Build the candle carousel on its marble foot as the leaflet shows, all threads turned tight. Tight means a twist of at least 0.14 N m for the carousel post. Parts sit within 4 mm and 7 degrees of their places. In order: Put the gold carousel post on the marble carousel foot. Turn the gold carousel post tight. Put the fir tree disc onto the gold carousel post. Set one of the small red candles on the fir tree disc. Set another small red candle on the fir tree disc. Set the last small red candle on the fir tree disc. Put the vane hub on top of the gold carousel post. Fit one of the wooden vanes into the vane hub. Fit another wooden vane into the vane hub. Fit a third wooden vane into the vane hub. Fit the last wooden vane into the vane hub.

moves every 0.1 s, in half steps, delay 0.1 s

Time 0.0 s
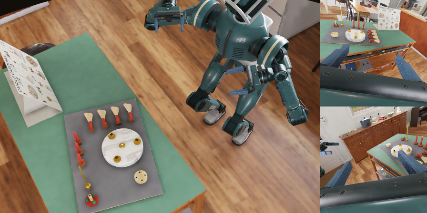C555 R502829589499517401400503501110e478885669 L567839520403525497498501600110e654892508

hold
R500496500 L500496500
R500486500e500486500 L500486500e500486500
R500474500e500474500 L500474500e501474502
R500462500e500462500 L500462500e500462500
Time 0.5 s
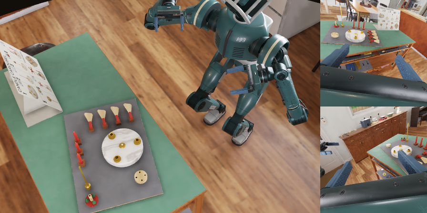C555 R502825589499517401400503501110e478882669 L567836520403525497498501600110e654888508

R500452500e496450502 L500452500e498452496
R500446500e496444502 L500446500e499446494
R500452500e498452501 L500452500e499452498
R500458500e500458500 L500458500e500458500
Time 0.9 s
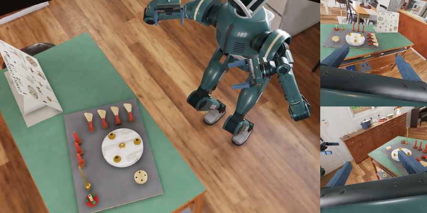C555 R502815589499517401400503501110e477871670 L567826520403525498498501600110e653878507

R500460500e500460500 L500460500e500460500
R500460500e500462500 L500460500e500460500
R500460500e500460500 L500460500e500460500
R500460500e500460500 L500460500e500460500
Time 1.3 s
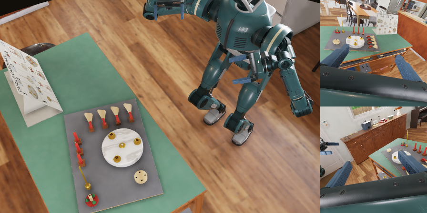C555 R502807589499517401400503501110e477863669 L567818520403525497498501600110e653870507

R500460500e500460500 L500460500e500460500
R500460500e502462499 L500460500e501462502
R500458500e502460499 L500458500e501458502
R500456500e500456500 L500456500e500456500
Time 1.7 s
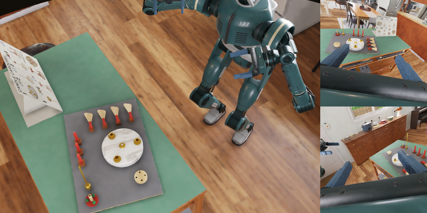C555 R502798589499517401400503501110e478854669 L567809520403525498498501600110e653861507

R500458500e500458500 L500458500e500458500
R500468500e504470498 L500468500e501468506
R500482500e506484499 L500482500e502482508
hold
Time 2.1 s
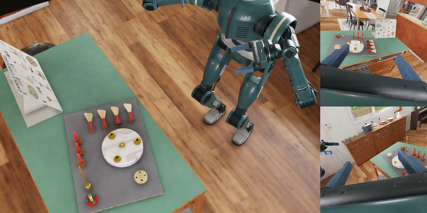C555 R502791589499517401400503501110e478848669 L567802520403525497498501600110e654854508

hold
hold
hold
hold
B501501500
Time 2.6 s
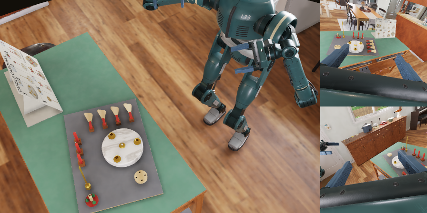C555 R502791589499517401400503501110e478848669 L567802520403525497498501600110e654854508

B506504501
B514509503
B523514504
B531519505
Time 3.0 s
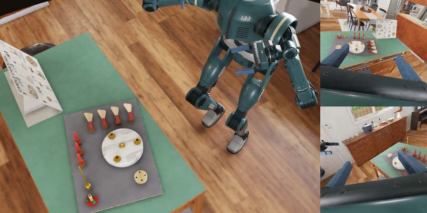C555 R501791583500517401400503501110e477848662 L567802514403525497497501600110e653854503

B538524506
B544528508
B549531509
B553534510
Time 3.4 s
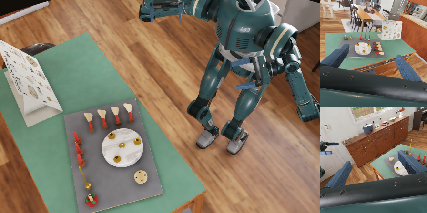C555 R498791560502517401400503498110e472848639 L565802492403525495495501600110e652854483

B556536510
B558537510
B560538510
B560539511
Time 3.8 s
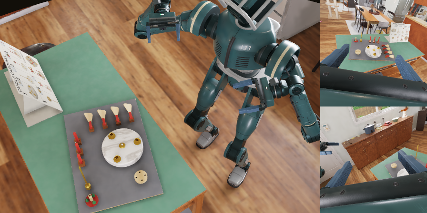C555 R495791528505517402400503495110e467848607 L564802463404525492492501600110e652854456

B559538511
B557536510
B554534509
B549532509
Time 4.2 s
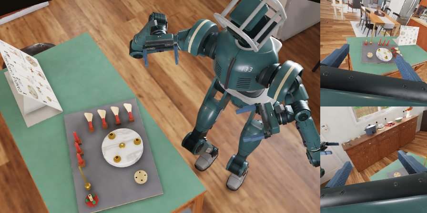C555 R493791497508517402400503492110e463848575 L564802433404525489489501599110e652854430

B544528508
B538524507
B531520506
B524515504
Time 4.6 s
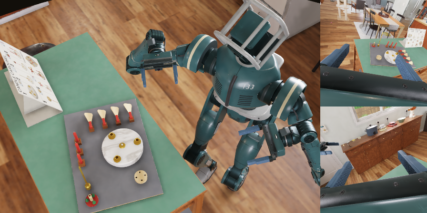C555 R492791475510517402401503490110e460848552 L565802413404525487487501599110e652854411

B516510503
B508505501
hold
hold
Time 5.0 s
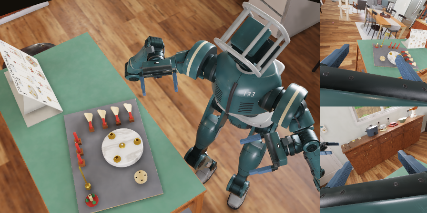C555 R492791470510517402401503490110e460848546 L565802408404525487486501599110e652854406

hold
hold
R485510492506504499460
R465522482512508496460
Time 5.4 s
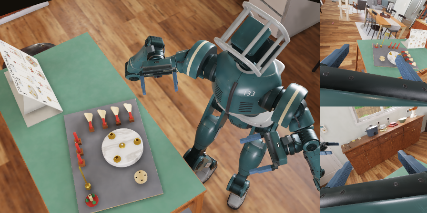C555 R491792469510518402400503491108e460848547 L565802408404525486486501599110e652854407

R440540469520516494460
R419552460525520491460
R408560456527524492460
R407562457529524491460
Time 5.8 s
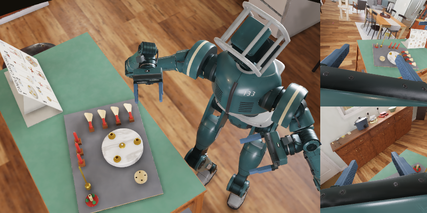C555 R476802462499534406400509505072e460846550 L565802408404525486486501599110e653854407

R407562457531526490460e492482489
R407562457531526490467
R408562456529526491500
R408562456529524491500
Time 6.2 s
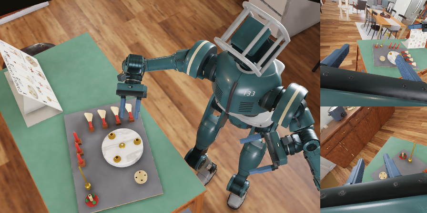C555 R457815453486554417404512525036e458842546 L565802408404525486486501599110e653854407

R407562459529524491500
R407562459531524490500
R409560458531526490500
R412560459530526493500
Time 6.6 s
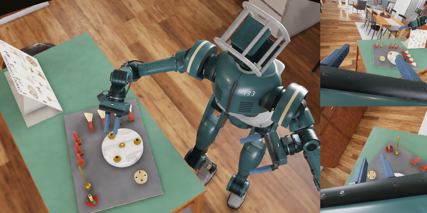C555 R438829444478572435410511543030e457839535 L565802408404525486486501599110e653854407

R412562459530524493500
R413562461529524491500
R415562460529524491500
R420560461527524492500
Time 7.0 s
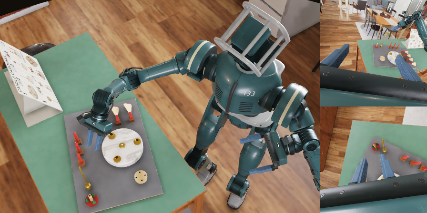C555 R420842436474586457420506559030e458834519 L565802408404525486486501599110e653854407

R441548470522520495500
R462534480514514497500
R481516490
hold
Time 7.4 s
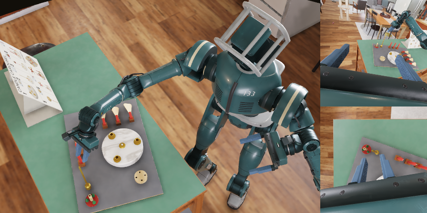C555 R411850431473592470426500568030e461829508 L565802408404525486486501599110e653854407

hold
hold
R501512497
R501524493
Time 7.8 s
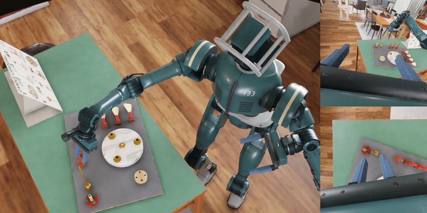C555 R411851431472591469426500568030e461830508 L565802408404525486486501599110e653854407

R496540488
R492548486
R489552483
R486550483
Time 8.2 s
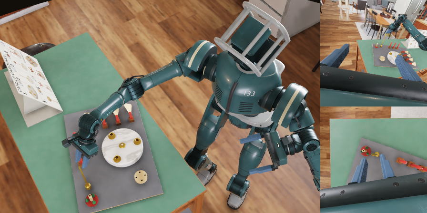C555 R409860429473591470426500568030e462833506 L565802408404525486486501599110e653854407

R488542486
R491530491
R497514495
R499504498
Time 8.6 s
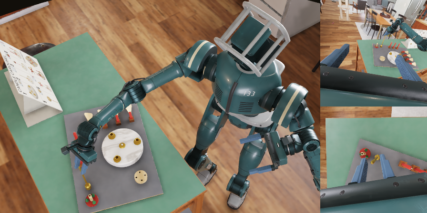C555 R408867426473591470426501567030e463834504 L565802408404525486486501599110e653854407

hold
R498500501500500500470
hold
hold
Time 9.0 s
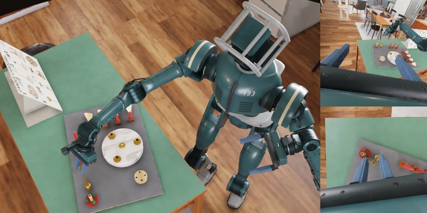C555 R407867426473591470426500567017e463834504 L565802408404525486486501599110e653854407

hold
hold
hold
R502500499500500500500
hold
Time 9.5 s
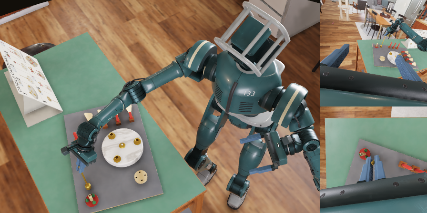C555 R407867426472591470426500568007e463834504 L565802408404525486486501599110e653854407

hold
hold
R500490500
R500478500
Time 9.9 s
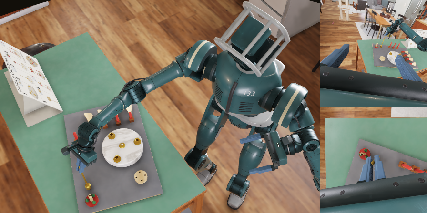C555 R407867426472591470426500567007e463834504 L565802408404525486486501599110e653854407

R500462500
R504454503
R516446517500492500500e492494515
R529444537500484500500
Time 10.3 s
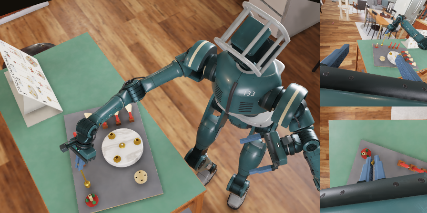C555 R409858427473591469425500566007e462830504 L565802408404525486486501599110e653854407

R543454559500480500500
R553466574500478500500
R560480581500476500500
R562484582500476500500
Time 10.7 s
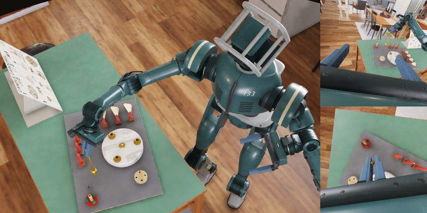C555 R419850441478591465416500554007e458836521 L565802408404525487486501599110e652854407

R562490582502476499500
R562492582502476499500
R562496582501476502500e501514590
R563498584501476502500
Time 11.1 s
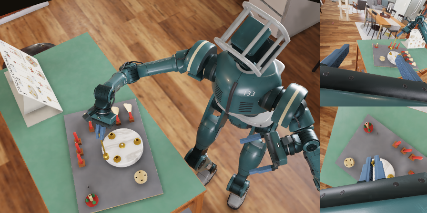C555 R432848458483591462408499539007e456839540 L565802408404525487486501599110e652854407

R562504582502476499500
R557506576502478499500
R544512556502482499500
R527516533502488499500
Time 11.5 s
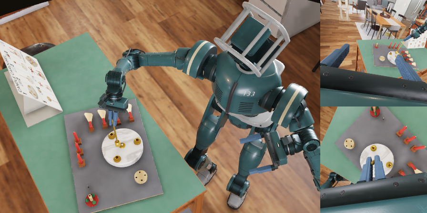C555 R443849474489591460403499524007e459837559 L565802408404525487486501599110e652854406

R512512514500494500500
R503504505
hold
hold
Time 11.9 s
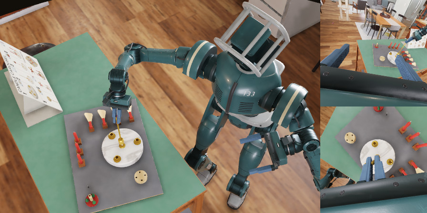C555 R444851475490591460402499522007e460836563 L565802408404525487486501599110e652854406

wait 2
R500506500
R500514500499500498500
R500518500
R498516501
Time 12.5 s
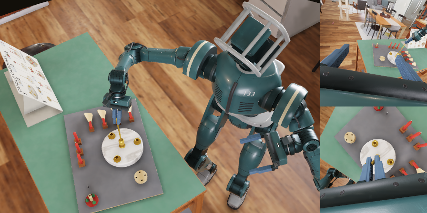C555 R444853475491591460402500522007e460836564 L565802408404525487486501599110e652854406

R500516500
R500514500
R500508500
R501504502502500499500
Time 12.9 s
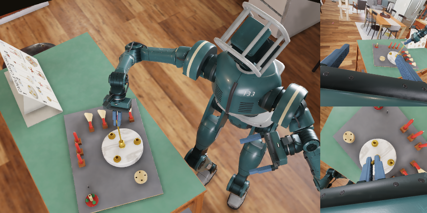C555 R444856475491591460402500522007e461836565 L565802408404525486486501599110e652854406

hold
hold
R501504502502500499524
hold
R500502500
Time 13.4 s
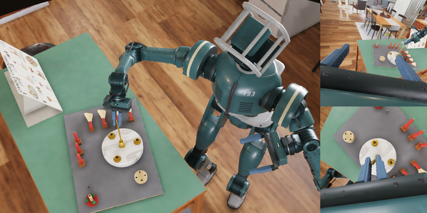C555 R444856476491591460402500522021e461837565 L565802408404525487486501599110e652854406

hold
hold
hold
R498502501504502498500
R498504501510504497500
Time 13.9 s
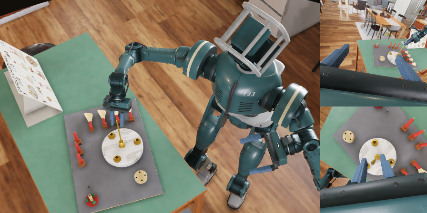C555 R444856476492592461403500522031e461837564 L565802408404525487486501599110e652854406

R500506500518508495500
R501508502525510491500
R501510502529512491500
R502510504531514490500e487492446
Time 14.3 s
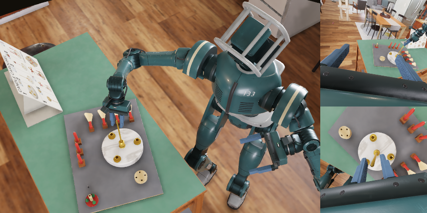C555 R444858476494597477404501529031e458839554 L565802408404525486486501599110e652854406

R502508504529514491500e487480455
R500506504527512492500e489478458
R499504503521508493500
R500502500513506495500e495486478
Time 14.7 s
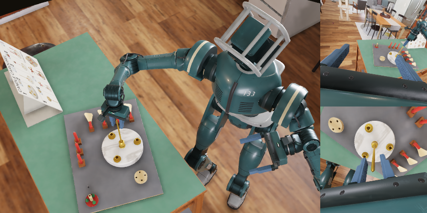C555 R444859476499600497407500537031e456836545 L565802408404525486486501599110e653854407

R500502500508504498500
hold
hold
hold
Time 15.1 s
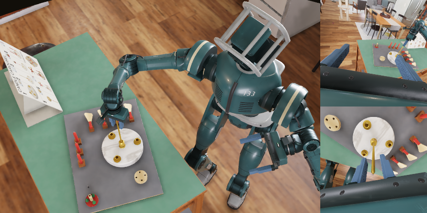C555 R444859476500600500408500539031e456835544 L565802408404525486486501599110e653854407

R502498499
R502498499500500500470e498490505
hold
R500500500
hold
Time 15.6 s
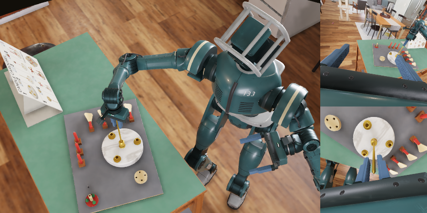C555 R445859476500600501408500539009e456833544 L565802408404525487486501599110e652854406

hold
hold
hold
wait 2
R502502499500506500500e499490507
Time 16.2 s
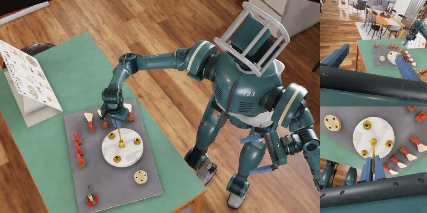C555 R445859476500600501408499539006e455833544 L565802408404525486486501599110e652854406

R502502499500540500500e497470515
R502502499499578498500e496454522
R502504499499600498500e498464517
R502504499499604498500
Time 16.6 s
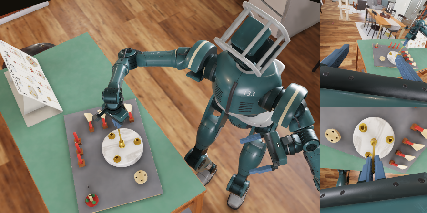C555 R445859476499600501435499576006e455826547 L565802408404525486486501599110e653854407

R500502500499604498500
R502502499499604498500
R502502499499604498500
R502502499498602496500
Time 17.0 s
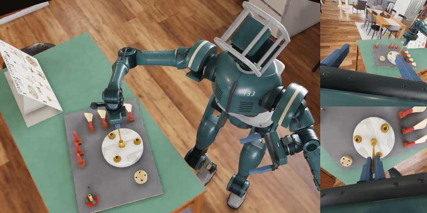C555 R445859476499600501505499600006e455826547 L565802408404525486486501599110e653854407

R502502499498602496500
R502502499498604496500
R500502500497604499500
R500502500497604499500
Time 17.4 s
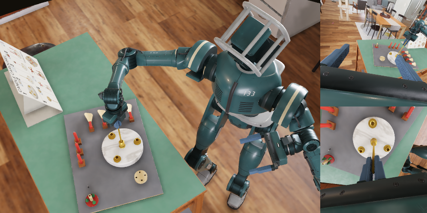C555 R445859476499600501571499570006e455827547 L565802408404525486486501599110e653854407

R500502500497604499500
R502502499497596499500e500496504
R502502499497562499500
hold
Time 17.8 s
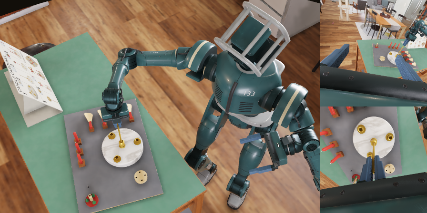C555 R445859476500600502599500514006e455827547 L565802408404525486486501599110e653854407

R500502500497504499500
hold
R502502499497500499510
R502502499497500499508
hold
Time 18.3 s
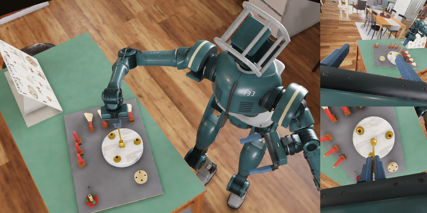C555 R445859476500600501599500512012e455827547 L565802408404525486486501599110e653854407

R498500501
R498500501500492500500
R498500501501452502500
R500500500501410502500
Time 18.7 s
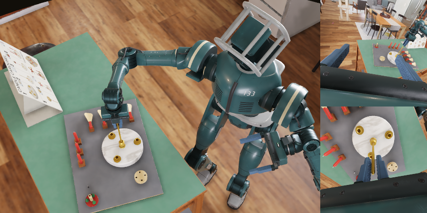C555 R445860476500600501598500518014e455827547 L565802408404525486486501599110e653854407

R500498500498390501500
R500498500500386500500
R500500500501384502500
R500502500501384502500
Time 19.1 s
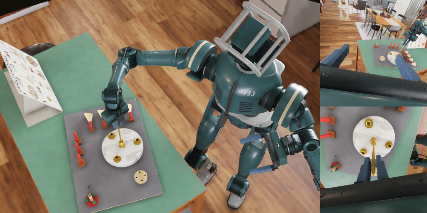C555 R445859476500600501557499582014e455827547 L565802408404525486486501599110e653854407

R500500500498384501500
R500500500500384500500
R500500500500384500500
R500500500501384502500
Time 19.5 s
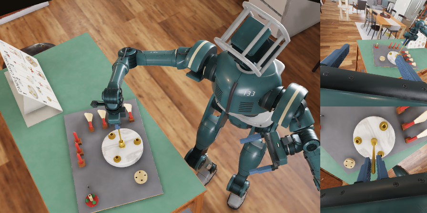C555 R445859476500600501477499597014e455827547 L565802408404525486486501599110e653854407

R500500500499384503500
R500500500498384501500
R500500500500386500500e499490503
R500500500501386502500
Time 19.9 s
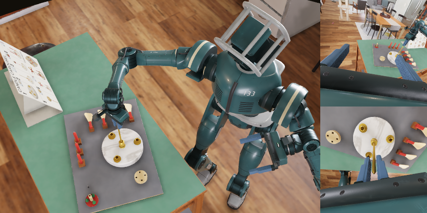C555 R445860476500600500412500548014e455826547 L565802408404525486486501599110e653854407

R500500500501384502500
R500500500500384500500
R500500500500384500500
R500500500500384500500
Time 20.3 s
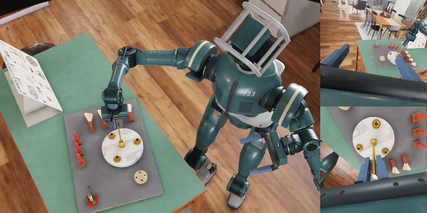C555 R445859476500600501406500467014e455825548 L565802408404525487486501599110e653854406

R500500500500384500500
R500500500500384500500
R500500500499384503500
R500500500499384503500
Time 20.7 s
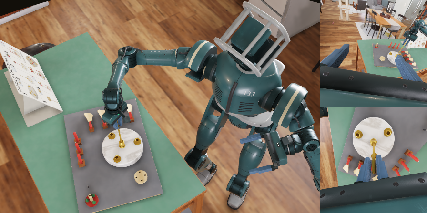C555 R445859476500600501462501408014e455826548 L565802408404525486486501599110e653854406

R500500500500386500500
R500500500500386500500
R500500500501384502500
R500500500501384502500e500492504
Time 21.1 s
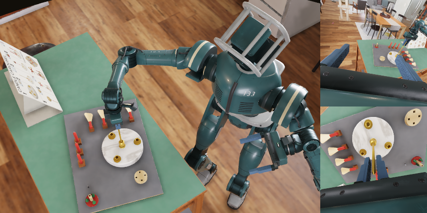C555 R445859476500600500542500409014e455826548 L565802408404525486486501599110e653854406

R502500499501384502500
R500500500500392500500
R500502500500430500500
hold
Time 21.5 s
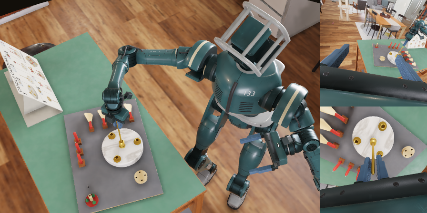C555 R445859476500600501594500466014e455825548 L565802408404525486486501599110e653854407

R500500500
R500498500500500500486
hold
R500500500
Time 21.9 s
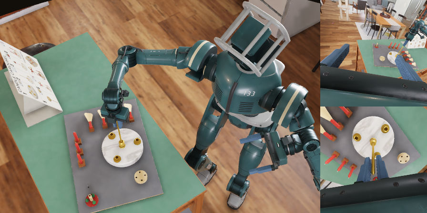C555 R445859476500600501596500471007e455825548 L565802408404525487486501599110e653854407

hold
R502500499500508500500
R502500499500546500500
R502500499499588498500
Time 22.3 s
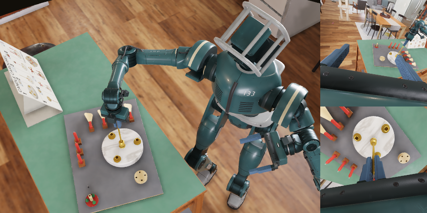C555 R445859476500600501594501465006e455825548 L565802408404525486486501599110e653854407

R502500499499610498500
R502500499499616498500
R502500499499616498500
R502500499499616498500
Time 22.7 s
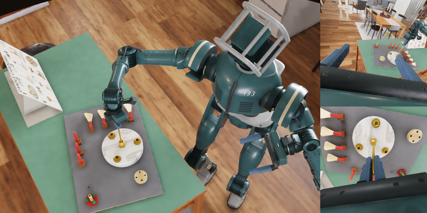C555 R445859476499600501542501409006e455825548 L565802408404525486486501599110e653854407

R502500499498616496500
R502500499498616496500
R502500499498616496500
R502500499497616499500
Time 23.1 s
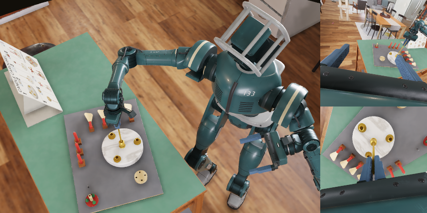C555 R445859476499600501461501408006e455826547 L565802408404525486486501599110e653854407

R502500499497616499500e500496504
R500500500497616499500
R500500500497614499500
R502500499497616499500
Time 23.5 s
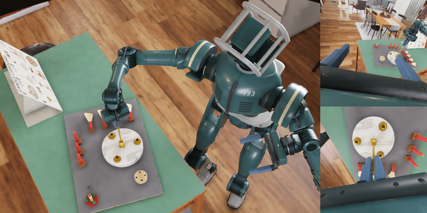C555 R444860476500600502405500468006e455826547 L565802408404525486486501599110e653854407

R502500499497616499500
R502500499497616499500
R502500499497616499500
R502498499497616499500
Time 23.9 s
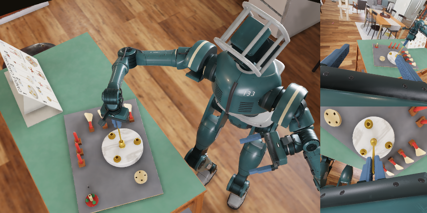C555 R444860476500600502413499549006e455826547 L565802408404525486486501599110e653854407

R502498499497616499500
R502498499497614499500
R502498499497616499500
R502498499497616499500e500496504
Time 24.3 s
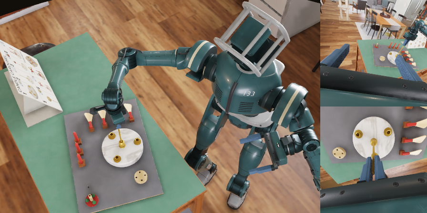C555 R444860476500600501477499597006e455827547 L565802408404525486486501599110e653854407

R502498499499616498500
R502498499499614498500
R502498499497614499500
R502498499497616499500
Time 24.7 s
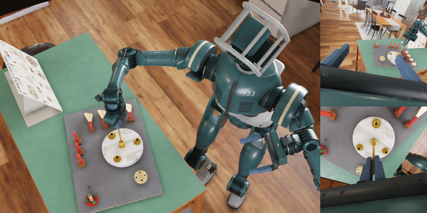C555 R444860476500600501557499582006e455827547 L565802408404525487486501599110e653854407

R502498499499616498500
R502498499499608498500
R502498499497570499500
hold
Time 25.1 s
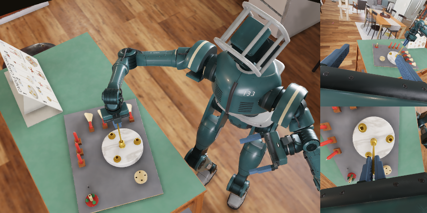C555 R445860476500600501598500518006e455827547 L565802408404525486486501599110e653854407

hold
hold
R502498499498500501510
R502498499498500501508
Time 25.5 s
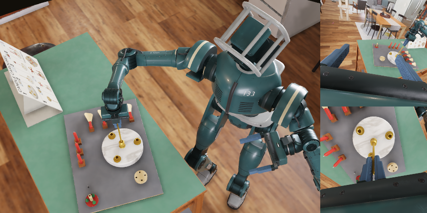C555 R445860476500600501599500513006e455827547 L565802408404525486486501599110e653854407

hold
hold
R498500501500474500500
R498500501500430500500
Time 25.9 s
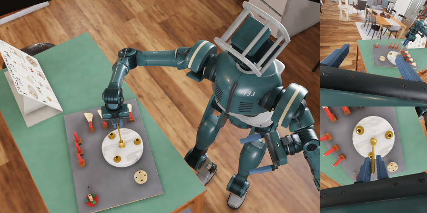C555 R445859476499600501598500519014e455827547 L565802408404525486486501599110e653854407

R500500500500398500500
R500500500500386500500
R500500500501384502500
R500500500501384502500e499490503
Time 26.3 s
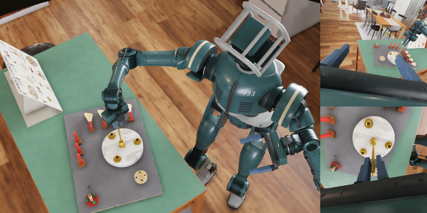C555 R445859476500600501556499583014e455827547 L565802408404525487486501599110e653854407

R500500500500384500500
R500500500498386501500
R500500500498384501500
R500500500501384502500
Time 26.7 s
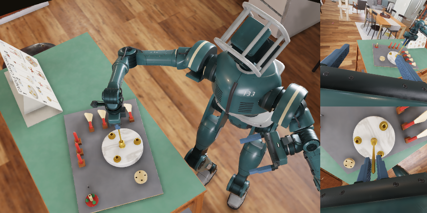C555 R445859476500600500476500597014e455826548 L565802408404525487486501599110e653854406

R500500500501386502500
R500500500500384500500
R500500500500384500500
R500500500498384501500
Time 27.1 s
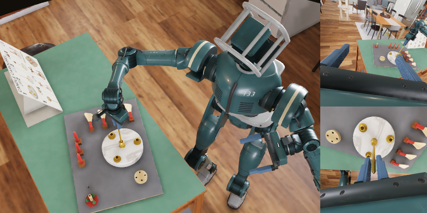C555 R445859476500600501412500548014e455826547 L565802408404525486486501599110e653854406

R500500500499384503500
R500500500501386502500
R500500500501386502500
R500500500500384500500
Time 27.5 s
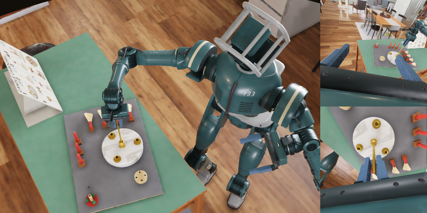C555 R445859476500600501406500467014e455826547 L565802408404525486486501599110e653854406

R500500500500384500500e500492504
R500500500500384500500
R500500500498384501500
R500502500501384502500
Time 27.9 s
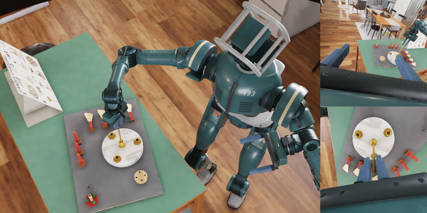C555 R445859476500600500462500408014e455825548 L565802408404525486486501599110e653854407

R500500500501384502500
R499500498500386500500
R500500500500386500500
R500500500501384502500
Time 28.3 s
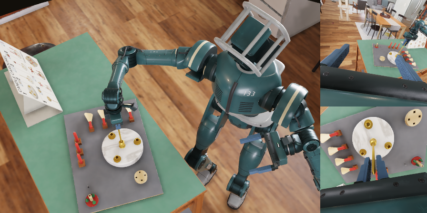C555 R445860476500600501543500410014e455825548 L565802408404525487486501599110e653854407

R500500500499384503500
R500500500498384501500
R500500500500410500500
R500500500500454500500
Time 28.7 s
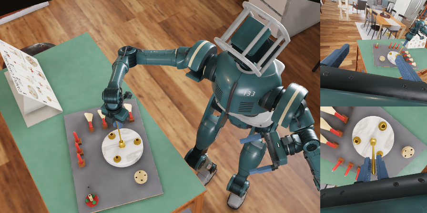C555 R445860476500600500594500466014e455825548 L565802408404525487486501599110e653854407

hold
hold
R500500500500500500486
hold
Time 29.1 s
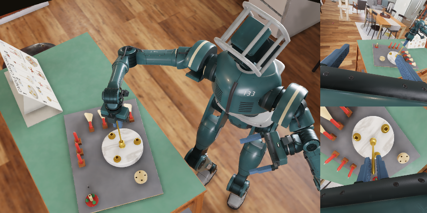C555 R445860476500600500596500471012e455825548 L565802408404525486486501599110e653854407

hold
hold
R502500499500526500500
R502500499502570499500
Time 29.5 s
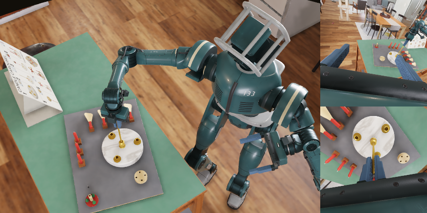C555 R445860476499600500594501465006e455825548 L565802408404525486486501599110e653854407

R502500499501602497500e499492498
R502500499499614498500
R502500499499616498500
R500500500498616496500
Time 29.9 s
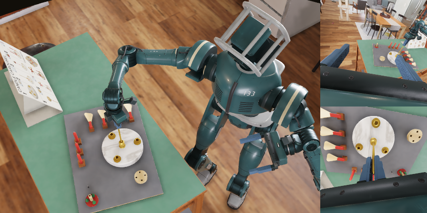C555 R445860476499600501542501409006e455825548 L565802408404525487486501599110e653854407

R502500499498616496500
R502498499498616496500
R502498499498616496500
R502498499498616496500
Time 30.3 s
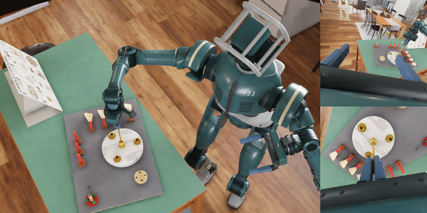C555 R445860476499600502461501408006e455825547 L565802408404525486486501599110e653854407

R502498499496616497500
R502498499497616499500
R500498500497616499500
R500498500497616499500
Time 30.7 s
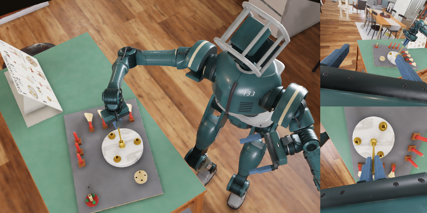C555 R445860476500600501405500468007e455826547 L565802408404525486486501599110e653854407

R500498500497616499500
R502498499497616499500
R502498499497616499500
R502498499497614499500
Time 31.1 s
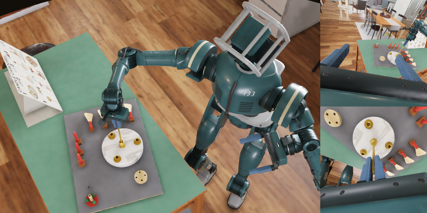C555 R444860476500600501413499549007e455826547 L565802408404525486486501599110e653854407

R502498499497614499500e500496504
R502498499497616499500
R503498501497616499500
R502498499499616498500
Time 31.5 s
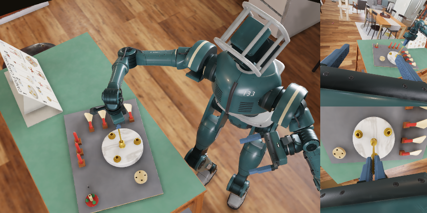C555 R444860476500600501477499597007e455826547 L565802408404525487486501599110e653854407

R502498499499616498500
R502498499497616499500
R502498499497616499500
R502498499497614499500
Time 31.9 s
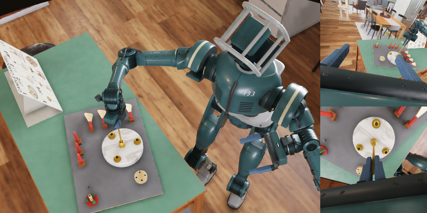C555 R444860476500600501557499582007e455827547 L565802408404525486486501599110e653854407

R502498499497616499500
R502498499497616499500
R502498499497590499500
R502498499497546499500
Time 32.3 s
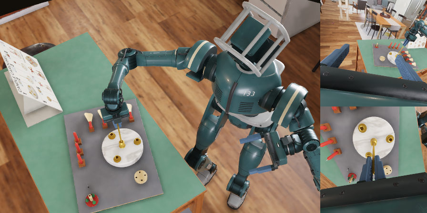C555 R444860476500600501598500519007e455828547 L565802408404525486486501599110e653854407

hold
hold
hold
R502498499497500499510
R502498499497500499507
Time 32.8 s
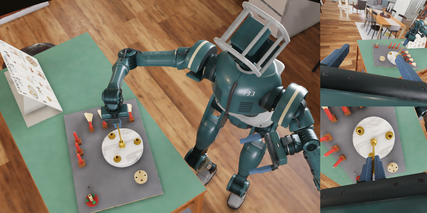C555 R445860476500600501599500513007e455828547 L565802408404525486486501599110e653854407

hold
hold
R498500501500474500500e499490503
R500500500501430502500
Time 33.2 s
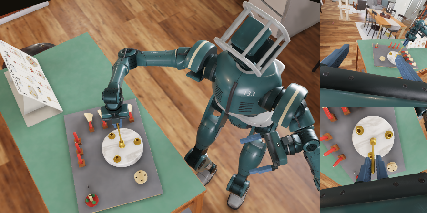C555 R445860476500600500599500514014e455827547 L565802408404525486486501599110e653854407

R500500500501398502500
R500500500500386500500
R498500501500384500500
R500500500499384503500
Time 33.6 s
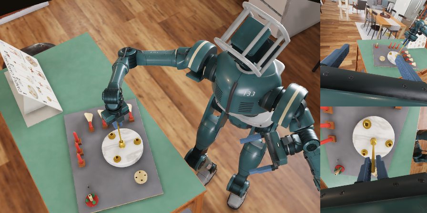C555 R445859476500600501565499576014e455826547 L565802408404525487486501599110e653854406

R500500500499384503500
R500500500500384500500
R500500500500386500500
R500500500501386502500
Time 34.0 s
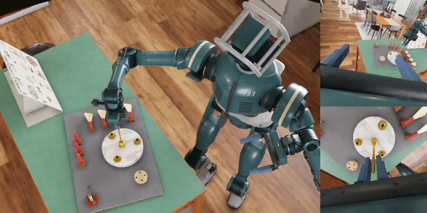C555 R445859476500600501486499599014e455827547 L565802408404525486486501599110e653854406

R500500500499384503500
R500500500500384500500
R500500500500384500500
R500500500501384502500e500494504
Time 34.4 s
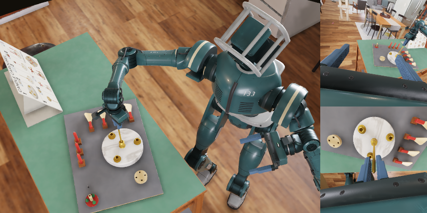C555 R445859476500600501418500557014e455827547 L565802408404525486486501599110e653854406

R500500500499384503500
R500500500498384501500
R500500500500386500500
R500500500500386500500
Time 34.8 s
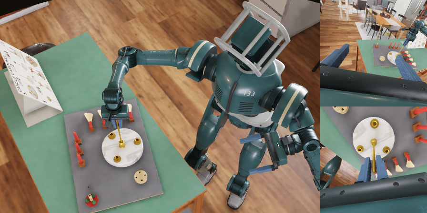C555 R445859476500600500403500476014e455826548 L565802408404525486486501599110e653854407

R500500500501384502500
R500500500501384502500
R500500500500384500500
R500500500500384500500
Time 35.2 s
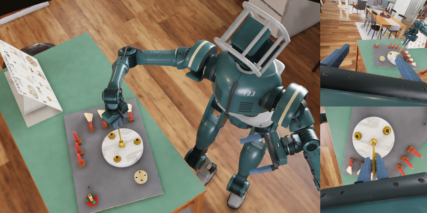C555 R445860476500600501452501412014e455826548 L565802408404525487486501599110e653854407

R500500500498384501500
R500500500499384503500e500494504
R500500500501384502500
R500500500501384502500
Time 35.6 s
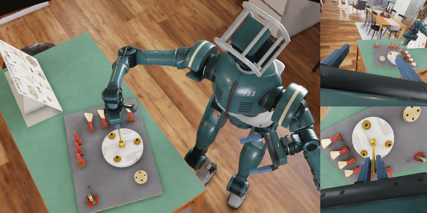C555 R445859476499600500533500406014e455825548 L565802408404525486486501599110e653854407

R500500500500384500500
R500500500500384500500
R500500500501410502500
R499500498501454502500
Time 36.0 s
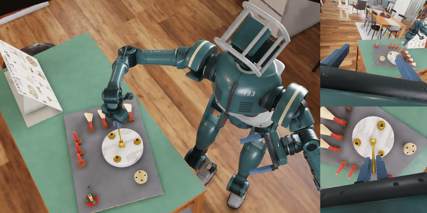C555 R445859476500600500592500461014e455825548 L565802408404525486486501599110e653854407

hold
R500500500
R501500502500502500487
hold
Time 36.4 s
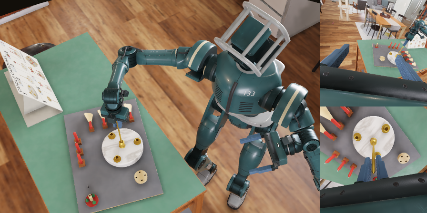C555 R445859476500600501596501471014e455825548 L565802408404525487486501599110e653854407

R500500500
hold
hold
hold
R502500499499524498500
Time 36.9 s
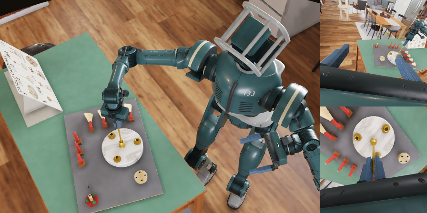C555 R445859476500600501596501471007e455825548 L565802408404525486486501599110e653854407

R502500499499568498500
R502500499499602498500
R502500499499614498500
R502500499499616498500e500496504
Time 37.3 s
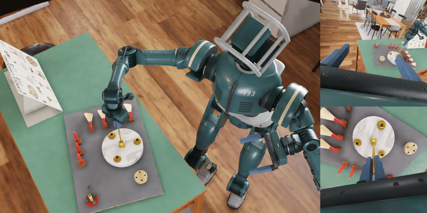C555 R445859476499600501568501427007e455826548 L565802408404525486486501599110e653854407

R500500500499616498500
R500500500498616496500
R500500500498616496500
R500500500498616496500
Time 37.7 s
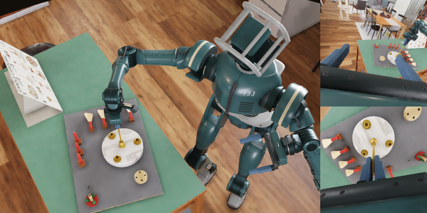C555 R445859476499600501491501400007e455825547 L565802408404525486486501599110e653854407

R500500500499616498500
R500500500497616499500
R500500500497616499500
R500500500497614499500
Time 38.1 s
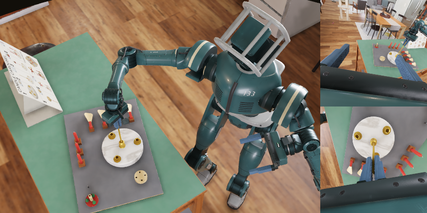C555 R445859476499600502420500440007e455826547 L565802408404525486486501599110e653854407

R500500500497614499500
R500500500497616499500
R501500502497616499500
R501500502497616499500e500496504
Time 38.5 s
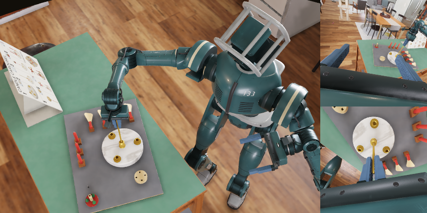C555 R444859476500600501402500519007e455826547 L565802408404525486486501599110e653854407

R503500501497616499500
R503500501497616499500
R503500501499616498500
R503500501499616498500
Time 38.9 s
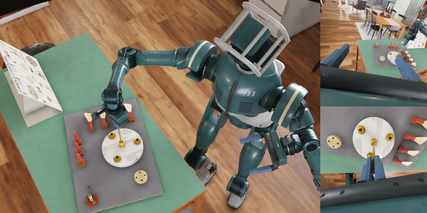C555 R444860476500600501449499586007e455826547 L565802408404525487486501599110e653854407

R503500501499616498500
R503500501499614498500
R502500499499614498500
R502500499499616498500
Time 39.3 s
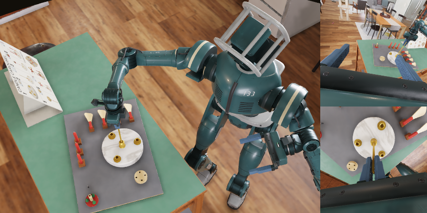C555 R444860476500600501529499596007e455827547 L565802408404525486486501599110e653854407

R502498499497616499500
R502498499497616499500e500496504
R502498499497616499500
R502498499497590499500
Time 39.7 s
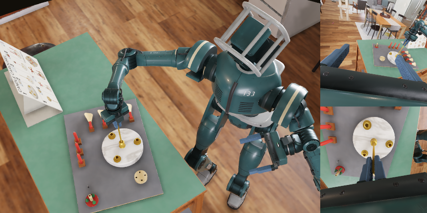C555 R444860477500600502591500542007e455827547 L565802408404525486486501599110e653854407

R502498499497546499500
hold
hold
R501498497497500499510
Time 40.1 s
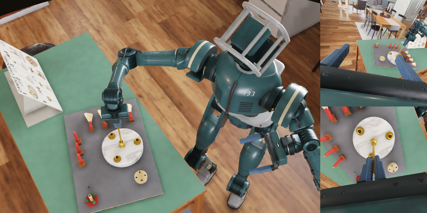C555 R445860477500600501599500513007e455827547 L565802408404525486486501599110e653854407

R501498497497500499507
hold
hold
R501502502500492500500
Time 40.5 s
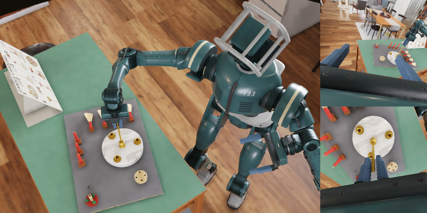C555 R445859476500600500599500513014e455827547 L565802408404525486486501599110e653854407

R501502502501454502500
R500500500501412502500
R500500500500388500500
R500500500500384500500
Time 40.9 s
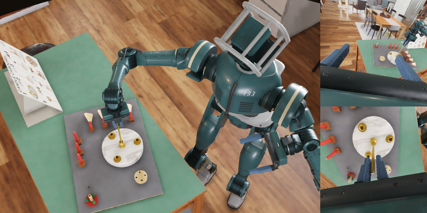C555 R445859476500600501585500552014e455827547 L565802408404525486486501599110e653854407

R498500501498384501500
R500500500499384503500
R500500500501384502500
R500500500501384502500
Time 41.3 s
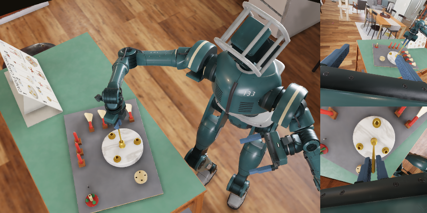C555 R445859476500600500517500598014e455827547 L565802408404525487486501599110e653854407

R500500500500386500500e500494504
R500500500500386500500
R500500500499384503500
R500500500499384503500
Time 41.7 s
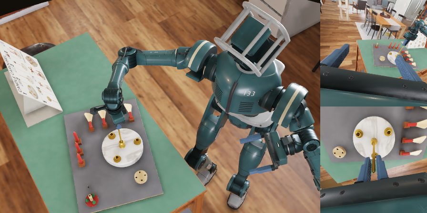C555 R445859476500600501439499579014e455826547 L565802408404525486486501599110e653854407

R500500500500384500500
R500500500500384500500
R500500500501384502500
R500500500501384502500
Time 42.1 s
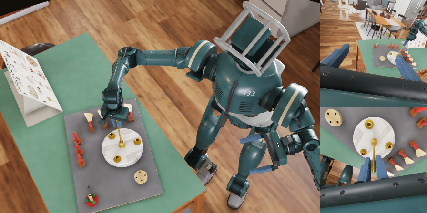C555 R445859476500600500400500508014e455826548 L565802408404525487486501599110e653854407

R500500500500384500500
R500500500500386500500
R500500500500384500500e499490503
R500500500499384503500
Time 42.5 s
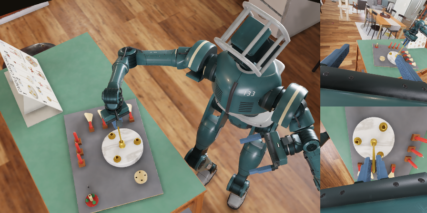C555 R445859476500600501427500431014e455825548 L565802408404525486486501599110e653854407

R500498500498384501500
R500500500500384500500
R500500500501384502500
R499500498499386503500
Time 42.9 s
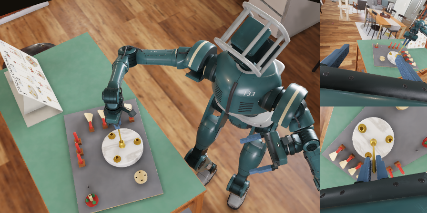C555 R445859476500600501503501400014e455825548 L565802408404525486486501599110e653854406

R500500500501384502500
R500500500501384502500
R500500500500384500500
R500500500500392500500
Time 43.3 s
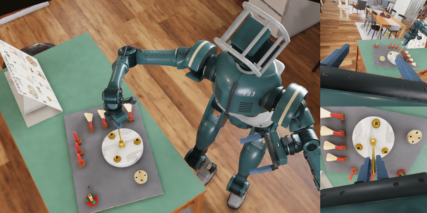C555 R445859476500600501576501435014e455825548 L565802408404525486486501599110e653854406

R500500500500432500500
R500500500500474500500
hold
R500500500500500500487
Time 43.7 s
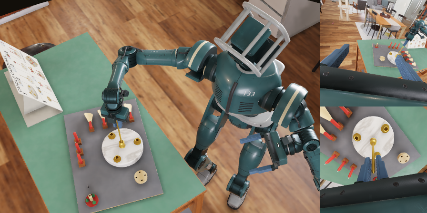C555 R445859476500600500596500471014e455825548 L565802408404525486486501599110e653854406

hold
hold
hold
R502500499500508500500
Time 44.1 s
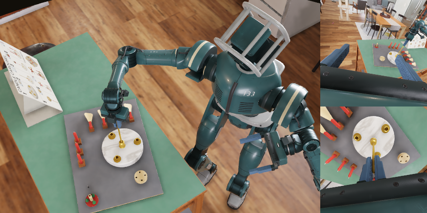C555 R445859476500600501596500471007e455825548 L565802408404525487486501599110e653854406

R502500499500546500500
R502500499499586498500
R500500500499608498500
R502500499499612498500e500498500
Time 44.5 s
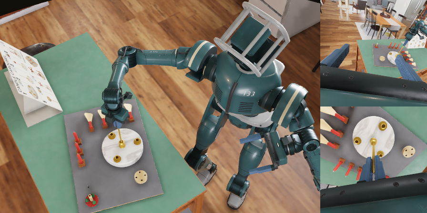C555 R445859476499600501576501435007e455826548 L565802408404525487486501599110e653854406

R502500499499612498500
R502500499499612498500
R502500499498612496500
R500500500498614496500
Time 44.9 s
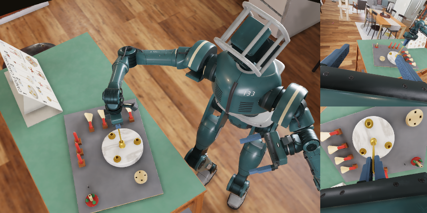C555 R445859476499600501505501400007e455825547 L565802408404525486486501599110e653854407

R502500499498614496500
R502500499497614499500
R500500500497612499500e500496504
R500500500497612499500
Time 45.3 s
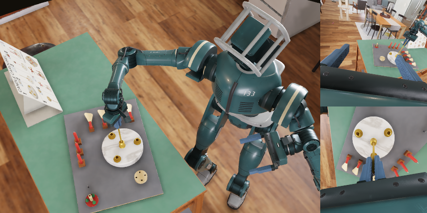C555 R445859476499600502430501428007e455826547 L565802408404525487486501599110e653854407

R500500500497614499500
R502500499497614499500
R502500499497614499500
R502500499497614499500
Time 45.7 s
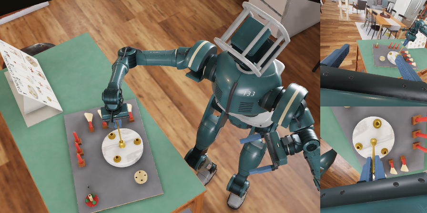C555 R445860476500600502400500502007e455826547 L565802408404525487486501599110e653854407

R500500500497612499500
R500500500497612499500
R502500499497612499500
R502500499497614499500
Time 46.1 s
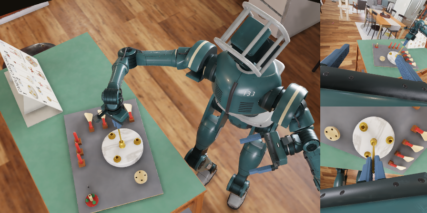C555 R444860476500600501433499574007e455827547 L565802408404525486486501599110e653854407

R502500499497614499500
R502500499497612499500e500496504
R502498499497612499500
R502498499497606499500
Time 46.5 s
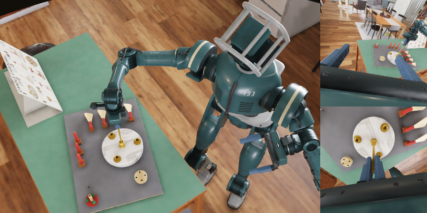C555 R444860476500600501508499600007e455826547 L565802408404525487486501599110e653854406

R502498499497568499500
R502498499498526501500
hold
hold
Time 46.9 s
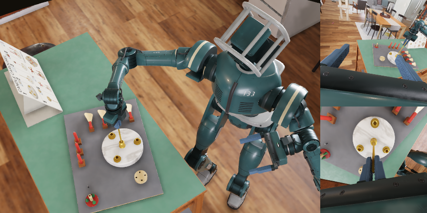C555 R445860476500600501547499588006e455827547 L565802408404525487486501599110e653854406

R500498500500500500524
hold
hold
hold
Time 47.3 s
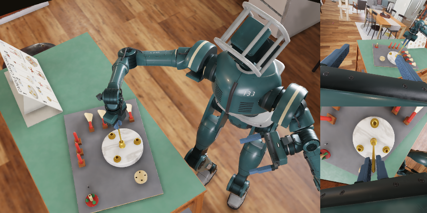C555 R445859476500600501547499588022e455826547 L565802408404525486486501599110e653854406

R500502500
hold
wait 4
R499500503
hold
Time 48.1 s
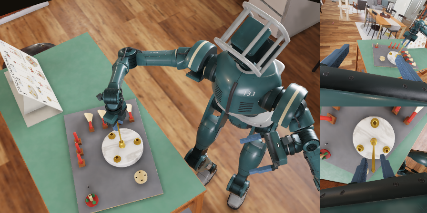C555 R445860476500600501547499588030e455827547 L565802408404525486486501599110e653854407

hold
hold
R500500500500454500500
R500500500498408501500
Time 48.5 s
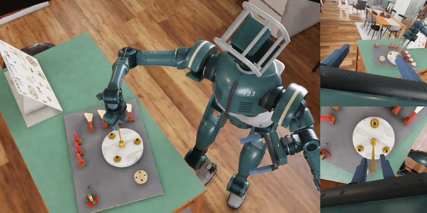C555 R445860477500600501544499590030e455827547 L565802408404525486486501599110e653854407

R500500500498386501500
R500500500500384500500
R500500500501384502500
R502500499501384502500
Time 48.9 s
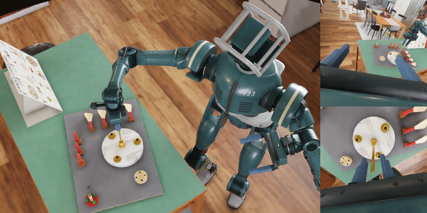C555 R445860477500600501465500594030e455827548 L565802408404525486486501599110e653854407

R500500500500386500500
R500500500500386500500
R500500500498384501500e500494504
R500496500499392503500
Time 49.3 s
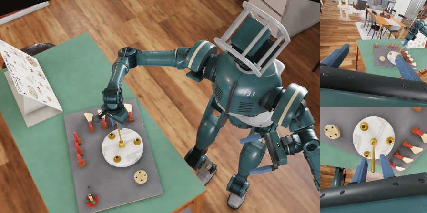C555 R445860477500600501407500537030e455826548 L565802408404525486486501599110e653854407

R500480500501430502500
R502460499500472500500e497478490
R502442499e496462493
R500436504497500499514e497460499
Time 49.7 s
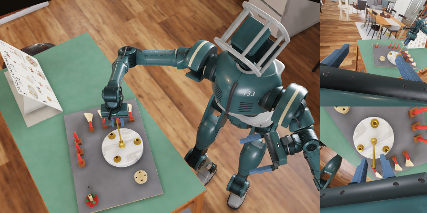C555 R445854476500600501400500496030e455822547 L565802408404525486486501599110e653854407

R505442518491492496500e505470522
R508456532482484492500
R506486549475480488500
R500514559474478489500
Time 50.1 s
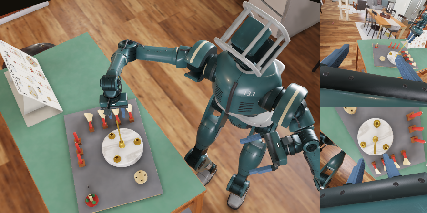C555 R446843481504600492401503488044e456818557 L565802408404525487486501599110e653854407

R492542552472476490500
R484558538471476488500
R478568523473478487500
R477570512473478487500
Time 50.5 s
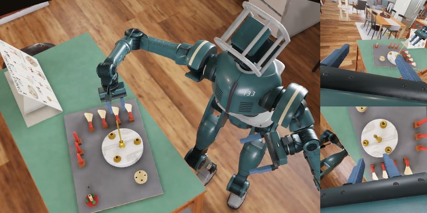C555 R444853491516595474405508471044e463820574 L565802408404525487486501599110e653854407

R477572503472476490500
R476574497472476490500
R478574489474476489500
R482572483474476489500
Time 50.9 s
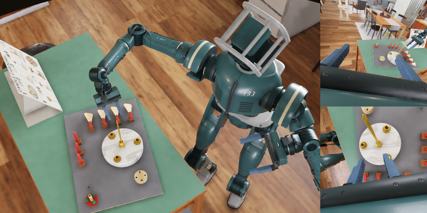C555 R439868491530586459412508453044e464821576 L565802408404525487486501599110e653854407

R486572478472476490500
R491572475472478490500
R500568470472478490500
R507562467475478491500
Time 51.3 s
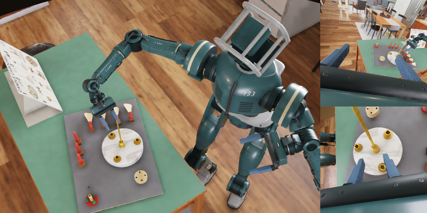C555 R437883487545574450422505438044e461827569 L565802408404525486486501599110e653854407

R512546471480482493500
R514530479488488495500
R510512490495494498500
hold
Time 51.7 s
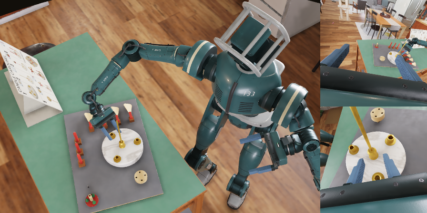C555 R440892481555564447430501429044e459833562 L565802408404525486486501599110e653854407

R500500500
hold
hold
R507506496
R515514490
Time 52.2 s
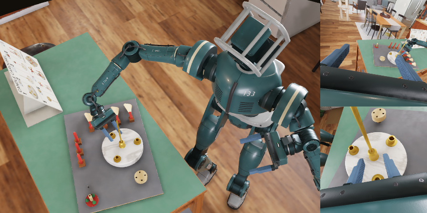C555 R440892481555564446430500429044e459833563 L565802408404525486486501599110e653854407

R522524481
R526530477
R524528478
R517520484
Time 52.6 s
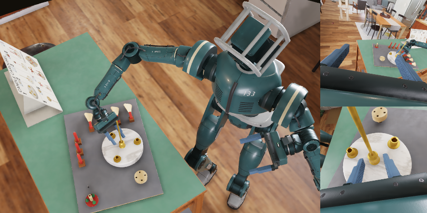C555 R445897477555564447430500429044e459835561 L565802408404525486486501599110e653854407

R509510491
hold
hold
R501500502500500500460
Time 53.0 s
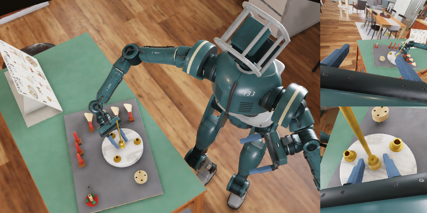C555 R446899476555564446430500429044e459835560 L565802408404525486486501599110e653854407

R500500500500500500460
R500500500500500500460
R500498500500500500466
hold
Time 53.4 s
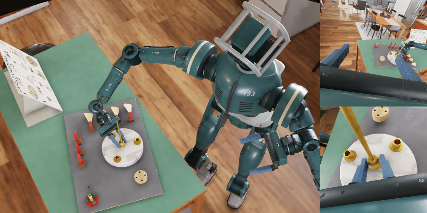C555 R447899476555565447430500429026e459835561 L565802408404525486486501599110e653854407

hold
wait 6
R500496500498506501500
R500496500498512501500
R497496499498518501500
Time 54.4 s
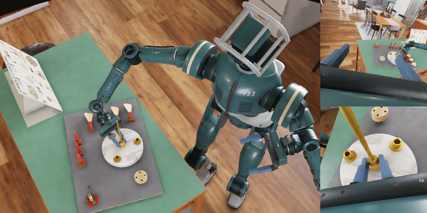C555 R447899476553565445427500431025e460835562 L565802408404525487486501599110e653854407

R497496499498524501500
R497496499498530501500
R497496499498532501500
R497496499500532500500
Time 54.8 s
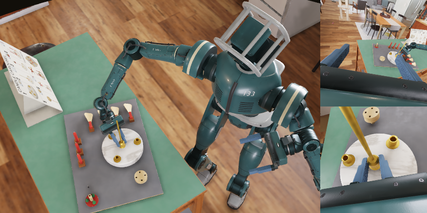C555 R446899475541565436415500447025e461832568 L565802408404525487486501599110e653854407

R496498500500532500500
R496498500498532501500
R497498499498532501500
R497498499498532501500
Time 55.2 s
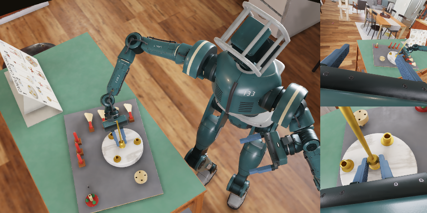C555 R446899476526565429406501466026e463828574 L565802408404525487486501599110e653854407

R497498499498530501500
R498498496498522501500
R498498496498516501500
hold
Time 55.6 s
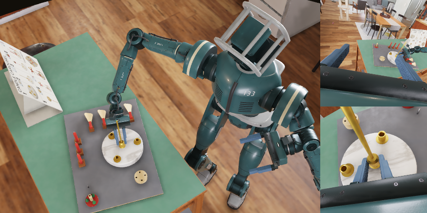C555 R446899476514565425402500482025e465825577 L565802408404525487486501599110e653854407

hold
hold
R499498494498502501519
hold
hold
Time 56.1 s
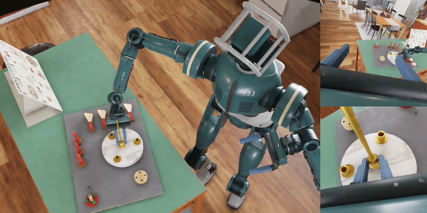C555 R446899475513565425402500483032e465825576 L565802408404525486486501599110e653854407

R501502502500502500500
hold
hold
hold
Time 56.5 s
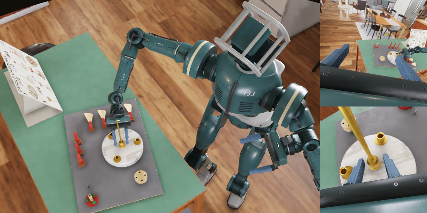C555 R446899475512565425401500484044e465825577 L565802408404525486486501599110e653854407

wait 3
R500502500
hold
R500502500
hold
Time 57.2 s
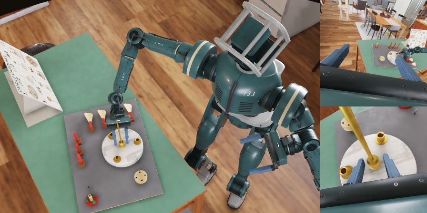C555 R446899475512565425401500484044e465825577 L565802408404525486486501599110e653854407

hold
R499494507
R497486515
R495478525
R496470534500500500482
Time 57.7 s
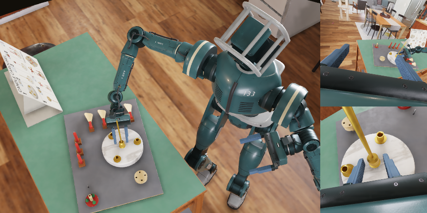C555 R445897478512565425401500484044e466823579 L565802408404525486486501599110e653854407

R502454549
R511438558
R535430545e544450551
R562432519
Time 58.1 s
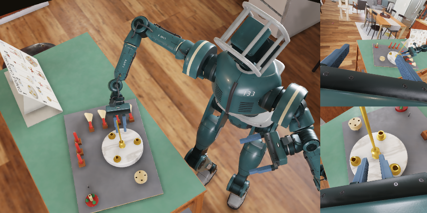C555 R448885488512565425401500484026e473813588 L565802408404525487486501599110e653854407

R581448481
R586466453
R580480430
R566492421
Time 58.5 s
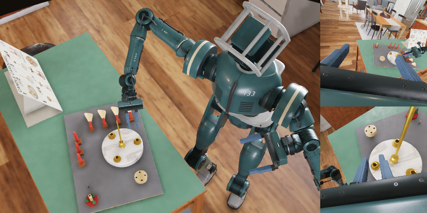C555 R465877481512565425401499484026e474809588 L565802408404525486486501599110e653854407

R549500426502506499500
R530502438502514499500
R520502444499520498500
R511506437499526498500
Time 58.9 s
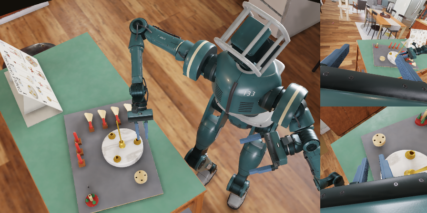C555 R473877467506565425400500492026e467819580 L565802408404525486486501599110e653854407

R504512427500534500500
R493512420498540501500
R484514420498540501500
R474516423500540500500
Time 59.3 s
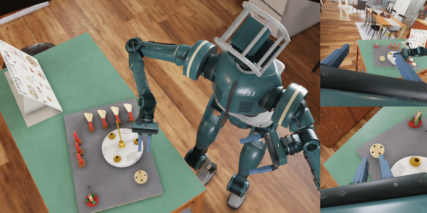C555 R472879451486565425402500518026e462840565 L565802408404525486486501599110e653854407

R466518425500540500500
R458518430500540500500
R451520435500540500500
R445520441500538500500
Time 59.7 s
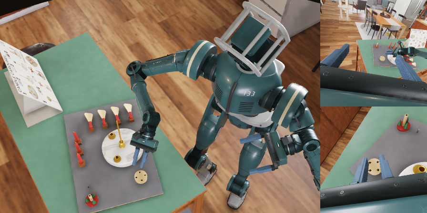C555 R463883435466565432411500545026e464857545 L565802408404525486486501599110e653854407

R441520445500538500500
R434518449501538502500e513520423
R431520453501538502500e500492425
R428520459500540500500e489464429
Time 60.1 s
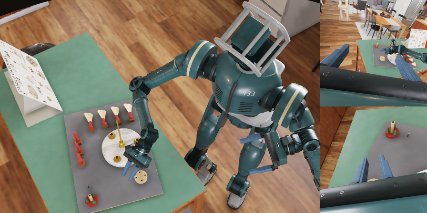C555 R451887424448565444426500568026e466861529 L565802408404525486486501599110e653854407

R424518464500540500500e488454431
R419518468500540500500e497460431
R420518473500538500500e506470431
R421518476500538500500e513476432
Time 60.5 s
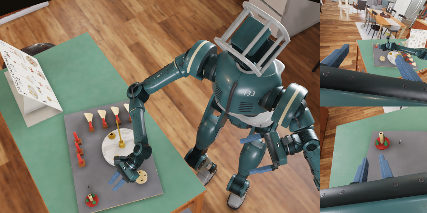C555 R435891417434564461449500586026e466853514 L565802408404525486486501599110e653854407

R423516480500536500500e520480428
R438514486500530500500e520480439
R456512494500522500500e513478457
R475508500500512500500e506484477
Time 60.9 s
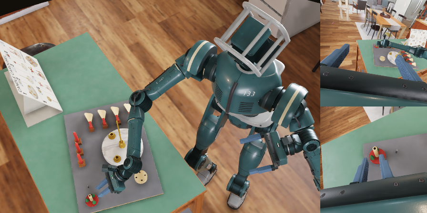C555 R422894413427564476469500595026e469848501 L565802408404525486486501599110e653854407

hold
hold
hold
hold
R490502499
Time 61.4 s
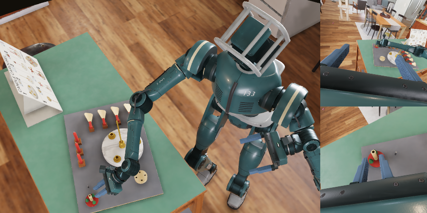C555 R421894413427564477470500595026e470847500 L565802408404525486486501599110e653854407

R482504496e501490493
R473512492e504484486
R468520492e508484477
R473520492e511490478
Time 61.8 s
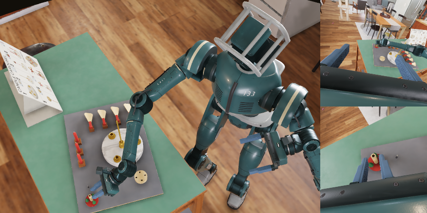C555 R416897412427564477470500595026e471845497 L565802408404525486486501599110e653854407

R481514494e509496484
Re503496494
hold
R500500500
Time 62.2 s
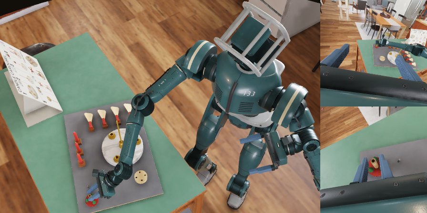C555 R413898411427564477470500595026e472844495 L565802408404525486486501599110e653854407

R500502500500500500474
hold
hold
hold
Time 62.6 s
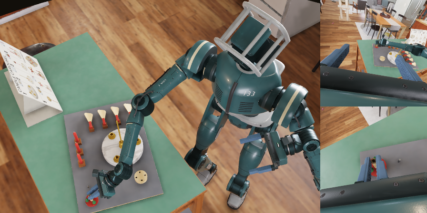C555 R413899411427564477470500595012e472844494 L565802408404525486486501599110e653854407

hold
hold
R500482500
R503462501e483470511
R517438507499502498500e470446521
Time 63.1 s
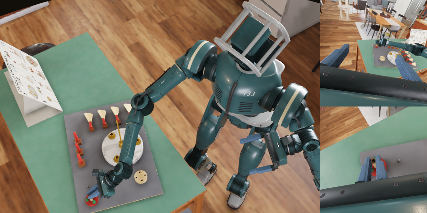C555 R414895411427564477470500595011e470842495 L565802408404525487486501599110e653854407

R535426519499504498500e464448531
R553422531502506499500e467458540
R559422538502506499500e471464538
R562422544502506499500
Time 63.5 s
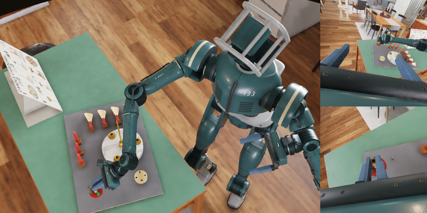C555 R423879417426564479473500596011e463832503 L565802408404525487486501599110e653854407

R562422551502508499500
R557424556500508500500
R553426560500506500500
R549426566502506499500
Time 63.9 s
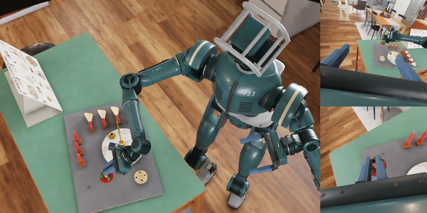C555 R435863428426564482477500597011e459826512 L565802408404525487486501599110e653854407

R546426568502508499500e485466540
R541426571502508499500e488450541 Le500502500
R536428576502506499500e489440547
R530430581500506500500e490438558
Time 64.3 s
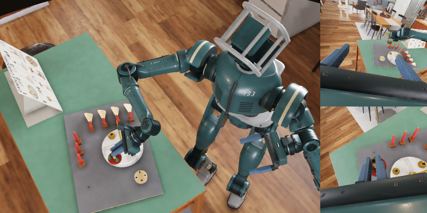C555 R444848443425565486481500598011e456816521 L565802408404525487486501599110e653854407

R526432586500508500500e495436562
R518436588502508499500e500432568
R512444585501506497500e507438571
R506462570501506497500e505464561
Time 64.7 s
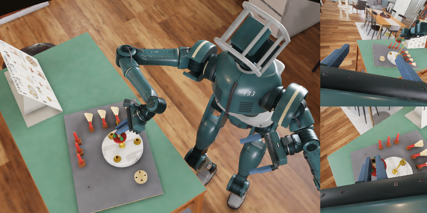C555 R448834461425565489485500599011e456803535 L565802408404525487486501599110e653854407

R502482549
R499496523
hold
hold
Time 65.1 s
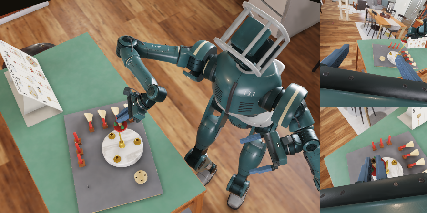C555 R448832467425565490487499599011e456802540 L565802408404525487486501599110e653854406

hold
R492500511
R486500521499500503500
R482500530
R482502530501500502500
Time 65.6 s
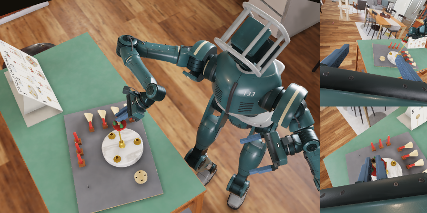C555 R446832470424564490487500599011e456804545 L565802408404525486486501599110e653854406

R484502525
R487504518
R493504513
R497506506
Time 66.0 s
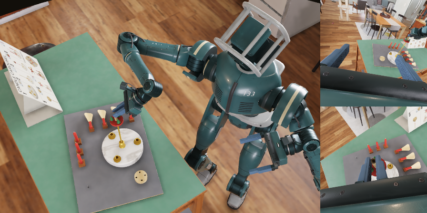C555 R443833475424564491487499599011e456805550 L565802408404525487486501599110e653854406

R497510504
R499514503
R498516501
R500516500
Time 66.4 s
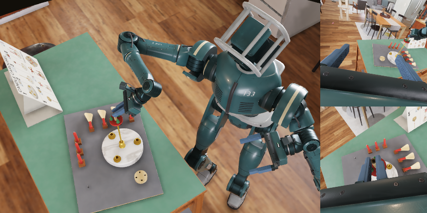C555 R443835476424564491487499599011e456807551 L565802408404525487486501599110e653854406

R500512500
hold
hold
hold
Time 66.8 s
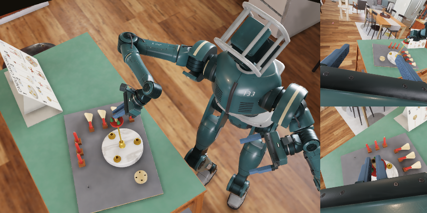C555 R443837476424564491487499599011e456807551 L565802408404525487486501599110e653854406

R498518501501500502500
R497538499
R497566499e497516499
R496588500e497520499
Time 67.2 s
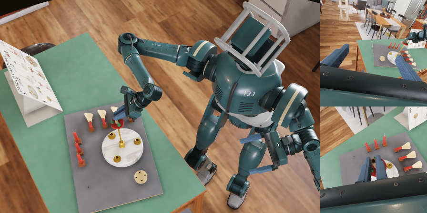C555 R443844476424564491487499599011e456809551 L565802408404525486486501599110e653854406

R496602500
R494606501
R492604502
R492602502
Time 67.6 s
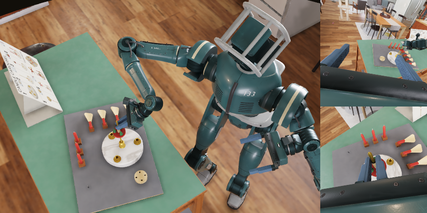C555 R443865476424564490486499599011e455815549 L565802408404525486486501599110e653854406

R491590500500502500500
R489572501e499518485
R489546501
R489528501
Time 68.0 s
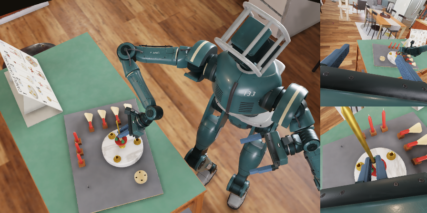C555 R443879476424564490486499599011e454820546 L565802408404525486486501599110e653854407

hold
hold
hold
R489504501501502502514
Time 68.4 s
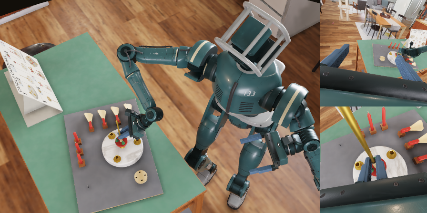C555 R444880476424564490487499599011e454820546 L565802408404525486486501599110e653854407

hold
R496504500500500500500
hold
hold
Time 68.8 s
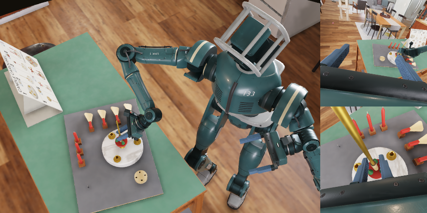C555 R442881476424564491487499599025e454820546 L565802408404525487486501599110e653854407

hold
R514486501
R531472499500500500503
R546458480500496496500
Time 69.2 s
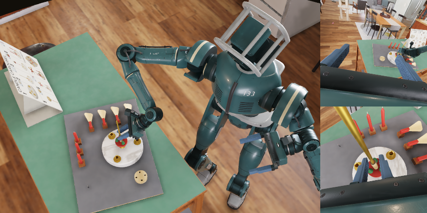C555 R445878476424564491487499599029e454820546 L565802408404525486486501599110e653854407

R548452454502492492500
R531454422503490489500
R509464399503490489500e500474425
R486472389502490487500e507474421
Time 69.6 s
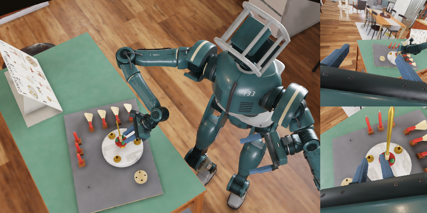C555 R451869462429569487481498598028e454816533 L565802408404525486486501599110e653854407

R469478392502490487500
R450482402502490487500
R432488416503488489500
R411498448503488489500
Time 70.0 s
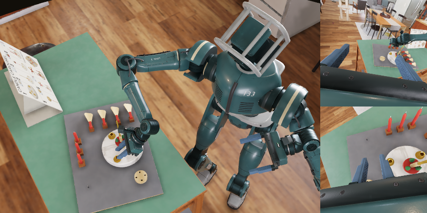C555 R442866441436576485474497597028e456813521 L565802408404525486486501599110e653854406

R396504484501488488500
R393512526501490488500
R400516554501490490500e490504562
R410520573501490490500
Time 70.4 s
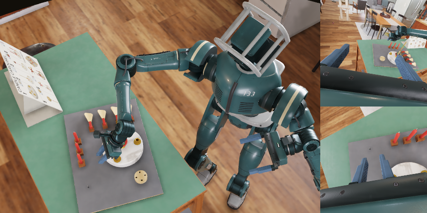C555 R421868443444581482467498594028e455814528 L565802408404525487486501599110e653854407

R420522584501490490500
R428528589503490489500
R432532589503488489500
R437540586503490489500
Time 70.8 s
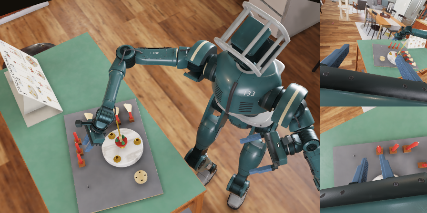C555 R405873461453586480459499591028e454817544 L565802408404525487486501599110e653854407

R442546579503490489500
R456544553502492492500
R470538525502496495500
R486522508501498497500
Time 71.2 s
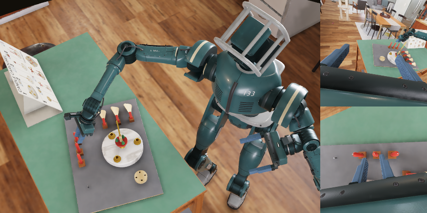C555 R396882473460589479454500589028e455820549 L565802408404525487486501599110e653854407

hold
hold
R500500500
R499502498
R500510496
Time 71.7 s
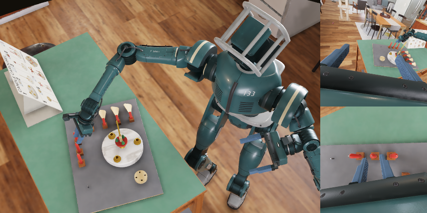C555 R395883473460589479454500589028e455821549 L565802408404525486486501599110e653854407

R499522494
R493536492
R488544491e497506477
R483548489
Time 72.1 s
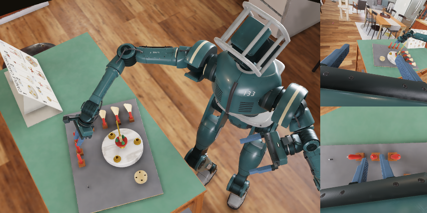C555 R395889472460589479454500589028e454822545 L565802408404525486486501599110e653854406

R480544488
R484538491
R490526494
R495512498
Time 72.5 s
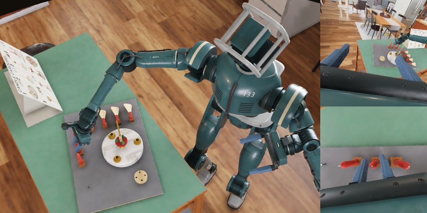C555 R391898470460589479454500589028e454825540 L565802408404525487486501599110e653854406

hold
R500500500
R500500500500500500472
hold
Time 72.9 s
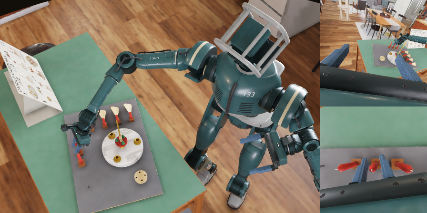C555 R391899470460589479454500589028e454825539 L565802408404525486486501599110e653854406

R500500500
hold
hold
hold
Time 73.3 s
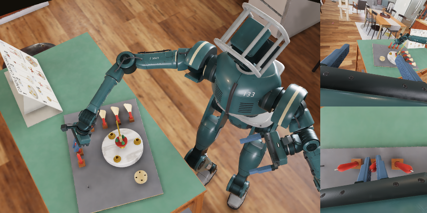C555 R391899470460589479454500589013e454825539 L565802408404525487486501599110e653854406

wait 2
R500490500
R500476500
R500460500
R502450504500498500500
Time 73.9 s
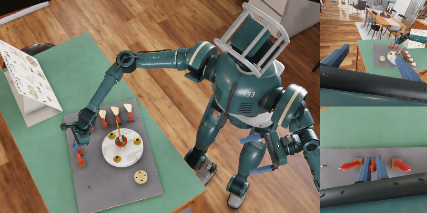C555 R391894470460589479454500589013e454824541 L565802408404525487486501599110e653854406

R509438516500486500500
R515428533500472500500
R529428550501464502500
R542436561503460501500
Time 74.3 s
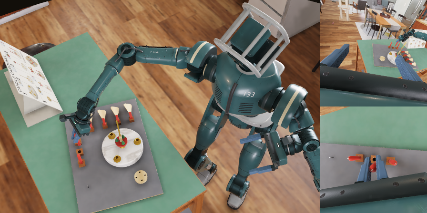C555 R394880476464589473440499580013e455820553 L565802408404525487486501599110e653854406

R558448562502460499500
R574464558502460499500
R591486542500464500500
R601508527500470500500
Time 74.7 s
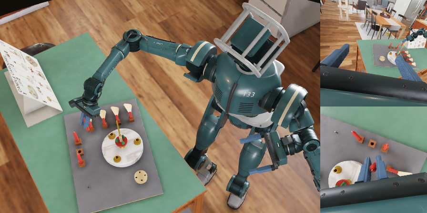C555 R409872487472589465420499560013e462820572 L565802408404525487486501599110e652854406

R602532508502484499500
R596548493
R569550485501498497500
R541540487
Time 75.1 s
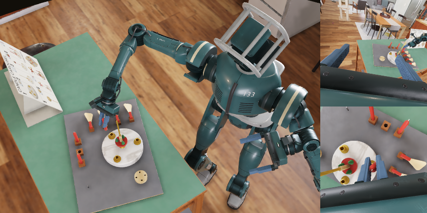C555 R427880487475590463416498554013e466821579 L565802408404525487486501599110e653854406

R519524492
hold
hold
hold
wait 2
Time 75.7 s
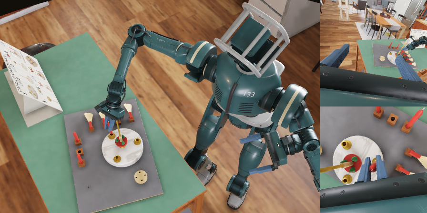C555 R430883486475590463416499554013e465821578 L565802408404525486486501599110e653854406

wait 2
R497502499
R497508499498500501500
R498514501
R501516502
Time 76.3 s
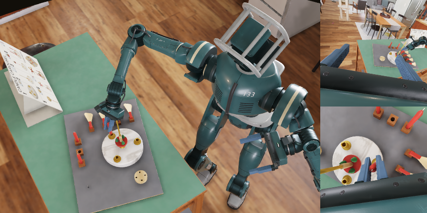C555 R429884486475589462416499554013e465822578 L565802408404525486486501599110e653854406

R501520502
R500522500
R498528501
R496530500
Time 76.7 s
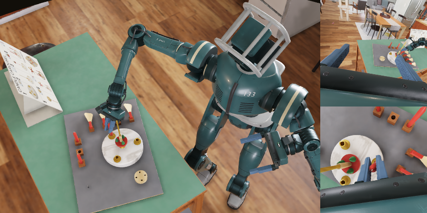C555 R430888486475589462416499554013e465822578 L565802408404525486486501599110e653854406

hold
R498504501
hold
hold
R498502501501500502515
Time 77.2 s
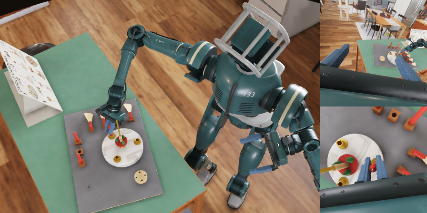C555 R430889486476589462416500554013e465822577 L565802408404525486486501599110e653854406

hold
hold
hold
hold
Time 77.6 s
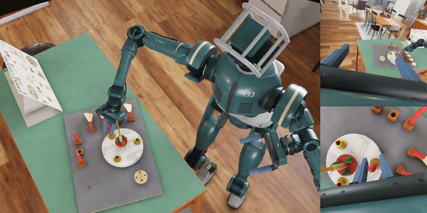C555 R429890487475589463416499554028e465822577 L565802408404525487486501599110e652854406

hold
R505486504
R508470511
R513456520
R515448524499502498500
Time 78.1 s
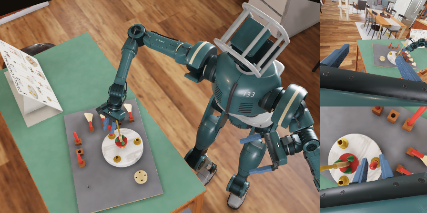C555 R430886488475589462416499554028e467822580 L565802408404525486486501599110e653854406

R511436528499510498500
R503428530499518498500
R474440523500522500500
R445462512502524499500
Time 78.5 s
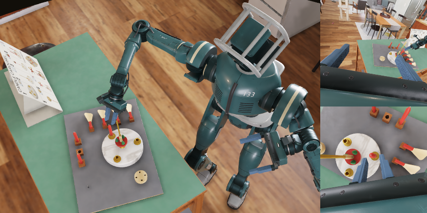C555 R432872494472589464421500561028e470821585 L565802408404525487486501599110e653854406

R418492496501526497500
R404516486499528498500
R399534482500528500500
R403542480500528500500e465494435 Le500498500
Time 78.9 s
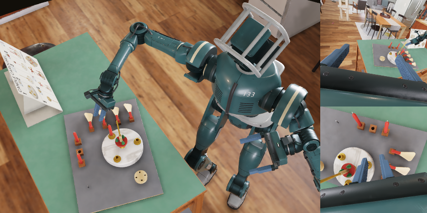C555 R414871493467589470434500575028e464821576 L565802408404525486486501599110e653854406

R408548477500530500500
R414546476499528503500
R439546483501522502500
R460534490501514502500
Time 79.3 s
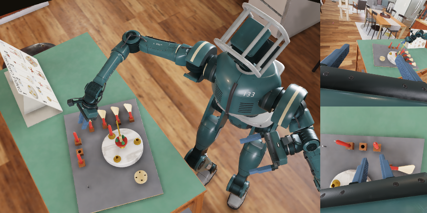C555 R396881488462590478450500587028e458820562 L565802408404525486486501599110e653854406

R482518496
R495506498498502501500
hold
hold
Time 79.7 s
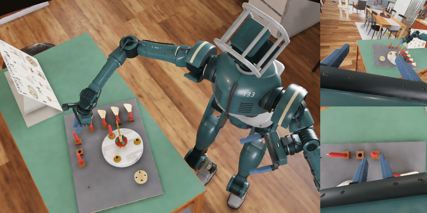C555 R393884487460589479454500589028e457821560 L565802408404525486486501599110e653854406

hold
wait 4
R496510497
R494520497
R489534492
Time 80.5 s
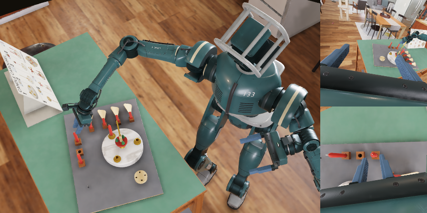C555 R392886487460589479454500589028e457821559 L565802408404525487486501599110e653854406

R484542491
R481546490
R480544488
R484536491
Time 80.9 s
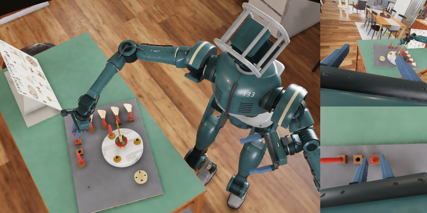C555 R388896485461589479454500589028e455824553 L565802408404525486486501599110e653854406

R488524495
R495512498
R497504499
hold
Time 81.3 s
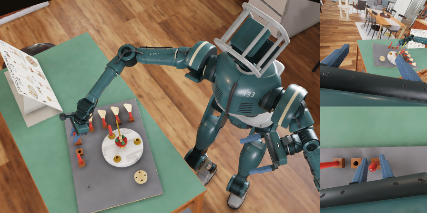C555 R387899484461589479454500589028e455826550 L565802408404525486486501599110e653854406

R500498500500500500472
hold
hold
hold
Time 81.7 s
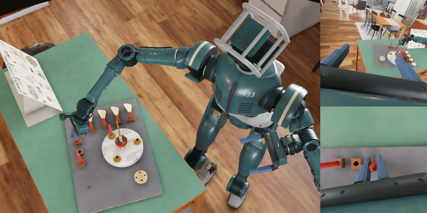C555 R387899484461589479454500589013e455825550 L565802408404525486486501599110e653854406

hold
hold
R500488500
R500476500
R500462500
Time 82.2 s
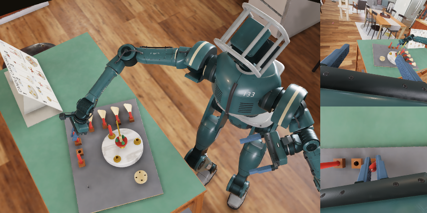C555 R387896484460589479454500589013e455825551 L565802408404525487486501599110e653854406

R504454503
R518452520500502500500
R536456542500504500500
R556464561500506500500
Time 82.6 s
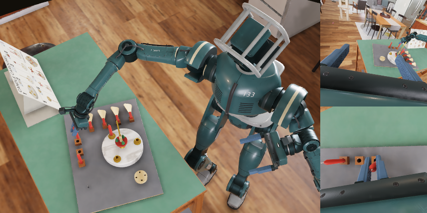C555 R390887488460589480455500589013e457822559 L565802408404525487486501599110e653854406

R572474566502506499500
R584482564502506499500
R592486557502504499500
R599488544502504499500
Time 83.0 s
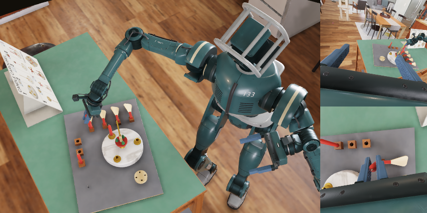C555 R407882501458589482459499591013e465821577 L565802408404525487486501599110e653854406

R605492530502506499500
R608494510501506497500
R608496494501506497500
R605500475502506499500
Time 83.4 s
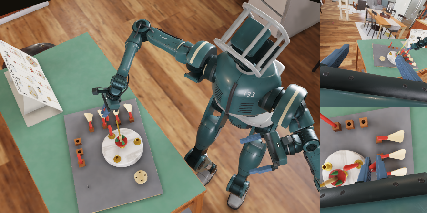C555 R429880505458589484463499593013e471821586 L565802408404525487486501599110e653854406

R602502461502506499500
R595504444502506499500
R587506433502506499500
R576508425502506499500e447494401 Le500502500
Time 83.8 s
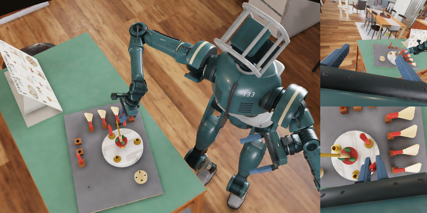C555 R449880494457589487467498594013e464822576 L565802408404525486486501599110e653854406

R566510424
R546512439500504500500
R528516460
R512510480
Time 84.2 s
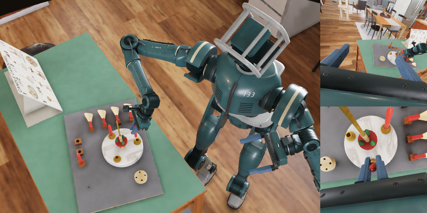C555 R459883481456589488470498595013e457821558 L565802408404525486486501599110e653854406

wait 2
R500500500
hold
R499502498
R499504498498500501500
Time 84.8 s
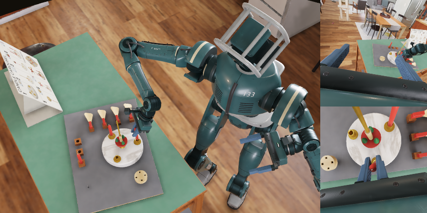C555 R459883481457589488470498595013e456821557 L565802408404525486486501599110e653854406

R499508498
R498514501
R497520499
R500522500
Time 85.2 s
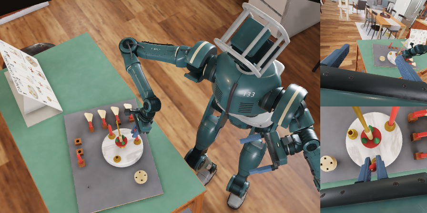C555 R459886480456589487470499595013e456822557 L565802408404525487486501599110e653854406

R500522500
R498518501
hold
R500504500
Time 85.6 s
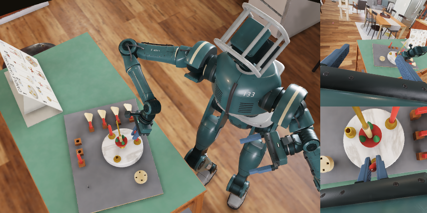C555 R459889480456589487470499595013e456823556 L565802408404525486486501599110e653854406

hold
hold
R498504501500500500515
hold
hold
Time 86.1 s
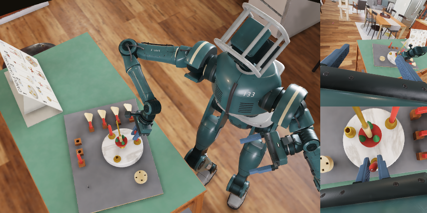C555 R459890480456589487470499595027e456823556 L565802408404525487486501599110e653854406

hold
hold
hold
R508486502
R516470505
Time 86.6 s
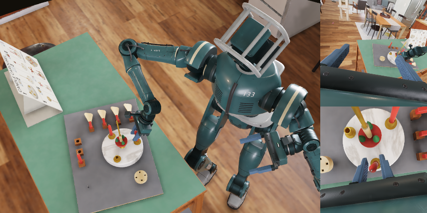C555 R460889481456589487470499595028e456823556 L565802408404525487486501599110e653854406

R523456506
R525448505
R529432491500494500500e499476489
R527420474500490500500e495470473
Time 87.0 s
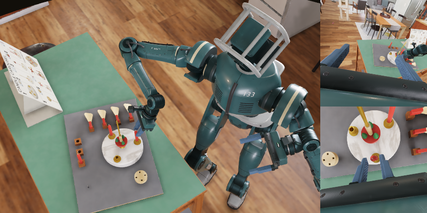C555 R465877481456589486468499595028e456820556 L565802408404525486486501599110e653854406

R515416449502486499500e491462455
R496422429502484499500e492468443
R472430418500484500500e494474446
R450442420499486498500e498476458
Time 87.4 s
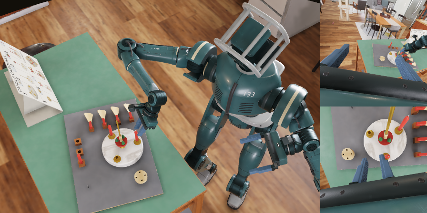C555 R464861467458589482458499591028e455813546 L565802408404525486486501599110e653854406

R425454433497486499500
R410464451498484501500
R394480473498484501500
R389494492498484501500
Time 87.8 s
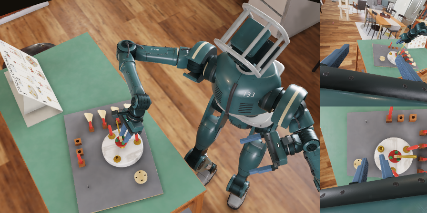C555 R447853456461589478449499586028e455811543 L565802408404525486486501599110e653854406

R387510509498484501500
R390522519498484501500
R393538526498484501500
R396550526499486503500e501516520
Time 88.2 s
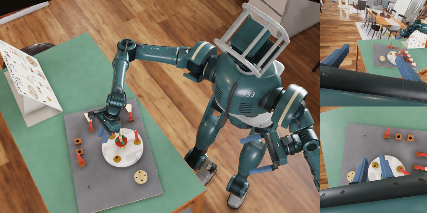C555 R424857459465589473439500579028e455815548 L565802408404525486486501599110e653854406

R405564522499486503500e500514509
R413574515499486503500
R428586505500484500500
R440590494500486500500
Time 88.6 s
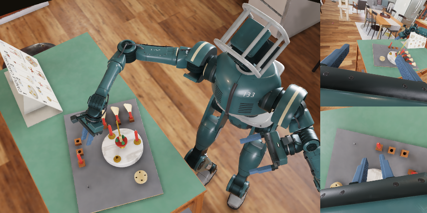C555 R406872461468589469431500572028e455819547 L565802408404525487486501599110e652854406

R458576489499488503500
R476554490499492503500
R490528494
hold
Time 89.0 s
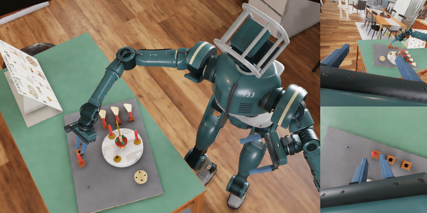C555 R400884459470589467426500568028e454823542 L565802408404525486486501599110e652854406

hold
hold
R499510498
R497522495
R492536489
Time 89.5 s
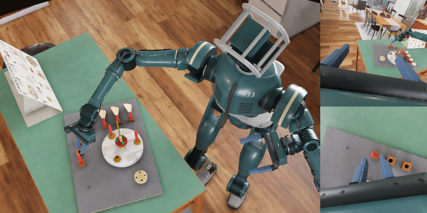C555 R400885459469589467426500568028e454824541 L565802408404525486486501599110e652854406

R486544487
R484548483
R484546483
R488538486
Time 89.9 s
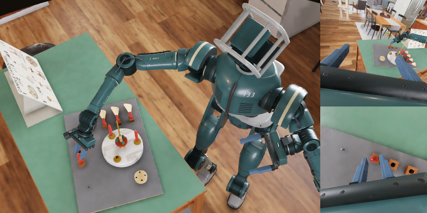C555 R397894456470589467426500568028e454828535 L565802408404525486486501599110e652854406

R491526491
R494512494
hold
hold
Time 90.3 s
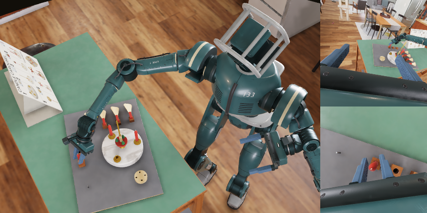C555 R396899454470589467426500568028e455830532 L565802408404525486486501599110e652854406

R500500500500500500472
hold
R500500500
hold
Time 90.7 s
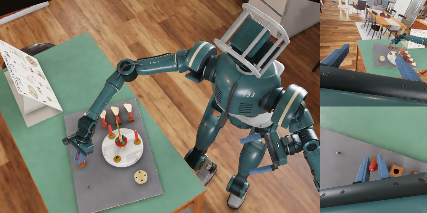C555 R396899454470589467426500568014e455830532 L565802408404525486486501599110e652854406

hold
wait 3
R500488500
R501474502
R500460500
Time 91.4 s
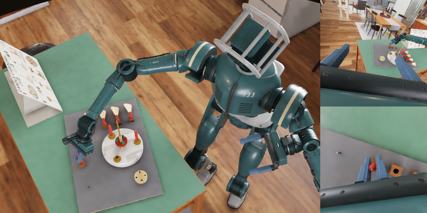C555 R396897454470589467426500568013e454829533 L565802408404525487486501599110e652854406

R503452496500502500500
R509446484500514500500
R517446468502528499500
R524448453502536499500
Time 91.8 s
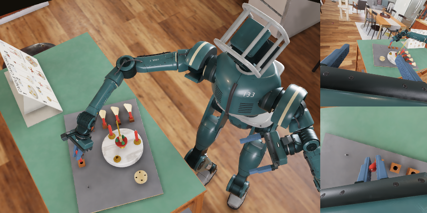C555 R397886451466589470434500575013e454824531 L565802408404525486486501599110e652854406

R533452443500540500500
R539458442500540500500
R548462445500540500500e512472439
R556466452502540499500
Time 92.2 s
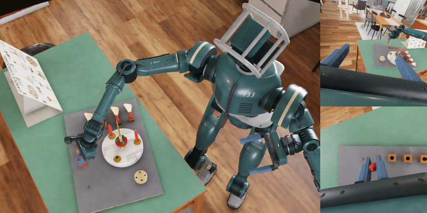C555 R405877440459589481458500591013e456819520 L565802408404525486486501599110e653854406

R565470460502540499500
R573482483500540500500
R578492506500542500500
R572504532502542499500
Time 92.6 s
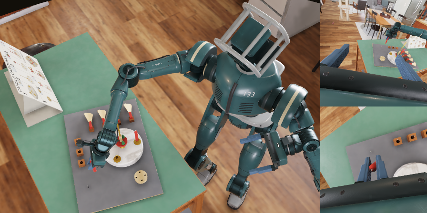C555 R420872435454589494486499599013e458815513 L565802408404525486486501599110e653854406

R566516551502540499500
R555526568502540499500
R547530575501542497500
R539536577501542497500
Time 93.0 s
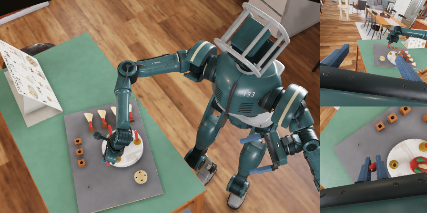C555 R432876448454588508515499599013e456816518 L565802408404525487486501599110e653854406

R533538573502540499500e493508529
R523534556502530499500
R513526536502520499500
R505516518501512497500
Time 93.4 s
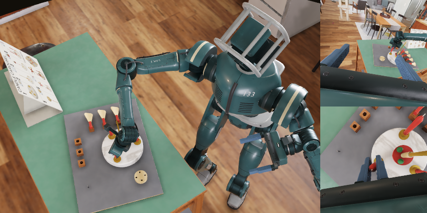C555 R437882460457588518537499593013e455818523 L565802408404525487486501599110e653854406

R501506506
R500500500500500500500
hold
R500500500
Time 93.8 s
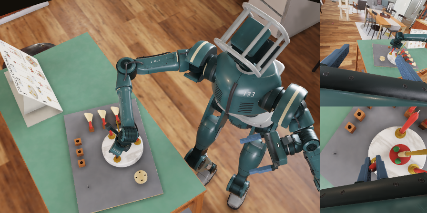C555 R437883460457588519538498592013e455818524 L565802408404525487486501599110e653854406

hold
R499502498
R496504497
R496510497
R499514498499500503500
R500520500
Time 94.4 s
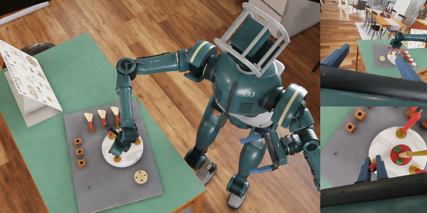C555 R437885460457588519538498592013e455819523 L565802408404525487486501599110e653854406

R500522500500500500500
R500522500
R500518500
R500510500
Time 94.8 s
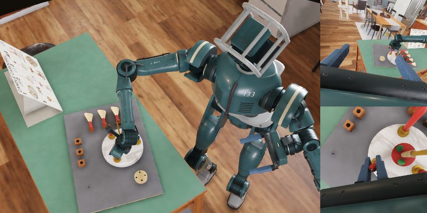C555 R437889460457588519538499592013e455821522 L565802408404525486486501599110e653854406

hold
hold
R500502500500500500515
hold
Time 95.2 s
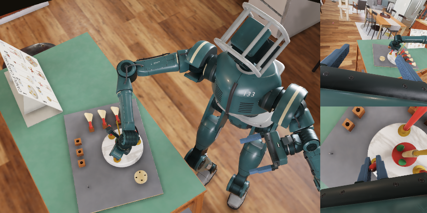C555 R437890460457588519538499592014e455821522 L565802408404525486486501599110e653854406

hold
hold
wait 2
R505486497
R513472495
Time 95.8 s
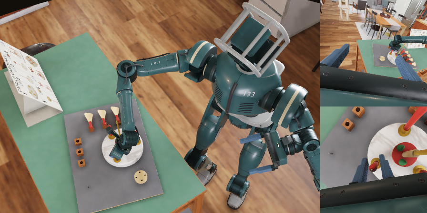C555 R437890460457588519538499592028e455821522 L565802408404525487486501599110e653854406

R522456490
R527450488500498500540
R535444481499488498540
R546444475499474498540
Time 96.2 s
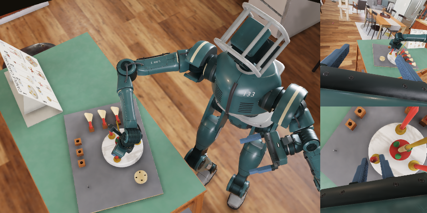C555 R442880458457588518537499593034e456817521 L565802408404525486486501599110e653854406

R561458465501466497538
R572480457501464497500e509482470
R575512453501464497500
R570536453499464498500
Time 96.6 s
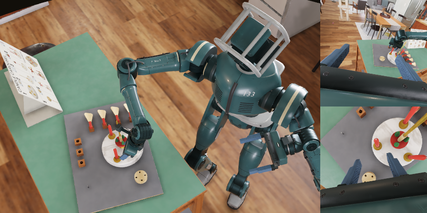C555 R455873450455589507514499599070e457814516 L565802408404525487486501599110e653854406

R561558458498464496500
R553570463498464496500
R542578468501464497500
R533576473499466498500
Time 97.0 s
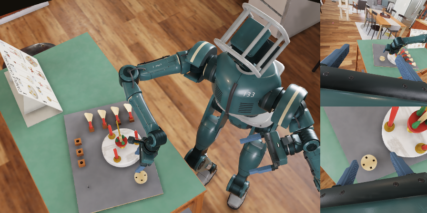C555 R467886441457590495487499599076e459820510 L565802408404525487486501599110e653854406

R519562481499474498500
R509542488499482498500
R501520493
hold
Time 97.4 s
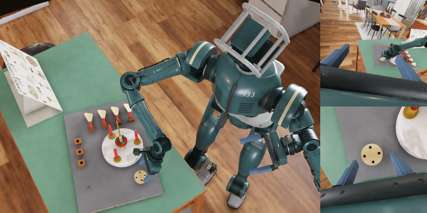C555 R471897438459591488471500596076e460825508 L565802408404525486486501599110e653854406

R500500500
hold
R500500500
R495506498
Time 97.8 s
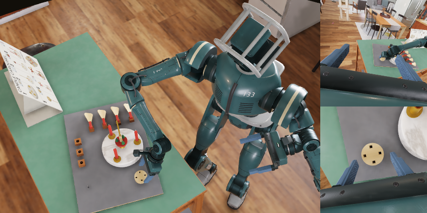C555 R471898438460591488470500596076e460825508 L565802408404525486486501599110e653854406

R491514496
R487528493e503508494
R485536492e503510494
R484532495
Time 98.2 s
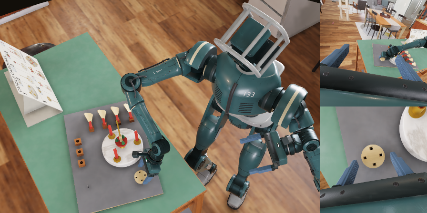C555 R469902437460591488471500596076e460827507 L565802408404525486486501599110e653854406

R489520497
R495510498
hold
hold
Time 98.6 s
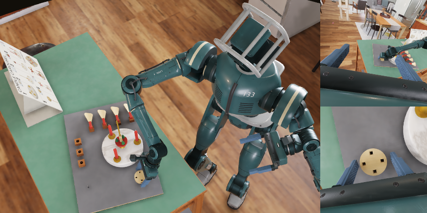C555 R467906436460591488471500596076e460828507 L565802408404525487486501599110e653854406

R500500500500498500460
R500500500500500500460
R500500500500500500460
R502500499500500500460
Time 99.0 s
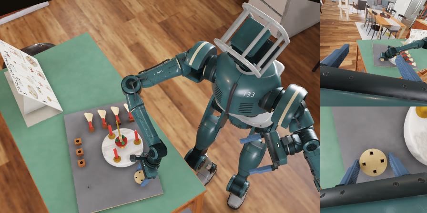C555 R467906436460591488470500595058e460828507 L565802408404525486486501599110e653854406

R500500500500500500490
R500500500500500500490
R500500500500500500490
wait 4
R500476500
R501450502500498500500
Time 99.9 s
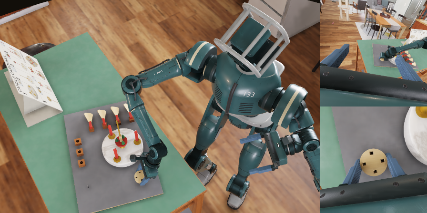C555 R467906436460591488470500595057e460827507 L565802408404525486486501599110e653854406

R499426510500492500500
R495414521500488500500
R489406531500484500500
R487404539500480500500e483446566
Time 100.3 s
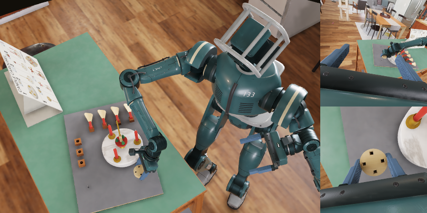C555 R467890439460590485464500593057e457819516 L565802408404525487486501599110e653854406

R485404544500480500500
R485404549502480499500
R483408552502480499500
R482410555500480500500
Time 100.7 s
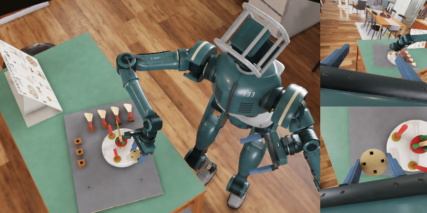C555 R463869448463591479451500587057e455810532 L565802408404525487486501599110e653854406

R480414561500482500500
R480416563500482500500
R477420567500480500500
R475426572500480500500
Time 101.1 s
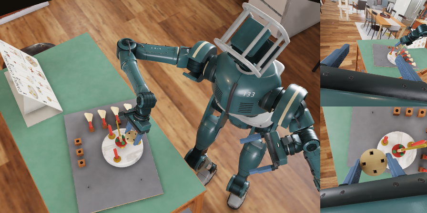C555 R459851461466591474439500579057e456808550 L565802408404525487486501599110e653854406

R474436578500482500500
R475448580501482502500
R480474563503486501500
R486496542502490499500
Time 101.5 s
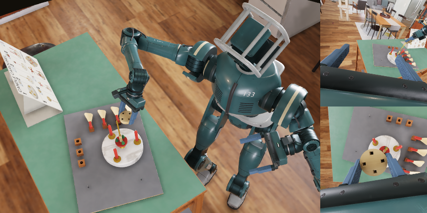C555 R454838477470590470429500570057e460812566 L565802408404525487486501599110e653854406

R493506520
hold
hold
hold
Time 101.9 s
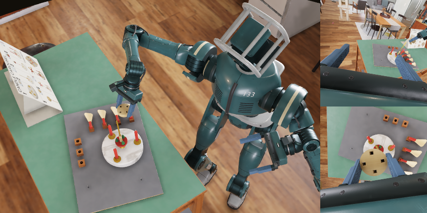C555 R452839481471591469427500568057e461813569 L565802408404525487486501599110e653854406

R489502492
R476502486501500502500
R469502480
R468502479
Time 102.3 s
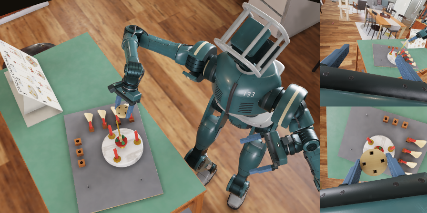C555 R449839479471591470427499568057e460812567 L565802408404525486486501599110e653854406

R473504483
R478506489501500502500
R487504493
R493504495
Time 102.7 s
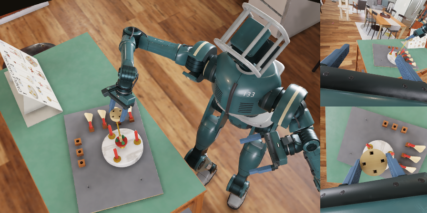C555 R444840476470591471427498568057e459812564 L565802408404525486486501599110e653854406

R496510497e502494504
R497516499
R498522501
R500530500
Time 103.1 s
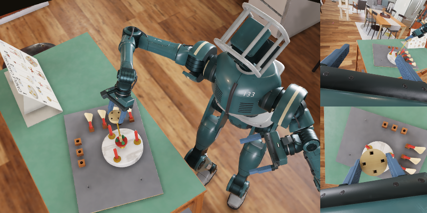C555 R443843475470591470427498568057e459812565 L565802408404525486486501599110e653854406

R500530500
R497526499
R498514501
hold
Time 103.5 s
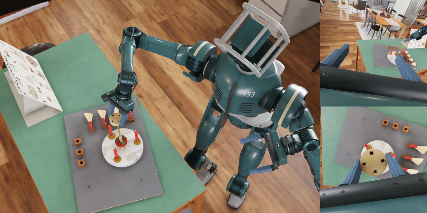C555 R443848475471591471426498568057e460813566 L565802408404525487486501599110e653854406

hold
R499502498500500500519
hold
hold
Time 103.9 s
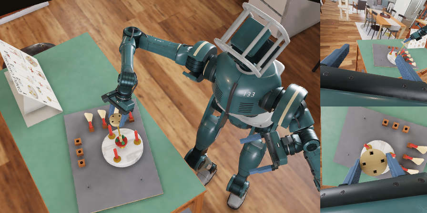C555 R443849475470591470427498568066e460813566 L565802408404525487486501599110e653854406

hold
hold
hold
R507480508
R509460516500498500460
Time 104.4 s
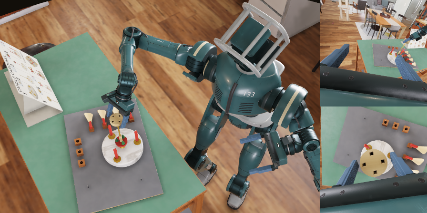C555 R443849475470591470427498568076e460813566 L565802408404525487486501599110e653854406

R496444531500488500460
R476442545500478500460
R449466557500470500462
R429498563500466500500
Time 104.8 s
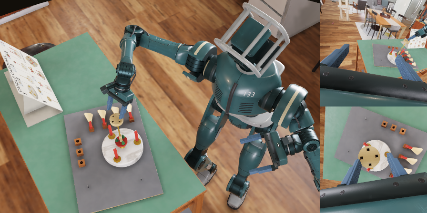C555 R441837482474591467420498560053e462815572 L565802408404525487486501599110e653854406

R421530561500466500500
R423550555500466500500
R432568550501466502500
R436578546499468503500
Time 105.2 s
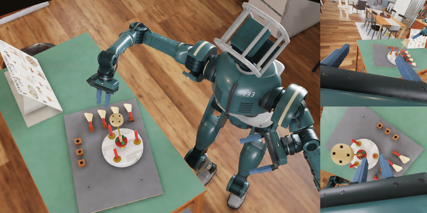C555 R425844495484591462407499538028e467819580 L565802408404525487486501599110e653854406

R442584540498468501500
R446588538500466500500
R450592534501466502500
R454594532501466502500
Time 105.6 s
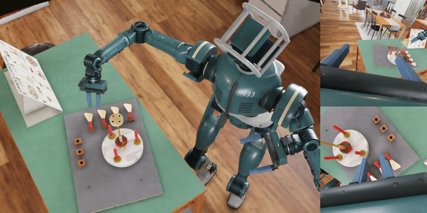C555 R413863504494591459401500514028e467821581 L565802408404525487486501599110e653854406

R456596528501466502500
R460598526501466502500
R464600522499468503500
R467596520499470503500e472506444 Le500498500
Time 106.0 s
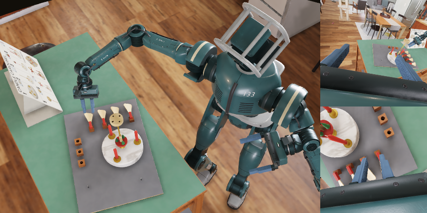C555 R405883509505591459401501489028e463821573 L565802408404525486486501599110e653854406

R478578514501474502500
R487550505501482502500
R496528502
hold
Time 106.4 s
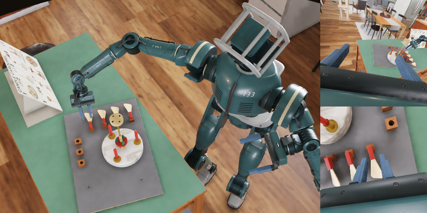C555 R401898512511591460404501474028e459823564 L565802408404525486486501599110e653854406

hold
hold
hold
R505506497500498500500
R511514494
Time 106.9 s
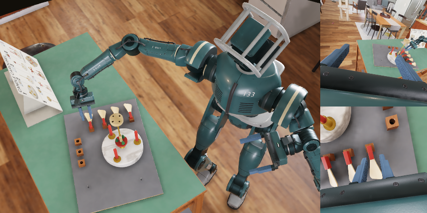C555 R401898512511591460404500474028e459823565 L565802408404525486486501599110e653854406

R512526489
R510534485500498500500
R508532485
R505524488
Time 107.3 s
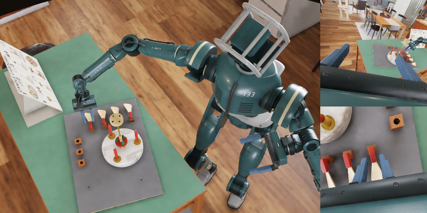C555 R403904509512591460404500472028e458825563 L565802408404525487486501599110e653854406

hold
hold
R500500500
R500500500500500500472
hold
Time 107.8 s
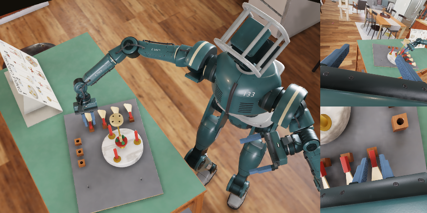C555 R404906508512591460404500472028e458825562 L565802408404525487486501599110e653854406

hold
hold
hold
hold
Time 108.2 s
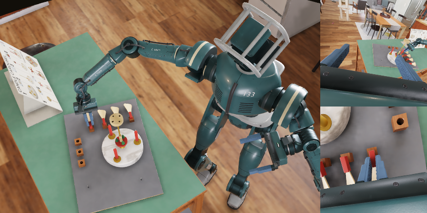C555 R404906508512591460404500472011e458825562 L565802408404525487486501599110e653854406

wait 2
R500490500
R500480500
R501464502
R503454501500502500500
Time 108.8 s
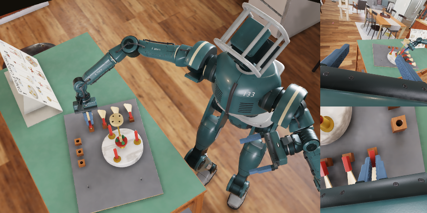C555 R404902508512591460404500472011e459824564 L565802408404525487486501599110e653854406

R514438504502512499500
R528422505502524499500
R542412507502532499500
R551412506503534496500
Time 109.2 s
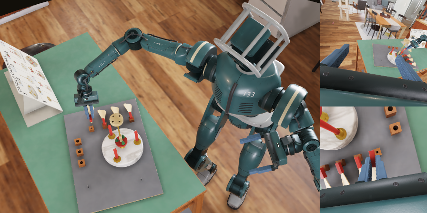C555 R409887509505592460401500486011e464821576 L565802408404525487486501599110e653854406

R556412504503534496500
R559414500503534496500
R562416494503534496500e531512536
R564418488503534496500e521516523
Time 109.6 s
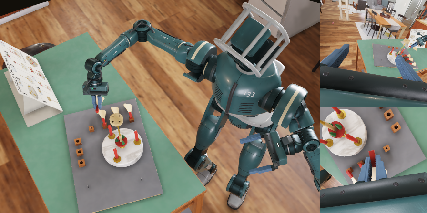C555 R421868509496592462401501512011e472823587 L565802408404525487486501599110e653854406

R564420484503534496500
R566422478503534496500
R568426470504534495500
R569428463504534495500
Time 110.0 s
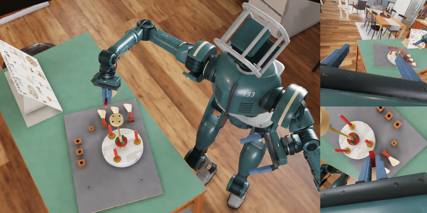C555 R434852505487593466407501536011e473824588 L565802408404525486486501599110e653854406

R566434453504534498500
R565440447504534498500
R562452435503534496500
R556466431503532496500
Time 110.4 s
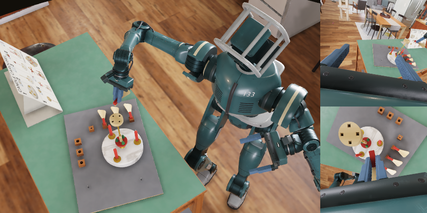C555 R447839494480594472419500559011e466818578 L565802408404525486486501599110e653854406

R539486442504524498500
R524502460502516499500
R510506481499508498500
hold
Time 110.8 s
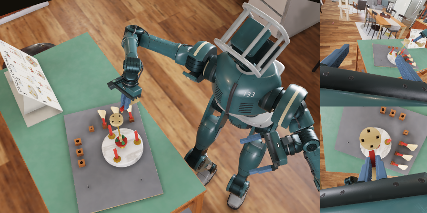C555 R453838485477594476427500569011e461813568 L565802408404525486486501599110e653854406

R500500500
hold
hold
R494502497501502502500
R489502492
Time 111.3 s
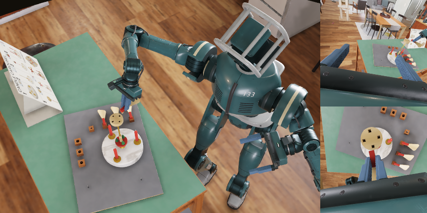C555 R453838485477594476427500569011e461813568 L565802408404525486486501599110e653854406

R488502491
R488504491501500502500
R492504493
R495506496
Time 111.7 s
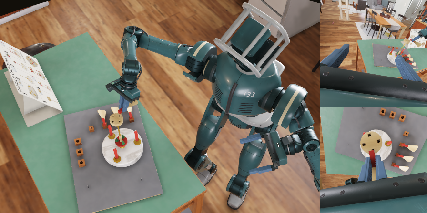C555 R451838483476594477428499569011e460813567 L565802408404525486486501599110e653854406

R497510499
R497514499500502500500
R500520500
R502524499
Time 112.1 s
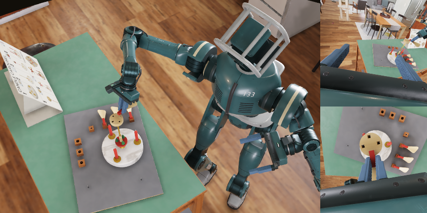C555 R450840483475594477428499570011e460814567 L565802408404525487486501599110e653854406

R500518500
hold
hold
hold
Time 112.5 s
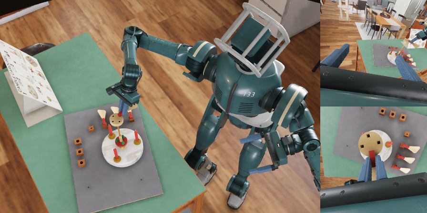C555 R450843483475594476428498570011e460814568 L565802408404525486486501599110e653854406

R500504500502500499517
hold
hold
hold
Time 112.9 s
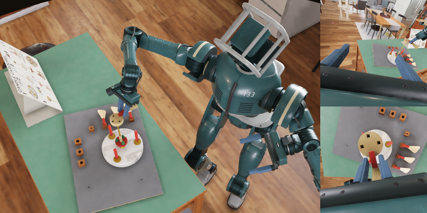C555 R450844483475594477428498570028e460814567 L565802408404525487486501599110e653854406

hold
hold
R502486504
R505470509500498500500
R495452525498488501500
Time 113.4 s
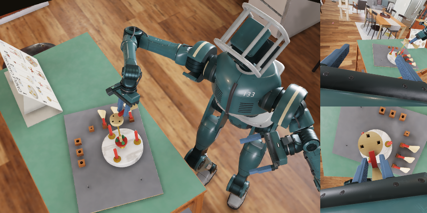C555 R451842483475594477428498570028e460814567 L565802408404525487486501599110e653854406

R481448540498476501500
R458472557498470501500
R441508564497466499500
R434542563496466500500
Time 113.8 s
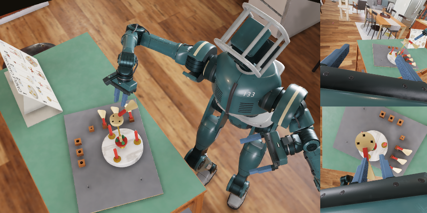C555 R445834492480594472417499556028e465817577 L565802408404525487486501599110e653854406

R439564556496466502500
R446578547496466502500e534530545 Le500498500
R452586542496464502500
R456590537496464502500
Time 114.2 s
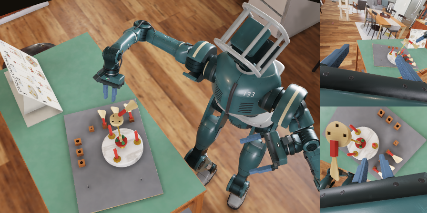C555 R433848503488593465406501534028e472823587 L565802408404525487486501599110e653854406

R460594535499466503500
R462594532497466504500
R466596530496464502500
R468600529496464502500
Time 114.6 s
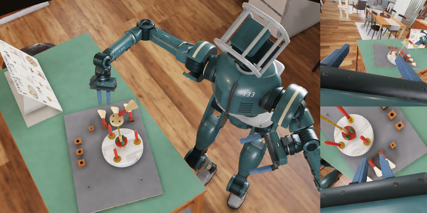C555 R425868511497592462400501509028e474824590 L565802408404525487486501599110e653854406

R470600525496466502500
R473600521496466502500
R477596517499468503500
R485576510499474503500
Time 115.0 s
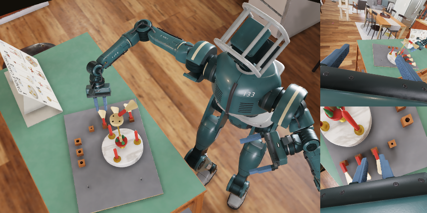C555 R419889516508591460401501483028e470823585 L565802408404525487486501599110e653854406

R491550505499482503500
R496524500
hold
hold
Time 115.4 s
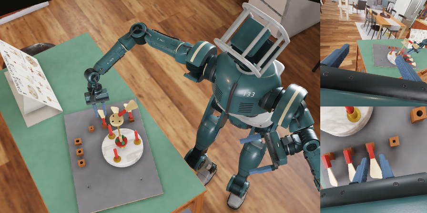C555 R417899517511591460404500473028e468823582 L565802408404525486486501599110e653854406

hold
hold
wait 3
R504504495
R510512493500498500500
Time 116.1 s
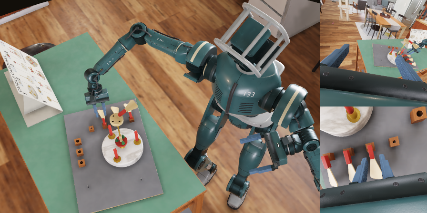C555 R418899516511591460404500473028e468823582 L565802408404525486486501599110e653854406

R511524487
R509532484
R508530485
R504522491
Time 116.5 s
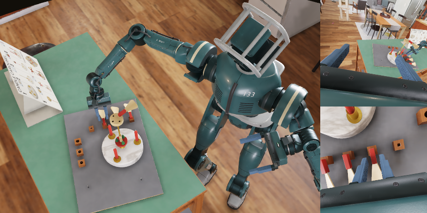C555 R420904513511591461404500472028e466823579 L565802408404525487486501599110e653854406

hold
R500504500
hold
R500500500500500500472
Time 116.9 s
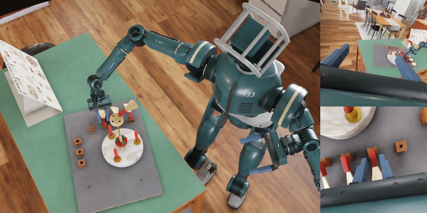C555 R420906513511591461404500472028e466823579 L565802408404525486486501599110e653854406

hold
hold
hold
hold
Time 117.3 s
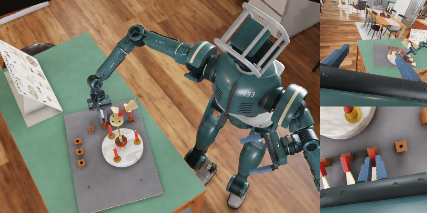C555 R420906513511591461404500472011e466823579 L565802408404525487486501599110e653854406

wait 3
R500490500
R500480500
R500466500
R504454498499498498500
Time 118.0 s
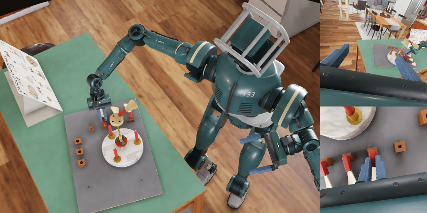C555 R420902513511591461404500472011e467823580 L565802408404525487486501599110e653854406

R508432493500490500500
R511412487503484501500
R515398478504480503500
R518394474504478503500
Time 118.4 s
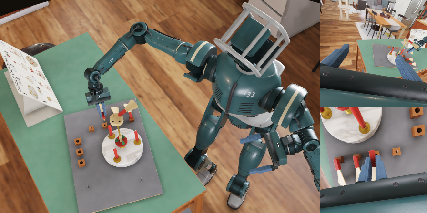C555 R422885510514592463407499463011e468822582 L565802408404525486486501599110e653854406

R521394468503476501500
R524396464504476500500
R527398461505476502500
R527400458504476503500
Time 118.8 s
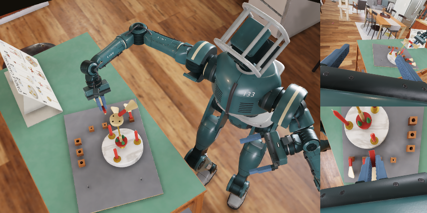C555 R426863503518593468415499448011e465820578 L565802408404525486486501599110e653854406

R530400454503478501500e477470458 Le500498500
R531404452503478501500e479460452
R534410445504478503500
R537428442504478503500
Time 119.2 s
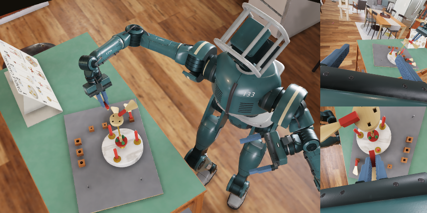C555 R433842493522594474424499435011e461812568 L565802408404525486486501599110e653854406

R532458449501482502500
R521486464500488500500
R510502481
hold
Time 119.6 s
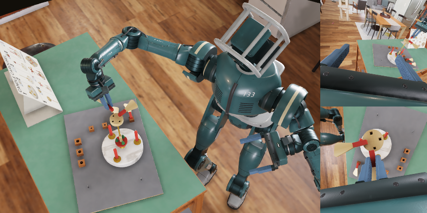C555 R438837485523594477431500428011e459809561 L565802408404525486486501599110e653854406

hold
hold
R501502497501500502500
R501504493499500503500
R501508493
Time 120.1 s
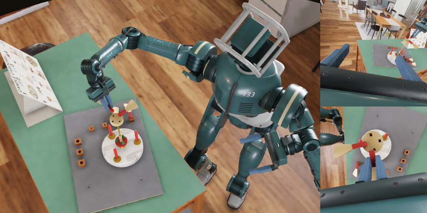C555 R438838484523595477431499428011e458809561 L565802408404525486486501599110e653854406

R502510495
R501514497
R499516498
R499522498
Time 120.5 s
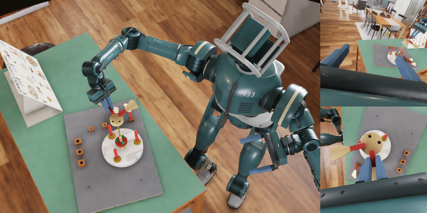C555 R438840483522595476431499428011e458809561 L565802408404525487486501599110e653854406

R499524498
R500518500501500502500
hold
hold
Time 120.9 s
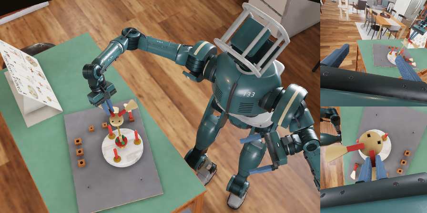C555 R438843483522595476431498428011e458810562 L565802408404525487486501599110e653854406

hold
R501502502500506500500
R502502504500514500500
R506502506500526500500
R509500509502536499500
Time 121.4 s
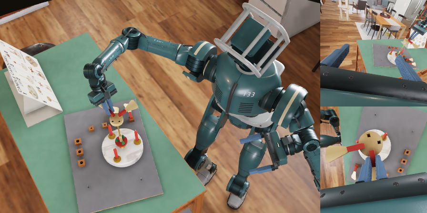C555 R438843483520595474426498433011e459811564 L565802408404525487486501599110e653854406

R511500508502540499500
R511500508500540500500
R510500506500540500500
R512500505502540499500
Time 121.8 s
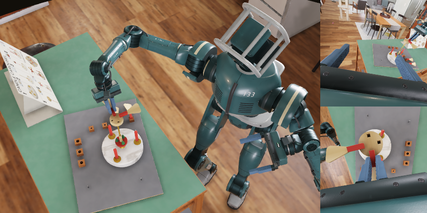C555 R441843485512595470410497457011e461813569 L565802408404525487486501599110e653854406

R512500505502540499500
R514500504500540500500
R513500502500540500500
R513500502502540499500
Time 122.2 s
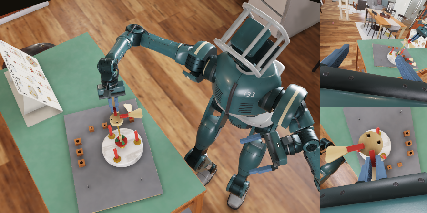C555 R443843486502595468401497485011e462815572 L565802408404525487486501599110e653854406

R512502501502540499500
R513502500500540500500
R513502500500540500500
R512502498502540499500
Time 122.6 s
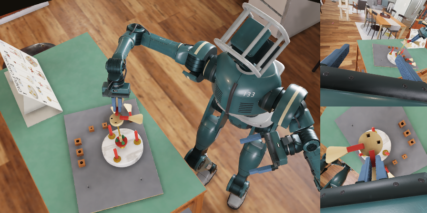C555 R446843485492595468401496514011e463815573 L565802408404525487486501599110e653854406

R512502498502540499500
R512502498502540499500
R512502496501540497500
R511502494501540497500e496480484
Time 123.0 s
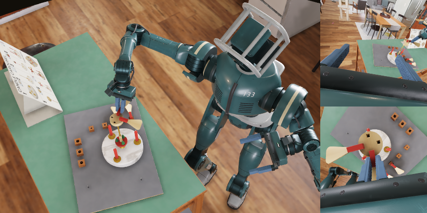C555 R448843485483594472409496542011e462814572 L565802408404525486486501599110e653854406

R511502494502540499500e494480485
R511502494502538499500
R509502495502530499500
R505502497502522499500
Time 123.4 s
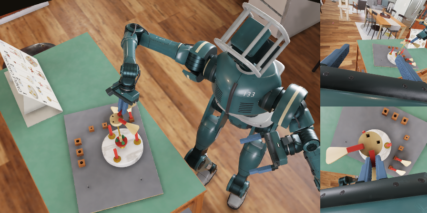C555 R450843483476594478425496566011e461811568 L565802408404525486486501599110e653854406

hold
hold
hold
R501502502502500499517
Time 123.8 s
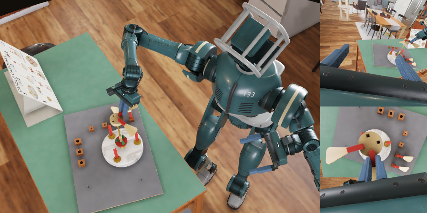C555 R451843483474594479429496571011e461810567 L565802408404525487486501599110e653854406

hold
hold
hold
hold
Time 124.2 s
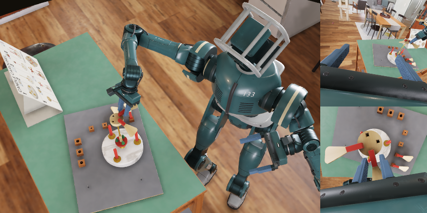C555 R451843483474595480429496571028e461810567 L565802408404525487486501599110e653854406

hold
R504486503
R507470508499498498500
R503452523497488499500
R494448544497478499500
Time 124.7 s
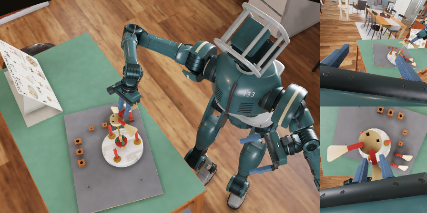C555 R452839484475595479428496570028e461810568 L565802408404525487486501599110e653854406

R480474563496470502500
R466512573496466502500
R462548573497464499500
R464568565497464499500
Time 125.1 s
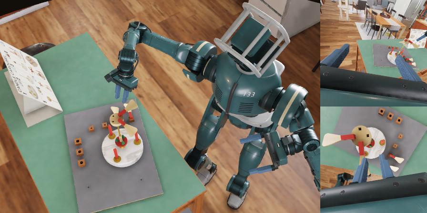C555 R447836497480594472415498552028e468820582 L565802408404525487486501599110e653854406

R470582555496464500500e548558556
R474588548496464502500
R475590543496466502500
R476594540496466502500
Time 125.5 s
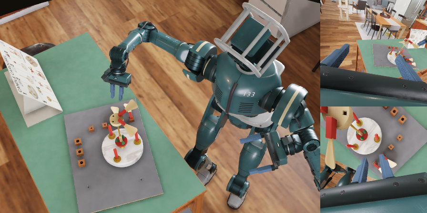C555 R441853509489593466404499528028e478830593 L565802408404525487486501599110e653854406

R479596536496464502500
R481598533496464502500e526520518
R482600530496464500500e517518511
R485600526496464500500e506508503
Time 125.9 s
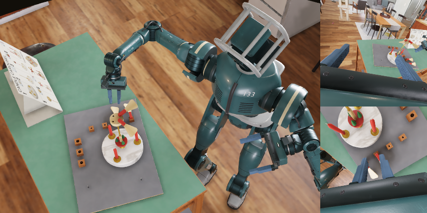C555 R437874516499592462400500503028e483834597 L565802408404525487486501599110e653854406

R486598525496466502500e500500500
R488594520496468502500e489494492
R493574513498474501500e486488491
R497548506499482503500e483482489
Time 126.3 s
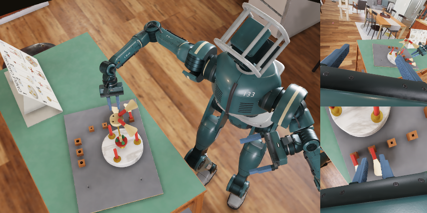C555 R434894521509591460402501479028e482833596 L565802408404525486486501599110e653854406

R498522501
R500508500500498500500
R500500500
hold
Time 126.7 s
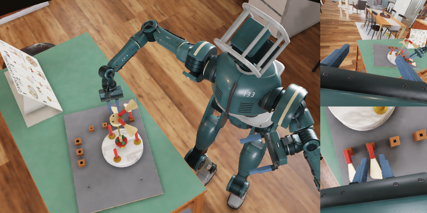C555 R434899522511591460404500473028e480831595 L565802408404525487486501599110e653854406

R501500497
R506512490
R511524483e485480490
R510532481e482472487
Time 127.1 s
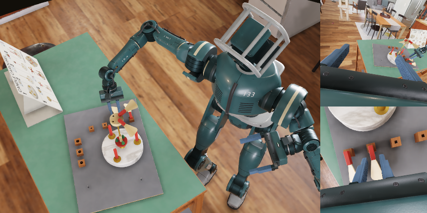C555 R435901520511591460404500473028e479830594 L565802408404525486486501599110e653854406

R507532483e480478484
R501520490
hold
R500500500
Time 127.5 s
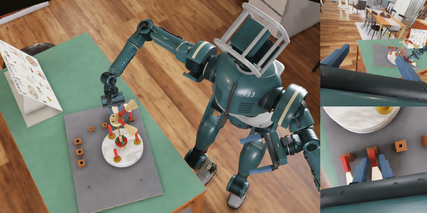C555 R436906518511591460404500473028e476827591 L565802408404525486486501599110e653854406

R500500500500500500472
hold
hold
hold
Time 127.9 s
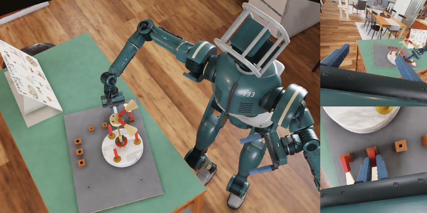C555 R436906518512591460404500473012e476827591 L565802408404525487486501599110e653854406

hold
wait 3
R500490500
R500478500
R502466499
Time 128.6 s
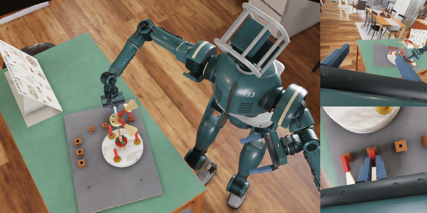C555 R436904518511591460404500473011e477827592 L565802408404525487486501599110e653854406

R502454499500498500500
R503432494503492501500
R503412485504484503500
R504400473504478503500
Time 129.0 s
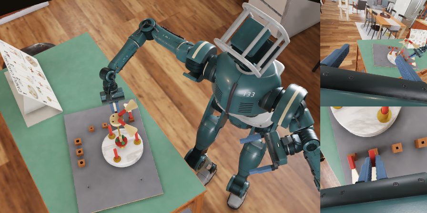C555 R436892517512591461405500469011e478827593 L565802408404525486486501599110e653854406

R503394467505476502500
R504394461505476502500
R505396459504476500500
R505398454503476501500
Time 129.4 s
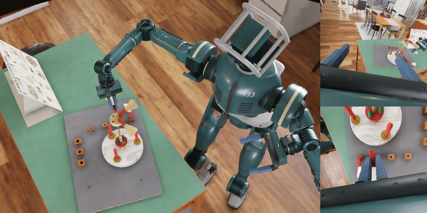C555 R437871509517593467411499454011e472823587 L565802408404525486486501599110e653854406

R503398451504476503500
R503402446504478503500
R503404439504478503500
R504414432504478503500e464448421
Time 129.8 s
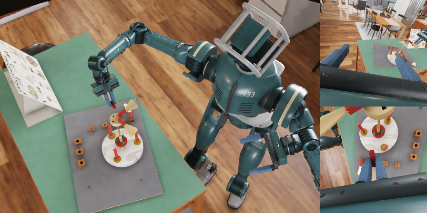C555 R437849499520594473420500440011e463817574 L565802408404525486486501599110e653854406

R505426429504478503500
R503456442504484503500
R501488459503488501500
R498502479
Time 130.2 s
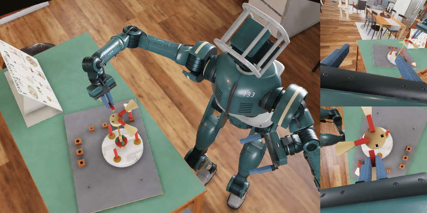C555 R438837485522595479429501429011e458808560 L565802408404525486486501599110e653854406

hold
hold
hold
hold
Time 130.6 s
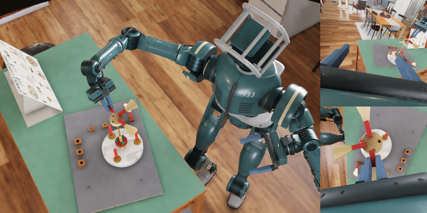C555 R438837484523595479430501428011e458808559 L565802408404525486486501599110e653854406

hold
R501502502
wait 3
R500502496498498501500
R499504494496496502500
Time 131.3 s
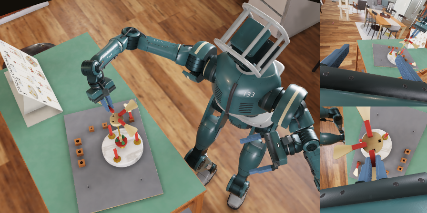C555 R438838484523595479430501428011e458808560 L565802408404525487486501599110e653854406

R499506494
R500508496498498501500
R501510497
R500514500
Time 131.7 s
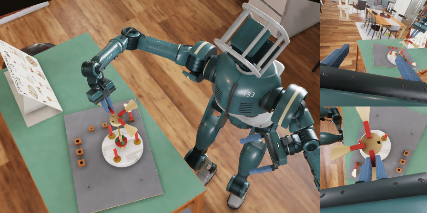C555 R438839483523595478432499427011e458809560 L565802408404525487486501599110e653854406

R500522500
R500526500
R498518501
hold
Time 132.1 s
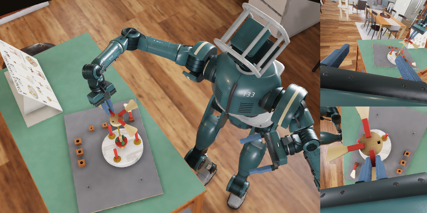C555 R438843483523595477432499427011e458810561 L565802408404525487486501599110e653854406

R500502500501500502500
hold
hold
R500502500500506500500
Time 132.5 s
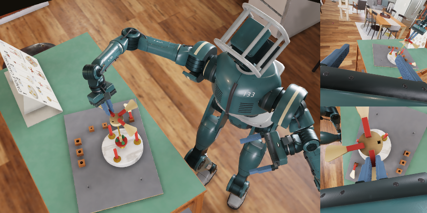C555 R438843483522595477432498427011e458810561 L565802408404525486486501599110e653854406

R503502501500512500500
R505502504500522500500
R508502507500532500500
R511502508502538499500
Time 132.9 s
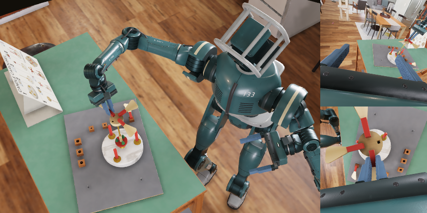C555 R438843483519595474424498435011e459811564 L565802408404525487486501599110e653854406

R510500506502538499500
R512502505502538499500
R512502505500538500500
R512502505500538500500
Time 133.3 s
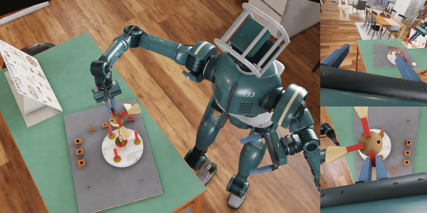C555 R441843485511595471409498459011e461813569 L565802408404525487486501599110e653854406

R511502503502536499500
R513502502502536499500
R513502502502538499500
R512502501500538500500
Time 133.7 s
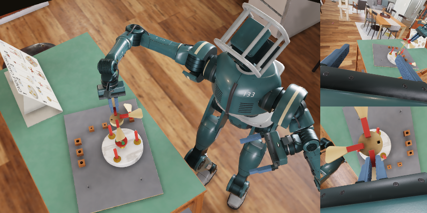C555 R443843485502595469401497485011e462815572 L565802408404525487486501599110e653854406

R512502501502538499500
R513502500502538499500
R512502498502536499500
R512502498500536500500
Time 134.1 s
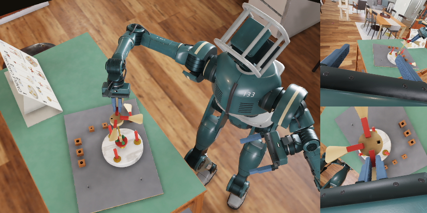C555 R446843485493595469401496513011e463815573 L565802408404525487486501599110e653854406

R512502498501538497500
R512502496501538497500
R511502494502536499500
R511502494502536499500e496486488
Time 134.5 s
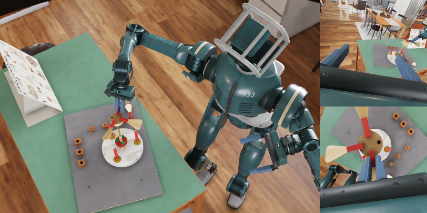C555 R448843485485595472408497539011e462814571 L565802408404525487486501599110e653854406

R511504494502538499500e495484487
R511504494502538499500
R510504493502534499500
R506504494501526497500
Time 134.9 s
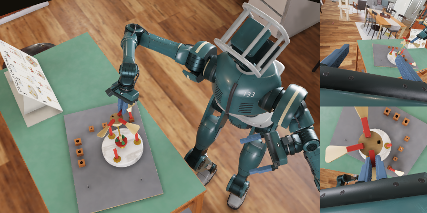C555 R450843483477595478422496562011e461811568 L565802408404525486486501599110e653854406

R505504497501518497500
R502504499502510499500
hold
hold
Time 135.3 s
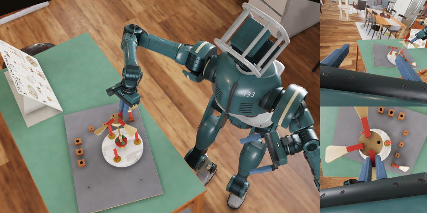C555 R451843483474595480430496571011e460810567 L565802408404525486486501599110e653854406

hold
R500504500501498497517
hold
hold
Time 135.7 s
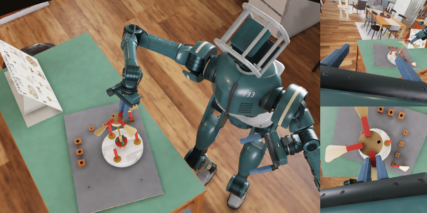C555 R451843483475595480429496571022e460811567 L565802408404525487486501599110e653854406

R500498500500500500500
hold
hold
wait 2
R504486503
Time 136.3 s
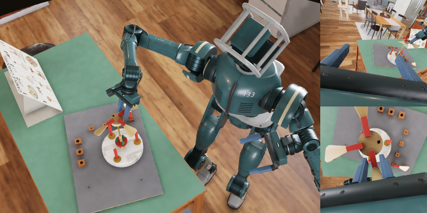C555 R451843483475595480429496571028e460810567 L565802408404525487486501599110e653854406

R505470509500498500500
R493452524498488501500
R478450544497476499500
R462474564496468500500
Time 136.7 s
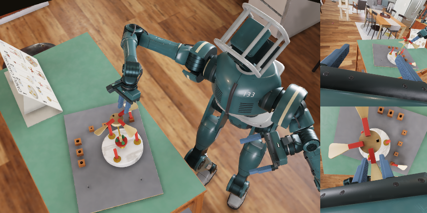C555 R450836486476595478425497567028e462811570 L565802408404525487486501599110e653854406

R454508575496466500500
R460544578496464502500
R474568571496464502500
R489584563498464501500
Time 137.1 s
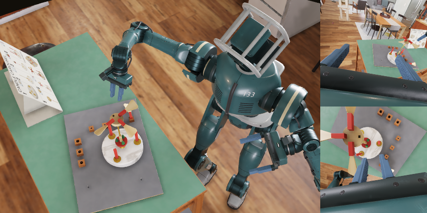C555 R442840501483594470411498546028e470823585 L565802408404525487486501599110e653854406

R496588556497466499500e554556555
R502594551496466500500
R508594544494464501500
R512598543496464502500
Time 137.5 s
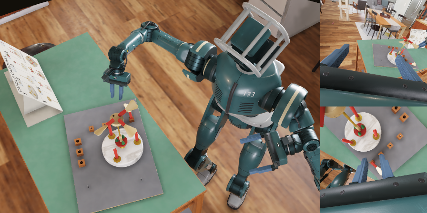C555 R442859513492593464402500522028e482833596 L565802408404525487486501599110e653854406

R516598539498464501500e548532531
R520600537498466501500e545530524
R520600533496466500500e541524521
R522598529496466500500e531514515
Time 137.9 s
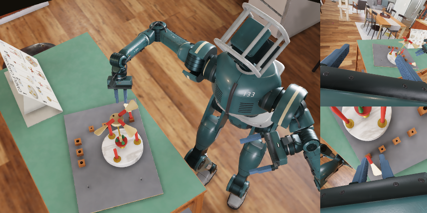C555 R445879521502592461400500496028e492839602 L565802408404525487486501599110e653854406

R523594526496466502500e521510509
R518574517498474501500e512506505
R513550507498484501500e505504502
R507524501498492501500
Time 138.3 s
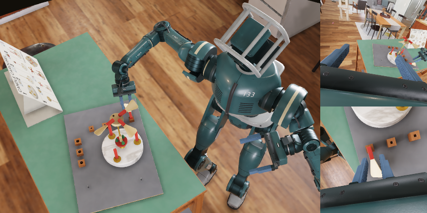C555 R450897526510591460403500475028e495841603 L565802408404525487486501599110e653854406

hold
hold
hold
hold
R505512493
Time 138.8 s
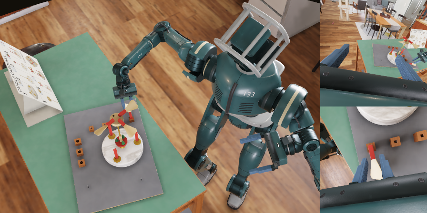C555 R450899526511591460404500473028e495841603 L565802408404525487486501599110e653854406

R509524484
R510532481
R505530484
R502520492
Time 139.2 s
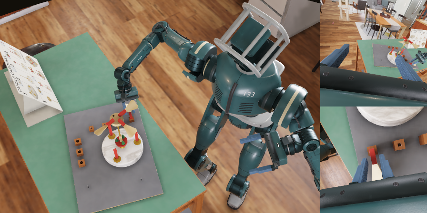C555 R452905523511591460404500473028e493840602 L565802408404525487486501599110e653854406

R501508497
hold
R500500500502500499472
hold
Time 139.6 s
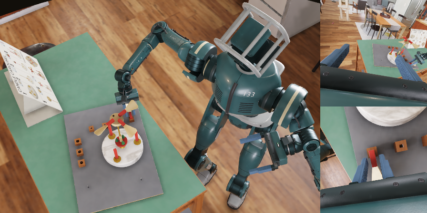C555 R452906522511591460404500473027e492840601 L565802408404525487486501599110e653854406

R500500500500500500500
hold
hold
hold
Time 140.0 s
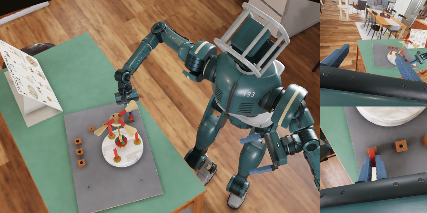C555 R452906522511591460404500473011e492840601 L565802408404525487486501599110e653854406

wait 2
R500490500
R500478500
R500462500
R500454500
R499438494502494499500
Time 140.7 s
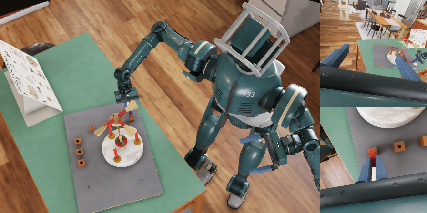C555 R452900522511591460404500473011e493839602 L565802408404525487486501599110e653854406

R496420484503486501500e479488491
R493408474503480501500e461484478
R489404467503480501500e454480473
R486404462504480500500e444476464
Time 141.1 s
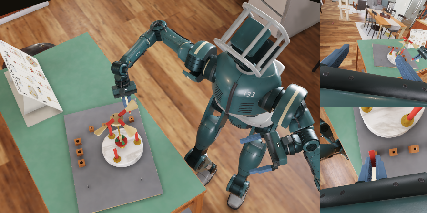C555 R451883518514592463407500463011e486835599 L565802408404525487486501599110e653854406

R484406458505480502500
R483408457505480502500
R484410454503480501500
R481410449503478501500
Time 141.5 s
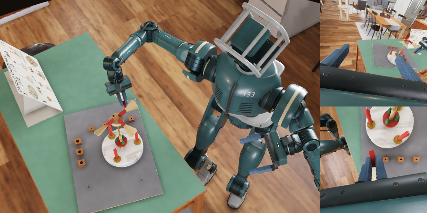C555 R448864510518593469413501451011e474827589 L565802408404525486486501599110e653854406

R480414445504478503500
R478418442504480503500
R477424440503482501500
R473432433503480501500
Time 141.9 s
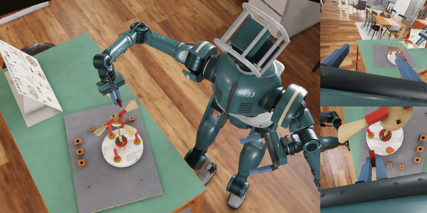C555 R443846498522594474422501438011e463815574 L565802408404525486486501599110e653854406

R472444431504482503500e471440416
R479472443504486503500e483452434
R485494463501492502500
R493504483500496500500
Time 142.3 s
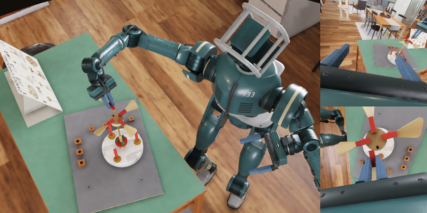C555 R438837485524595480430503429011e459805560 L565802408404525486486501599110e653854406

R497504495
hold
hold
R502502499499500503500
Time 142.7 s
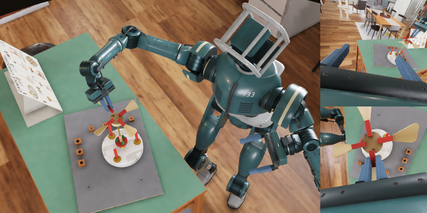C555 R438837484525595480430503428011e459805559 L565802408404525486486501599110e653854406

R503504496497502504500
R503506496
R501510497496502502500
R501514497
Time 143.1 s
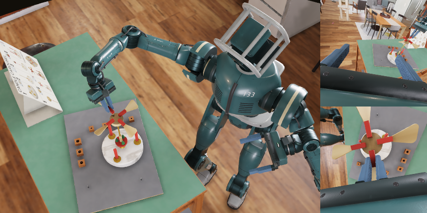C555 R438838483523595478430501429011e459806560 L565802408404525486486501599110e653854406

R502516499
R500520500
R498524501
R498518501
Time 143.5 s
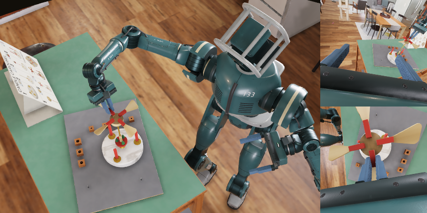C555 R438842483522595477429499429011e459808561 L565802408404525487486501599110e653854406

hold
hold
R500502500500500500517
hold
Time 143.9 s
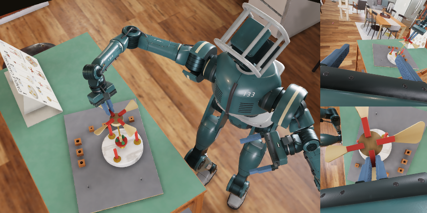C555 R438843483522595477429499429012e459808562 L565802408404525487486501599110e653854406

hold
hold
hold
hold
hold
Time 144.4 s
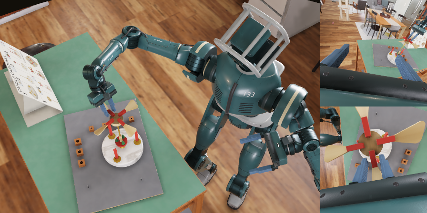C555 R438844483522595477429499429028e459808562 L565802408404525487486501599110e653854406

R496484502
R492466507
R489440513
R484420517
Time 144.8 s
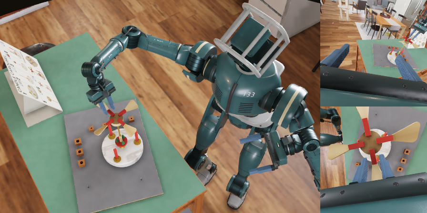C555 R437837484522595477429499429028e459806561 L565802408404525487486501599110e653854406

R482408521
R482410521
R486430517
R490454510
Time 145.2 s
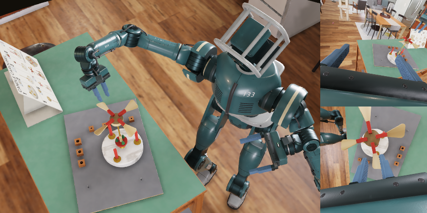C555 R433819488522595477429499429028e459801557 L565802408404525486486501599110e653854406

R496478505
hold
hold
hold
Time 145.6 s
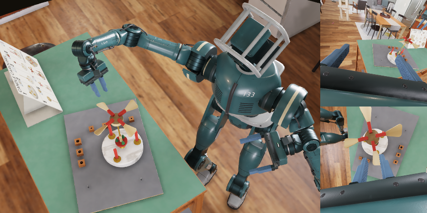C555 R432816489522595477429500429028e459799556 L565802408404525487486501599110e653854406

hold
hold
hold
hold
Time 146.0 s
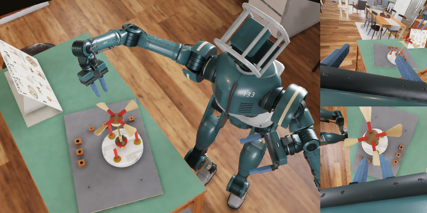C555 R432816489522595477429500429028e459799556 L565802408404525487486501599110e653854406

hold
hold
hold
hold
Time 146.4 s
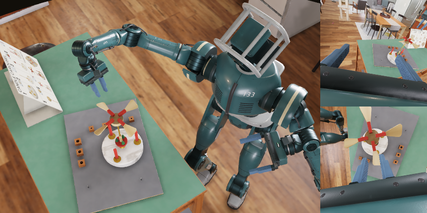C555 R432816489522595477429500429028e459799556 L565802408404525487486501599110e653854406

done
